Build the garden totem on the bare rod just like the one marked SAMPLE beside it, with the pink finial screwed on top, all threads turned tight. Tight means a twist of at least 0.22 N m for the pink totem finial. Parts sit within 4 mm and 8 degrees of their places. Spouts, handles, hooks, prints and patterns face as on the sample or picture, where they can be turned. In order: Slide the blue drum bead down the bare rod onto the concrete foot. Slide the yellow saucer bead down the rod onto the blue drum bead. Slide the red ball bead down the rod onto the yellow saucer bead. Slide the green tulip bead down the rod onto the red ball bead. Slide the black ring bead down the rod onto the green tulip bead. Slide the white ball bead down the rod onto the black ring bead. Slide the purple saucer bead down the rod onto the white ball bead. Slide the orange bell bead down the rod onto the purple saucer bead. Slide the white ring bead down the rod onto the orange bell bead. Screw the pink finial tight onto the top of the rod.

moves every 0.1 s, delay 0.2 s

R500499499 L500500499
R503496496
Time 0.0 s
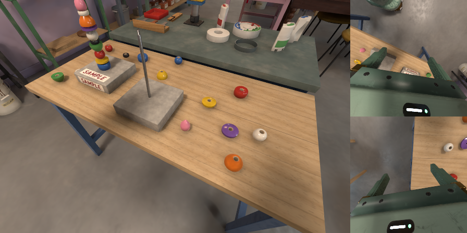C550 R622559305500600501403500523110e560491271 L414537302500600500403500523110e369507251 E513550

R507492491
R513486485
R519480478
R521477475e512492492
R521477475e511495494
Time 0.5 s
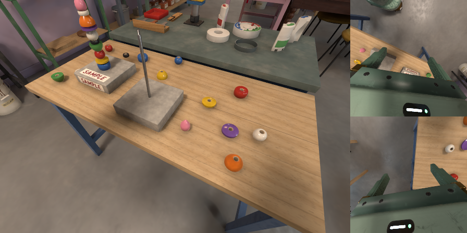C550 R626555300500600501403500523110e562489269 L414537302500600500403500523110e369507250 E513550

R518482479e509498496
R513486485e507499497 L500499500
R507491491e505499498
R503496495
hold
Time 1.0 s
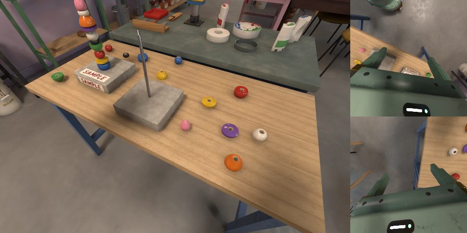C550 R636545289500600501403500523110e567486266 L414536302500600500403500523110e369507250 E513550

R500500500
hold
B500501500
B502505500
B503511501
B505517501
B507523501
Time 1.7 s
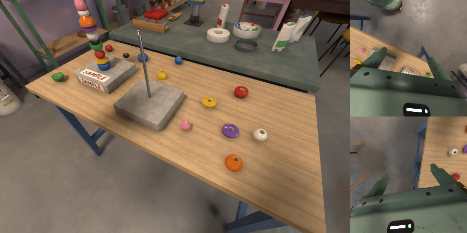C550 R636544289500600501403500523110e567486266 L414536302500600500403500523110e369507251 E513550

B508528501
B509532502
B511537502
B512541502
B513546503
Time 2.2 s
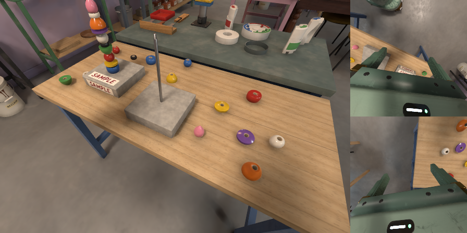C550 R636544289500600501403500523110e568486265 L414536302500600500403500523110e369507251 E513550

B515550503
B516554503
B516557503
B517560503
B519563503
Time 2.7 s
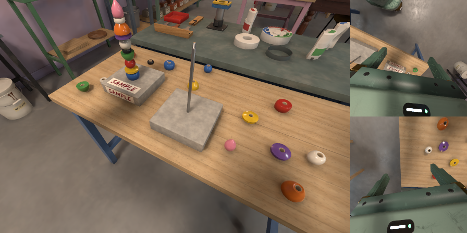C550 R636544289500600501403500523110e568486265 L414536302500600500403500523110e369507250 E513550

B519565504
B519567504
B520568504
B520569503
B520569504
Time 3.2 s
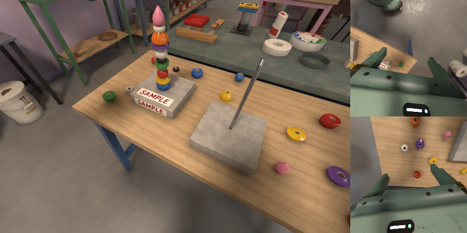C550 R636544289500600500403500523110e568486265 L414536302500600499403500523110e369507250 E513550

B520569504
B520569504
B520567503
B519566504
B518564504
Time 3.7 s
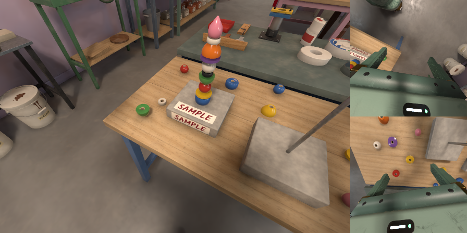C550 R636544289500600500403500523110e568486265 L414536302500600500403500523110e369507250 E513550

B518562503
B518560503
B517557503
B516554503
B514550503
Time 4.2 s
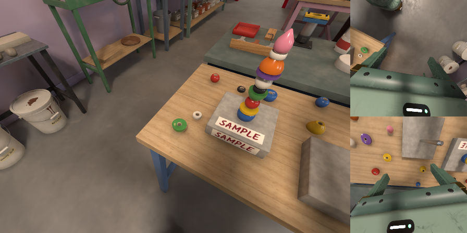C550 R636544289501600500403500523110e568486265 L414536302500600500403500523110e369507250 E513550

B513546503
B512542502
B511537502
B509532502
B508527501
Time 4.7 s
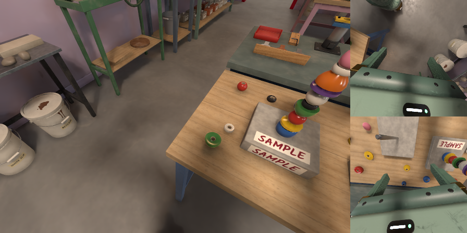C550 R636544289501600500403500523110e568486265 L414536302500600499403500523110e369507250 E513550

B507522501
B505516501
B503511501
hold
hold
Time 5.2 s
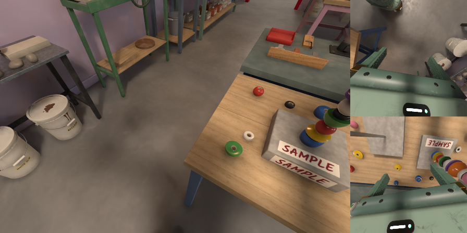C550 R636544289501600500403501523110e568486265 L414537302500600499403500523110e369507250 E513550

hold
hold
hold
E497499
E482495
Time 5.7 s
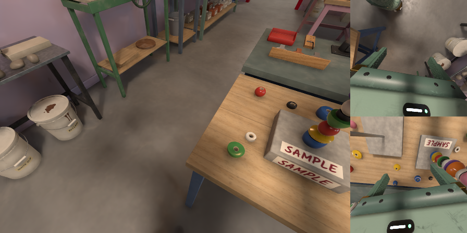C550 R636544289500600500403500523110e568486265 L414536302500600500403500523110e369507250 E513550

E454489
E420480
E390473
E369467
E360465
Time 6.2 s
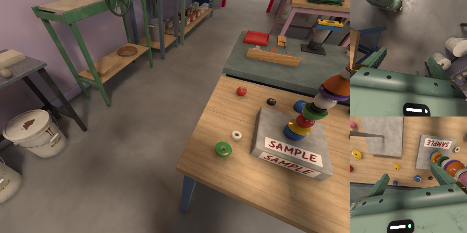C547 R625545310500600501400500507110e561487276 L403537286500600499400500507110e368508228 E504548

E364466
E381470
E409477
E444486
hold
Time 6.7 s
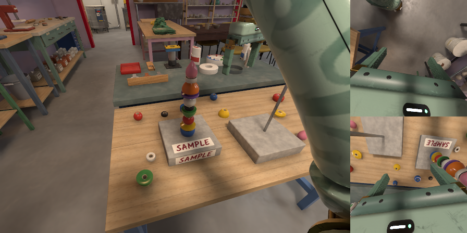C537 R540549372500600501420500440110e515490304 L389541208500600499420500440110e401511141 E462537

hold
hold
hold
hold
hold
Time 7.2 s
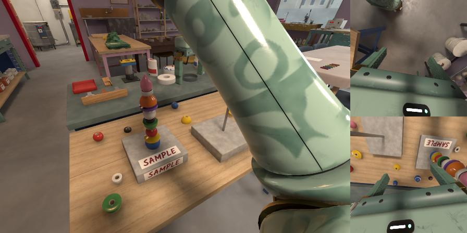C534 R512550377500600501433500425110e500492305 L395542187500600500433500425110e420513123 E451534

hold
R501500500
R504501500500498498500
R508502500500496496500
R511502500500494495500
R515503500501492493500
R518504501500490490500
R522504501499487488500
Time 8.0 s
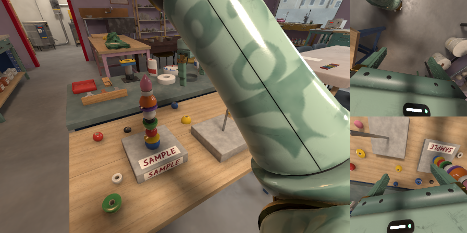C534 R515551377506600501439505421110e500492306 L395542187500600500433500425110e420513123 E451534

R525504502499485487500
R528503502498483485500
R531501501496480483500
R533499502494478481500
R535496502492476479500
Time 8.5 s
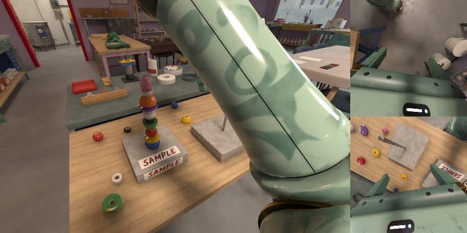C534 R529554378530595504467514407110e498494306 L395542187500600500433500425110e420513123 E451534

R536493503490474477500e489510499
R536490504487472475500e487512499
R535487506483471474500e489512501
R534484507480469473500e490511500
R531482509476468471500e489512499
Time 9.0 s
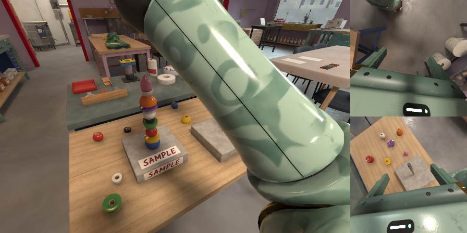C534 R548550380564576510519497402110e493498306 L395542187500600500434500425110e420513123 E451534

R527480512473467469500e489512499
R522480515470467468500e489513499
R516481516467467468500e488514498
R510484518466468469500e490512498
R505487518467470471500e490513498
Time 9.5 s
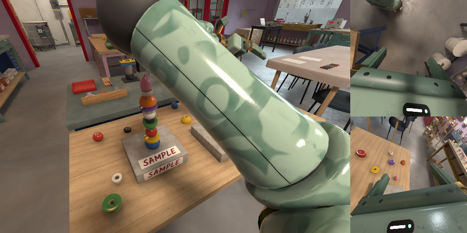C534 R563540387587541529550432446110e488504306 L395542187500600500433500425110e419512123 E451534

R501492518469472473500e491513499
R496496518472473474500e491511497
R493499516474473476500e492510497
R490502514476473478500e493509497
R488503512478474479500e494508498 Le500500500
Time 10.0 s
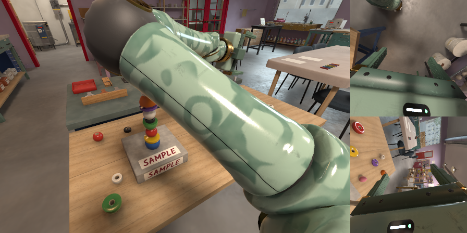C534 R564536397578521558512403519110e483510305 L395542187500600500434500425110e420513123 E451534

R485504510480474479500e494508497
R483504508482473479500e495507498
R481503506483473478500
R481500504486473478500
R482496504489473478500
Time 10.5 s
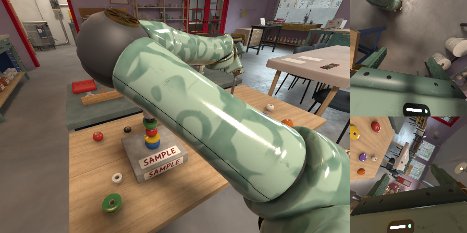C534 R556537402551522583455424547110e480514304 L396542187500600500433500425110e420512123 E451534

R484490505492475479500e501511510
R487482507495476479500e503513515
R489474508498477479500e507518522
R490469509499478478500e510523527
R490466508498480476500e515526531
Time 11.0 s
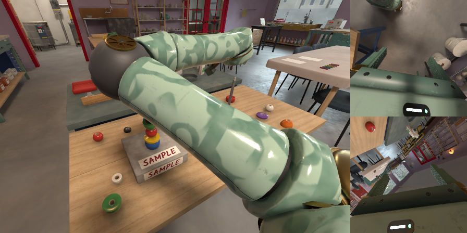C534 R547532406517522596412460525110e480522308 L395542187500600500434500425110e420512123 E451534

R488469504495482474500e517529531
R485478500491483470500e521530531
R484489496486485466500e523532529
R486500492481489463500e525532526
R491509488478493461500e527532524
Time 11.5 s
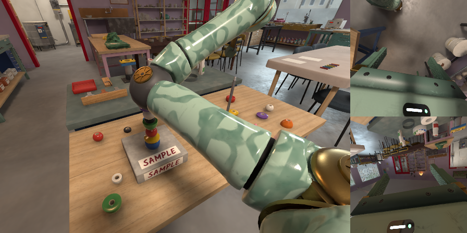C534 R539517408496532595401512491110e488536324 L395542187500600500433500425110e420513123 E451534

R497513485476497457500e530532522
R501508484478499455500e531529519
R500497486484499455500e532523516
R492484492491495456500e531518514
R479473499497487458500e531510513
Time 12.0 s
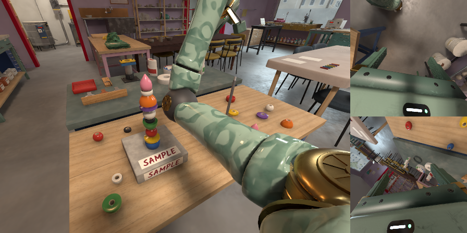C534 R536521400529560575440572465110e503553336 L395542187500600500433500425110e420512123 E451534

R463468505502479460500e532504513
R450471508503473461500e530500511
R440481508502469461500e528498509
R434495507499468460500e529497508
R434513504496469459500e530497508
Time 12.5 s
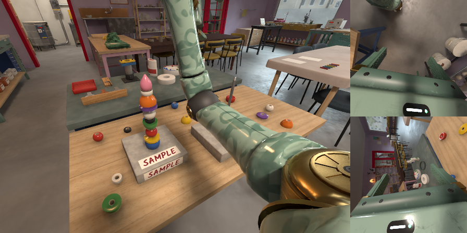C534 R517508401539530587522589459110e519558343 L395542187500600500434500425110e419513123 E451534

R439531502493471459500e531496507
R447544501490473460500e529495505
R456551498487474463500e527491504
R466553496486475466500e526489503
R474549494487477471500e524486502
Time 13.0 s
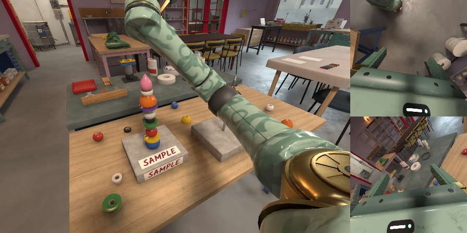C534 R485522402508524597592536483110e535556347 L395542187500600500433500425110e420512123 E451534

R481541492487479476500e522482501
R486532492488480480500e520479500
R490524492489481484500e519478500
R493519491489482488500e519478499
R496515492490483491500e520478497
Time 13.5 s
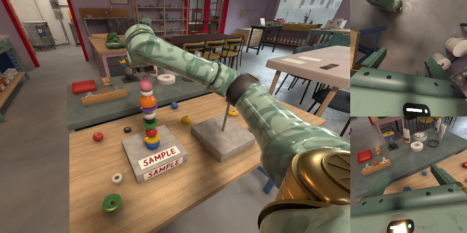C534 R474546399489546588597486520110e547549348 L395542187500600500434500425110e419513123 E451534

R500511492491485493500e519481496
R503511492491487495500e517484496
R503512493491488496500e516487496
R504511494491489498500e517488495
R506510494492490499500e517490495
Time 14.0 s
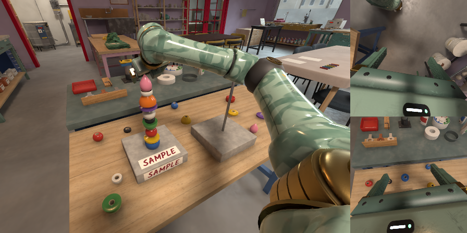C534 R473554395474563573584478549110e557538346 L395542187500600500433500425110e419512123 E451534

R507508493493491500500e514493496
R505509494493492501500e514496496
R505507495493493502500e513495495 Le501499499
R505506494494494502500e510495495
R505505495495495502500e509497496
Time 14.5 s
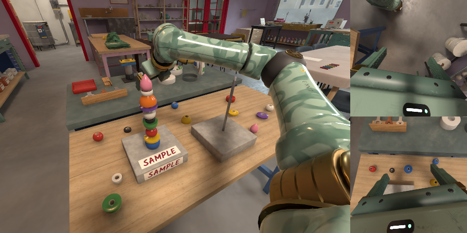C534 R476560392463573558574485566110e565533343 L395542187500600500434500425110e420513123 E451534

R503504496496495503500e509498496
R503504496496496503500e509498496
R503503496496497502500e507499497
R502502497497497502500e506502498
R502502497498497502500
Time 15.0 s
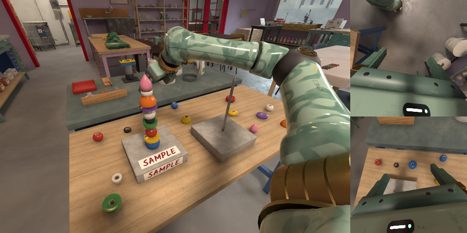C534 R478563390455575547568495573110e571532341 L395542187500600500434500425110e420512123 E451534

R502501498498498502500
Re503498498
hold
R500499499
hold
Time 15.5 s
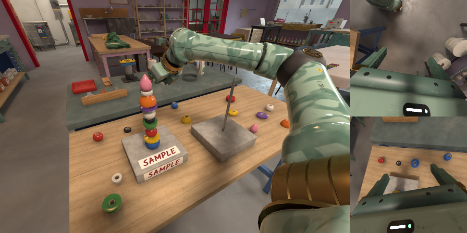C534 R479563389451576543566500575110e574532340 L395542187500600500433500425110e420512123 E451534

R500499500500500501500
hold
R501500500500500500469
R501505504
R500512511
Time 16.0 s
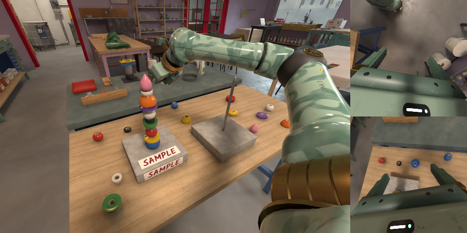C534 R479563389450575543566500575106e574532340 L395542187500600500433500425110e420512123 E451534

R499521520
R498528527
R498533529
R497537529
R494541524e481506507
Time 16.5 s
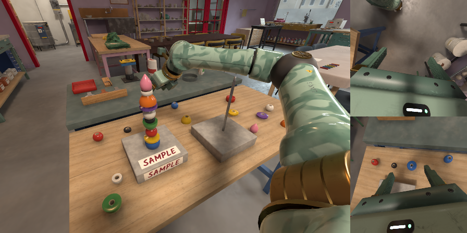C534 R478574399451576543566500575079e571534342 L395542187500600500433500425110e420512123 E451534

R492544517e479505507
R490544508500500500500e481510506
R488544501e481513506
R488538496e484510504
R490528493
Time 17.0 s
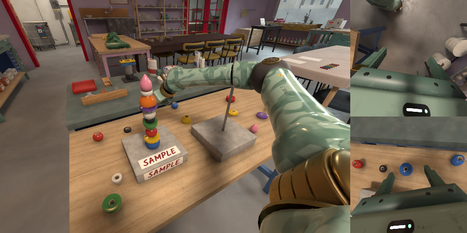C534 R474598408451576543565500576079e561538345 L395542187500600500433500425110e420512123 E451534

R494515494
R498505497
hold
hold
hold
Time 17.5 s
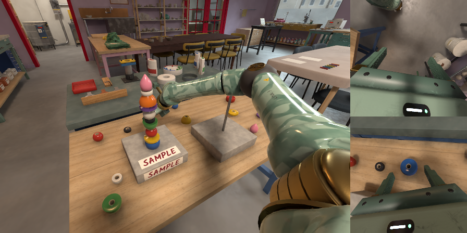C534 R470609406451576543566500575079e555541347 L395542187500600500433500425110e420512123 E451534

hold
hold
R501499500
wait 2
R495507505
R489516509
R486520510
R488520510
R493516507501499501500
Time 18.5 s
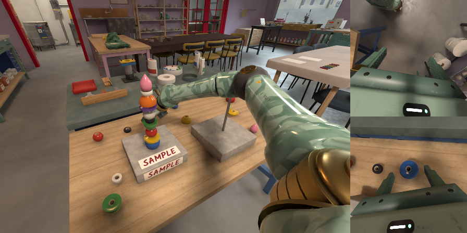C534 R467613409451576543565500576079e551543347 L395542187500600500434500425110e420512123 E451534

R498511503501499501460
R500506500500500500460
R500501499500500500460
R500499500500500500490
R500499500500500500490
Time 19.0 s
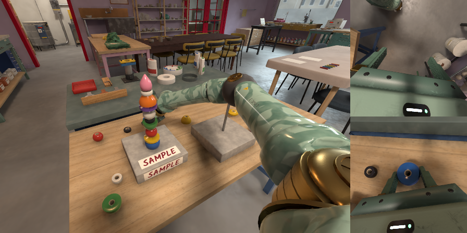C534 R464620411450575543565500576057e544548348 L395542187500600500433500425110e420512123 E451534

R500499500500500500490
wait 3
R500499499
Re504509500
Re508517499
Re509518498
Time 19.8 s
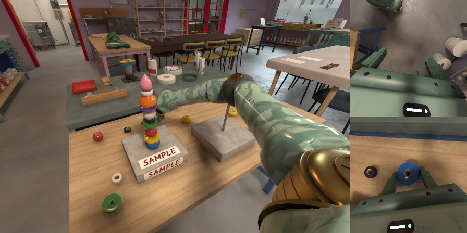C534 R464620411450575543565500576057e544548348 L395542187500600500433500425110e420512123 E451534

Re507518498
R500498500e506518497
R500498501e504518497
Re504517496
Re503518496
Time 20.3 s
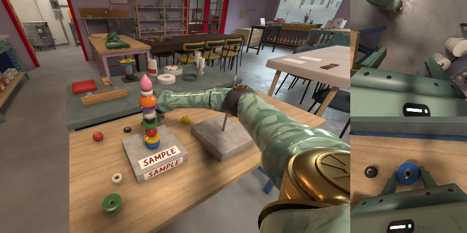C534 R464620411450576542565500576057e548558347 L395542187500600500433500425110e420512123 E451534

Re502519495
R500498500501500500500e501519495
Re500519494
R500498500e498519493
Re497520492
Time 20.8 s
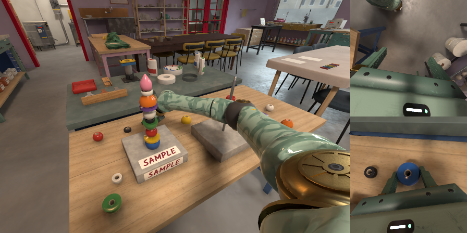C534 R464620411450576542565500576057e549568344 L396542187500600500433500425110e420512123 E451534

R500498500e495521492
Re494521491
Re492521490
R500498501501501501500e489521489
R500498501e487520488
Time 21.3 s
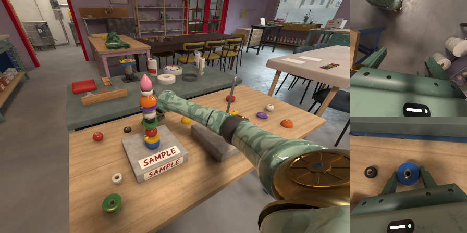C534 R464620411450576542565500576057e546579340 L395542187500600499433500425110e420512123 E451534

Re485519488
R501498500e482519487
Re479518487
Re477515487
Re476512487
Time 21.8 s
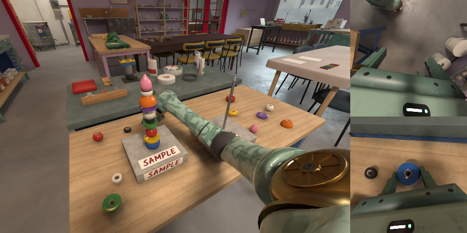C534 R464620411450575543565500576057e539591334 L395542187500600499434500425110e420512123 E451534

R501489500
R502476500500501500500
R507464502500504500500
R513458504500507500500
R520456506500511500500
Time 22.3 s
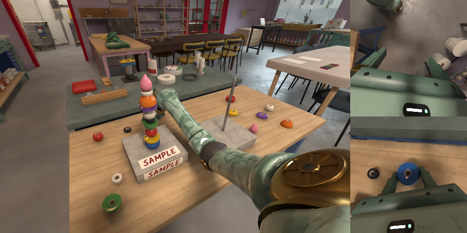C534 R464616411450575543565500576057e530595330 L395542187500600499433500425110e420512123 E451534

R527458508500515500500
R531460509500517500500
R533461508500518500500
R534462504500519500500
R533465498500519500500
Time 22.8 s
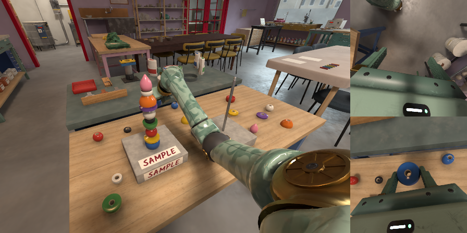C534 R476593415461575553581500559057e532589334 L395542187500600499433500425110e420512123 E451534

R533467492500519500500
R533469487500518500500e490499499
R533471481500518500500e479502495
R533473476500519500500e469502491
R534474472500519500500
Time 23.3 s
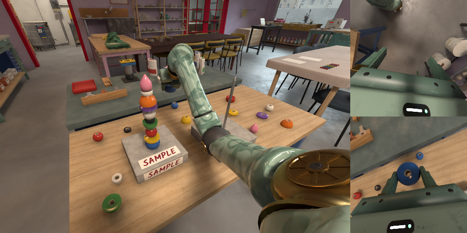C534 R495574413482575563596500527057e531586336 L395542187500600499433500425110e420512123 E451534

R534475469500519499500
R534476468499519499500
R533476468499519500500
R532476467499519500500
R533476466499519499500
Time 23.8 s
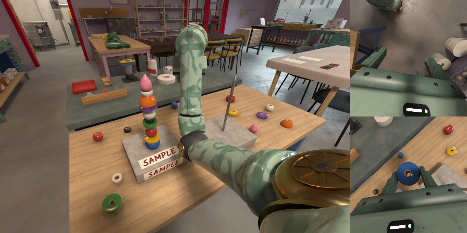C534 R513560398505575566600501492057e511584330 L395542187500600499433500425110e420512123 E451534

R533476467499518499500
R532476468499518500500
R527479472500516500500
R521483478500512499500
R513490487500507499500
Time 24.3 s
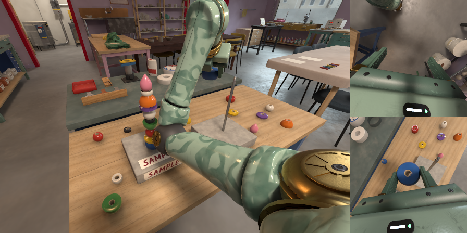C534 R531547380527576560591501459057e495572326 L395542187500600499433500425110e420512123 E451534

R505495495
hold
R500499500500500500500
hold
R507500503
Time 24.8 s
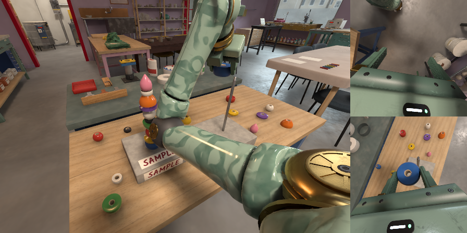C534 R537543374534575556586500448057e494567327 L395542187500600499433500425110e420512123 E451534

R516500507
R523501510
R526501512
R523500510
R518500507500500500500
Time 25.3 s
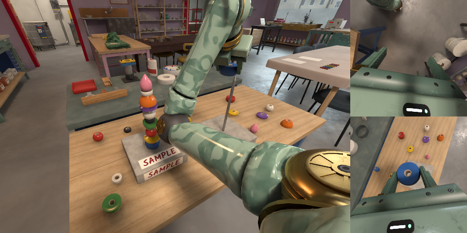C534 R545544378534576556586500448057e499567331 L395542187500600500433500425110e420512123 E451534

R511504504
R504511501
R500517500
R500521499
R500530499
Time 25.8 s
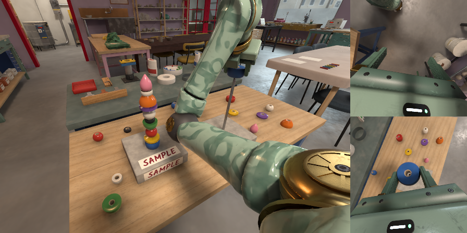C534 R551547381534576556586500448057e505569334 L395542187500600500433500425110e420512123 E451534

R500540500
R500547500
R500549500
R500550500
R500550500
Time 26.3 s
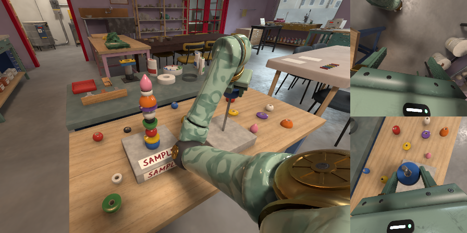C534 R551569381534576556586500448057e509588326 L395542187500600500433500425110e420512123 E451534

R500550500500499500500
R499550500
R499544500
R499536500
R499526500
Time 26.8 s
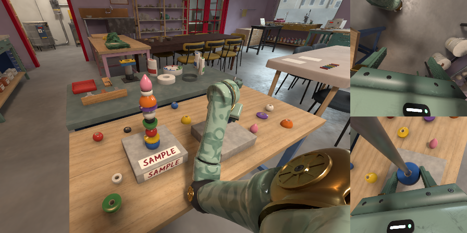C534 R551597381533576556586500449057e520611308 L395542187500600500433500425110e420512123 E451534

R500517500
R500508500
hold
R499499500
hold
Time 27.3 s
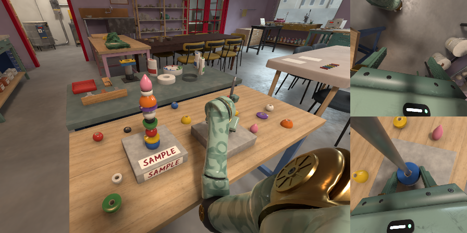C534 R552608381533576556586500449057e528617299 L395542187500600500433500425110e420512123 E451534

R499499500501500500522
hold
R500498500
hold
R501498499
R498492494
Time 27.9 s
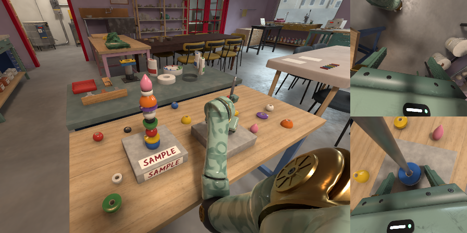C534 R551608381533575557586501449079e528617299 L395542187500600500433500425110e420512123 E451534

R494484489
R492474486
R492465485
R497458493499499500500
R504454506500497499500
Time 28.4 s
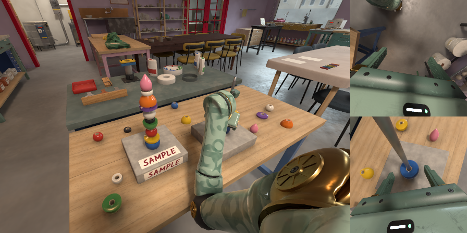C534 R548599376533575557586501449079e522615300 L395542187500600499433500425110e420512123 E451534

R500502500500500500500
R500500500
hold
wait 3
R500496501e500496500 L501496500e504493499
R501489500e500488499 L501489499e511479498
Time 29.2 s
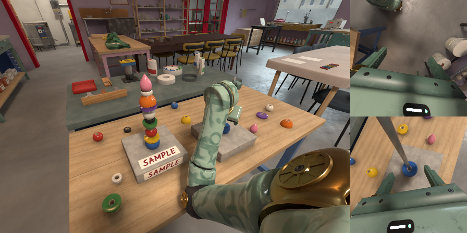C534 R548593375533575557586501449079e516611305 L395542187500600500433500425110e420512123 E451534

R502481499e501480497 L502480498500500501500e516467498
R502475499e501474498 L503474498e517461499
R500473500500500501500e501473499 L501473499e516460501
R500477500e503476497 L499477500e513464502
R500480500500500500500e504478495 L499481500e511467501
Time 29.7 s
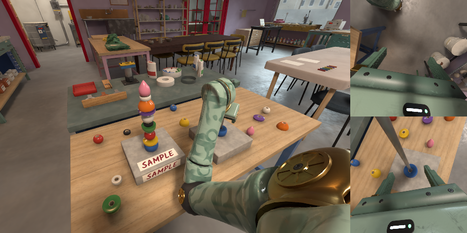C534 R545591377533575557586501449079e513609307 L393541189499600500433499425110e423506125 E451534

R500481500e504479494 L500481500e511467502
R500482500e505480494 L500481501e511466504
R500488500e507483491 L499486501e510468504
R500496501499500499500e505491492 L499495501e508478504
Le504491503
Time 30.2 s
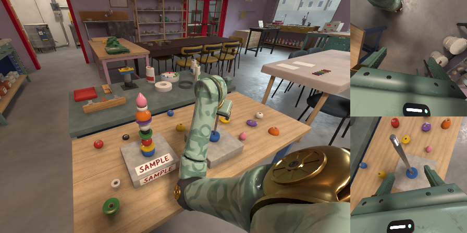C534 R541591381532575557586501449079e511608309 L389541193500600499433499425110e425498131 E451534

R499500500
hold
hold
R504492503
R506484507 L500499500
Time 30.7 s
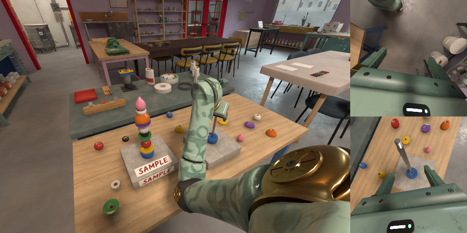C534 R540594382533576556586500449079e511609308 L387543194500600499433499425110e427495133 E451534

R509476510
R513469512
R515465514
R515463515
R514464515
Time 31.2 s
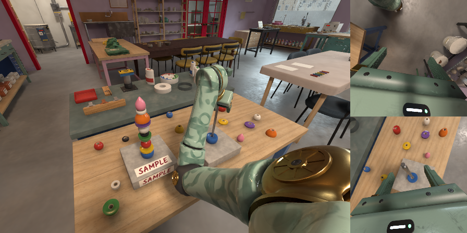C534 R543583386533576556586500449079e509601318 L387543194500600499433499425110e427495133 E451534

R512467513
R510475510
R507482507
R504490504
hold
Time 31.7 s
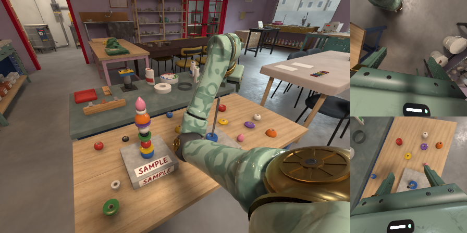C534 R550566394533576556586500449079e510585332 L387543194500600499433499425110e426495133 E451534

hold
hold
hold
B500500499
B501497493
B503493482
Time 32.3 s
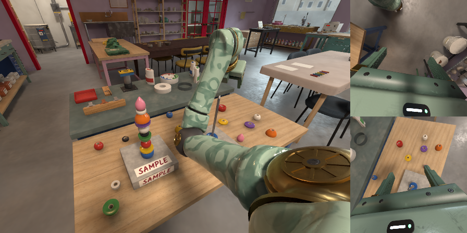C534 R551563395533576557586500449079e511583334 L387543194500600499433499425110e427495133 E451534

R501501501 B505488470
B506484459
B507480449
B508477440
B509474433
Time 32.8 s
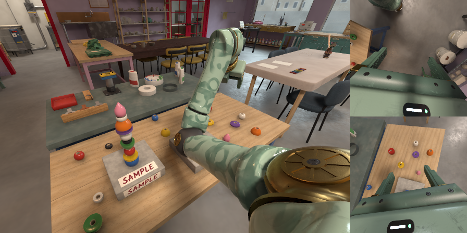C534 R551563395533575557586500449079e508583332 L387543194500600500433500425110e428495130 E451534

B510472428
B510471426
B509470426
B509471428
B509473432
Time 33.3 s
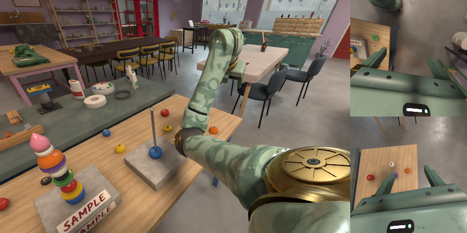C534 R551563395533576556586500449079e507583331 L387543194500600499433499425110e428495129 E451534

B509476438
B508479446
B506483456
B504487466
B503492478
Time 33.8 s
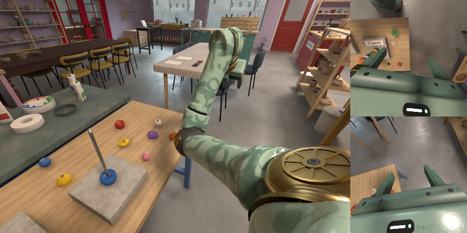C534 R551564395533576556586500449079e508583332 L387543194500600499433499425110e428495130 E451534

B502496491
hold
hold
hold
hold
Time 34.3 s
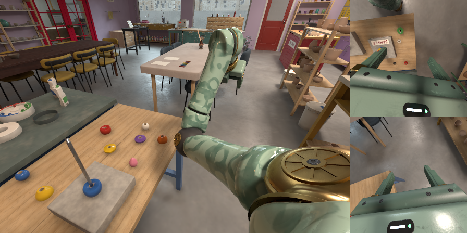C534 R551563395533576557586500449079e511583334 L387543194500600499433499425110e427495133 E451534

hold
hold
E501500
E515504
E541510
E574519
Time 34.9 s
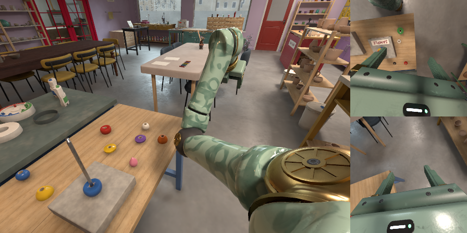C534 R551563395533575557586500449079e511583334 L387543194500600499433499425110e426495133 E451534

E605526
E627532
E635534
E630533
E612528
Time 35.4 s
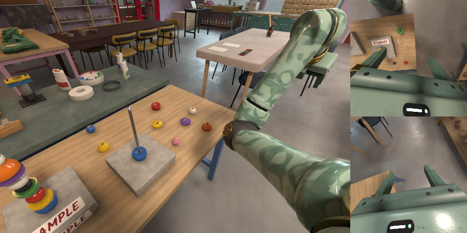C540 R614561360553575538559500419079e552581320 L383541242500600500409499458110e394493171 E475540

E582520
hold
hold
hold
hold
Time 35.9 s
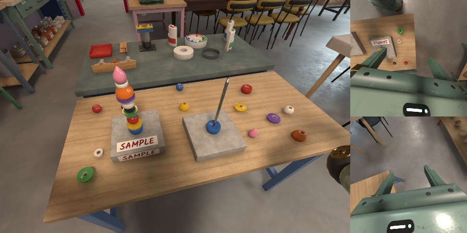C548 R666558280565575504507500400079e593578279 L408538303499600500401499513110e380490236 E507548

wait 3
R500499500
R500497505500499499500
R501492515501497496500
R502486528502494493500
R500480542502490490500
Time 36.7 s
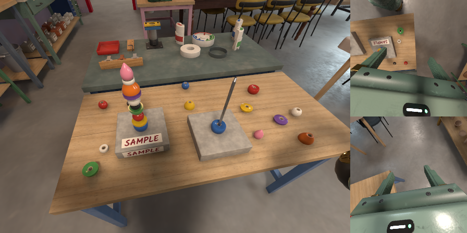C549 R668558277566575503505500400079e594578277 L410538305499600500401499515110e380490239 E508549

R496476556503487488500
R489476569504484487500e503502497
R479479580504480486500e504503495
R468486588504477487500e503504496
R455497593503475489500e502504497
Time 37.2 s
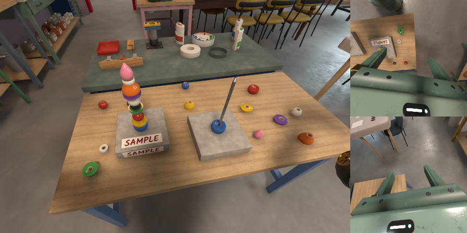C549 R666547304577561521525502403079e594578277 L410538305499600500401499515110e380490239 E508549

R444511593502474491500e502505496
R435527589501473495500e502505495
R430544579498473498500e503506494
R428559567496474501500e504507493
R430571552495477504500e503507493
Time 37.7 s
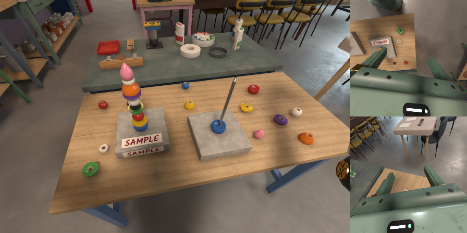C549 R640549353569546556564497424079e595579276 L410538305499600500401499515110e380490239 E508549

R436579536493480505500e503507492
R444583522492483506500e504507492
R453582510491487508500e504506493
R464576500491490508500e504505494
R473567494492492507500e504505494
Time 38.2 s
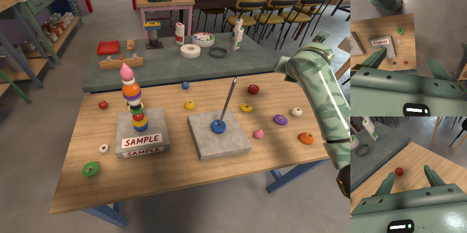C549 R604588379540557572589495454079e596583273 L410538305499600500401499515110e380490239 E508549

R480556491493494506500e503504495
R487543490494496504500e502502496
R492528492496498503500e502501498
R496514495498499502500
hold
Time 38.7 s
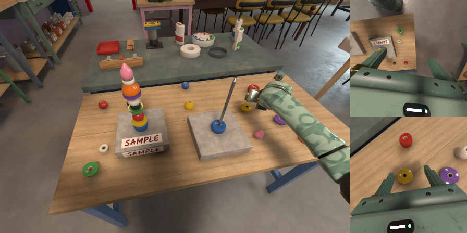C549 R590622376525570567594499466079e597585270 L410538305499600500401499515110e380490239 E508549

hold
R494506505
R489514512499500500500
R491519516
R498520515
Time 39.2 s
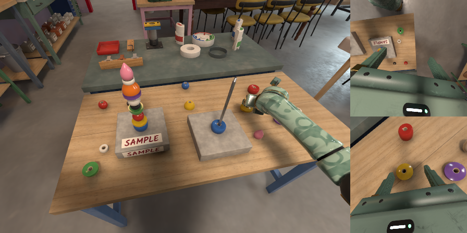C548 R588627376523572566594500467079e596585270 L410538305499600500401499515110e380490239 E508549

R502517510
R502512504501500500460
R500506501501500500460
R499502500500500500460
R500500500500500500490
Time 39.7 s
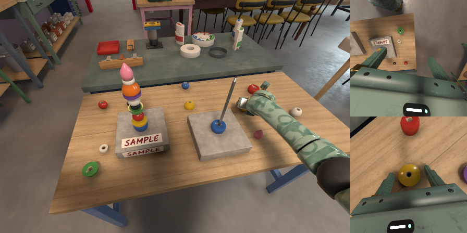C549 R587637383523572565594500467075e587584276 L410538305499600500401499515110e380490239 E508549

R500500500500500500490
R500500499500500500490
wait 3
R500486499
R499471497500499500500
R495460493500496500500
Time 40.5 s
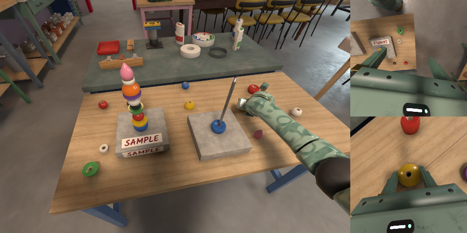C549 R586637383523572565594500467057e587584276 L410538305499600500401499515110e380490239 E508549

R492456487500493500500
R488456481500489500500
R484457476500486500500
R482457472500484500500
R481457471499484500500
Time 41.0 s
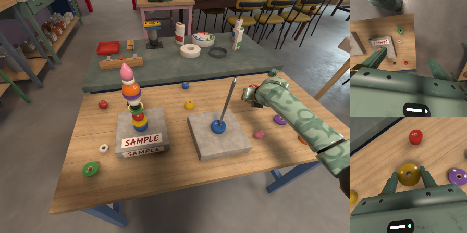C549 R583617377516572568597500477057e598582271 L410538305499600500401499515110e380490239 E508549

R481458471499484500500
R481458471499483501500
R481457470500483501500
R481457470500483500500
R481458470499484500500
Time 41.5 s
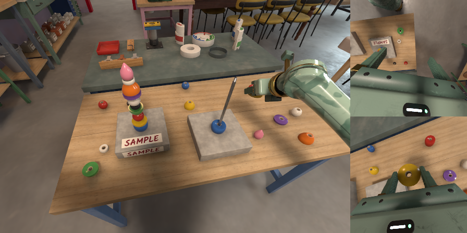C549 R573594361495572569600500507057e611576264 L410538305499600500401499515110e380490239 E508549

R480457470499484500500
R481457470500483500500
R482459471500484500500
R485466476499487501500
R489475482499490501500
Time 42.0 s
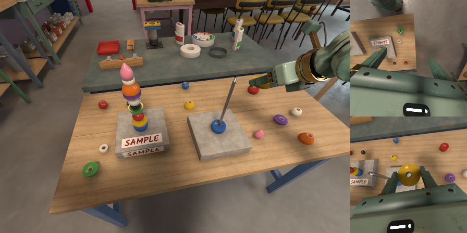C549 R562571345475572565593499537057e619564261 L410538305499600500401499515110e380490239 E508549

R494486491500494500500
R498494497
hold
hold
R498500500
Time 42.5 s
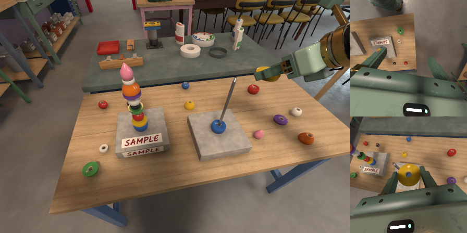C549 R558560337465572560586500551057e621558261 L410538305499600500401499515110e380490239 E508549

R488500503
R477500507500500501500
R471500509
R470501509
R474500508
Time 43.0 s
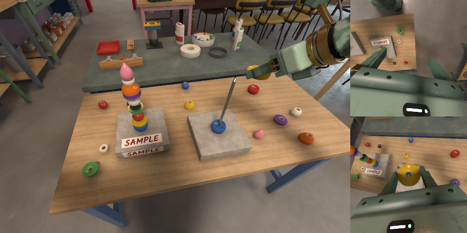C549 R551560339464572559586501551057e618558265 L410538305499600500401499515110e380490239 E508549

R480501506
R490506503
R497512500
R500516499
R501520499
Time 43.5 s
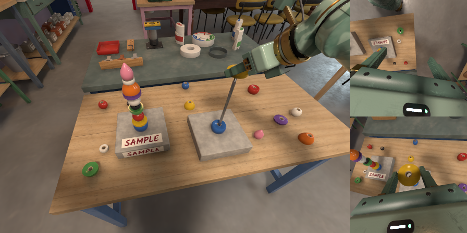C549 R540562343465572560586500551057e611559273 L410538305499600500401499515110e380490239 E508549

R500528499
R500536499
R500542499
R500546499
R500547499
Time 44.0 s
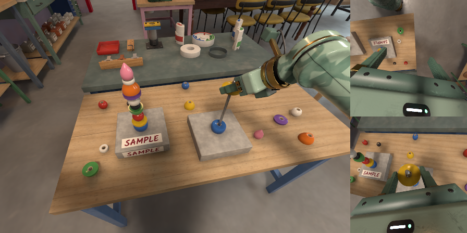C549 R540578343464572560586501551057e611568269 L410538305499600500401499515110e380490239 E508549

R499547499
R499545499
R499544499
R499537499
R499528499
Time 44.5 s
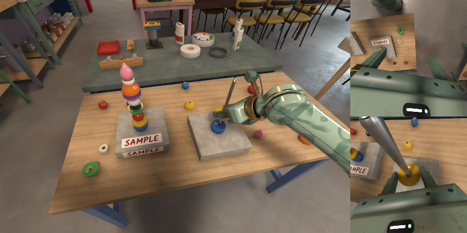C549 R540604343465572560586500551057e610581261 L410538305499600500401499515110e380490239 E508549

R499519499
R499512499
R499505499
hold
hold
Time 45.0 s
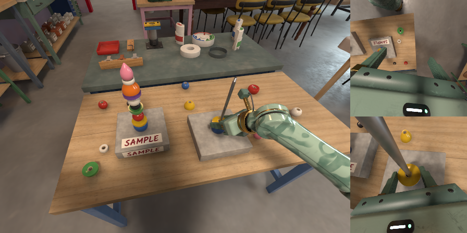C549 R540617343465572560586500550057e608587257 L410538305499600500401499515110e380490239 E508549

R499498500500500500522
hold
R499498499
R501497498
R504492494
R507485489
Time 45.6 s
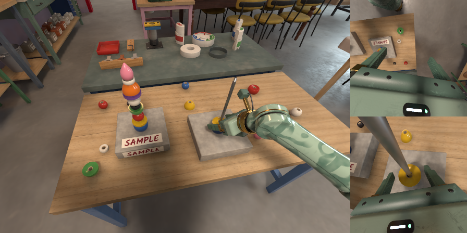C549 R540617343465572560586500550079e608588257 L410538305499600500401499515110e380490239 E508549

R512479484
R518475481
R528480482
R538487486
R544494490
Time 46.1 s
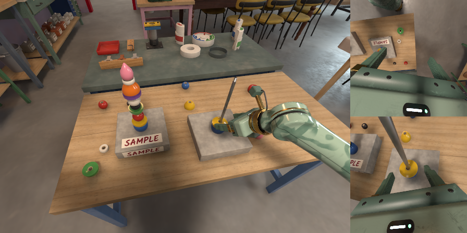C549 R545608336465572560586500550079e615582252 L410538305499600500401499515110e380490239 E508549

R546498492
R546500493
R543500493
R533500494
R523500497
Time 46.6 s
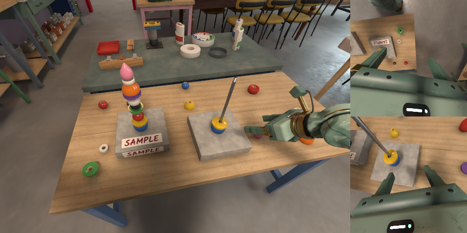C549 R569605330465572560586500550079e629570237 L410538305499600500401499515110e380490239 E508549

R512500499
hold
R500499499
hold
hold
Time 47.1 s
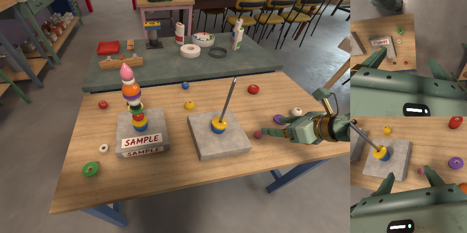C549 R580605328465572560586500550079e632564230 L410538305499600500401499515110e380490239 E508549

L500500500500501499500
L501501502501504498500
L501502504502507496500e497503500
Re499504500 L502504507504510494500e496505499
L503505509505514492500e493508499
L505505512507518490500e491511500
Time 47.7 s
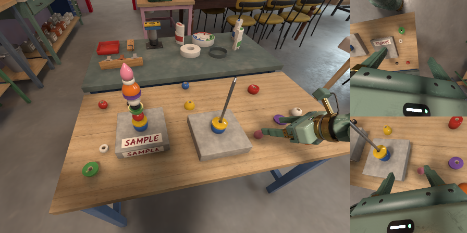C549 R580605328465572560586500550079e632564230 L410538306503600501402503521110e379491239 E508549

L506505515510520488500e490513500
L507506518513522486500e489516500
L508504522516524486500e488518501
L509503525520525486500e488520502
L510501527524524485500e487523502
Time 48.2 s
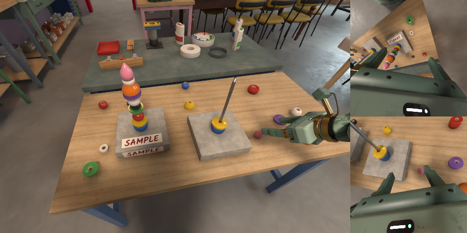C549 R580605328465572560586500550079e632565230 L413542314526596512418516555110e374497239 E508549

L509498530528523486500e487524502
L507496533533521487500e487526504
L505495537536518488500e488528505
L502494539538513491500e489530507
R500500500 L498493542540508494500e490532508
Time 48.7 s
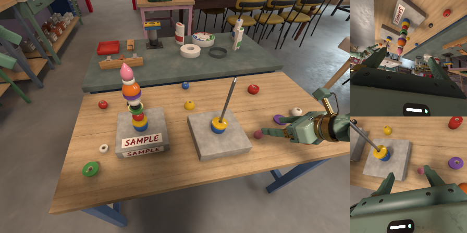C549 R580605328465572560586500550079e632565230 L419542330560572534454497589110e367510241 E508549

L493494543541503497500e492532510
L487498544540497500500e494532511
L483503546538492504500e496532513
L479510545533487508500e498531515
L477519544528483512500
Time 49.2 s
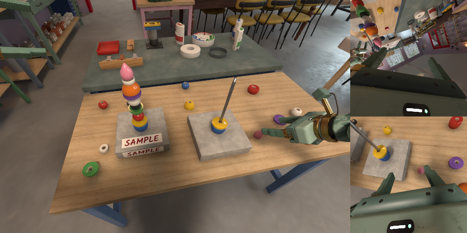C549 R580605328465572560586500550079e632565230 L416540353572529564464437569110e362527247 E508549

L477526541523480517500
L478536538517479521500
L480544534510479525500
L485551529504480528500e508525521
L490555523498483530500e510523522
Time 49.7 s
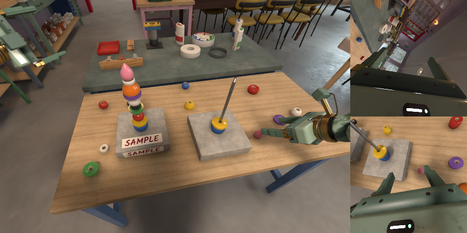C549 R580605329465572560586500550079e632566230 L405552377544506590474405519110e363544257 E508549

L495560517492487531500e511521521
L500559511489491533500e512519520
L505559505486494534500e513517520
L508556500484498533500e514514521
L510552496482501532500e514513519
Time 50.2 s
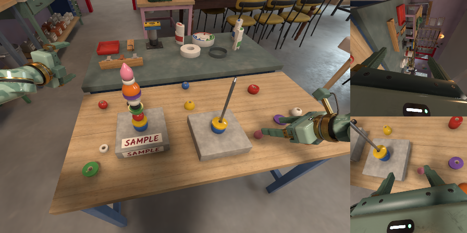C549 R580605328465572560586500550079e632565230 L400583388510526596527406523110e369556268 E508549

L512547493482504530500
L513541491482506528500
L513535490482507526500
L513530489482508523500
L512524490484509520500
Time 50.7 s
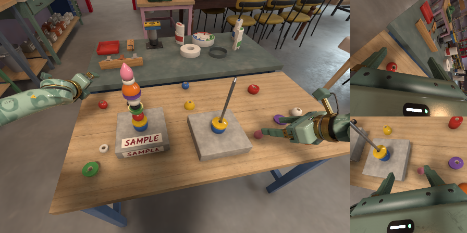C549 R580605328465572560586500550079e632565230 L406611386489555583574449544110e377563279 E508549

L510518491487508517500
L508513491489507513500
L506509493491506510500
L504506495494504506500
L502503498498502503500
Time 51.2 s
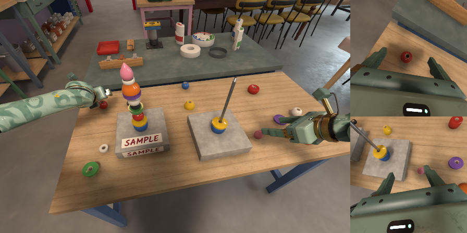C549 R580605328465572560586500550079e632565230 L412623380478570568592492538110e383565286 E508549

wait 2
L500499499
hold
L499502501500500500460
L498510507500499500460
L497518512500499500460
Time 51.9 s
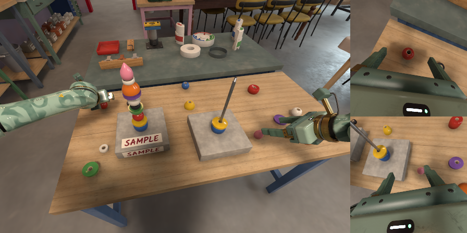C549 R580605328465572560586500550079e632565230 L413625379476572565594500535110e384566287 E508549

L497521513500500500487
L497520510
L498516506
L500511502500500499460
L500505500500500499460
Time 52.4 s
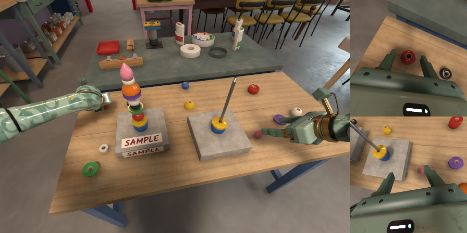C549 R580605328465572560586500550079e632565230 L412635384475572565593500536065e390570290 E508549

L500501499500500500490
L499501499500500500490
L499501499499500500490
hold
hold
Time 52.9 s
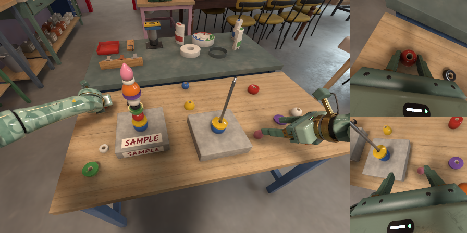C549 R580605328465572560586500550079e632565230 L411637385476572565593499536043e391571291 E508549

hold
hold
L501488499
L502473499500501500500
L506461500500503500500
L511457499500505500500
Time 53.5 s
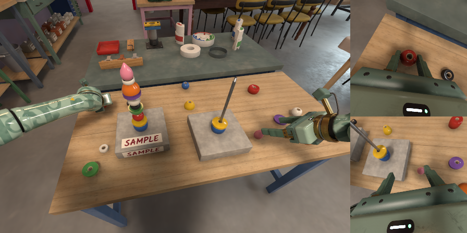C549 R580605328465572560586500550079e632565230 L412634385476572565594500535043e390570290 E508549

L519455500500507500500
L524455500500509500500
L526455500500510500500
L528454500500511500500
L529454500500511500500
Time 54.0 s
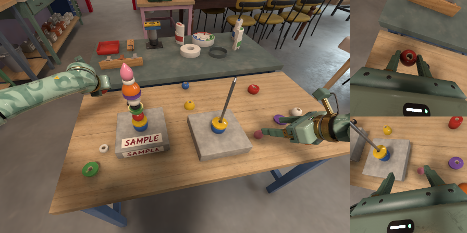C549 R580605328465572560586500550079e632565230 L421610385484572567597500523043e386562290 E508549

L529454500500511500500
L528454499500512500500
L528455499500512500500
L528455499500511500500
L529455499500511500500
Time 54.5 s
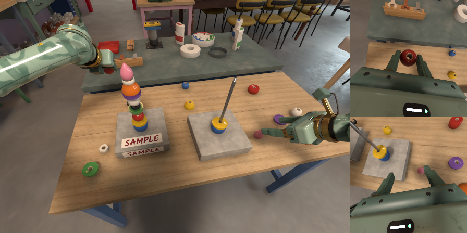C549 R580605328465572560586500550079e632565230 L437585385499572569600500501043e387553294 E508549

L530456497501511499500
L532458493501512499500
L536465485500512500500
L540472479500512500500
L542480474500512500500
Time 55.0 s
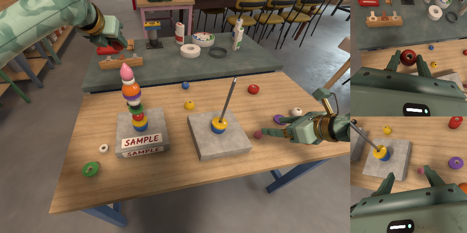C549 R580605328465572560586500550079e632565230 L454561383515572568598500479043e393545299 E508549

L542487470500512500500
L544492470500511500500
L546497472499511500500
L547502474499512500500
L547505475500512500500
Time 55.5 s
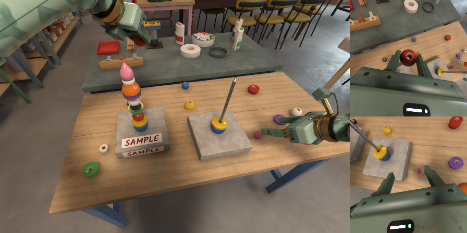C549 R580605328465572560586500550079e632565230 L478553368529572563591500458043e399540304 E508549

L548507476500511500500
L548507477500511500500
L548507477500511500500
L547508477500511500500
L547508478500511500500
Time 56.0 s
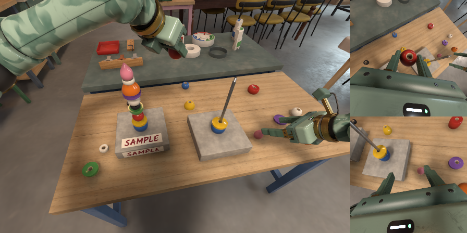C549 R580605328465572560586500550079e632565230 L504556354542573555580500439043e412540310 E508549

L545507478500511499500
L537506481500509499500
L527504486501507500500
L514502493
hold
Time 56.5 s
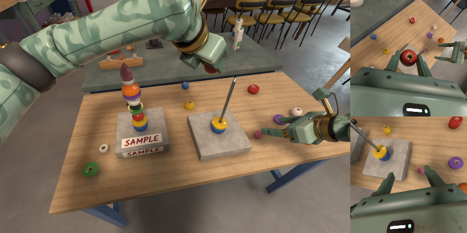C549 R580605328465572560586500550079e632565230 L527560343551573546567500425043e429542314 E508549

hold
hold
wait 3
L499498499
hold
hold
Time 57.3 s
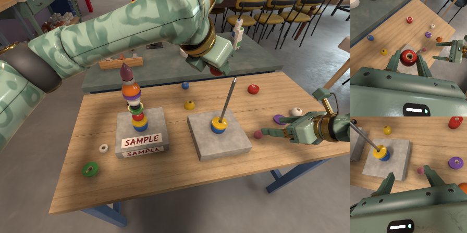C549 R580605328465572560586500550079e632565230 L530561342552572545565500424043e432543314 E508549

hold
L508500499
L524500499500501499500
L533499498
L531499497
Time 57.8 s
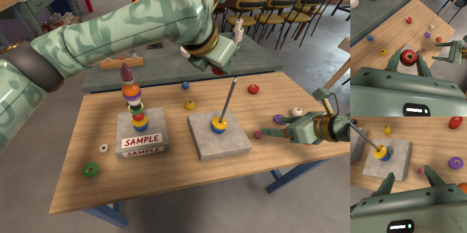C549 R580605328465572560586500550079e632565230 L533561342552572545565500424043e433542314 E508549

L521503498
L509510499
L501516500
L499520499
L500528499
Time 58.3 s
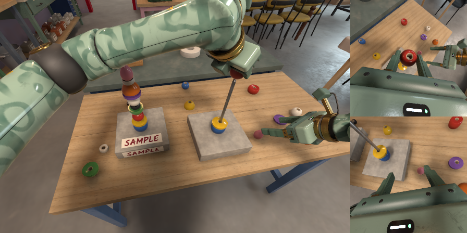C549 R580605328465572560586500550079e632565230 L544564341553572545565500424043e445543314 E508549

L500538500
L499546500
L499549500
L500550500
L500550499
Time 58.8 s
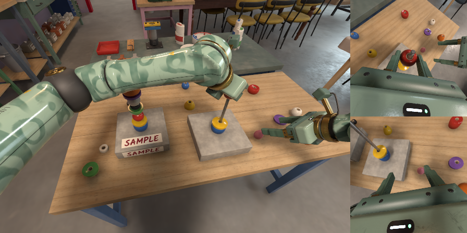C549 R580605328465572560586500550079e632565230 L544584341553572545565500424043e443555313 E508549

L499546500
L499537500
L500527499
L500518500
L500510500
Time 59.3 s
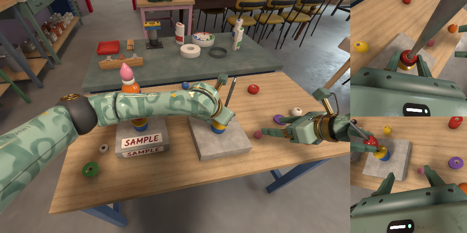C549 R580605328465572560586500550079e632565230 L544608341553572545565500424043e442569309 E508549

hold
hold
L499502499499500501523
L499501499
hold
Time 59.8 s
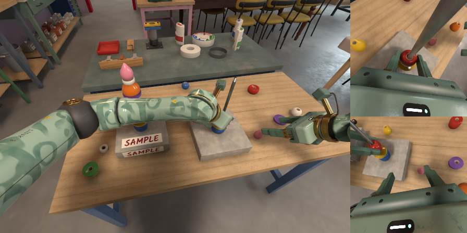C548 R580605328465572560586500550079e632565230 L544612341554571545565499424043e442572308 E508549

L499496498
L494489494
L487482489500499500508
L479476485500497500500
L472475483499494500500
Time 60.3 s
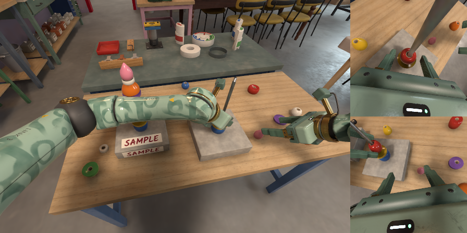C549 R580605328465572560586500550079e632565230 L542609339553572544565499424074e441571308 E508549

L469486487498489500500
L468499492498484500500
L468505494497482499500
L468507494497481499500
L468507494497481500500
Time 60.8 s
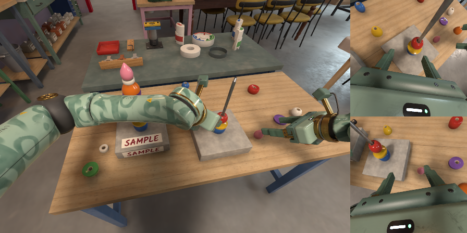C549 R580605328465572560586500550079e632565230 L526602333544573552578497438074e431569309 E508549

L468507494497481500500
L469507494497481500500
L468507494497481500500e492509494
L468507494497481500500
L467507494497481500500
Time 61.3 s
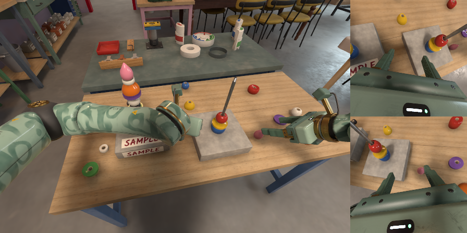C549 R580605328465572560586500550079e632565230 L509606330525575561595493469074e424572307 E508549

L468507493497481500500
L468506493497481500500
L468506493497480500500
L468507492497480499500
L468507492497481499500
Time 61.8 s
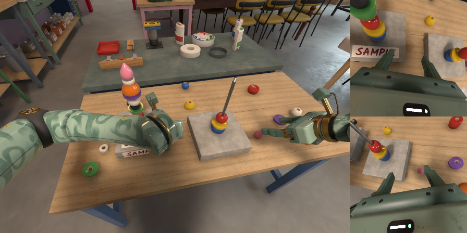C549 R580605328465572560586500550079e632565230 L491609326504579562600491505074e418575304 E508549

L467507492497481500500
L467507492497481500500e488483503
L468506492497481500500e487477505
L468506492497481500500e488474505
L468506492497480500500e488476503
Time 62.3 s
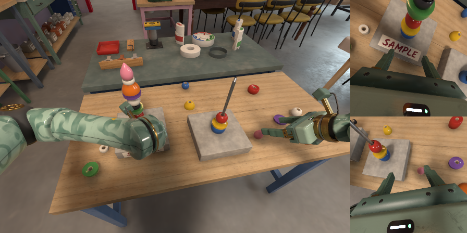C549 R580605328465572560586500550079e632565230 L474613322484582555591491539074e411571303 E508549

L468506491497480500500
L469506490497481499500
L470506489497482499500
L471506488497481500500
L471506486497481500500
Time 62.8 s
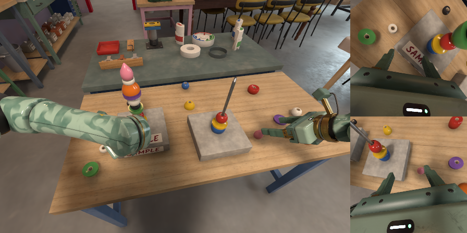C549 R580605328465572560586500550079e632565230 L457617318467585542571493570074e404561303 E508549

L472505486497482499500
L473505485497482499500
L474505484497481500500
L474505482497481500500
L476504482497483499500
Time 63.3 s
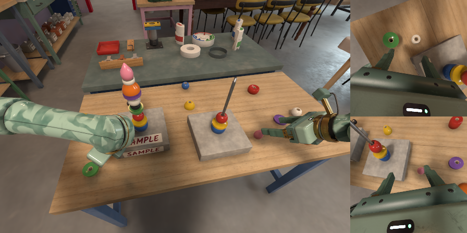C549 R580605328465572560586500550079e632565230 L441620310457587524543497590074e394557299 E508549

L481503485498486499500
L486502488498489500500
L493501493
L498500498
hold
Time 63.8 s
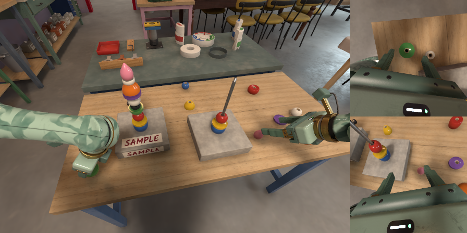C549 R580605328465572560586500550079e632565230 L430622302453588507517501599074e386555293 E508549

hold
L495510500
L491521501501500500500
L490526501
L491525501501500499500e494518487
L494519500e495514490
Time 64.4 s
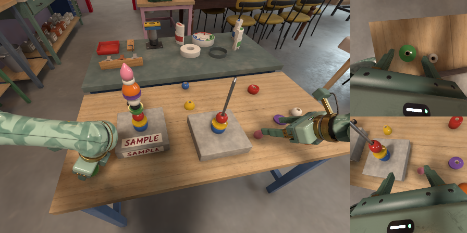C549 R580605328465572560586500550079e632565230 L428628302453588508516500599074e384558290 E508549

L497513500500500499460
L499506500500500500460
L500501500501500500460
L500500500501500500490
L500500500500500500490
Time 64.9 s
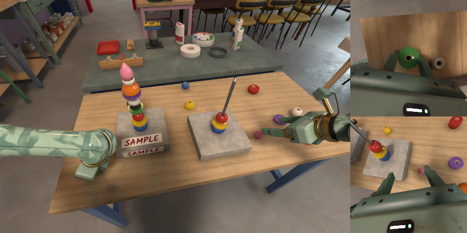C549 R580604328465572560586500550079e632565230 L425636302453588508516500599051e383564286 E508549

L500500500500500500490
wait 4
L501487500
L503473500500502500500
L510465503499506500500
L517464506500510500500
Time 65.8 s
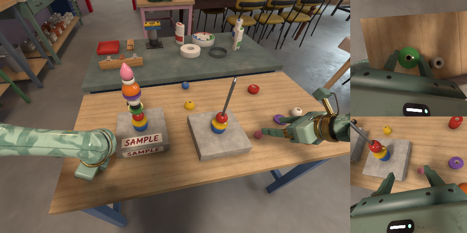C549 R580604328465572560586500550079e632565230 L426633302454588508516499599051e383562287 E508549

L523469509500514500500
L527476510500517501500
L529480511500518501500
L530481511500517500500
L530481511500517500500
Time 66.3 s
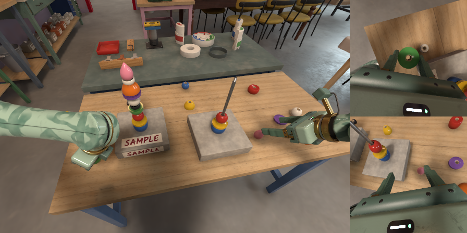C549 R580604328465572560586500550079e632565230 L436616306456588518537500593051e388554294 E508549

L529481511500518500500
L529481511500518500500
L530481511500517500500
L530480511500517500500
L530480510500518499500e517490509
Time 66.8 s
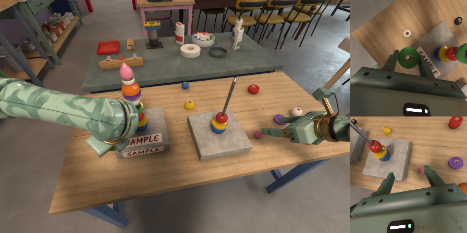C549 R580604328465572560586500550079e632565230 L452606313465588531566500575051e400549304 E508549

L530481510500518499500e516494507
L530481510500518500500
L530481510501518500500
L530481510501518499500
L530481510500518499500e515498505
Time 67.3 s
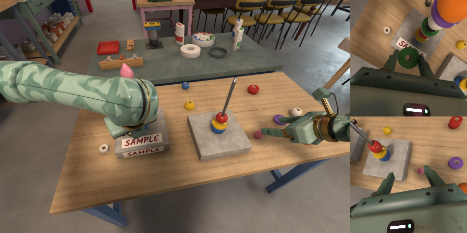C549 R580605329465572560587500550079e632565230 L469596319477588541588501548051e410546309 E508549

L530480509500517500500e516496506
L530480509500517500500e517501505
L531481509501518500500
L530481509501518499500
L530480509500518499500
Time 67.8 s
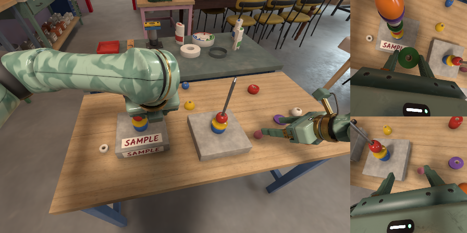C549 R580605328465572560586500550079e632565230 L486585324492589546599500516051e420545312 E508549

L531480509500518500500
L531480509501518500500
L530481508501518499500e524513501
L530481508500518499500e523508501
L530480508501518500500e522499501
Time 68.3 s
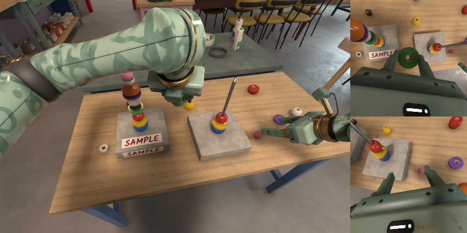C549 R580605328465572560587500550079e632565230 L504575329508589546598500482051e431549314 E508549

L530480508501518500500e524500500
L530480507501517499500
L529482507501516499500
L524485506501514499500
L517488504500511500500
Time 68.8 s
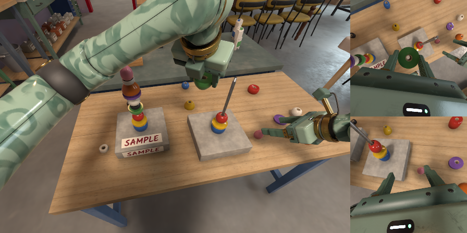C549 R580605328465572560586500550079e632565230 L520564334523589540586500450051e445550314 E508549

L508493502
hold
L500499499501500499500
hold
hold
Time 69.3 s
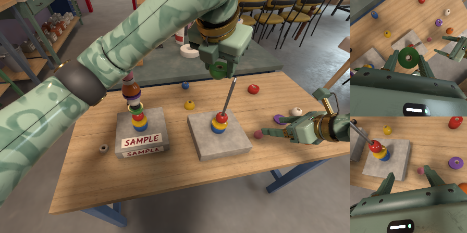C549 R580605328465572560586500550079e632565230 L528559336529589536577500437051e452550313 E508549

L501500500
L509500503
L518500506
L525500508
L527500509
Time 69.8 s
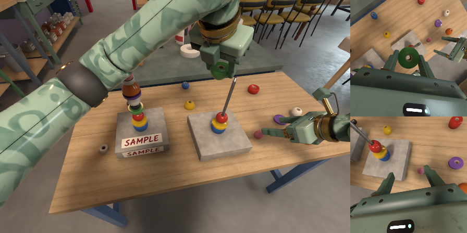C549 R580604328465572560586500550079e632565230 L530559337530588536577500437051e454551312 E508549

L523500507501500500500
L516501505
L508507503
L502514501500500500500
L500520500
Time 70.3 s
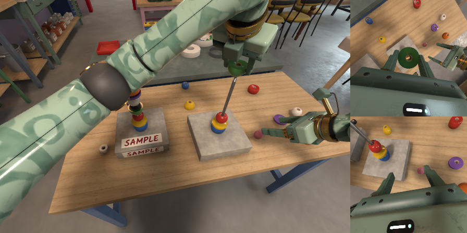C549 R580605328465572560586500550079e632565230 L542560341529589536577500437051e466550309 E508549

L500525499
L499535499
L499545500
L500550500
L499550500
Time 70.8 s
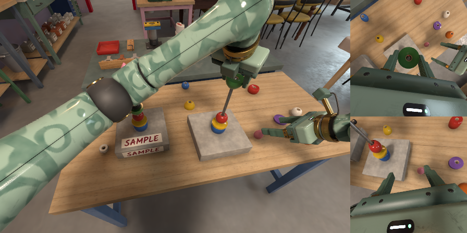C549 R580605328465572560586500550079e632565230 L543574341529589536577500437051e465559308 E508549

L499544500
L499535500
L499524500
L500514500
L500506500
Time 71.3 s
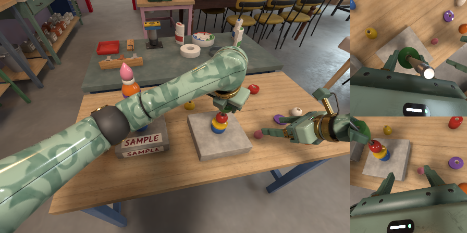C549 R580604328465572560586500550079e632565230 L543599341529589536577500437051e461574304 E508549

hold
hold
L499502500500500501522
L499501500
L500498500
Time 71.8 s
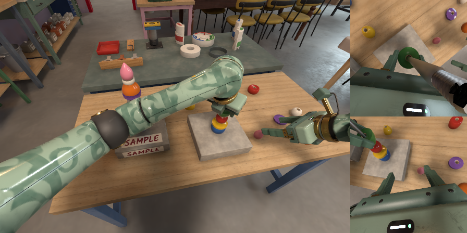C548 R580605328465572560586500550079e632565230 L543602341530588536577500437051e460576303 E508549

L499495498
L497488495
L493479492500500500484
L488469491
L482464493500499500500
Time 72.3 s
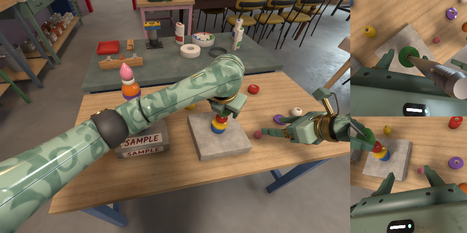C549 R580605328465572560586500550079e632565230 L542600340529589536577500437073e460575303 E508549

L473465502500498500500
L465468512500496500500
L461470519500495500500
L460472522500495500500e473486507
L459473522500495500500e473487506
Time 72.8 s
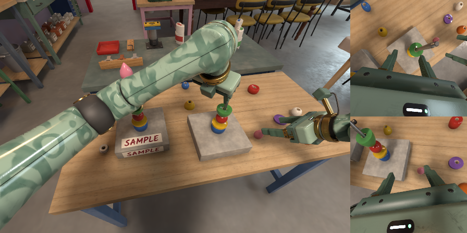C549 R580605328465572560586500550079e632565230 L530583341528588538579500439057e451567309 E508549

L459474522500495500500e473485505
L459476523501496500500e473486504
L458478524501495500500e474488502
L457483526500495500500e476492500
L457488527501495500500
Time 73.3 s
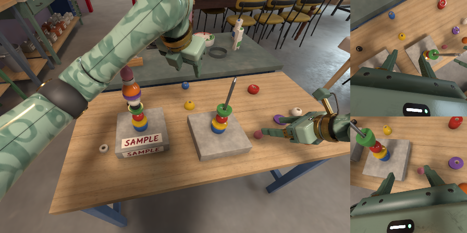C549 R580605328465572560586500550079e632565230 L508569353525588541584501446057e436560312 E508549

L457492528501495500500
L457496530501495499500
L457501531501495499500
L458505530501495500500
L459510529501494500500
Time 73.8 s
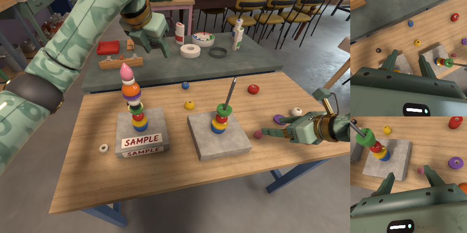C549 R580605328465572560586500550079e632565230 L484563369522587544589500455057e424557311 E508549

L460516528502494500500
L461524525502494500500
L464530521502494500500e490518492
L470537514501494500500
L475543509501494500500
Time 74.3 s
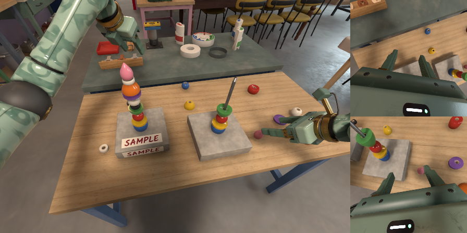C549 R580605328465572560586500550079e632565230 L461571385518587547593500464057e417561309 E508549

L480547503502495500500
L485549498502495500500
L487550496501495500500
L489550495501495500500
L489549495501495500500
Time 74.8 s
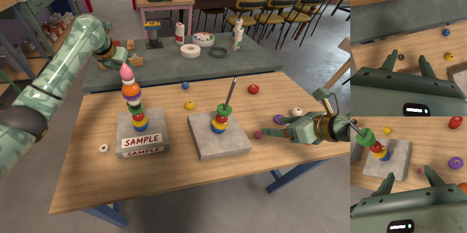C549 R580605328465572560586500550079e632565230 L448595389513585550597501474057e411574302 E508549

L489547495501496500500
L491539496500497500500
L494528496500497500500
L497515497
hold
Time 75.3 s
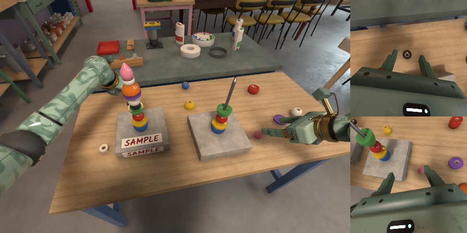C549 R580605328465572560586500550079e632565230 L442621387509585552598501482057e408584294 E508549

hold
hold
L502509504
L504520508
L505524509501500499500
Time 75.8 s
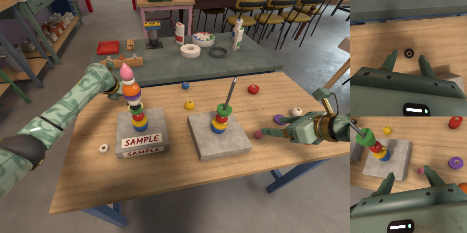C549 R580605328465572560586500550079e632565230 L442626387508585552599501484057e407586293 E508549

L504523508
L503519504
L502512502500500500460
L501506500500500500460
L499501500500500500460
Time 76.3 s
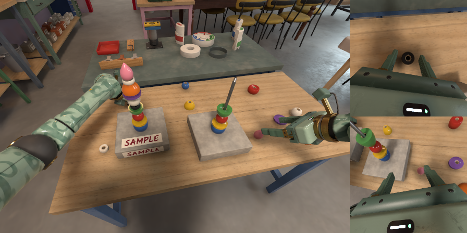C549 R580605328465572560586500550079e632565230 L444638390509585552599500483057e413588294 E508549

L498500499500500500490
L499500500500500500490
L500500500500500500490
hold
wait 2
L500486499
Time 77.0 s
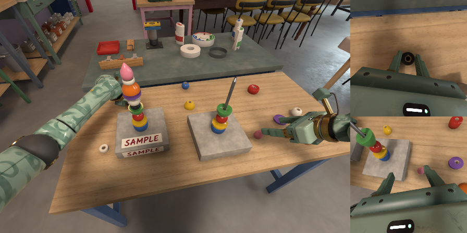C549 R580605328465572560586500550079e632565230 L444639391509585552599500483035e414588294 E508549

L501471499e496496501
L504459500500502500500
L508455500500503500500
L511451500500505500500
L514449500500506500500
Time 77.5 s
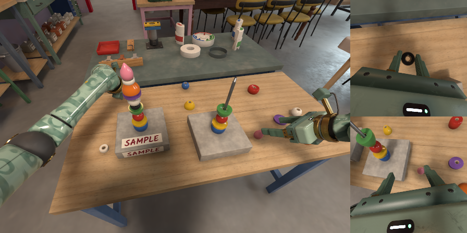C549 R580605328465572560586500550079e632565230 L445625391510585553598500482035e412586295 E508549

L516448501500507500500
L517449501499507500500
L517448501499507500500
L517448500500508500500
L519450499500508500500
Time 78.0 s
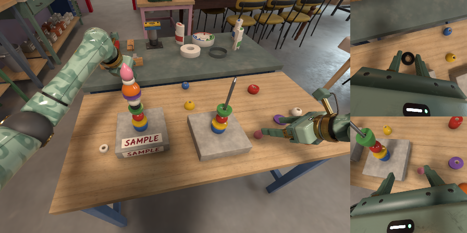C549 R580605328465572560586500550079e632565230 L453597391516585551595500470035e413576302 E508549

L521451497500507500500
L527455493500508500500
L533460488500508500500
L539469483500508500500e520487508
L543476478500508500500e521492506
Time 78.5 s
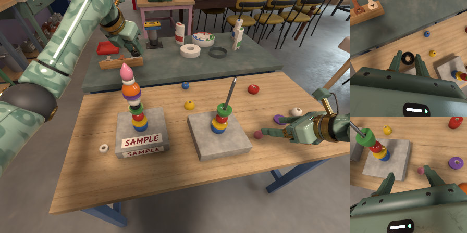C549 R580605328465572560586500550079e632565230 L466571390523585548590500456035e420562309 E508549

L546483475500508500500
L546488473500508500500
L545492470499508500500
L544494468499507499500
L543497467500507500500
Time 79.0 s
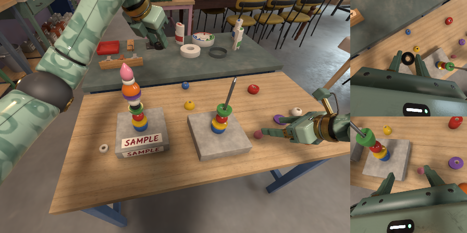C549 R580605328465572560586500550079e632565230 L490560377530585544582501443035e431557312 E508549

L542500465500508500500
L541502463500508500500
L539503463499508500500e520504499
L539504463499507500500
L538504464500507500500
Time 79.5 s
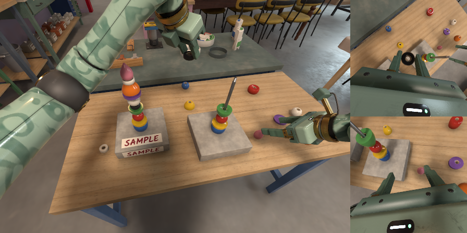C549 R580605328465572560586500550079e632565230 L514560357536585540573501432035e440556313 E508549

L531502471500506500500
L522501478499504500500
L511501488
L503500496500501499500
hold
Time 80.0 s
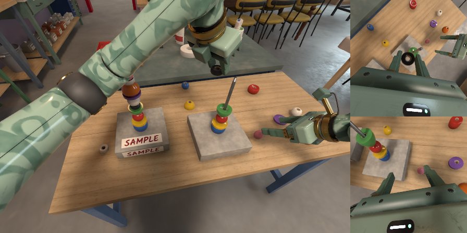C549 R580605328465572560586500550079e632565230 L530561342539585535566500425035e450556312 E508549

hold
L502499500
L515500500
L527501501
L530502501
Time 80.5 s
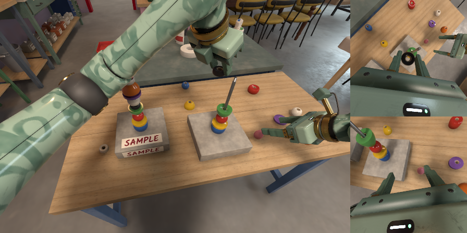C549 R580605328465572560586500550079e632565230 L532561341540585535565500424035e451557312 E508549

L525502500501501500500
L514506500
L504512499500500500500
L499516500
L499520500
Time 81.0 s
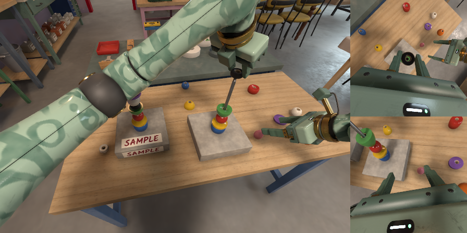C549 R580605328465572560586500550079e632565230 L544564342540585534565500424035e462555309 E508549

L500528500
L499537500
L499542500
L500544500
L500537501
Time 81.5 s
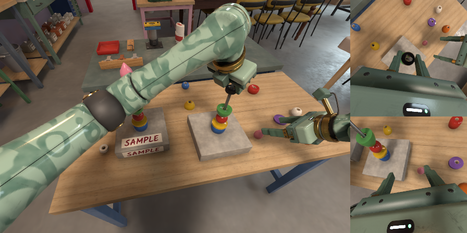C549 R580605328465572560586500550079e632565230 L544580342540585534565500424035e460565308 E508549

L499528501
L499519501
L499512501
L499505501
hold
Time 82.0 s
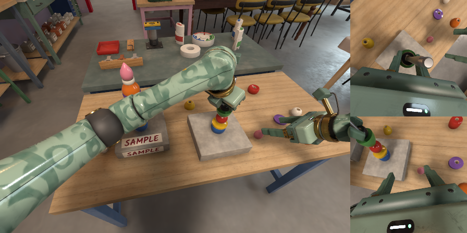C549 R580604328465572560586500550079e632565230 L544596341540585534565500424035e457575304 E508549

hold
L500502501500500501522
L500501501
L500500500
L499496498
L496491496
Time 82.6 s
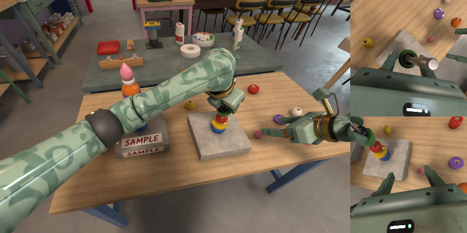C549 R580605328465572560586500550079e632565230 L544597342540585534565500424057e457576304 E508549

L493486494
L490477491
L489468489
L491462490
L493459493
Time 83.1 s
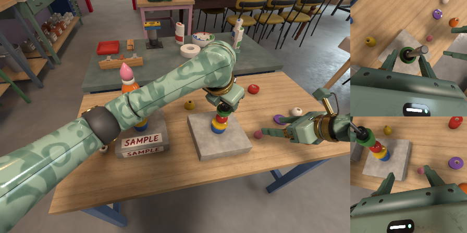C549 R580605328465572560586500550079e632565230 L541591339540585534565500424057e455574305 E508549

L496456496e504472508
L499455498
L500456498
L500459499
L500468499
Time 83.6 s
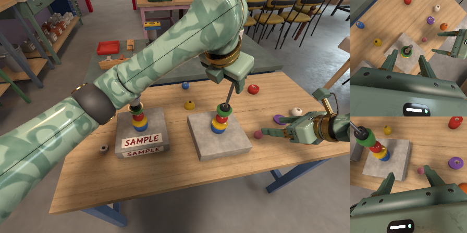C549 R580605328465572560586500550079e632565230 L538568337540585534565500424057e455560310 E508549

L500478499
L500488500
hold
hold
hold
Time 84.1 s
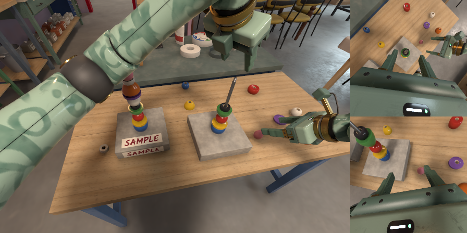C549 R580605328465572560586500550079e632565230 L538553336540585534565500424057e457547312 E508549

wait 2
B500497501
B501492503
B501487504
B501482506
B502477508
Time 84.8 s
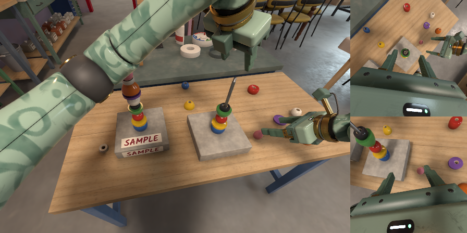C549 R580605328465572560587500550079e632565230 L538553337540585534565500424057e457547312 E508549

B503471510
B503466511
B503463513
B504459514
B504454515
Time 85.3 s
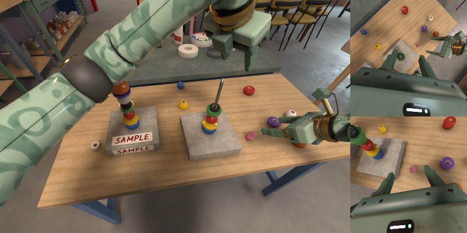C549 R580605328465572560587500550079e632565230 L538553337540585534565500424057e457547312 E508549

B504451517
B505448518
B505445518
B505443519
B506442520
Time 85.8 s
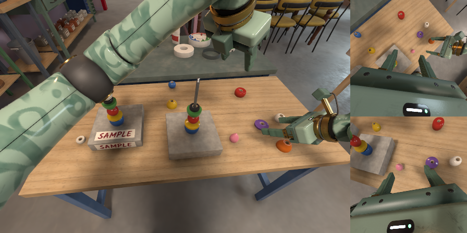C548 R580605328465572560586500550079e632565230 L538553337540585534565500424057e457548312 E508549

B506441520
B506440520
B506439521
B506439521
B505440520
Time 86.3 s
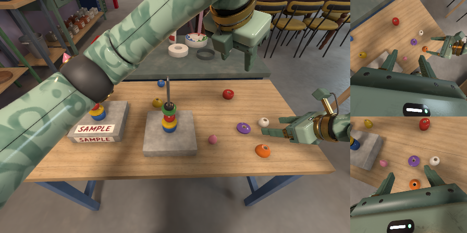C549 R580605328465572560586500550079e632565230 L538553337540585534565500424057e457547312 E508549

B505442519
B506443519
B506445519
B505448518
B504451517
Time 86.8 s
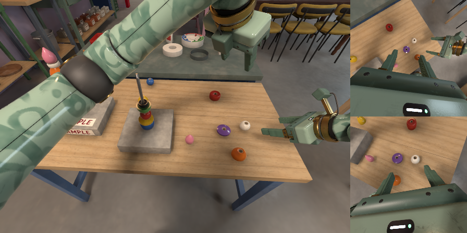C548 R580605328465572560586500550079e632565230 L538553337540585534565501424057e457547312 E508549

B504455515
L499499499 B504458514
B503462513
B503467511
B503471509
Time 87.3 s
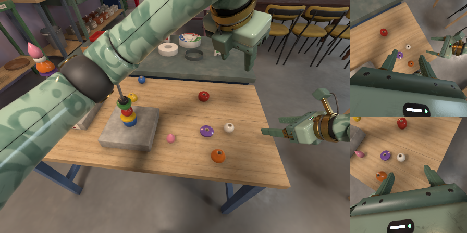C549 R580605328465572560586500550079e632565230 L538553336540585534565500424057e457547312 E508549

B502476508
B501482507
B501487505
B501492503
hold
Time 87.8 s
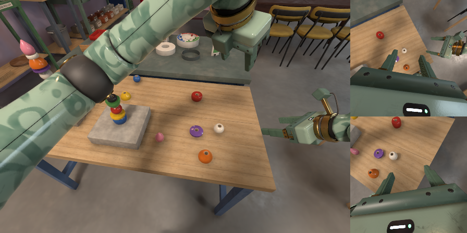C549 R580605328465572560586500550079e631565230 L538553336540585534565501424057e456547312 E508549

hold
hold
hold
hold
L500511501500500500508
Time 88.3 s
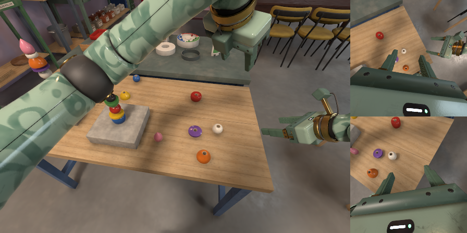C549 R580605328465572560586500550079e632565230 L538553336540585534565500424057e457547312 E508549

L500524502
L501537504501500499500
L501547505
L501551505501501498500
L501552505502501498500e493542488
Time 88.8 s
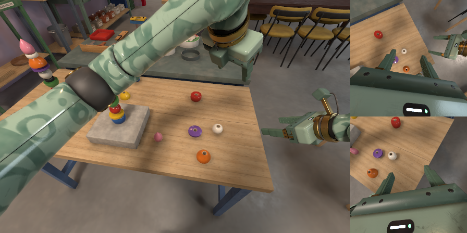C549 R580605328465572560586500550079e632565230 L538563338540585535565500424065e456555311 E508549

L500552505e493539486
L501552505501500499500
L501553505501500498500
L501553505
L500552505502500499500
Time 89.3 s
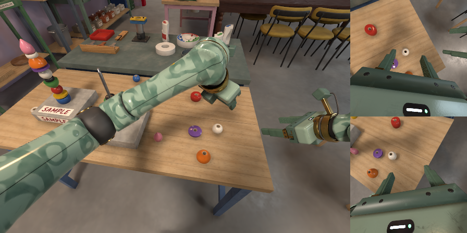C549 R580605328465572560586500550079e632565230 L539593340542583536564500423065e452577305 E508549

L500549505502500498500
L500541504
L500530503
L500515501
L500504500
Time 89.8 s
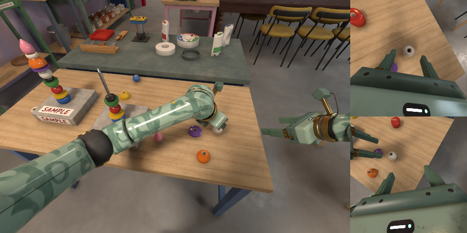C549 R580605328465572560586500550079e632565230 L540620343545581537564500423065e448589298 E508549

hold
hold
L506508503
L511518507501500499500
L513523507
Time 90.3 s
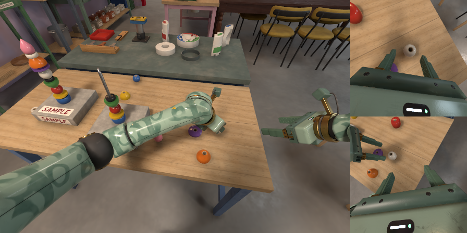C549 R580605328465572560586500550079e632565230 L540624343545581537564500423065e448590297 E508549

L512522506
L508518504
L504513501500500500460
L501506500500500500460
L500501500500500500460
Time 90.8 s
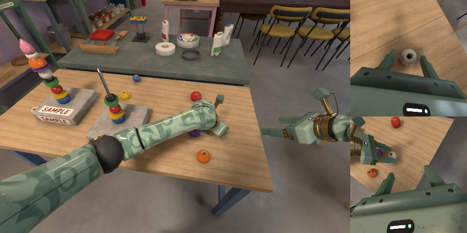C549 R580605328465572560586500550079e631565230 L546636346545581538564500423065e455590295 E508549

L499500500500500500490
L499500500500500500490
L499500500500499500490
hold
hold
hold
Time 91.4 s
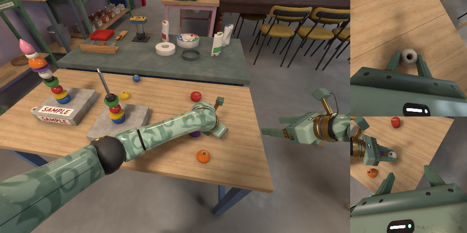C549 R580605328465572560586500550079e632565230 L546637347545581538564500423042e456591295 E508549

L499486499
L496472499e494498504
L488463499500499500500e488497505
L478461498500497500500
L468463497500495500500
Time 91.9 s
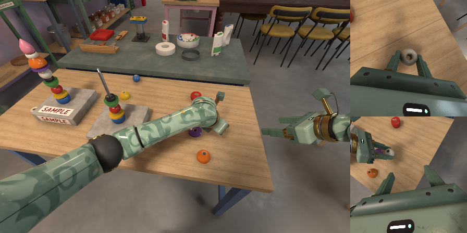C549 R580605328465572560586500550079e632565230 L544629346545581538565500424042e454590295 E508549

L460468497500494500500
L456470497500494500500
L456471497500494500500
L455471497499493500500
L455470497499493500500e469493501
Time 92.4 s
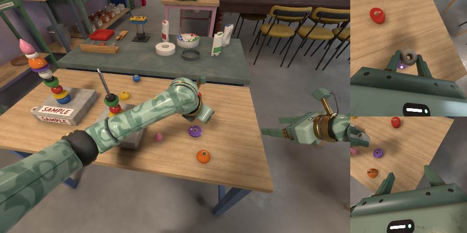C549 R580605328465572560586500550079e632565230 L524611345541580543572500431042e439589298 E508549

L455471497500493501500e469492500
L455471497500493501500e468488501
L454470497499493500500
L454471496499493500500
L454471496500493500500
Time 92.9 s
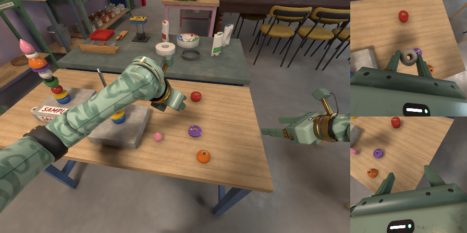C549 R580605328465572560586500550079e632565230 L499595344535580548581500441042e420585299 E508549

L455471497500493500500
L455470497499493500500
L454470497499493500500e467476491
L454470497500493500500
L454471497500494500500
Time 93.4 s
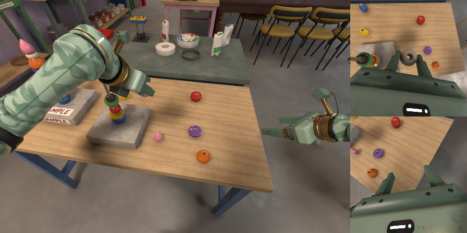C549 R580605328465572560586500550079e632565230 L474579343529580552588500452042e400572297 E508549

L454471497499494500500
L457472496499493500500
L464476497500494500500
L474482498500496500500
L486490499
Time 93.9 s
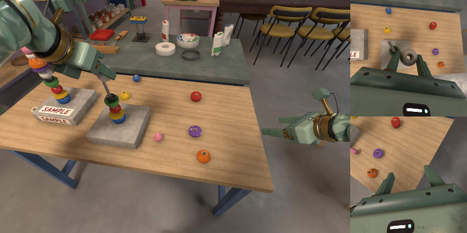C549 R580605328465572560586500550079e632565230 L450564342522581555593500463042e383559288 E508549

hold
hold
hold
L499499502
L496500514
L493501527500499500500
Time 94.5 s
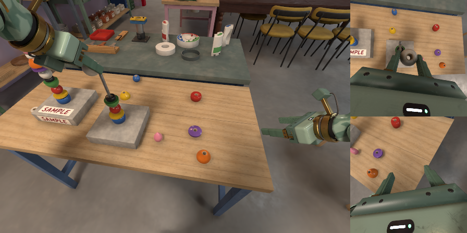C549 R580605328465572560586500550079e632565230 L445561341521581555594500465042e379555284 E508549

L493501529
L494501524
L496506514
L499514504
L500521500
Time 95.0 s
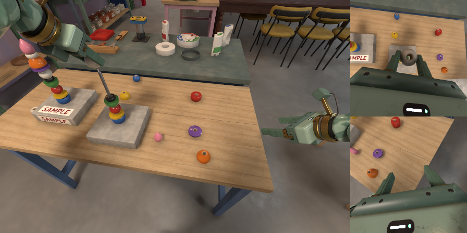C549 R580605328465572560586500550079e632565230 L442561353520581555594499466042e383558288 E508549

L500526500
L500535500
L500544500
L499543500
L499536500
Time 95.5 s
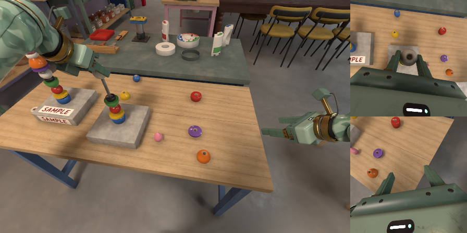C549 R580605328465572560586500550079e632565230 L442575355520581555594500466042e382566284 E508549

L499525500
L499515500
L499507500
hold
hold
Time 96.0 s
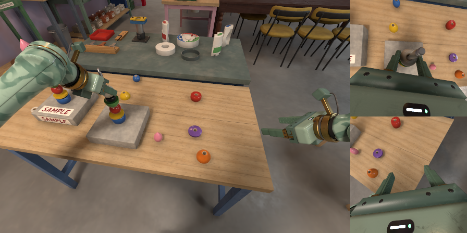C548 R580605328465572560586500550079e632565230 L441592355521581555594499466042e381574278 E508549

L500499500500500501523
hold
L500498499
L499496497
L498489493
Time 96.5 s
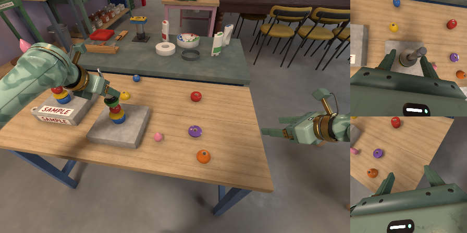C549 R580605328465572560586500550079e632565230 L441593355520581555594500466065e381574278 E508549

L497481487500500500514
L502474480
L510473476499500500500
L527487479498500500500
L543504484497500501500
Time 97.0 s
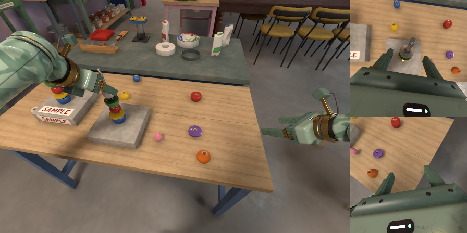C549 R580605328465572560586500550079e632565230 L442583348520581556594501466079e378569278 E508549

L549515490497500501500
L548521494498500501500e537520527
L546526497498500501500e539523521
L545528499498500500500e539522516
L544529500498500500500e539521513
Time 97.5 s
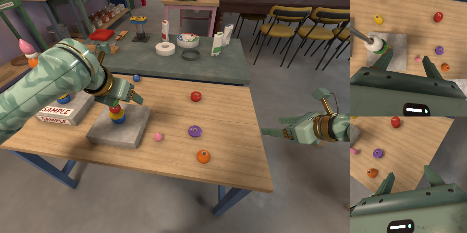C549 R580605328465572560586500550079e632565230 L465589341518583552594501466079e391572290 E508549

L544530500498500501500e539521510
L543530501498500501500
L543530500498500501500
L543530500498501500500
L544530500498501500500
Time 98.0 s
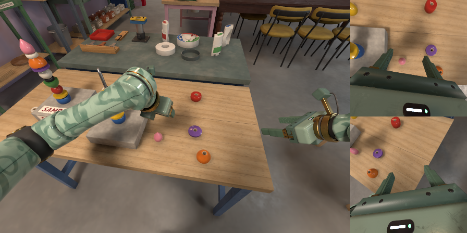C549 R580605328465572560587500550079e632565230 L490605342516586548594501467079e413583297 E508549

L543530501
L541529501499500500500
L534524500498500500500
L525517500499500500500
L513509500
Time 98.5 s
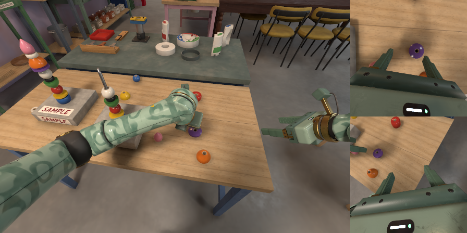C549 R580605328465572560587500550079e631565230 L513622341515588545594501466079e435589298 E508549

hold
hold
hold
L503509504
L506520508
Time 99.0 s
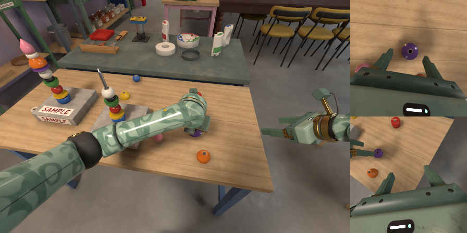C549 R580605328465572560586500550079e632565230 L518625341515588545594501466079e441590298 E508549

L506524509
L506523508
L504518504500501499500
L502512501500501499460
L500506500500500500460
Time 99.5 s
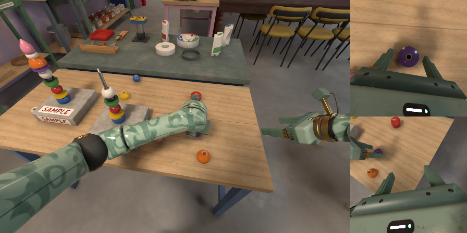C549 R580605328465572560586500550079e632565230 L521636345515588544594501466079e444591297 E508549

L499502500500500500460
L499501500500500500490
L499501500500500500490
L499501500500500500490
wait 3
L498487499
L496472499500499500500
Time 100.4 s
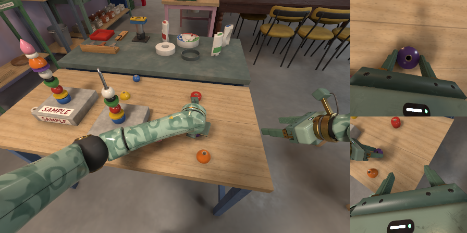C548 R580605328465572560586500550079e632565230 L521638346516588544594500465057e444591296 E508549

L491462499500498500500
L483459499500497500500
L473459498499496500500e483494505
L465461498499495500500
L462462498500494501500
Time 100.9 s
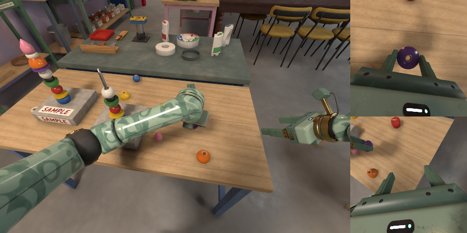C549 R580605328465572560586500550079e632565230 L516621345515588545595500469057e441588299 E508549

L461463497500494501500
L461463497500494500500
L460462498499494500500
L460463498499494501500
L460463497500494501500
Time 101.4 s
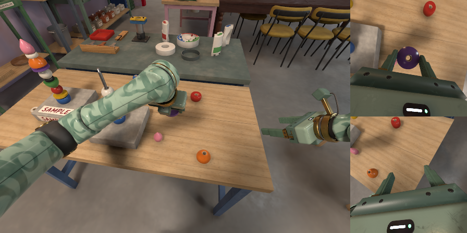C549 R580605328465572560586500550079e632565230 L495601344511588546598499479057e427583301 E508549

L460462497500494500500
L459462497499494500500
L460463497499494500500e468466498
L461463497499494500500e470467495
L460462497500493500500e470466492
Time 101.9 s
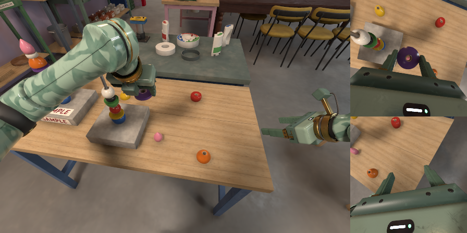C549 R580605328465572560586500550079e632565230 L473581343505588547599500489057e408566304 E508549

L462464497500494500500
L468470498500495500500
L476478498500496500500
L487488499
hold
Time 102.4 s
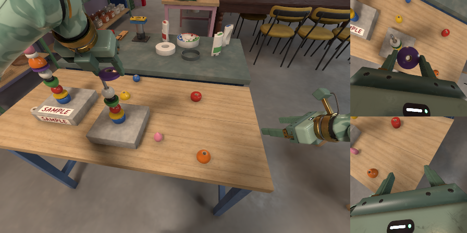C549 R580605328465572560586500550079e632565230 L454563342501588547600500499057e393550299 E508549

L500499500
hold
L499499500
L493500508
L487500516
L483500521
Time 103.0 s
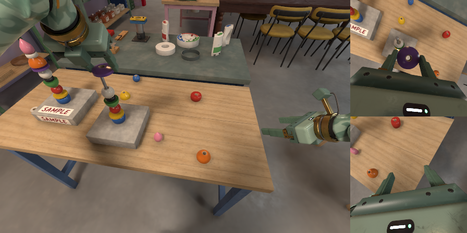C549 R580605328465572560586500550079e632565230 L451561342500588547600500500057e391547298 E508549

L481500522
L484500519
L488501514
L494506507
L498512501500500501500
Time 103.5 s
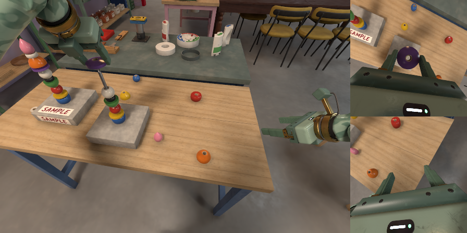C549 R580605328465572560586500550079e632565230 L443562353500589546600500500057e391553297 E508549

L500515499
L500518499
L500524500
L500530500
L500529500
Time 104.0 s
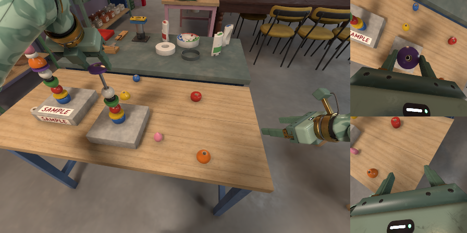C549 R580605328465572560586500550079e632565230 L441569355499589546600501500057e391558296 E508549

L500524499
L500517499
L500511500
L500505500
hold
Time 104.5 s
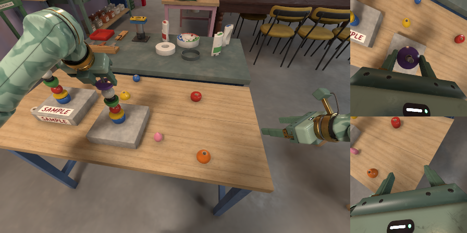C549 R580605328465572560586500550079e632565230 L441583355499589546600501500057e390568292 E508549

L500500499500501500500
hold
hold
L500500500500500500522
L500499500
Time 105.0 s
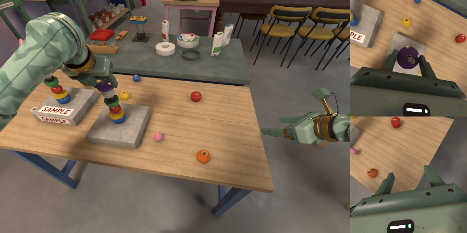C549 R580605328465572560586500550079e632565230 L441584355500588547600501500057e390569291 E508549

L500498499
L500496498
L500489494
L500481489500500500497
L506474482500501500500
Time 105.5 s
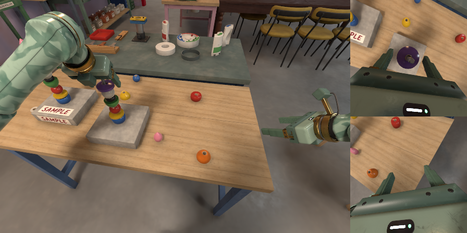C549 R580605328465572560586500550079e632565230 L441584355500588547600501500079e390569291 E508549

L514475478499503500500
L526494479498506500500
L537516481498509501500
L542526483498510501500e522519511
L543527483498510500500e525522510
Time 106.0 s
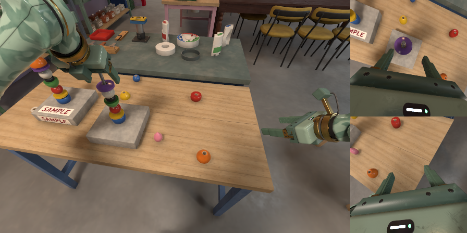C548 R580605328465572560586500550079e632565230 L448574346502589546600501495076e389560294 E508549

L542527483498510500500e526522508
L542527483498511501500e528522507
L542527483498511501500e530523506
L542527483498510500500e531524503
L542528483498510500500e532524501
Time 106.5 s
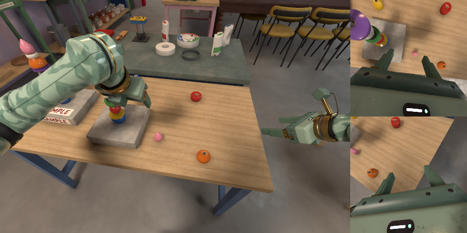C549 R580605328465572560586500550079e632565230 L471590336509590542597502475076e403571299 E508549

L542527483498510500500e533525498
L541527483498510500500e534525495
L541527483498511501500e533523493
L542527483498511501500e534522491
L541527483499510500500
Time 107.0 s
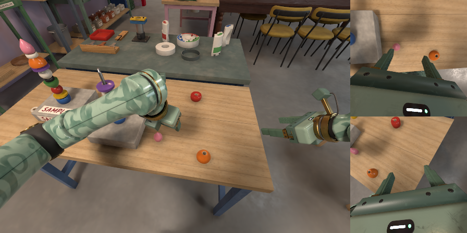C549 R580605328465572560586500550079e632565230 L495605327516592535590501457076e421585299 E508549

L540527483499510500500
L539525484498510500500
L532520487499508500500
L523515490499506500500
L512508495
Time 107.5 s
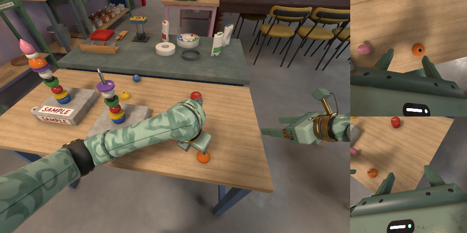C549 R580605328465572560587500550079e632565230 L517620317520594528580501440076e439594294 E508549

hold
hold
hold
L503511502
L506522504501500499500
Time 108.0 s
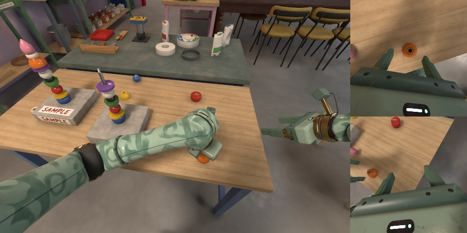C549 R580605328465572560586500550079e632565230 L524624314522594526577500436076e444596292 E508549

L507526504
L506526503
L504521502
L502514501500500500460
L501506500500500500460
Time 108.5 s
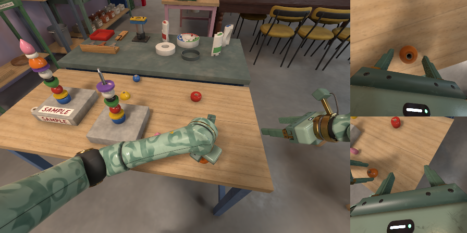C549 R580605328465572560586500550079e632565230 L527635316522594527577500436076e445598290 E508549

L500501500500500499460
Le499503497
L499500500500500500500
L499500499500500500460
L500500500500500500490
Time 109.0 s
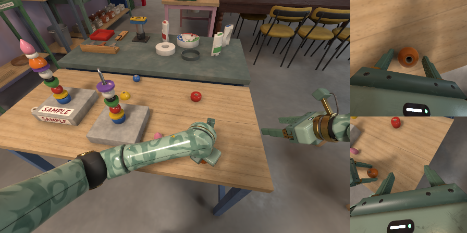C549 R580605328465572560586500550079e632565230 L527639316523594526577499436065e445600288 E508549

L500500500500500500490
L500500500500500500490
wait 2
L499487500
L497473500
L490464502500498501500
L482461504500496501500
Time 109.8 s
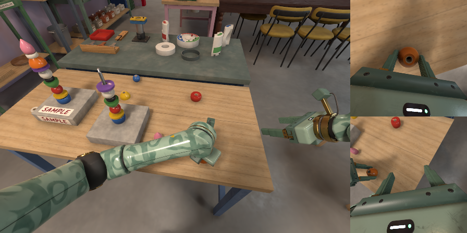C549 R580605328465572560586500550079e632565230 L527637316523594526577499436054e445599289 E508549

L474461508500495500500
L467464510500494500500e479488512
L462466511500493501500e475485513
L461466512499492501500
L461466512499492500500
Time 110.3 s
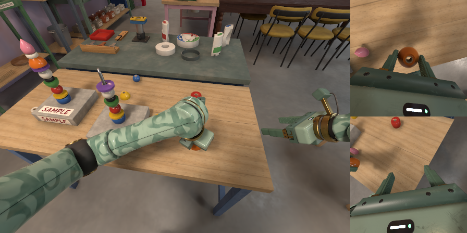C549 R580605328465572560586500550079e632565230 L516617320521594528581499442054e438593295 E508549

L460466512500492500500
L460466511500492501500
L460466511499492501500
L460466512499492500500e468470504
L461466512500492500500
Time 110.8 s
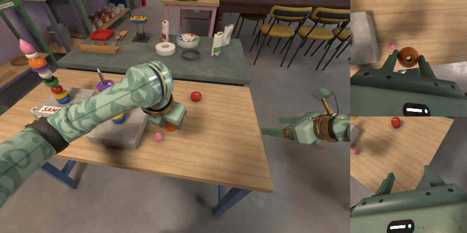C549 R580605328465572560586500550079e632565230 L494599327516594531589500454054e421578303 E508549

L461467511500492501500
L460466511500492501500
L460466511500492500500
L461467511500493500500
L462467511500493500500
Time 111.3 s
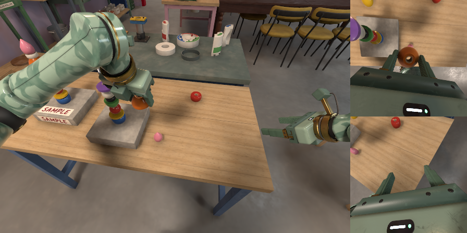C549 R580605328465572560586500550079e632565230 L472581334511594533595500468054e403561303 E508549

L463469511500493500500
L469474508500494500500
L478481506500495500500
L489489503
hold
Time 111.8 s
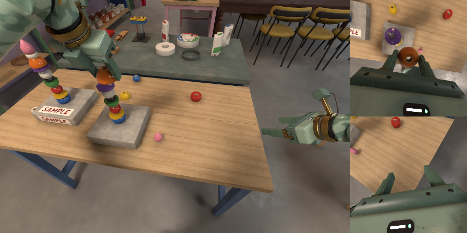C549 R580605328465572560586500550079e632565230 L452564340507594534598500480054e390548297 E508549

hold
hold
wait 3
L500500500
hold
hold
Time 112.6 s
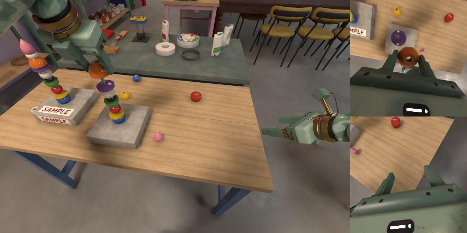C549 R580605328465572560586500550079e632565230 L450562341506594534598500482054e389546297 E508549

L500499499
hold
L497499504
L492500513
L487501520
L485502524
L486501523
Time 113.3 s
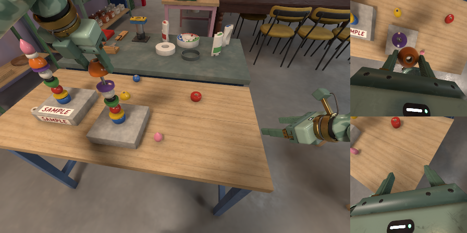C549 R580605328465572560586500550079e632565230 L448562344506594534598500482054e389547297 E508549

L488501518
L493504511
L497510504
L499516500
L500519499
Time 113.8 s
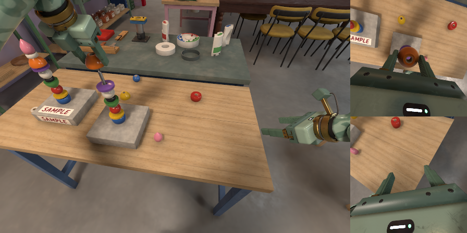C549 R580605328465572560586500550079e632565230 L442564354506594533598500482054e391551298 E508549

L500522500
L500526500
L500524500
L500517499
L500509499
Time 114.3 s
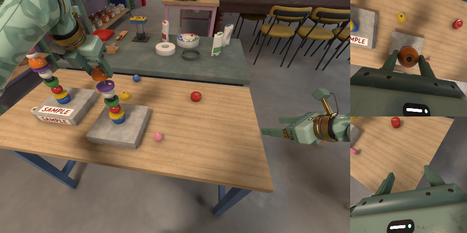C549 R580605328465572560586500550079e632565230 L441575355506594533598500483054e391560295 E508549

hold
hold
hold
L500499499500500500522
hold
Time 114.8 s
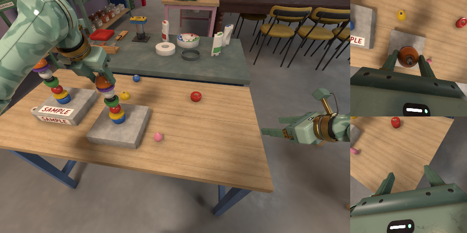C549 R580605328465572560586500550079e632565230 L441581355506594534598500482054e391563294 E508549

L500498499
L499496499
L499491497
L499484493
L498474489
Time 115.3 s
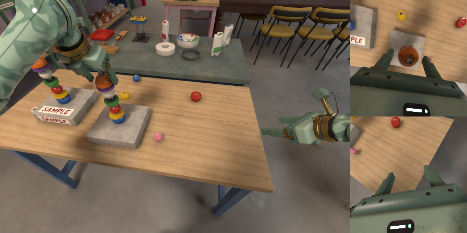C549 R580605328465572560586500550079e632565230 L441579354506594533598500483076e390562294 E508549

L498469484
L496474474
L495483467
L495492471
L497498478
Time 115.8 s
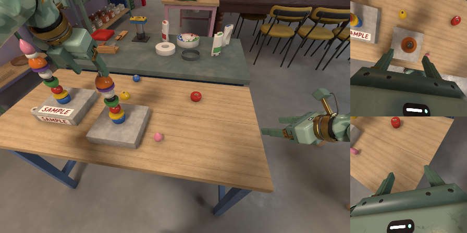C549 R580605328465572560586500550079e631565230 L440566345506594534598501482076e385552293 E508549

L499500488
hold
hold
hold
B500503500
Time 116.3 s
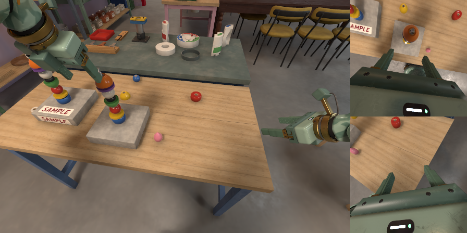C549 R580605328465572560586500550079e632565230 L439565337506594534598500482076e380548288 E508549

B500511499
B499523498
B499535497
B499544496
B499549496
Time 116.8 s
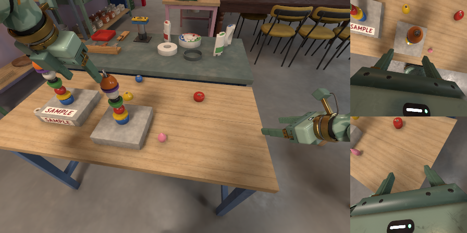C549 R580605328465572560586500550079e633565230 L439565337505594534598501482076e381548287 E508549

B499552496
B499553496
B499550496
B499543496
B499535497
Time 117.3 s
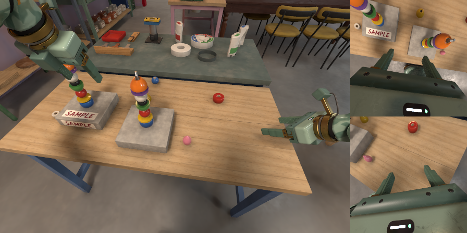C549 R580605328465572560586500550079e635565230 L439565337506594534598500482076e383548287 E508549

B499525498
B500513499
hold
hold
hold
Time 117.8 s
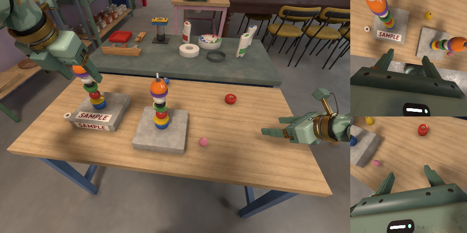C549 R580605328465572560587500550079e632565230 L439565337506594534598500482076e381548288 E508549

hold
hold
hold
L499500500500499500481
L491507502500496500500
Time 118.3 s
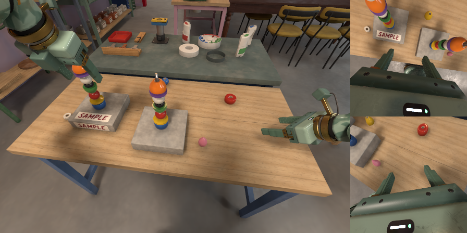C549 R580605328465572560586500550079e632565230 L439565337506594534598500482076e380548288 E508549

L481514504499493499500
L471522507498489499500
L464529509498485499500
L460531509498483499500
L459531509497483499500
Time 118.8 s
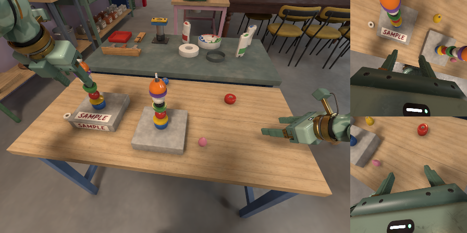C549 R580605328465572560586500550079e632565230 L429573340502595532600499496057e377551283 E508549

L459532510497483499500
L459532510498483499500
L459532510498482499500
L459532510498482499500
L460532512498483499500
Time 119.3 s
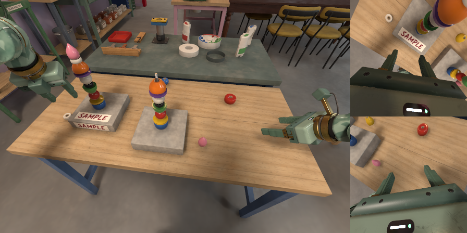C549 R580605328465572560586500550079e632565230 L406591345495596526596497529057e371555273 E508549

L462532514498483500500
L466533519498482499500
L469533523497482499500
L473531528497482499500
L478529530498483499500
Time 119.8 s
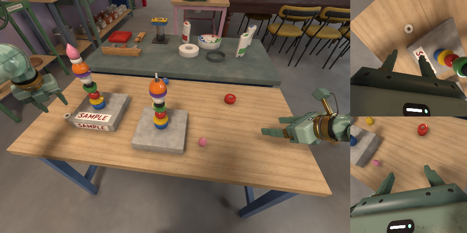C549 R580605328465572560586500550079e632565230 L385610354489598518580498560057e372560273 E508549

L484524527499486500500
L490517521500490500500
L496508512500495500500
hold
L502498501501500501500
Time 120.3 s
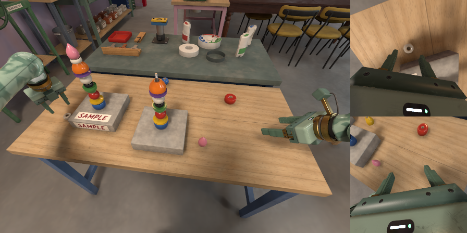C549 R580605328465572560587500550079e632565230 L375624366487599510562500578057e386567288 E508549

hold
hold
hold
hold
L499512500
L498525501
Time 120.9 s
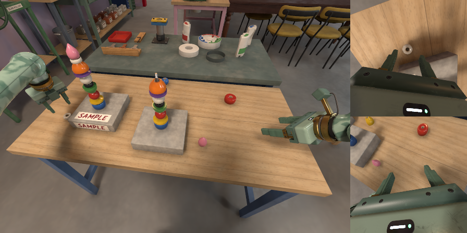C549 R580605328465572560586500550079e632565230 L375624367486598511562500579057e387567289 E508549

L498529501
L499528500500499500500
L500522500
L500515500500500500460
L499507500500500500460
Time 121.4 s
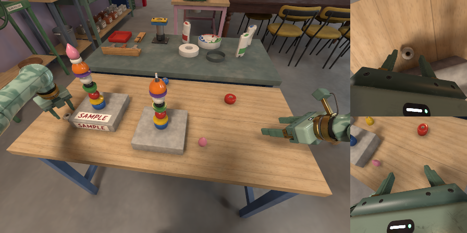C549 R580605328465572560586500550079e632565230 L375636367487599510561500579057e391571291 E508549

L500501499501500500463
L500501499
hold
hold
L501487498
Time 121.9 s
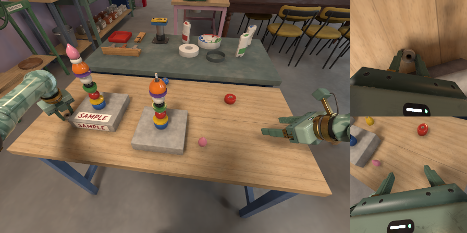C549 R580605328465572560586500550079e632565230 L375640367487598511561500579035e392573291 E508549

L503473496500501500500
L507464491500504500500
L513462484499506500500
L519465477499508499500
L525468471499510499500
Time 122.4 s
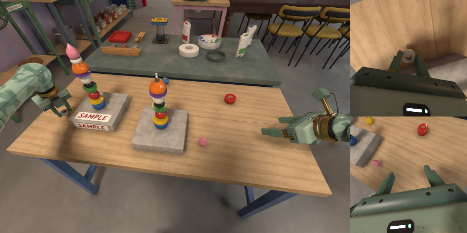C549 R580605328465572560586500550079e632565230 L376630366486598512563499577035e387570287 E508549

L529470468499512500500
L531471468499513500500
L534471471499513499500
L537471475498513499500
L540471480499513499500
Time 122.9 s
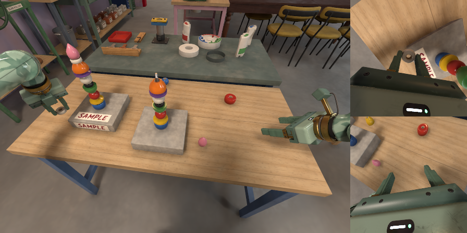C549 R580605328465572560586500550079e632565230 L390612351488598515577500563035e374563274 E508549

L542472485499513499500
L544473489499513500500
L546474494499512500500
L547474496499512500500
L547474497500513500500
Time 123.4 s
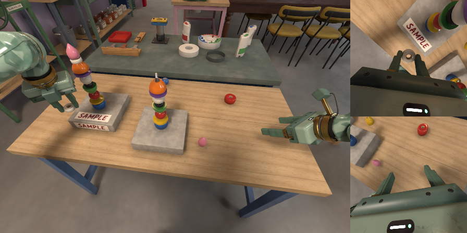C549 R580605328465572560586500550079e632565230 L412597341492598516591500542035e373558276 E508549

L546474497500512499500
L546475497500512499500
L546475497500512500500
L546475497499512500500
L546474498499512499500e527476525
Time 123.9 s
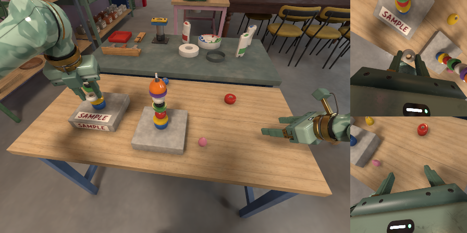C549 R580605328465572560586500550079e632565230 L438583339496598517598500520035e384554291 E508549

L545474498500512499500e526472521
L544475497501512500500e529473519
L543476497501511500500
L536480497500510499500
L526485498500507499500
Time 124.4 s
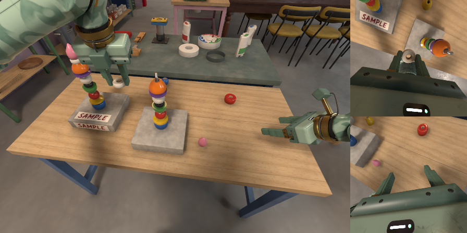C549 R580605328465572560586500550079e632565230 L463569338500599517600501497035e400540304 E508549

L513492499
L504497499500501500500
hold
hold
hold
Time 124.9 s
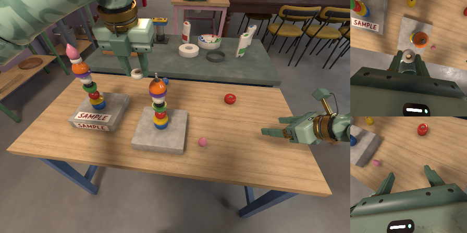C549 R580605328465572560586500550079e632565230 L475562337502599517599500486035e409535308 E508549

hold
L499500500
hold
L499499500
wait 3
L506499504
L518499514
L524499520501500500500
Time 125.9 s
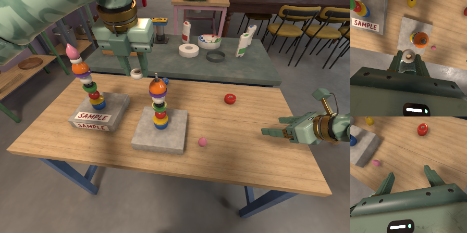C549 R580605328465572560586500550079e632565230 L475562338502599517599500486035e409535308 E508549

L524500519
L516502513
L507507505501500499500
L501511501
L499513500
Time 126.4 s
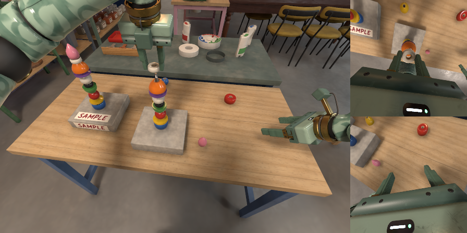C549 R580605328465572560586500550079e631565230 L485563346502599517599500486035e421536312 E508549

L500512499
L500510499
L500508500
L500509500
L500507499
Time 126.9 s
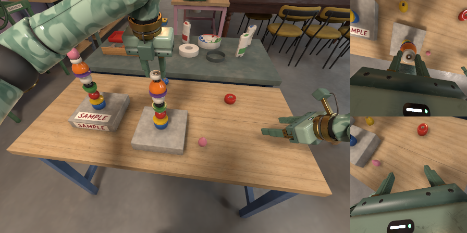C549 R580605328465572560586500550079e632565230 L485570346503598517599500486035e421541312 E508549

hold
hold
hold
L500499500500500500522
L500498500
L500498499
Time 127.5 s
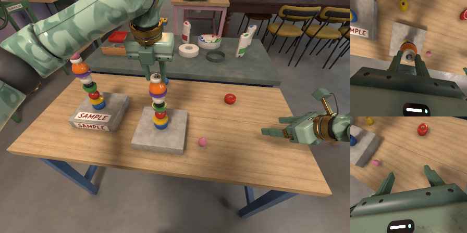C549 R580605328465572560586500550079e632565230 L486572346503598517599500486035e421544312 E508549

L499496499
L499488497
L500479495
L502470492500498500500
L505468490499495500500
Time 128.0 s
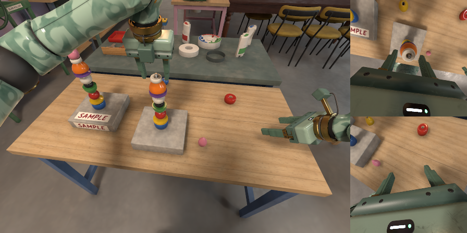C549 R580605328465572560586500550079e632565230 L485570346503598517599500486057e421541312 E508549

L512485488499490499500
L519505487498485499500
L522515487498483499500
L523518487498483498500
L522518487498483498500
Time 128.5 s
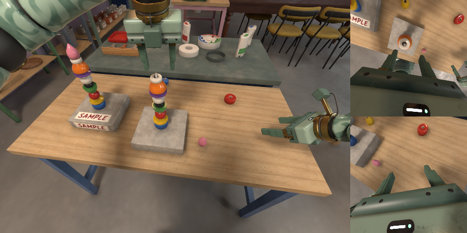C549 R580605328465572560586500550079e632565230 L491561340501599516600499501057e424530312 E508549

L521519489498483498500
L520520490499483498500e517509503
L518522491499483499500
L517524493498483499500
L516524495498483498500
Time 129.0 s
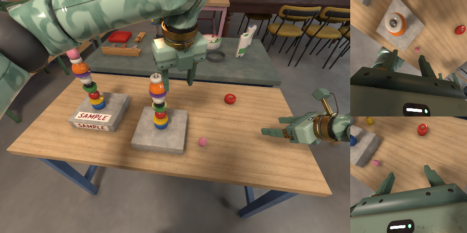C549 R580605328465572560586500550079e632565230 L503571334499599513594497534057e433532314 E508549

L514525496498483498500
L513526497499483498500
L512527499499483498500
L511529500498484499500
L511529500498484499500
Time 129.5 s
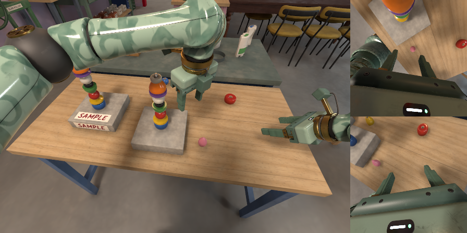C549 R580605328465572560586500550079e632565230 L511586331498600509577496563057e441537314 E508549

L511529500499483498500
L510529501499483498500
L510529501499483498500
L511529501499483498500
L511529501498483498500
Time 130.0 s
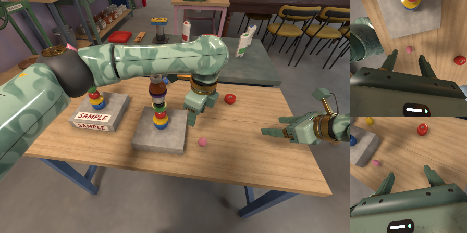C549 R580605328465572560586500550079e632565230 L518602331498600504553498585057e448546314 E508549

L511528500498484499500
L510527501499484499500
L508522501500487498500
L506516500500491498500
L503508499500495499500
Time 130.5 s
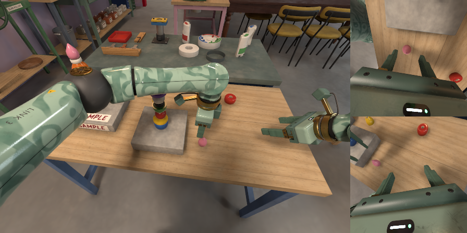C549 R580605328465572560586500550079e632565230 L524618331499600501523500597057e455555312 E508549

hold
L500499500500500500500
hold
hold
hold
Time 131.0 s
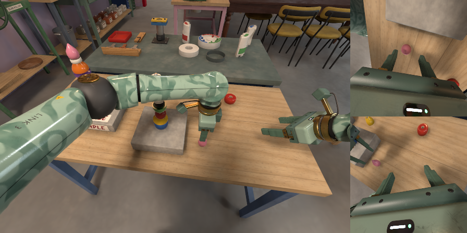C549 R580605328465572560586500550079e632565230 L525623331500600500514500599057e456557311 E508549

hold
L503511496
L505524494
L504530495
L501529498
L500523499
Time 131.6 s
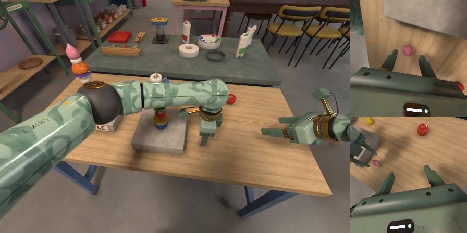C549 R580605328465572560586500550079e632565230 L527630330500600500514500599057e458561309 E508549

L500515499500500500460
L500507500500500500460
L500502499500500500460
L500501499500500500490
L500501499500500500490
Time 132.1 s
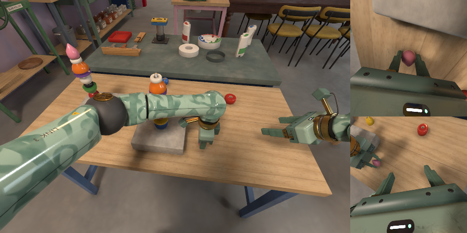C549 R580605328465572560586500550079e632565230 L527639330500600500514500599035e460567307 E508549

L500501499500500500490
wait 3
L499487499500499500500
L498471500500498500500
L496459503500495500500
L493455505500491500500
L489456509500486500500
L487459511499483500500
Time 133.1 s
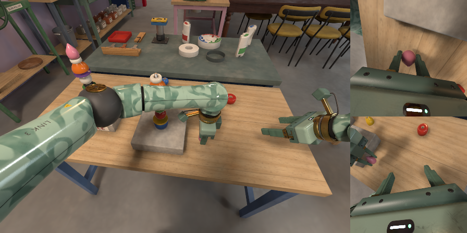C549 R580605328465572560586500550079e632565230 L526628330500600500510500599035e457561310 E508549

L487460512499482500500
L486461512500481500500
L486461511500481499500
L486461512500482499500
L486462512499482500500
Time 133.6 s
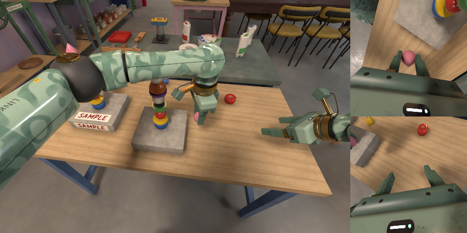C549 R580605328465572560586500550079e632565230 L520606337500600500479500598035e451546313 E508549

L486462512499482500500
L486462512500482500500
L484464511500481500500
L481466509500481500500
L479468508500482500500
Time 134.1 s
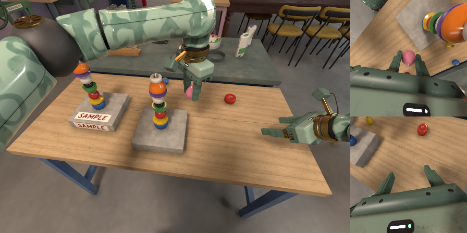C549 R580605328465572560586500550079e632565230 L512585344500600500446500584035e445531313 E508549

L476470507500482500500
L473472506500482500500
L471475504500482500500
L470479502499483500500
L473483501499486500500
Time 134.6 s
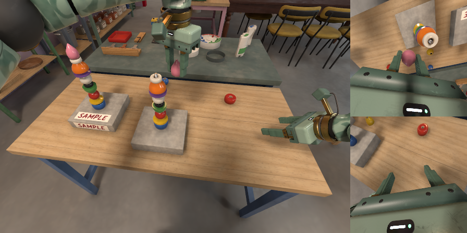C549 R580605328465572560586500550079e632565230 L499568349500600501420500559035e437519311 E508549

L479488501500489500500
L489494500
hold
L500500499500500500500
hold
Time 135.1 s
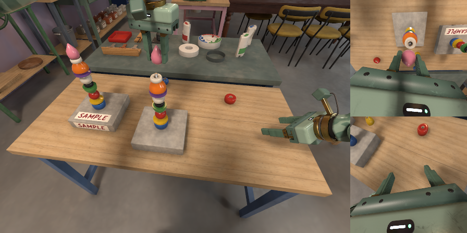C549 R580605328465572560586500550079e632565230 L487560350500600500408500539035e428513308 E508549

L499500499
L498503495
L497507492
L497509491
L497508491499499500500
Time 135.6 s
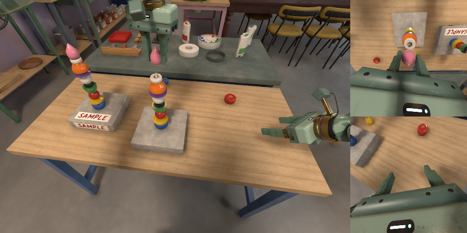C549 R580605328465572560586500550079e632565230 L487561349500600500408500539035e426513308 E508549

L498506494
L499506497
L500506499
L500506500
L500506500
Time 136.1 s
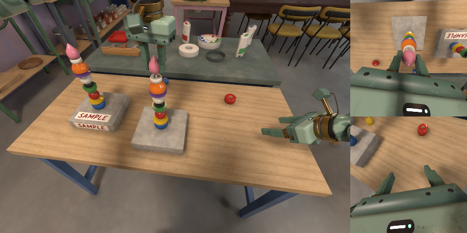C549 R580605328465572560586500550079e632565230 L486565346500600500408500538035e423515308 E508549

L500505499
hold
L499501499
hold
hold
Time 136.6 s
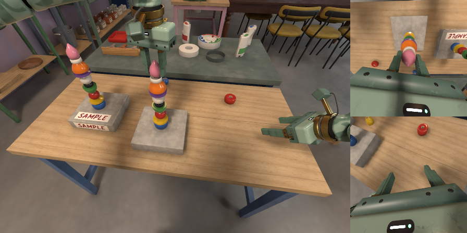C549 R580605328465572560586500550079e631565230 L486568346500600500408500538035e423517309 E508549

L499501499500521501500
L499501500500543501500
L499501500501550501500
L499501500501550501500
L499501499501550501500
L499501499501551501500
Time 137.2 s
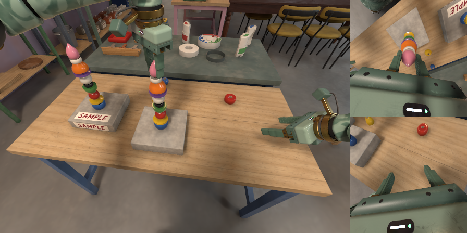C549 R580605328465572560586500550079e632565230 L486568346500600500446501584035e422521310 E508549

L499501499501550500500
L499501499501550500500
L499501499501551501500
L499501499501550500500
L499501499501551500500
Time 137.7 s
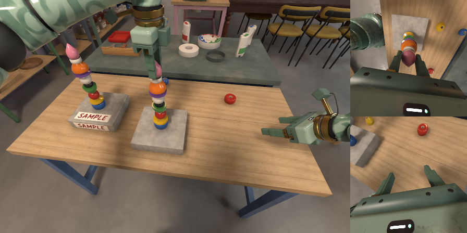C549 R580605328465572560586500550079e631565230 L486568346500600499537501593035e423529312 E508549

L499501499501551500500e501511501
L499501499501550500500e499505500
L499501499501550499500e498503500
L499501499501550499500e498503500
L499501499500550500500e500501500
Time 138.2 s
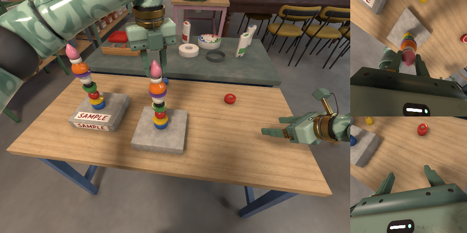C549 R580605328465572560586500550079e631565230 L486568346499600500597501523035e425535313 E508549

L499501499500551500500e499500500
L499501499500551500500e499501500
L499501499500550500500e500501500
L499501499501550500500e500502500
L499501499501551500500e499503500
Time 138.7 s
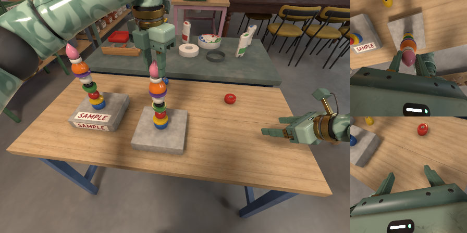C549 R580605328465572560586500550079e631565230 L486568346500600500575500434035e425535313 E508549

L499501499500547501500e500501500
L499499499500529501500
L499497499
L499497499501502500500
hold
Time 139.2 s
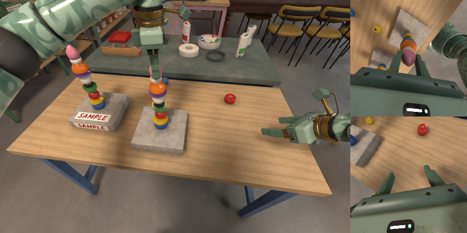C549 R580605328465572560586500550079e631565230 L486568346500600499512499401035e425536313 E508549

hold
L499498499500477500512
L499498499500454500500
L499499500500446500500
L500499500500446500500
L500499500500446500500
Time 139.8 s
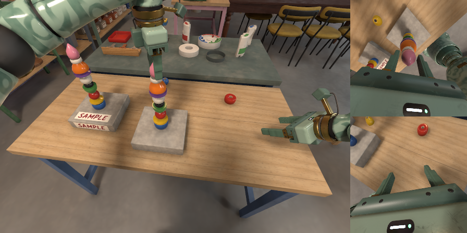C549 R580605328465572560586500550079e632565230 L486568346500600499545499411047e424532312 E508549

L500499500500446500500
L500499500500445499500
L500499499500446499500
L499499499499446500500
L500499499499446500500
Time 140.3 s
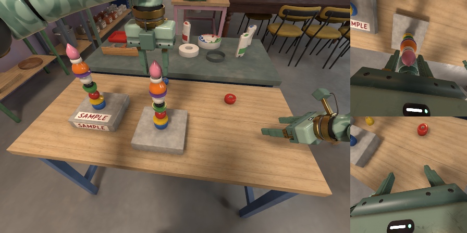C549 R580605328465572560586500550079e632565230 L486568346500600500600500494047e423522310 E508549

L500499500500446499500e502479493
L500499500500446499500
L500499499499446499500
L500499499499446499500
L500499500499446500500
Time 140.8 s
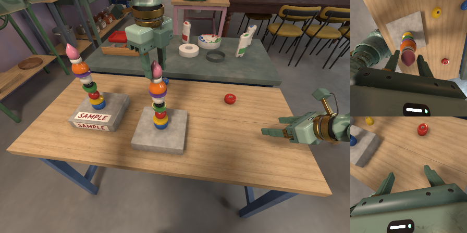C549 R580605328465572560586500550079e632565230 L486568346500600500555500583047e424512307 E508549

L500499500499446500500
L500499500500446499500e502493497
L500499499500446499500e500498499
L499500499499446499500e500500500
L500499499499446500500e501500500
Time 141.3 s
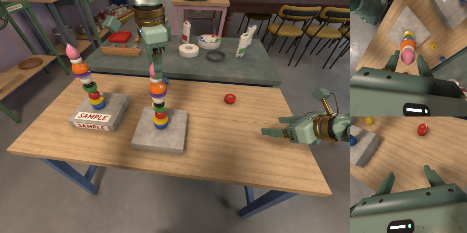C549 R580605328465572560586500550079e631565230 L486568346500600500455500589047e426505304 E508549

L500499499499446500500e501501501
L500500499499451499460e499502501
L499500500500475499460
L500501500500503500465
L500501500500528500500
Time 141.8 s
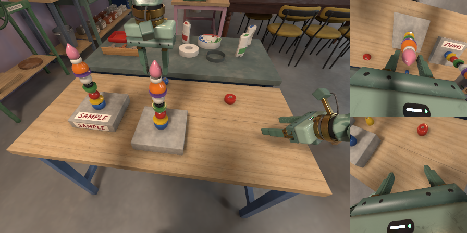C549 R580605328465572560586500550079e632565230 L486568346500600500400500510035e426505304 E508549

L500501499500545500500
L499501499501553501500
L499501499501554501500
L499501499501554501500
L499502500501554501500
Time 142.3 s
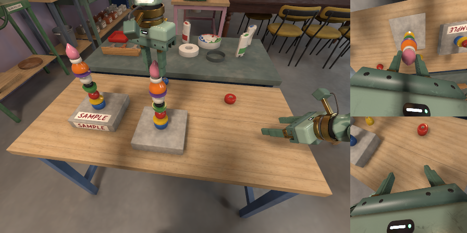C549 R580605328465572560586500550079e632565230 L486567346500600500419500559035e424510306 E508549

L499502500501554501500
L499502500501553501500
L499502500501554500500
L499502500501554500500
L499502500502554500500
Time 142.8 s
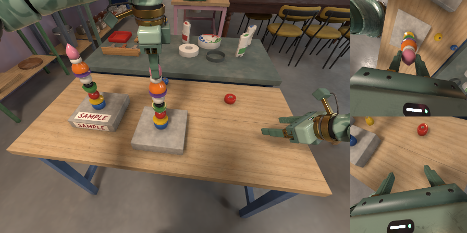C549 R580605328465572560586500550079e632565230 L486567346500600499507501600035e423520310 E508549

L499502500502553500500
L499502500501554500500
L499502500501554500500
L499502500501554500500
L499502500500554500500
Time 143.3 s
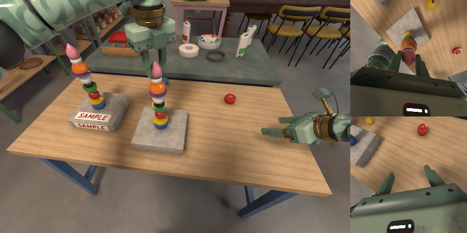C549 R580605328465572560586500550079e632565230 L486567346500600500588501547035e424529312 E508549

L499502500500554500500e501508501
L499502500501553500500e499502500
L499502500501553500500e499502500
L499502500500554500500e500502500
L499502500500554501500e500501500
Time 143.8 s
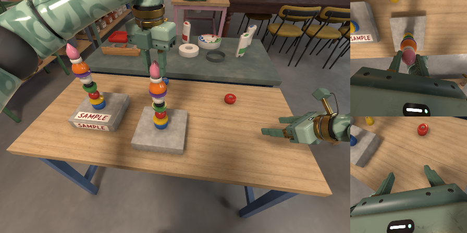C548 R580605328465572560586500550079e632565230 L486567346500600500587500450035e425535313 E508549

L500502500501553501500
L500502499501549500500
L500502499501541500500
L500502499501524500500
L500502499500509500500
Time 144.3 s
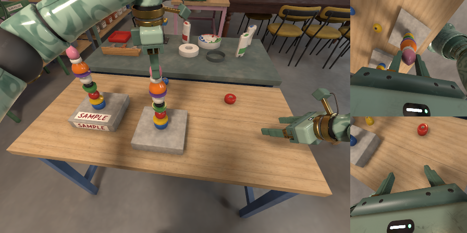C549 R580605328465572560586500550079e632565230 L486567346500600500507500400035e426537313 E508549

hold
hold
L500501499500477500512
L500501499500454500500
L500500500500446500500
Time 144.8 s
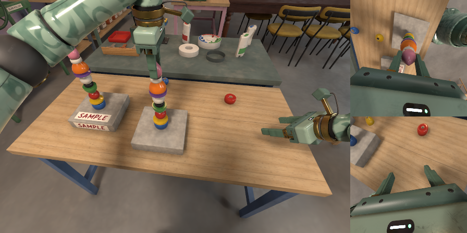C549 R580605328465572560586500550079e632565230 L486567346500600500486500401035e427539313 E508549

L500499500500446499500
L499499499500446499500
L499499500500446499500
L500499500499446499500
L500499499499446499500
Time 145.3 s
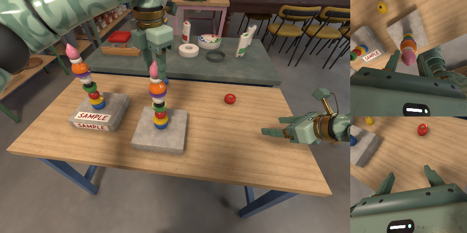C549 R580605328465572560586500550079e632565230 L486568346500600500574500432047e424530312 E508549

L500499499500446500500
L500499500500446500500
L500499500499446499500
L500499500499446499500
L500499499499446500500e504478493
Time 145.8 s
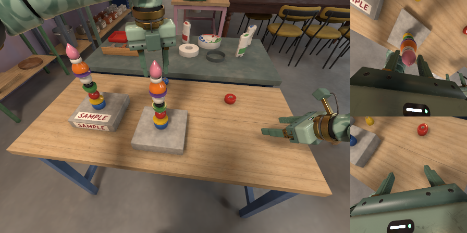C549 R580605328465572560586500550079e632565230 L486568346500600500595500530047e423520310 E508549

L500499499500446500500
L500498499500446499500
L500499500499446499500
L500499501499446499500
L500499500499446500500
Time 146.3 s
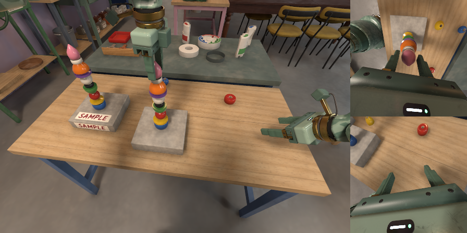C548 R580605329465572560586500550079e631566230 L486569346500600500522500598047e424510307 E508549

L499499499499446500500e503494497
L500499499500446499500e499502501
L500500500500446499500e499499499
L500499499499451499460e501499500
L500500498499475500460
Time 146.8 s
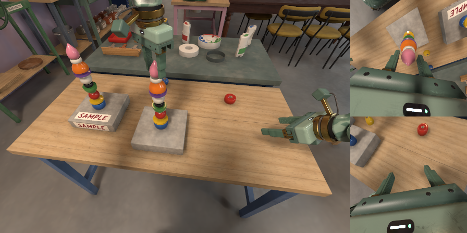C549 R580605328465572560586500550079e632565230 L486568346500600500427500568047e426505304 E508549

L499501500500502500460
L499502500500527500490
L499502499501544501490
L499502499501551501490
L499502499501552501500
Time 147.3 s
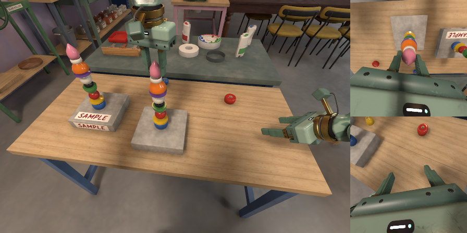C548 R580605328465572560586500550079e632565230 L486568346500600500412500547035e425507305 E508549

L499502500501552501500
L499502500501552501500
L499502500501553501500
L498502500501552501500
L498502500501552500500
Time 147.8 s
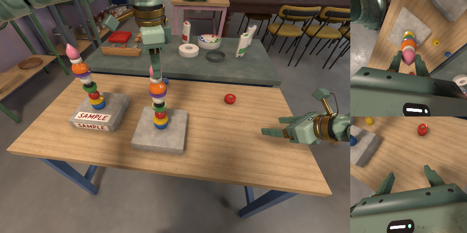C549 R580605328465572560586500550079e632565230 L486568346500600499489501599035e423516309 E508549

L498502500501552500500
L499503500502552500500
L499503500502553500500
L499503500501552500500
L499503500501552500500
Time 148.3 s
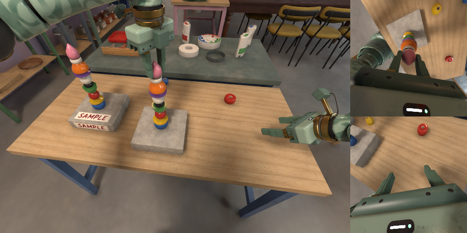C548 R580605328465572560586500550079e631565230 L486568346500600499576500565035e423525311 E508549

L499503500501552500500
L499503500500552500500
L499503500500553501500e504512502
L499503500501553501500e502505501
L499503500501552500500e501503501
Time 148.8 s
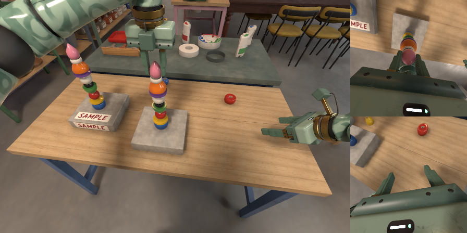C549 R580605328465572560586500550079e632565230 L486568346500600500596500473035e425534313 E508549

L500503500501552500500e501502501
L500503500501552501500
L500503500501551501500
L500503499500547500500
L500503499500540500500
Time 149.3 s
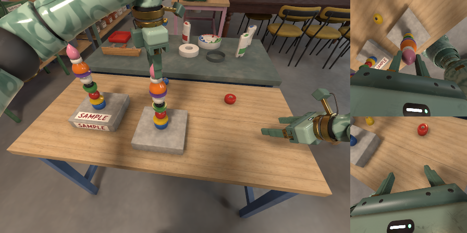C548 R580605328465572560586500550079e632566230 L486568346500600500531500405035e425536313 E508549

L500503499500524500500
hold
L500503499500502500500
hold
L500503499500497500512
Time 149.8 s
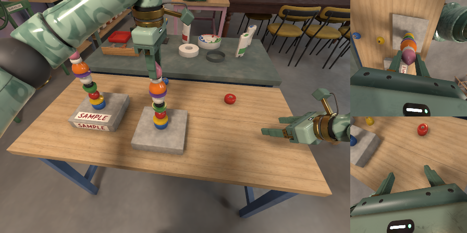C549 R580605328465572560586500550079e632565230 L486568346500600500476500403035e427540314 E508549

L500502499500478500500
L500501499500457500500
L500498500500448499500
L499498500500446499500
L499499500500446500500
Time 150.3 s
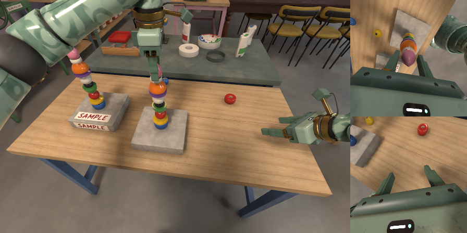C549 R580605328465572560586500550079e632565230 L486568346500600499510500400047e426538313 E508549

L500499500500446500500
L500499500500446499500
L500499499500446499500
L500499499499446500500
L500499500499446500500
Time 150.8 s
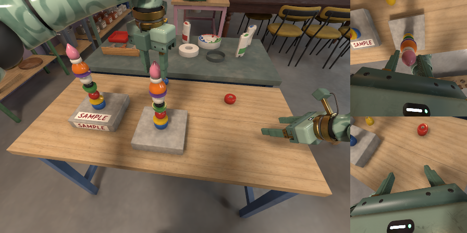C549 R580605328465572560586500550079e632565230 L486568346500600500591500459047e423528312 E508549

L500499500500446499500
L500499499500446499500
L500499499500446500500
L500499500499446500500
L500499500499446499500
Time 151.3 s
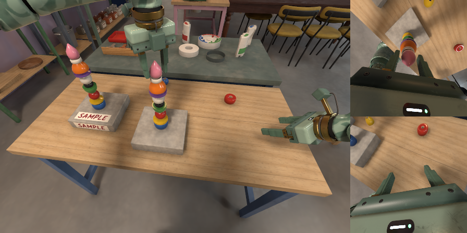C549 R580605328465572560586500550079e632565230 L486568346500600500581500558047e423518309 E508549

L500499500500446499500e504481493
L500499499500446499500
L500498499499446499500
L500499500499446499500
L500499500499446500500e503494497
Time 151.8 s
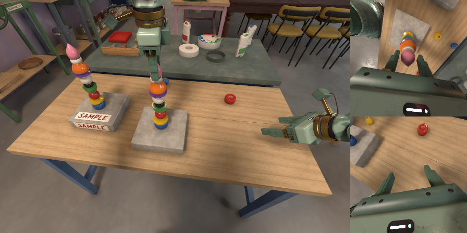C549 R580605328465572560586500550079e632565230 L486568346500600500491500600047e425508306 E508549

L500499499499446500500e500502501
L499500499499451499460
L499501500500474499460
L499500500501503500465
L499501500500527501500
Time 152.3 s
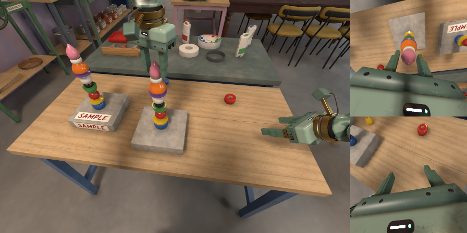C549 R580605328465572560586500550079e632565230 L486568346500600499410501544035e426504304 E508549

L499501500500543501500
L499501500501550501500
L499501500501551501500
L499501500502551501500
L499501500502551501500
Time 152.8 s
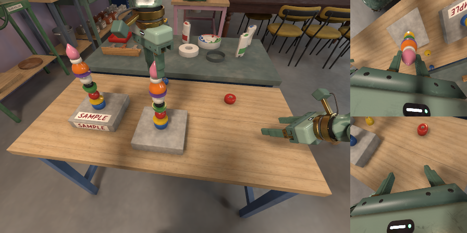C549 R580605328465572560586500550079e631565230 L486568346500600499444501583035e424510306 E508549

L498501500502551501500
L498501500502551500500
L498501500502551500500
L498501500502551500500
L499501501501551500500
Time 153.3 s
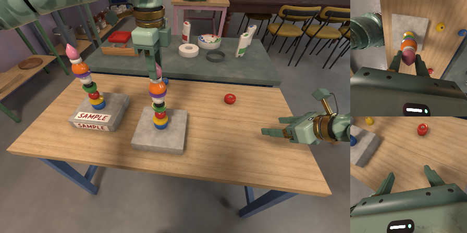C549 R580605328465572560586500550079e631565230 L486568346500600499536501593035e423519309 E508549

L499501501501551500500
L499502501502551500500
L499502501502551500500
L499502501501551500500
L499502500501551500500
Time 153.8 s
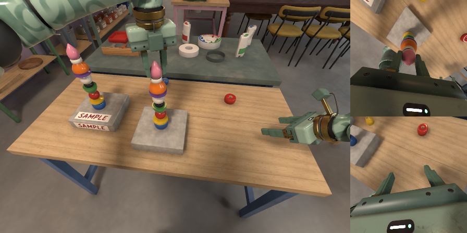C548 R580605329465572560586500550079e631565230 L486568346500600499597500523035e424528312 E508549

L499502500501551500500
L499502500501551500500e503509502
L499502500500551500500e501504501
L500502500500551501500e501502500
L500502500501551501500e501503500
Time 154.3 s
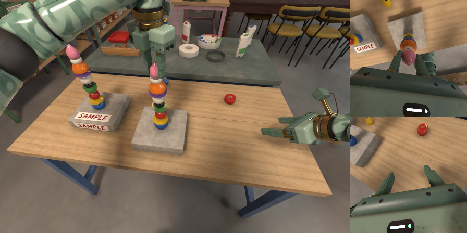C549 R580605328465572560586500550079e632565230 L486568346500600500575500433035e425536313 E508549

L500502500501551500500
L500502500501546500500
L500502499501538500500
L500502499501523500500
hold
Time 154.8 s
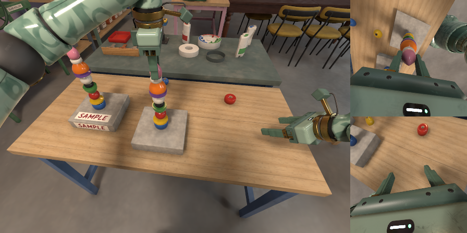C549 R580605329465572560586500550079e631566230 L486568346500600499491499400035e426539313 E508549

hold
L500501499500478500512
L500501499500454500500
L500499500501446500500
L500498500500446499500
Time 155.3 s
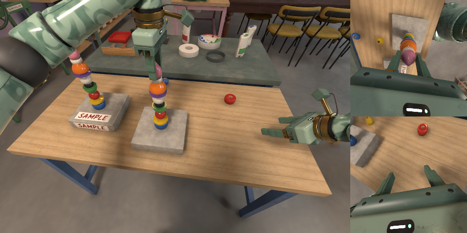C549 R580605329465572560586500550079e632566230 L486569346500600499485499401047e426539313 E508549

L500498500500446499500
L500499500500446500500
L500499500500446500500
L500499500500446499500
L500499499500446499500
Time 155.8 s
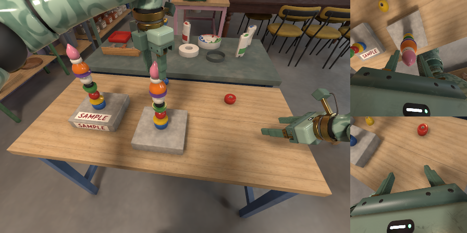C549 R580605329465572560586500550079e632566230 L486569346500600500578500437047e424529312 E508549

L500499499499446499500
L500499499499446499500
L500499500500446500500
L500499500500446500500e503479493
L500499499499446499500
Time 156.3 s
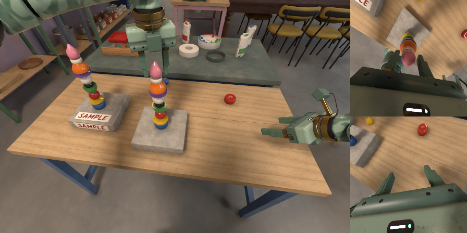C549 R580605329465572560586500550079e632566230 L486569346500600500593500536047e423520310 E508549

L500499499499446499500
L499499500499446500500
L500499500499447500500
L500499499500446499500
L500499500500446499500e503490495
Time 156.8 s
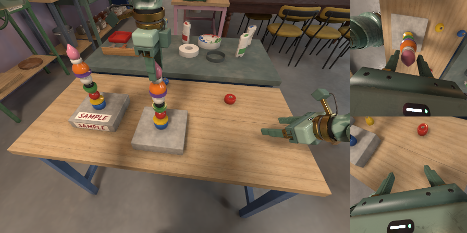C549 R580605329465572560586500550079e632566230 L486569346500600500515500599047e425510306 E508549

L500499500499446499500e502496498
L500499500499446499500e501499500
L500499499499451500460e500502501
L499501498500475500460
L499501500500504500465
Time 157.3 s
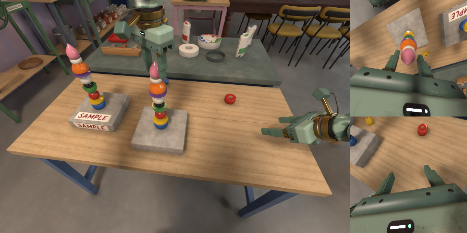C549 R580605328465572560586500550079e632565230 L486569346500600500423500563047e426505304 E508549

L499501499500529501500
L499502499501547501500
L499502499501554501500
L499502500501555501500
L498502500501555501500
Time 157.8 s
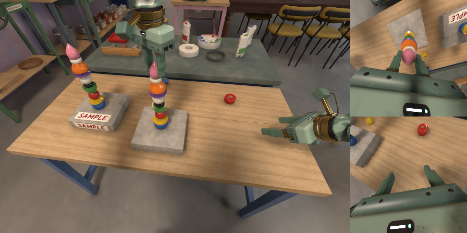C549 R580605328465572560586500550079e631565230 L486568346500600500434500575035e424509306 E508549

L498502500501555501500
L498502500501555501500
L498502500501555500500
L498502501502555500500
L498502501502555500500
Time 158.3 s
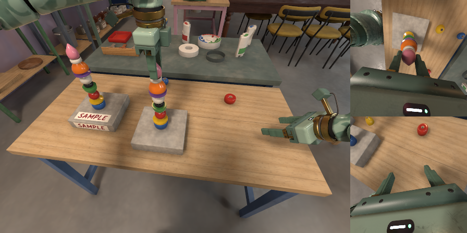C549 R580605328465572560586500550079e631565230 L486568346500600499531501595035e423519310 E508549

L498502501501555500500
L498502501501555500500
L499502501501555500500
L499502501501555500500
L499503501501555500500
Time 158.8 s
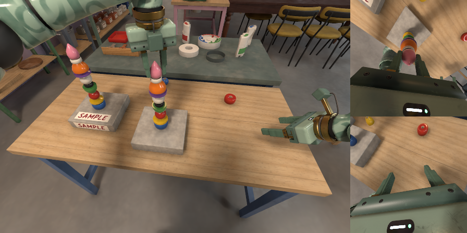C548 R580605328465572560586500550079e631565230 L486568346500600499598500522035e423529312 E508549

L499503501501555500500e503514502
L499503501501555500500e501507501
L500503501501555500500e500503500
L500503501501555500500e500501500
L500503500501554500500
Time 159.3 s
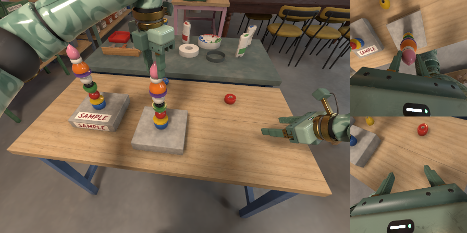C548 R580605329465572560586500550079e632565230 L486568346500600500568500427035e425536313 E508549

L500503500501549501500
L500503500501542501500
L500503500501525500500
hold
L500503499500502500500
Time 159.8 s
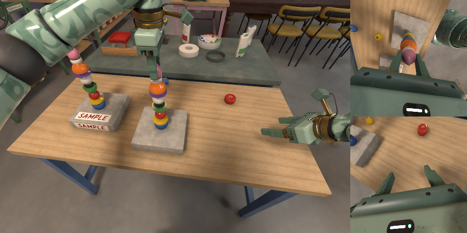C549 R580605329465572560586500550079e632566230 L485569346500600500482500402035e426539313 E508549

hold
hold
L500502499500480500512
L500501499500459500500
L500499500500451499500
L500498500500450499500
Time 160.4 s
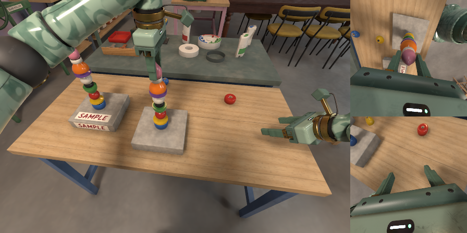C549 R580605329465572560586500550079e632566230 L486569346500600500488500401047e426539313 E508549

L500499500500451500500
L500499500500451500500
L500499500500451499500
L500499499500451499500
L499499499500450499500
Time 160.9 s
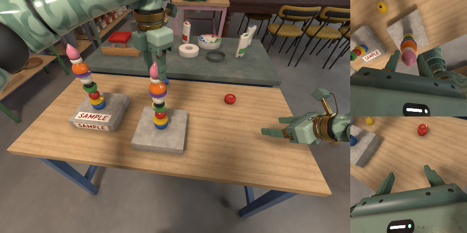C549 R580605329465572560586500550079e631566230 L486569346499600500573500432047e424530312 E508549

L500499500499450499500
L500499500499451500500
L500499499499451500500
L500499499500451499500
L500500500500451499500
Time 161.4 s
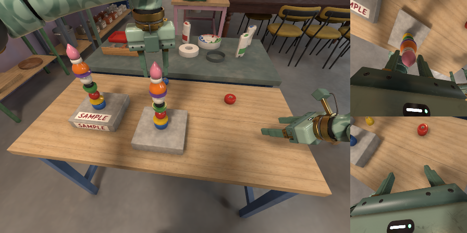C549 R580605329465572560586500550079e632566230 L486569346500600500598500521047e423521310 E508549

L500499500499451500500
L500499499499451500500
L500499499500451500500
L500499499500451499500e505483494
L500499500500451499500
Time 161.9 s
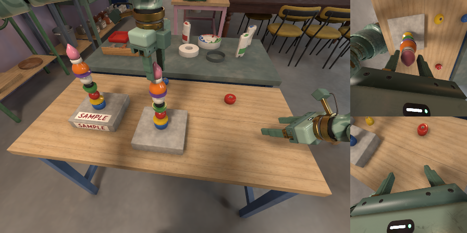C549 R580605329465572560586500550079e631566230 L486569346500600500540500592047e424513307 E508549

L500499500499455499460
L500500500499477500460
L500501499500504500460
L499501501501528500490e498506503
L499501501501545501490
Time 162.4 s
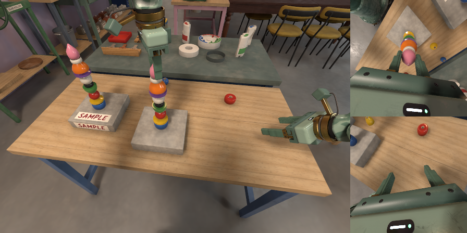C548 R580605329465572560586500550079e632566230 L486569346500600499464501593035e426506305 E508549

L499501501501552501490
L499501501501553500500
L499501501501553500500
L499501501502553500500
L499501501502553500500
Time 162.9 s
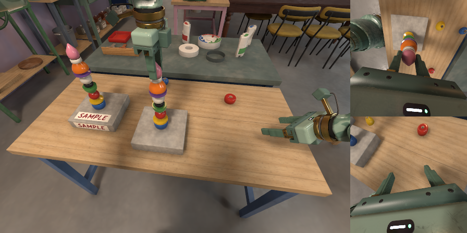C548 R580605328465572560586500550079e632565230 L486569346500600499539501592035e424512307 E508549

L499502501501553500500e497516504
L499502501501553500500
L499502501501553500500
L499502501501553500500
L499502501501553500500
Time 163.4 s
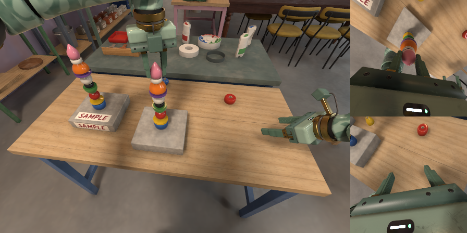C548 R580605329465572560586500550079e632566230 L486569346500600499599501517035e423522310 E508549

L499502501501553500500
L499502501501553500500
L500502501501553500500
L500502500501553500500
L500502500501548500500
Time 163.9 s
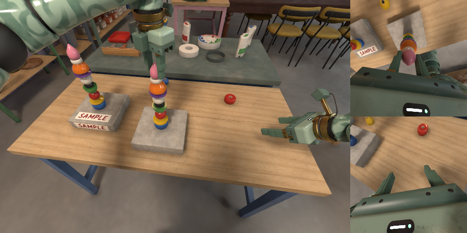C548 R580605329465572560586500550079e631566230 L486569346500600500568500427035e424531312 E508549

L500502500501541500500
L500502500501525500500
hold
hold
L500502500500503500535
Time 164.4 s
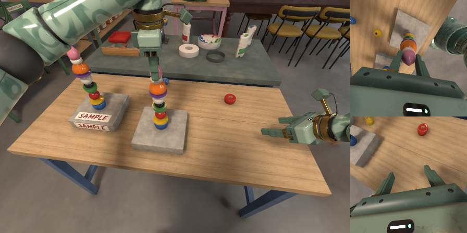C548 R580605329465572560586500550079e632566230 L486569346500600500500500400035e426538313 E508549

L500501500
hold
L499496499
L499488499
L499479499
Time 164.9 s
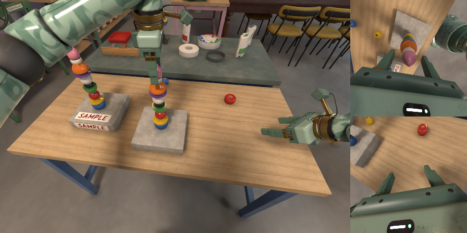C549 R580605329465572560586500550079e631566230 L486569346500600500497500400070e426538313 E508549

L499469495
L496464489
L488474474e480471491
L482490459e466482488
L479498453e464490487
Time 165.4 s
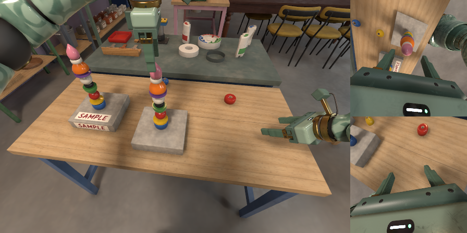C549 R580605329465572560586500550079e631566230 L485557344500600500497500400070e425528312 E508549

L480500455
L484501464
L489500474
L494500486
hold
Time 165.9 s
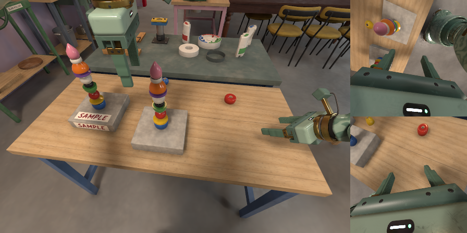C549 R580605328465572560586500550079e632565230 L475554322500600501497501400070e408521305 E508549

hold
hold
hold
hold
hold
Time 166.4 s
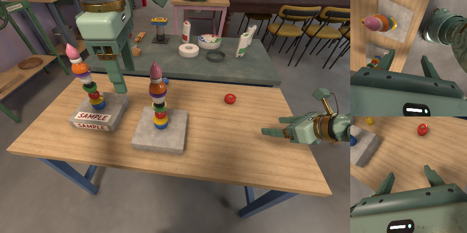C549 R580605328465572560586500550079e632565230 L473554319500600500497500400070e406521304 E508549

hold
hold
hold
hold
hold
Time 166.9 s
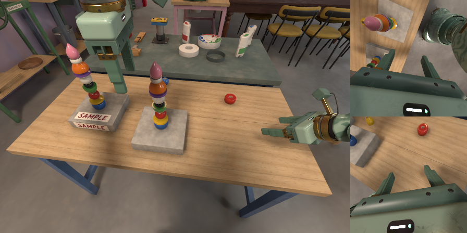C549 R580605328465572560586500550079e632565230 L473554319500600500497500400070e406521304 E508549

hold
hold
hold
hold
hold
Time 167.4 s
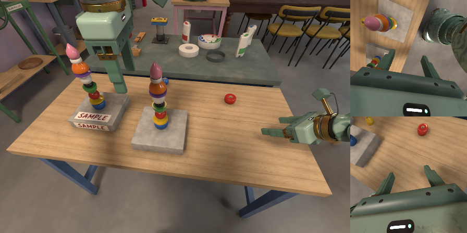C549 R580605328465572560586500550079e632565230 L473554319500600500497500400070e406521304 E508549

done
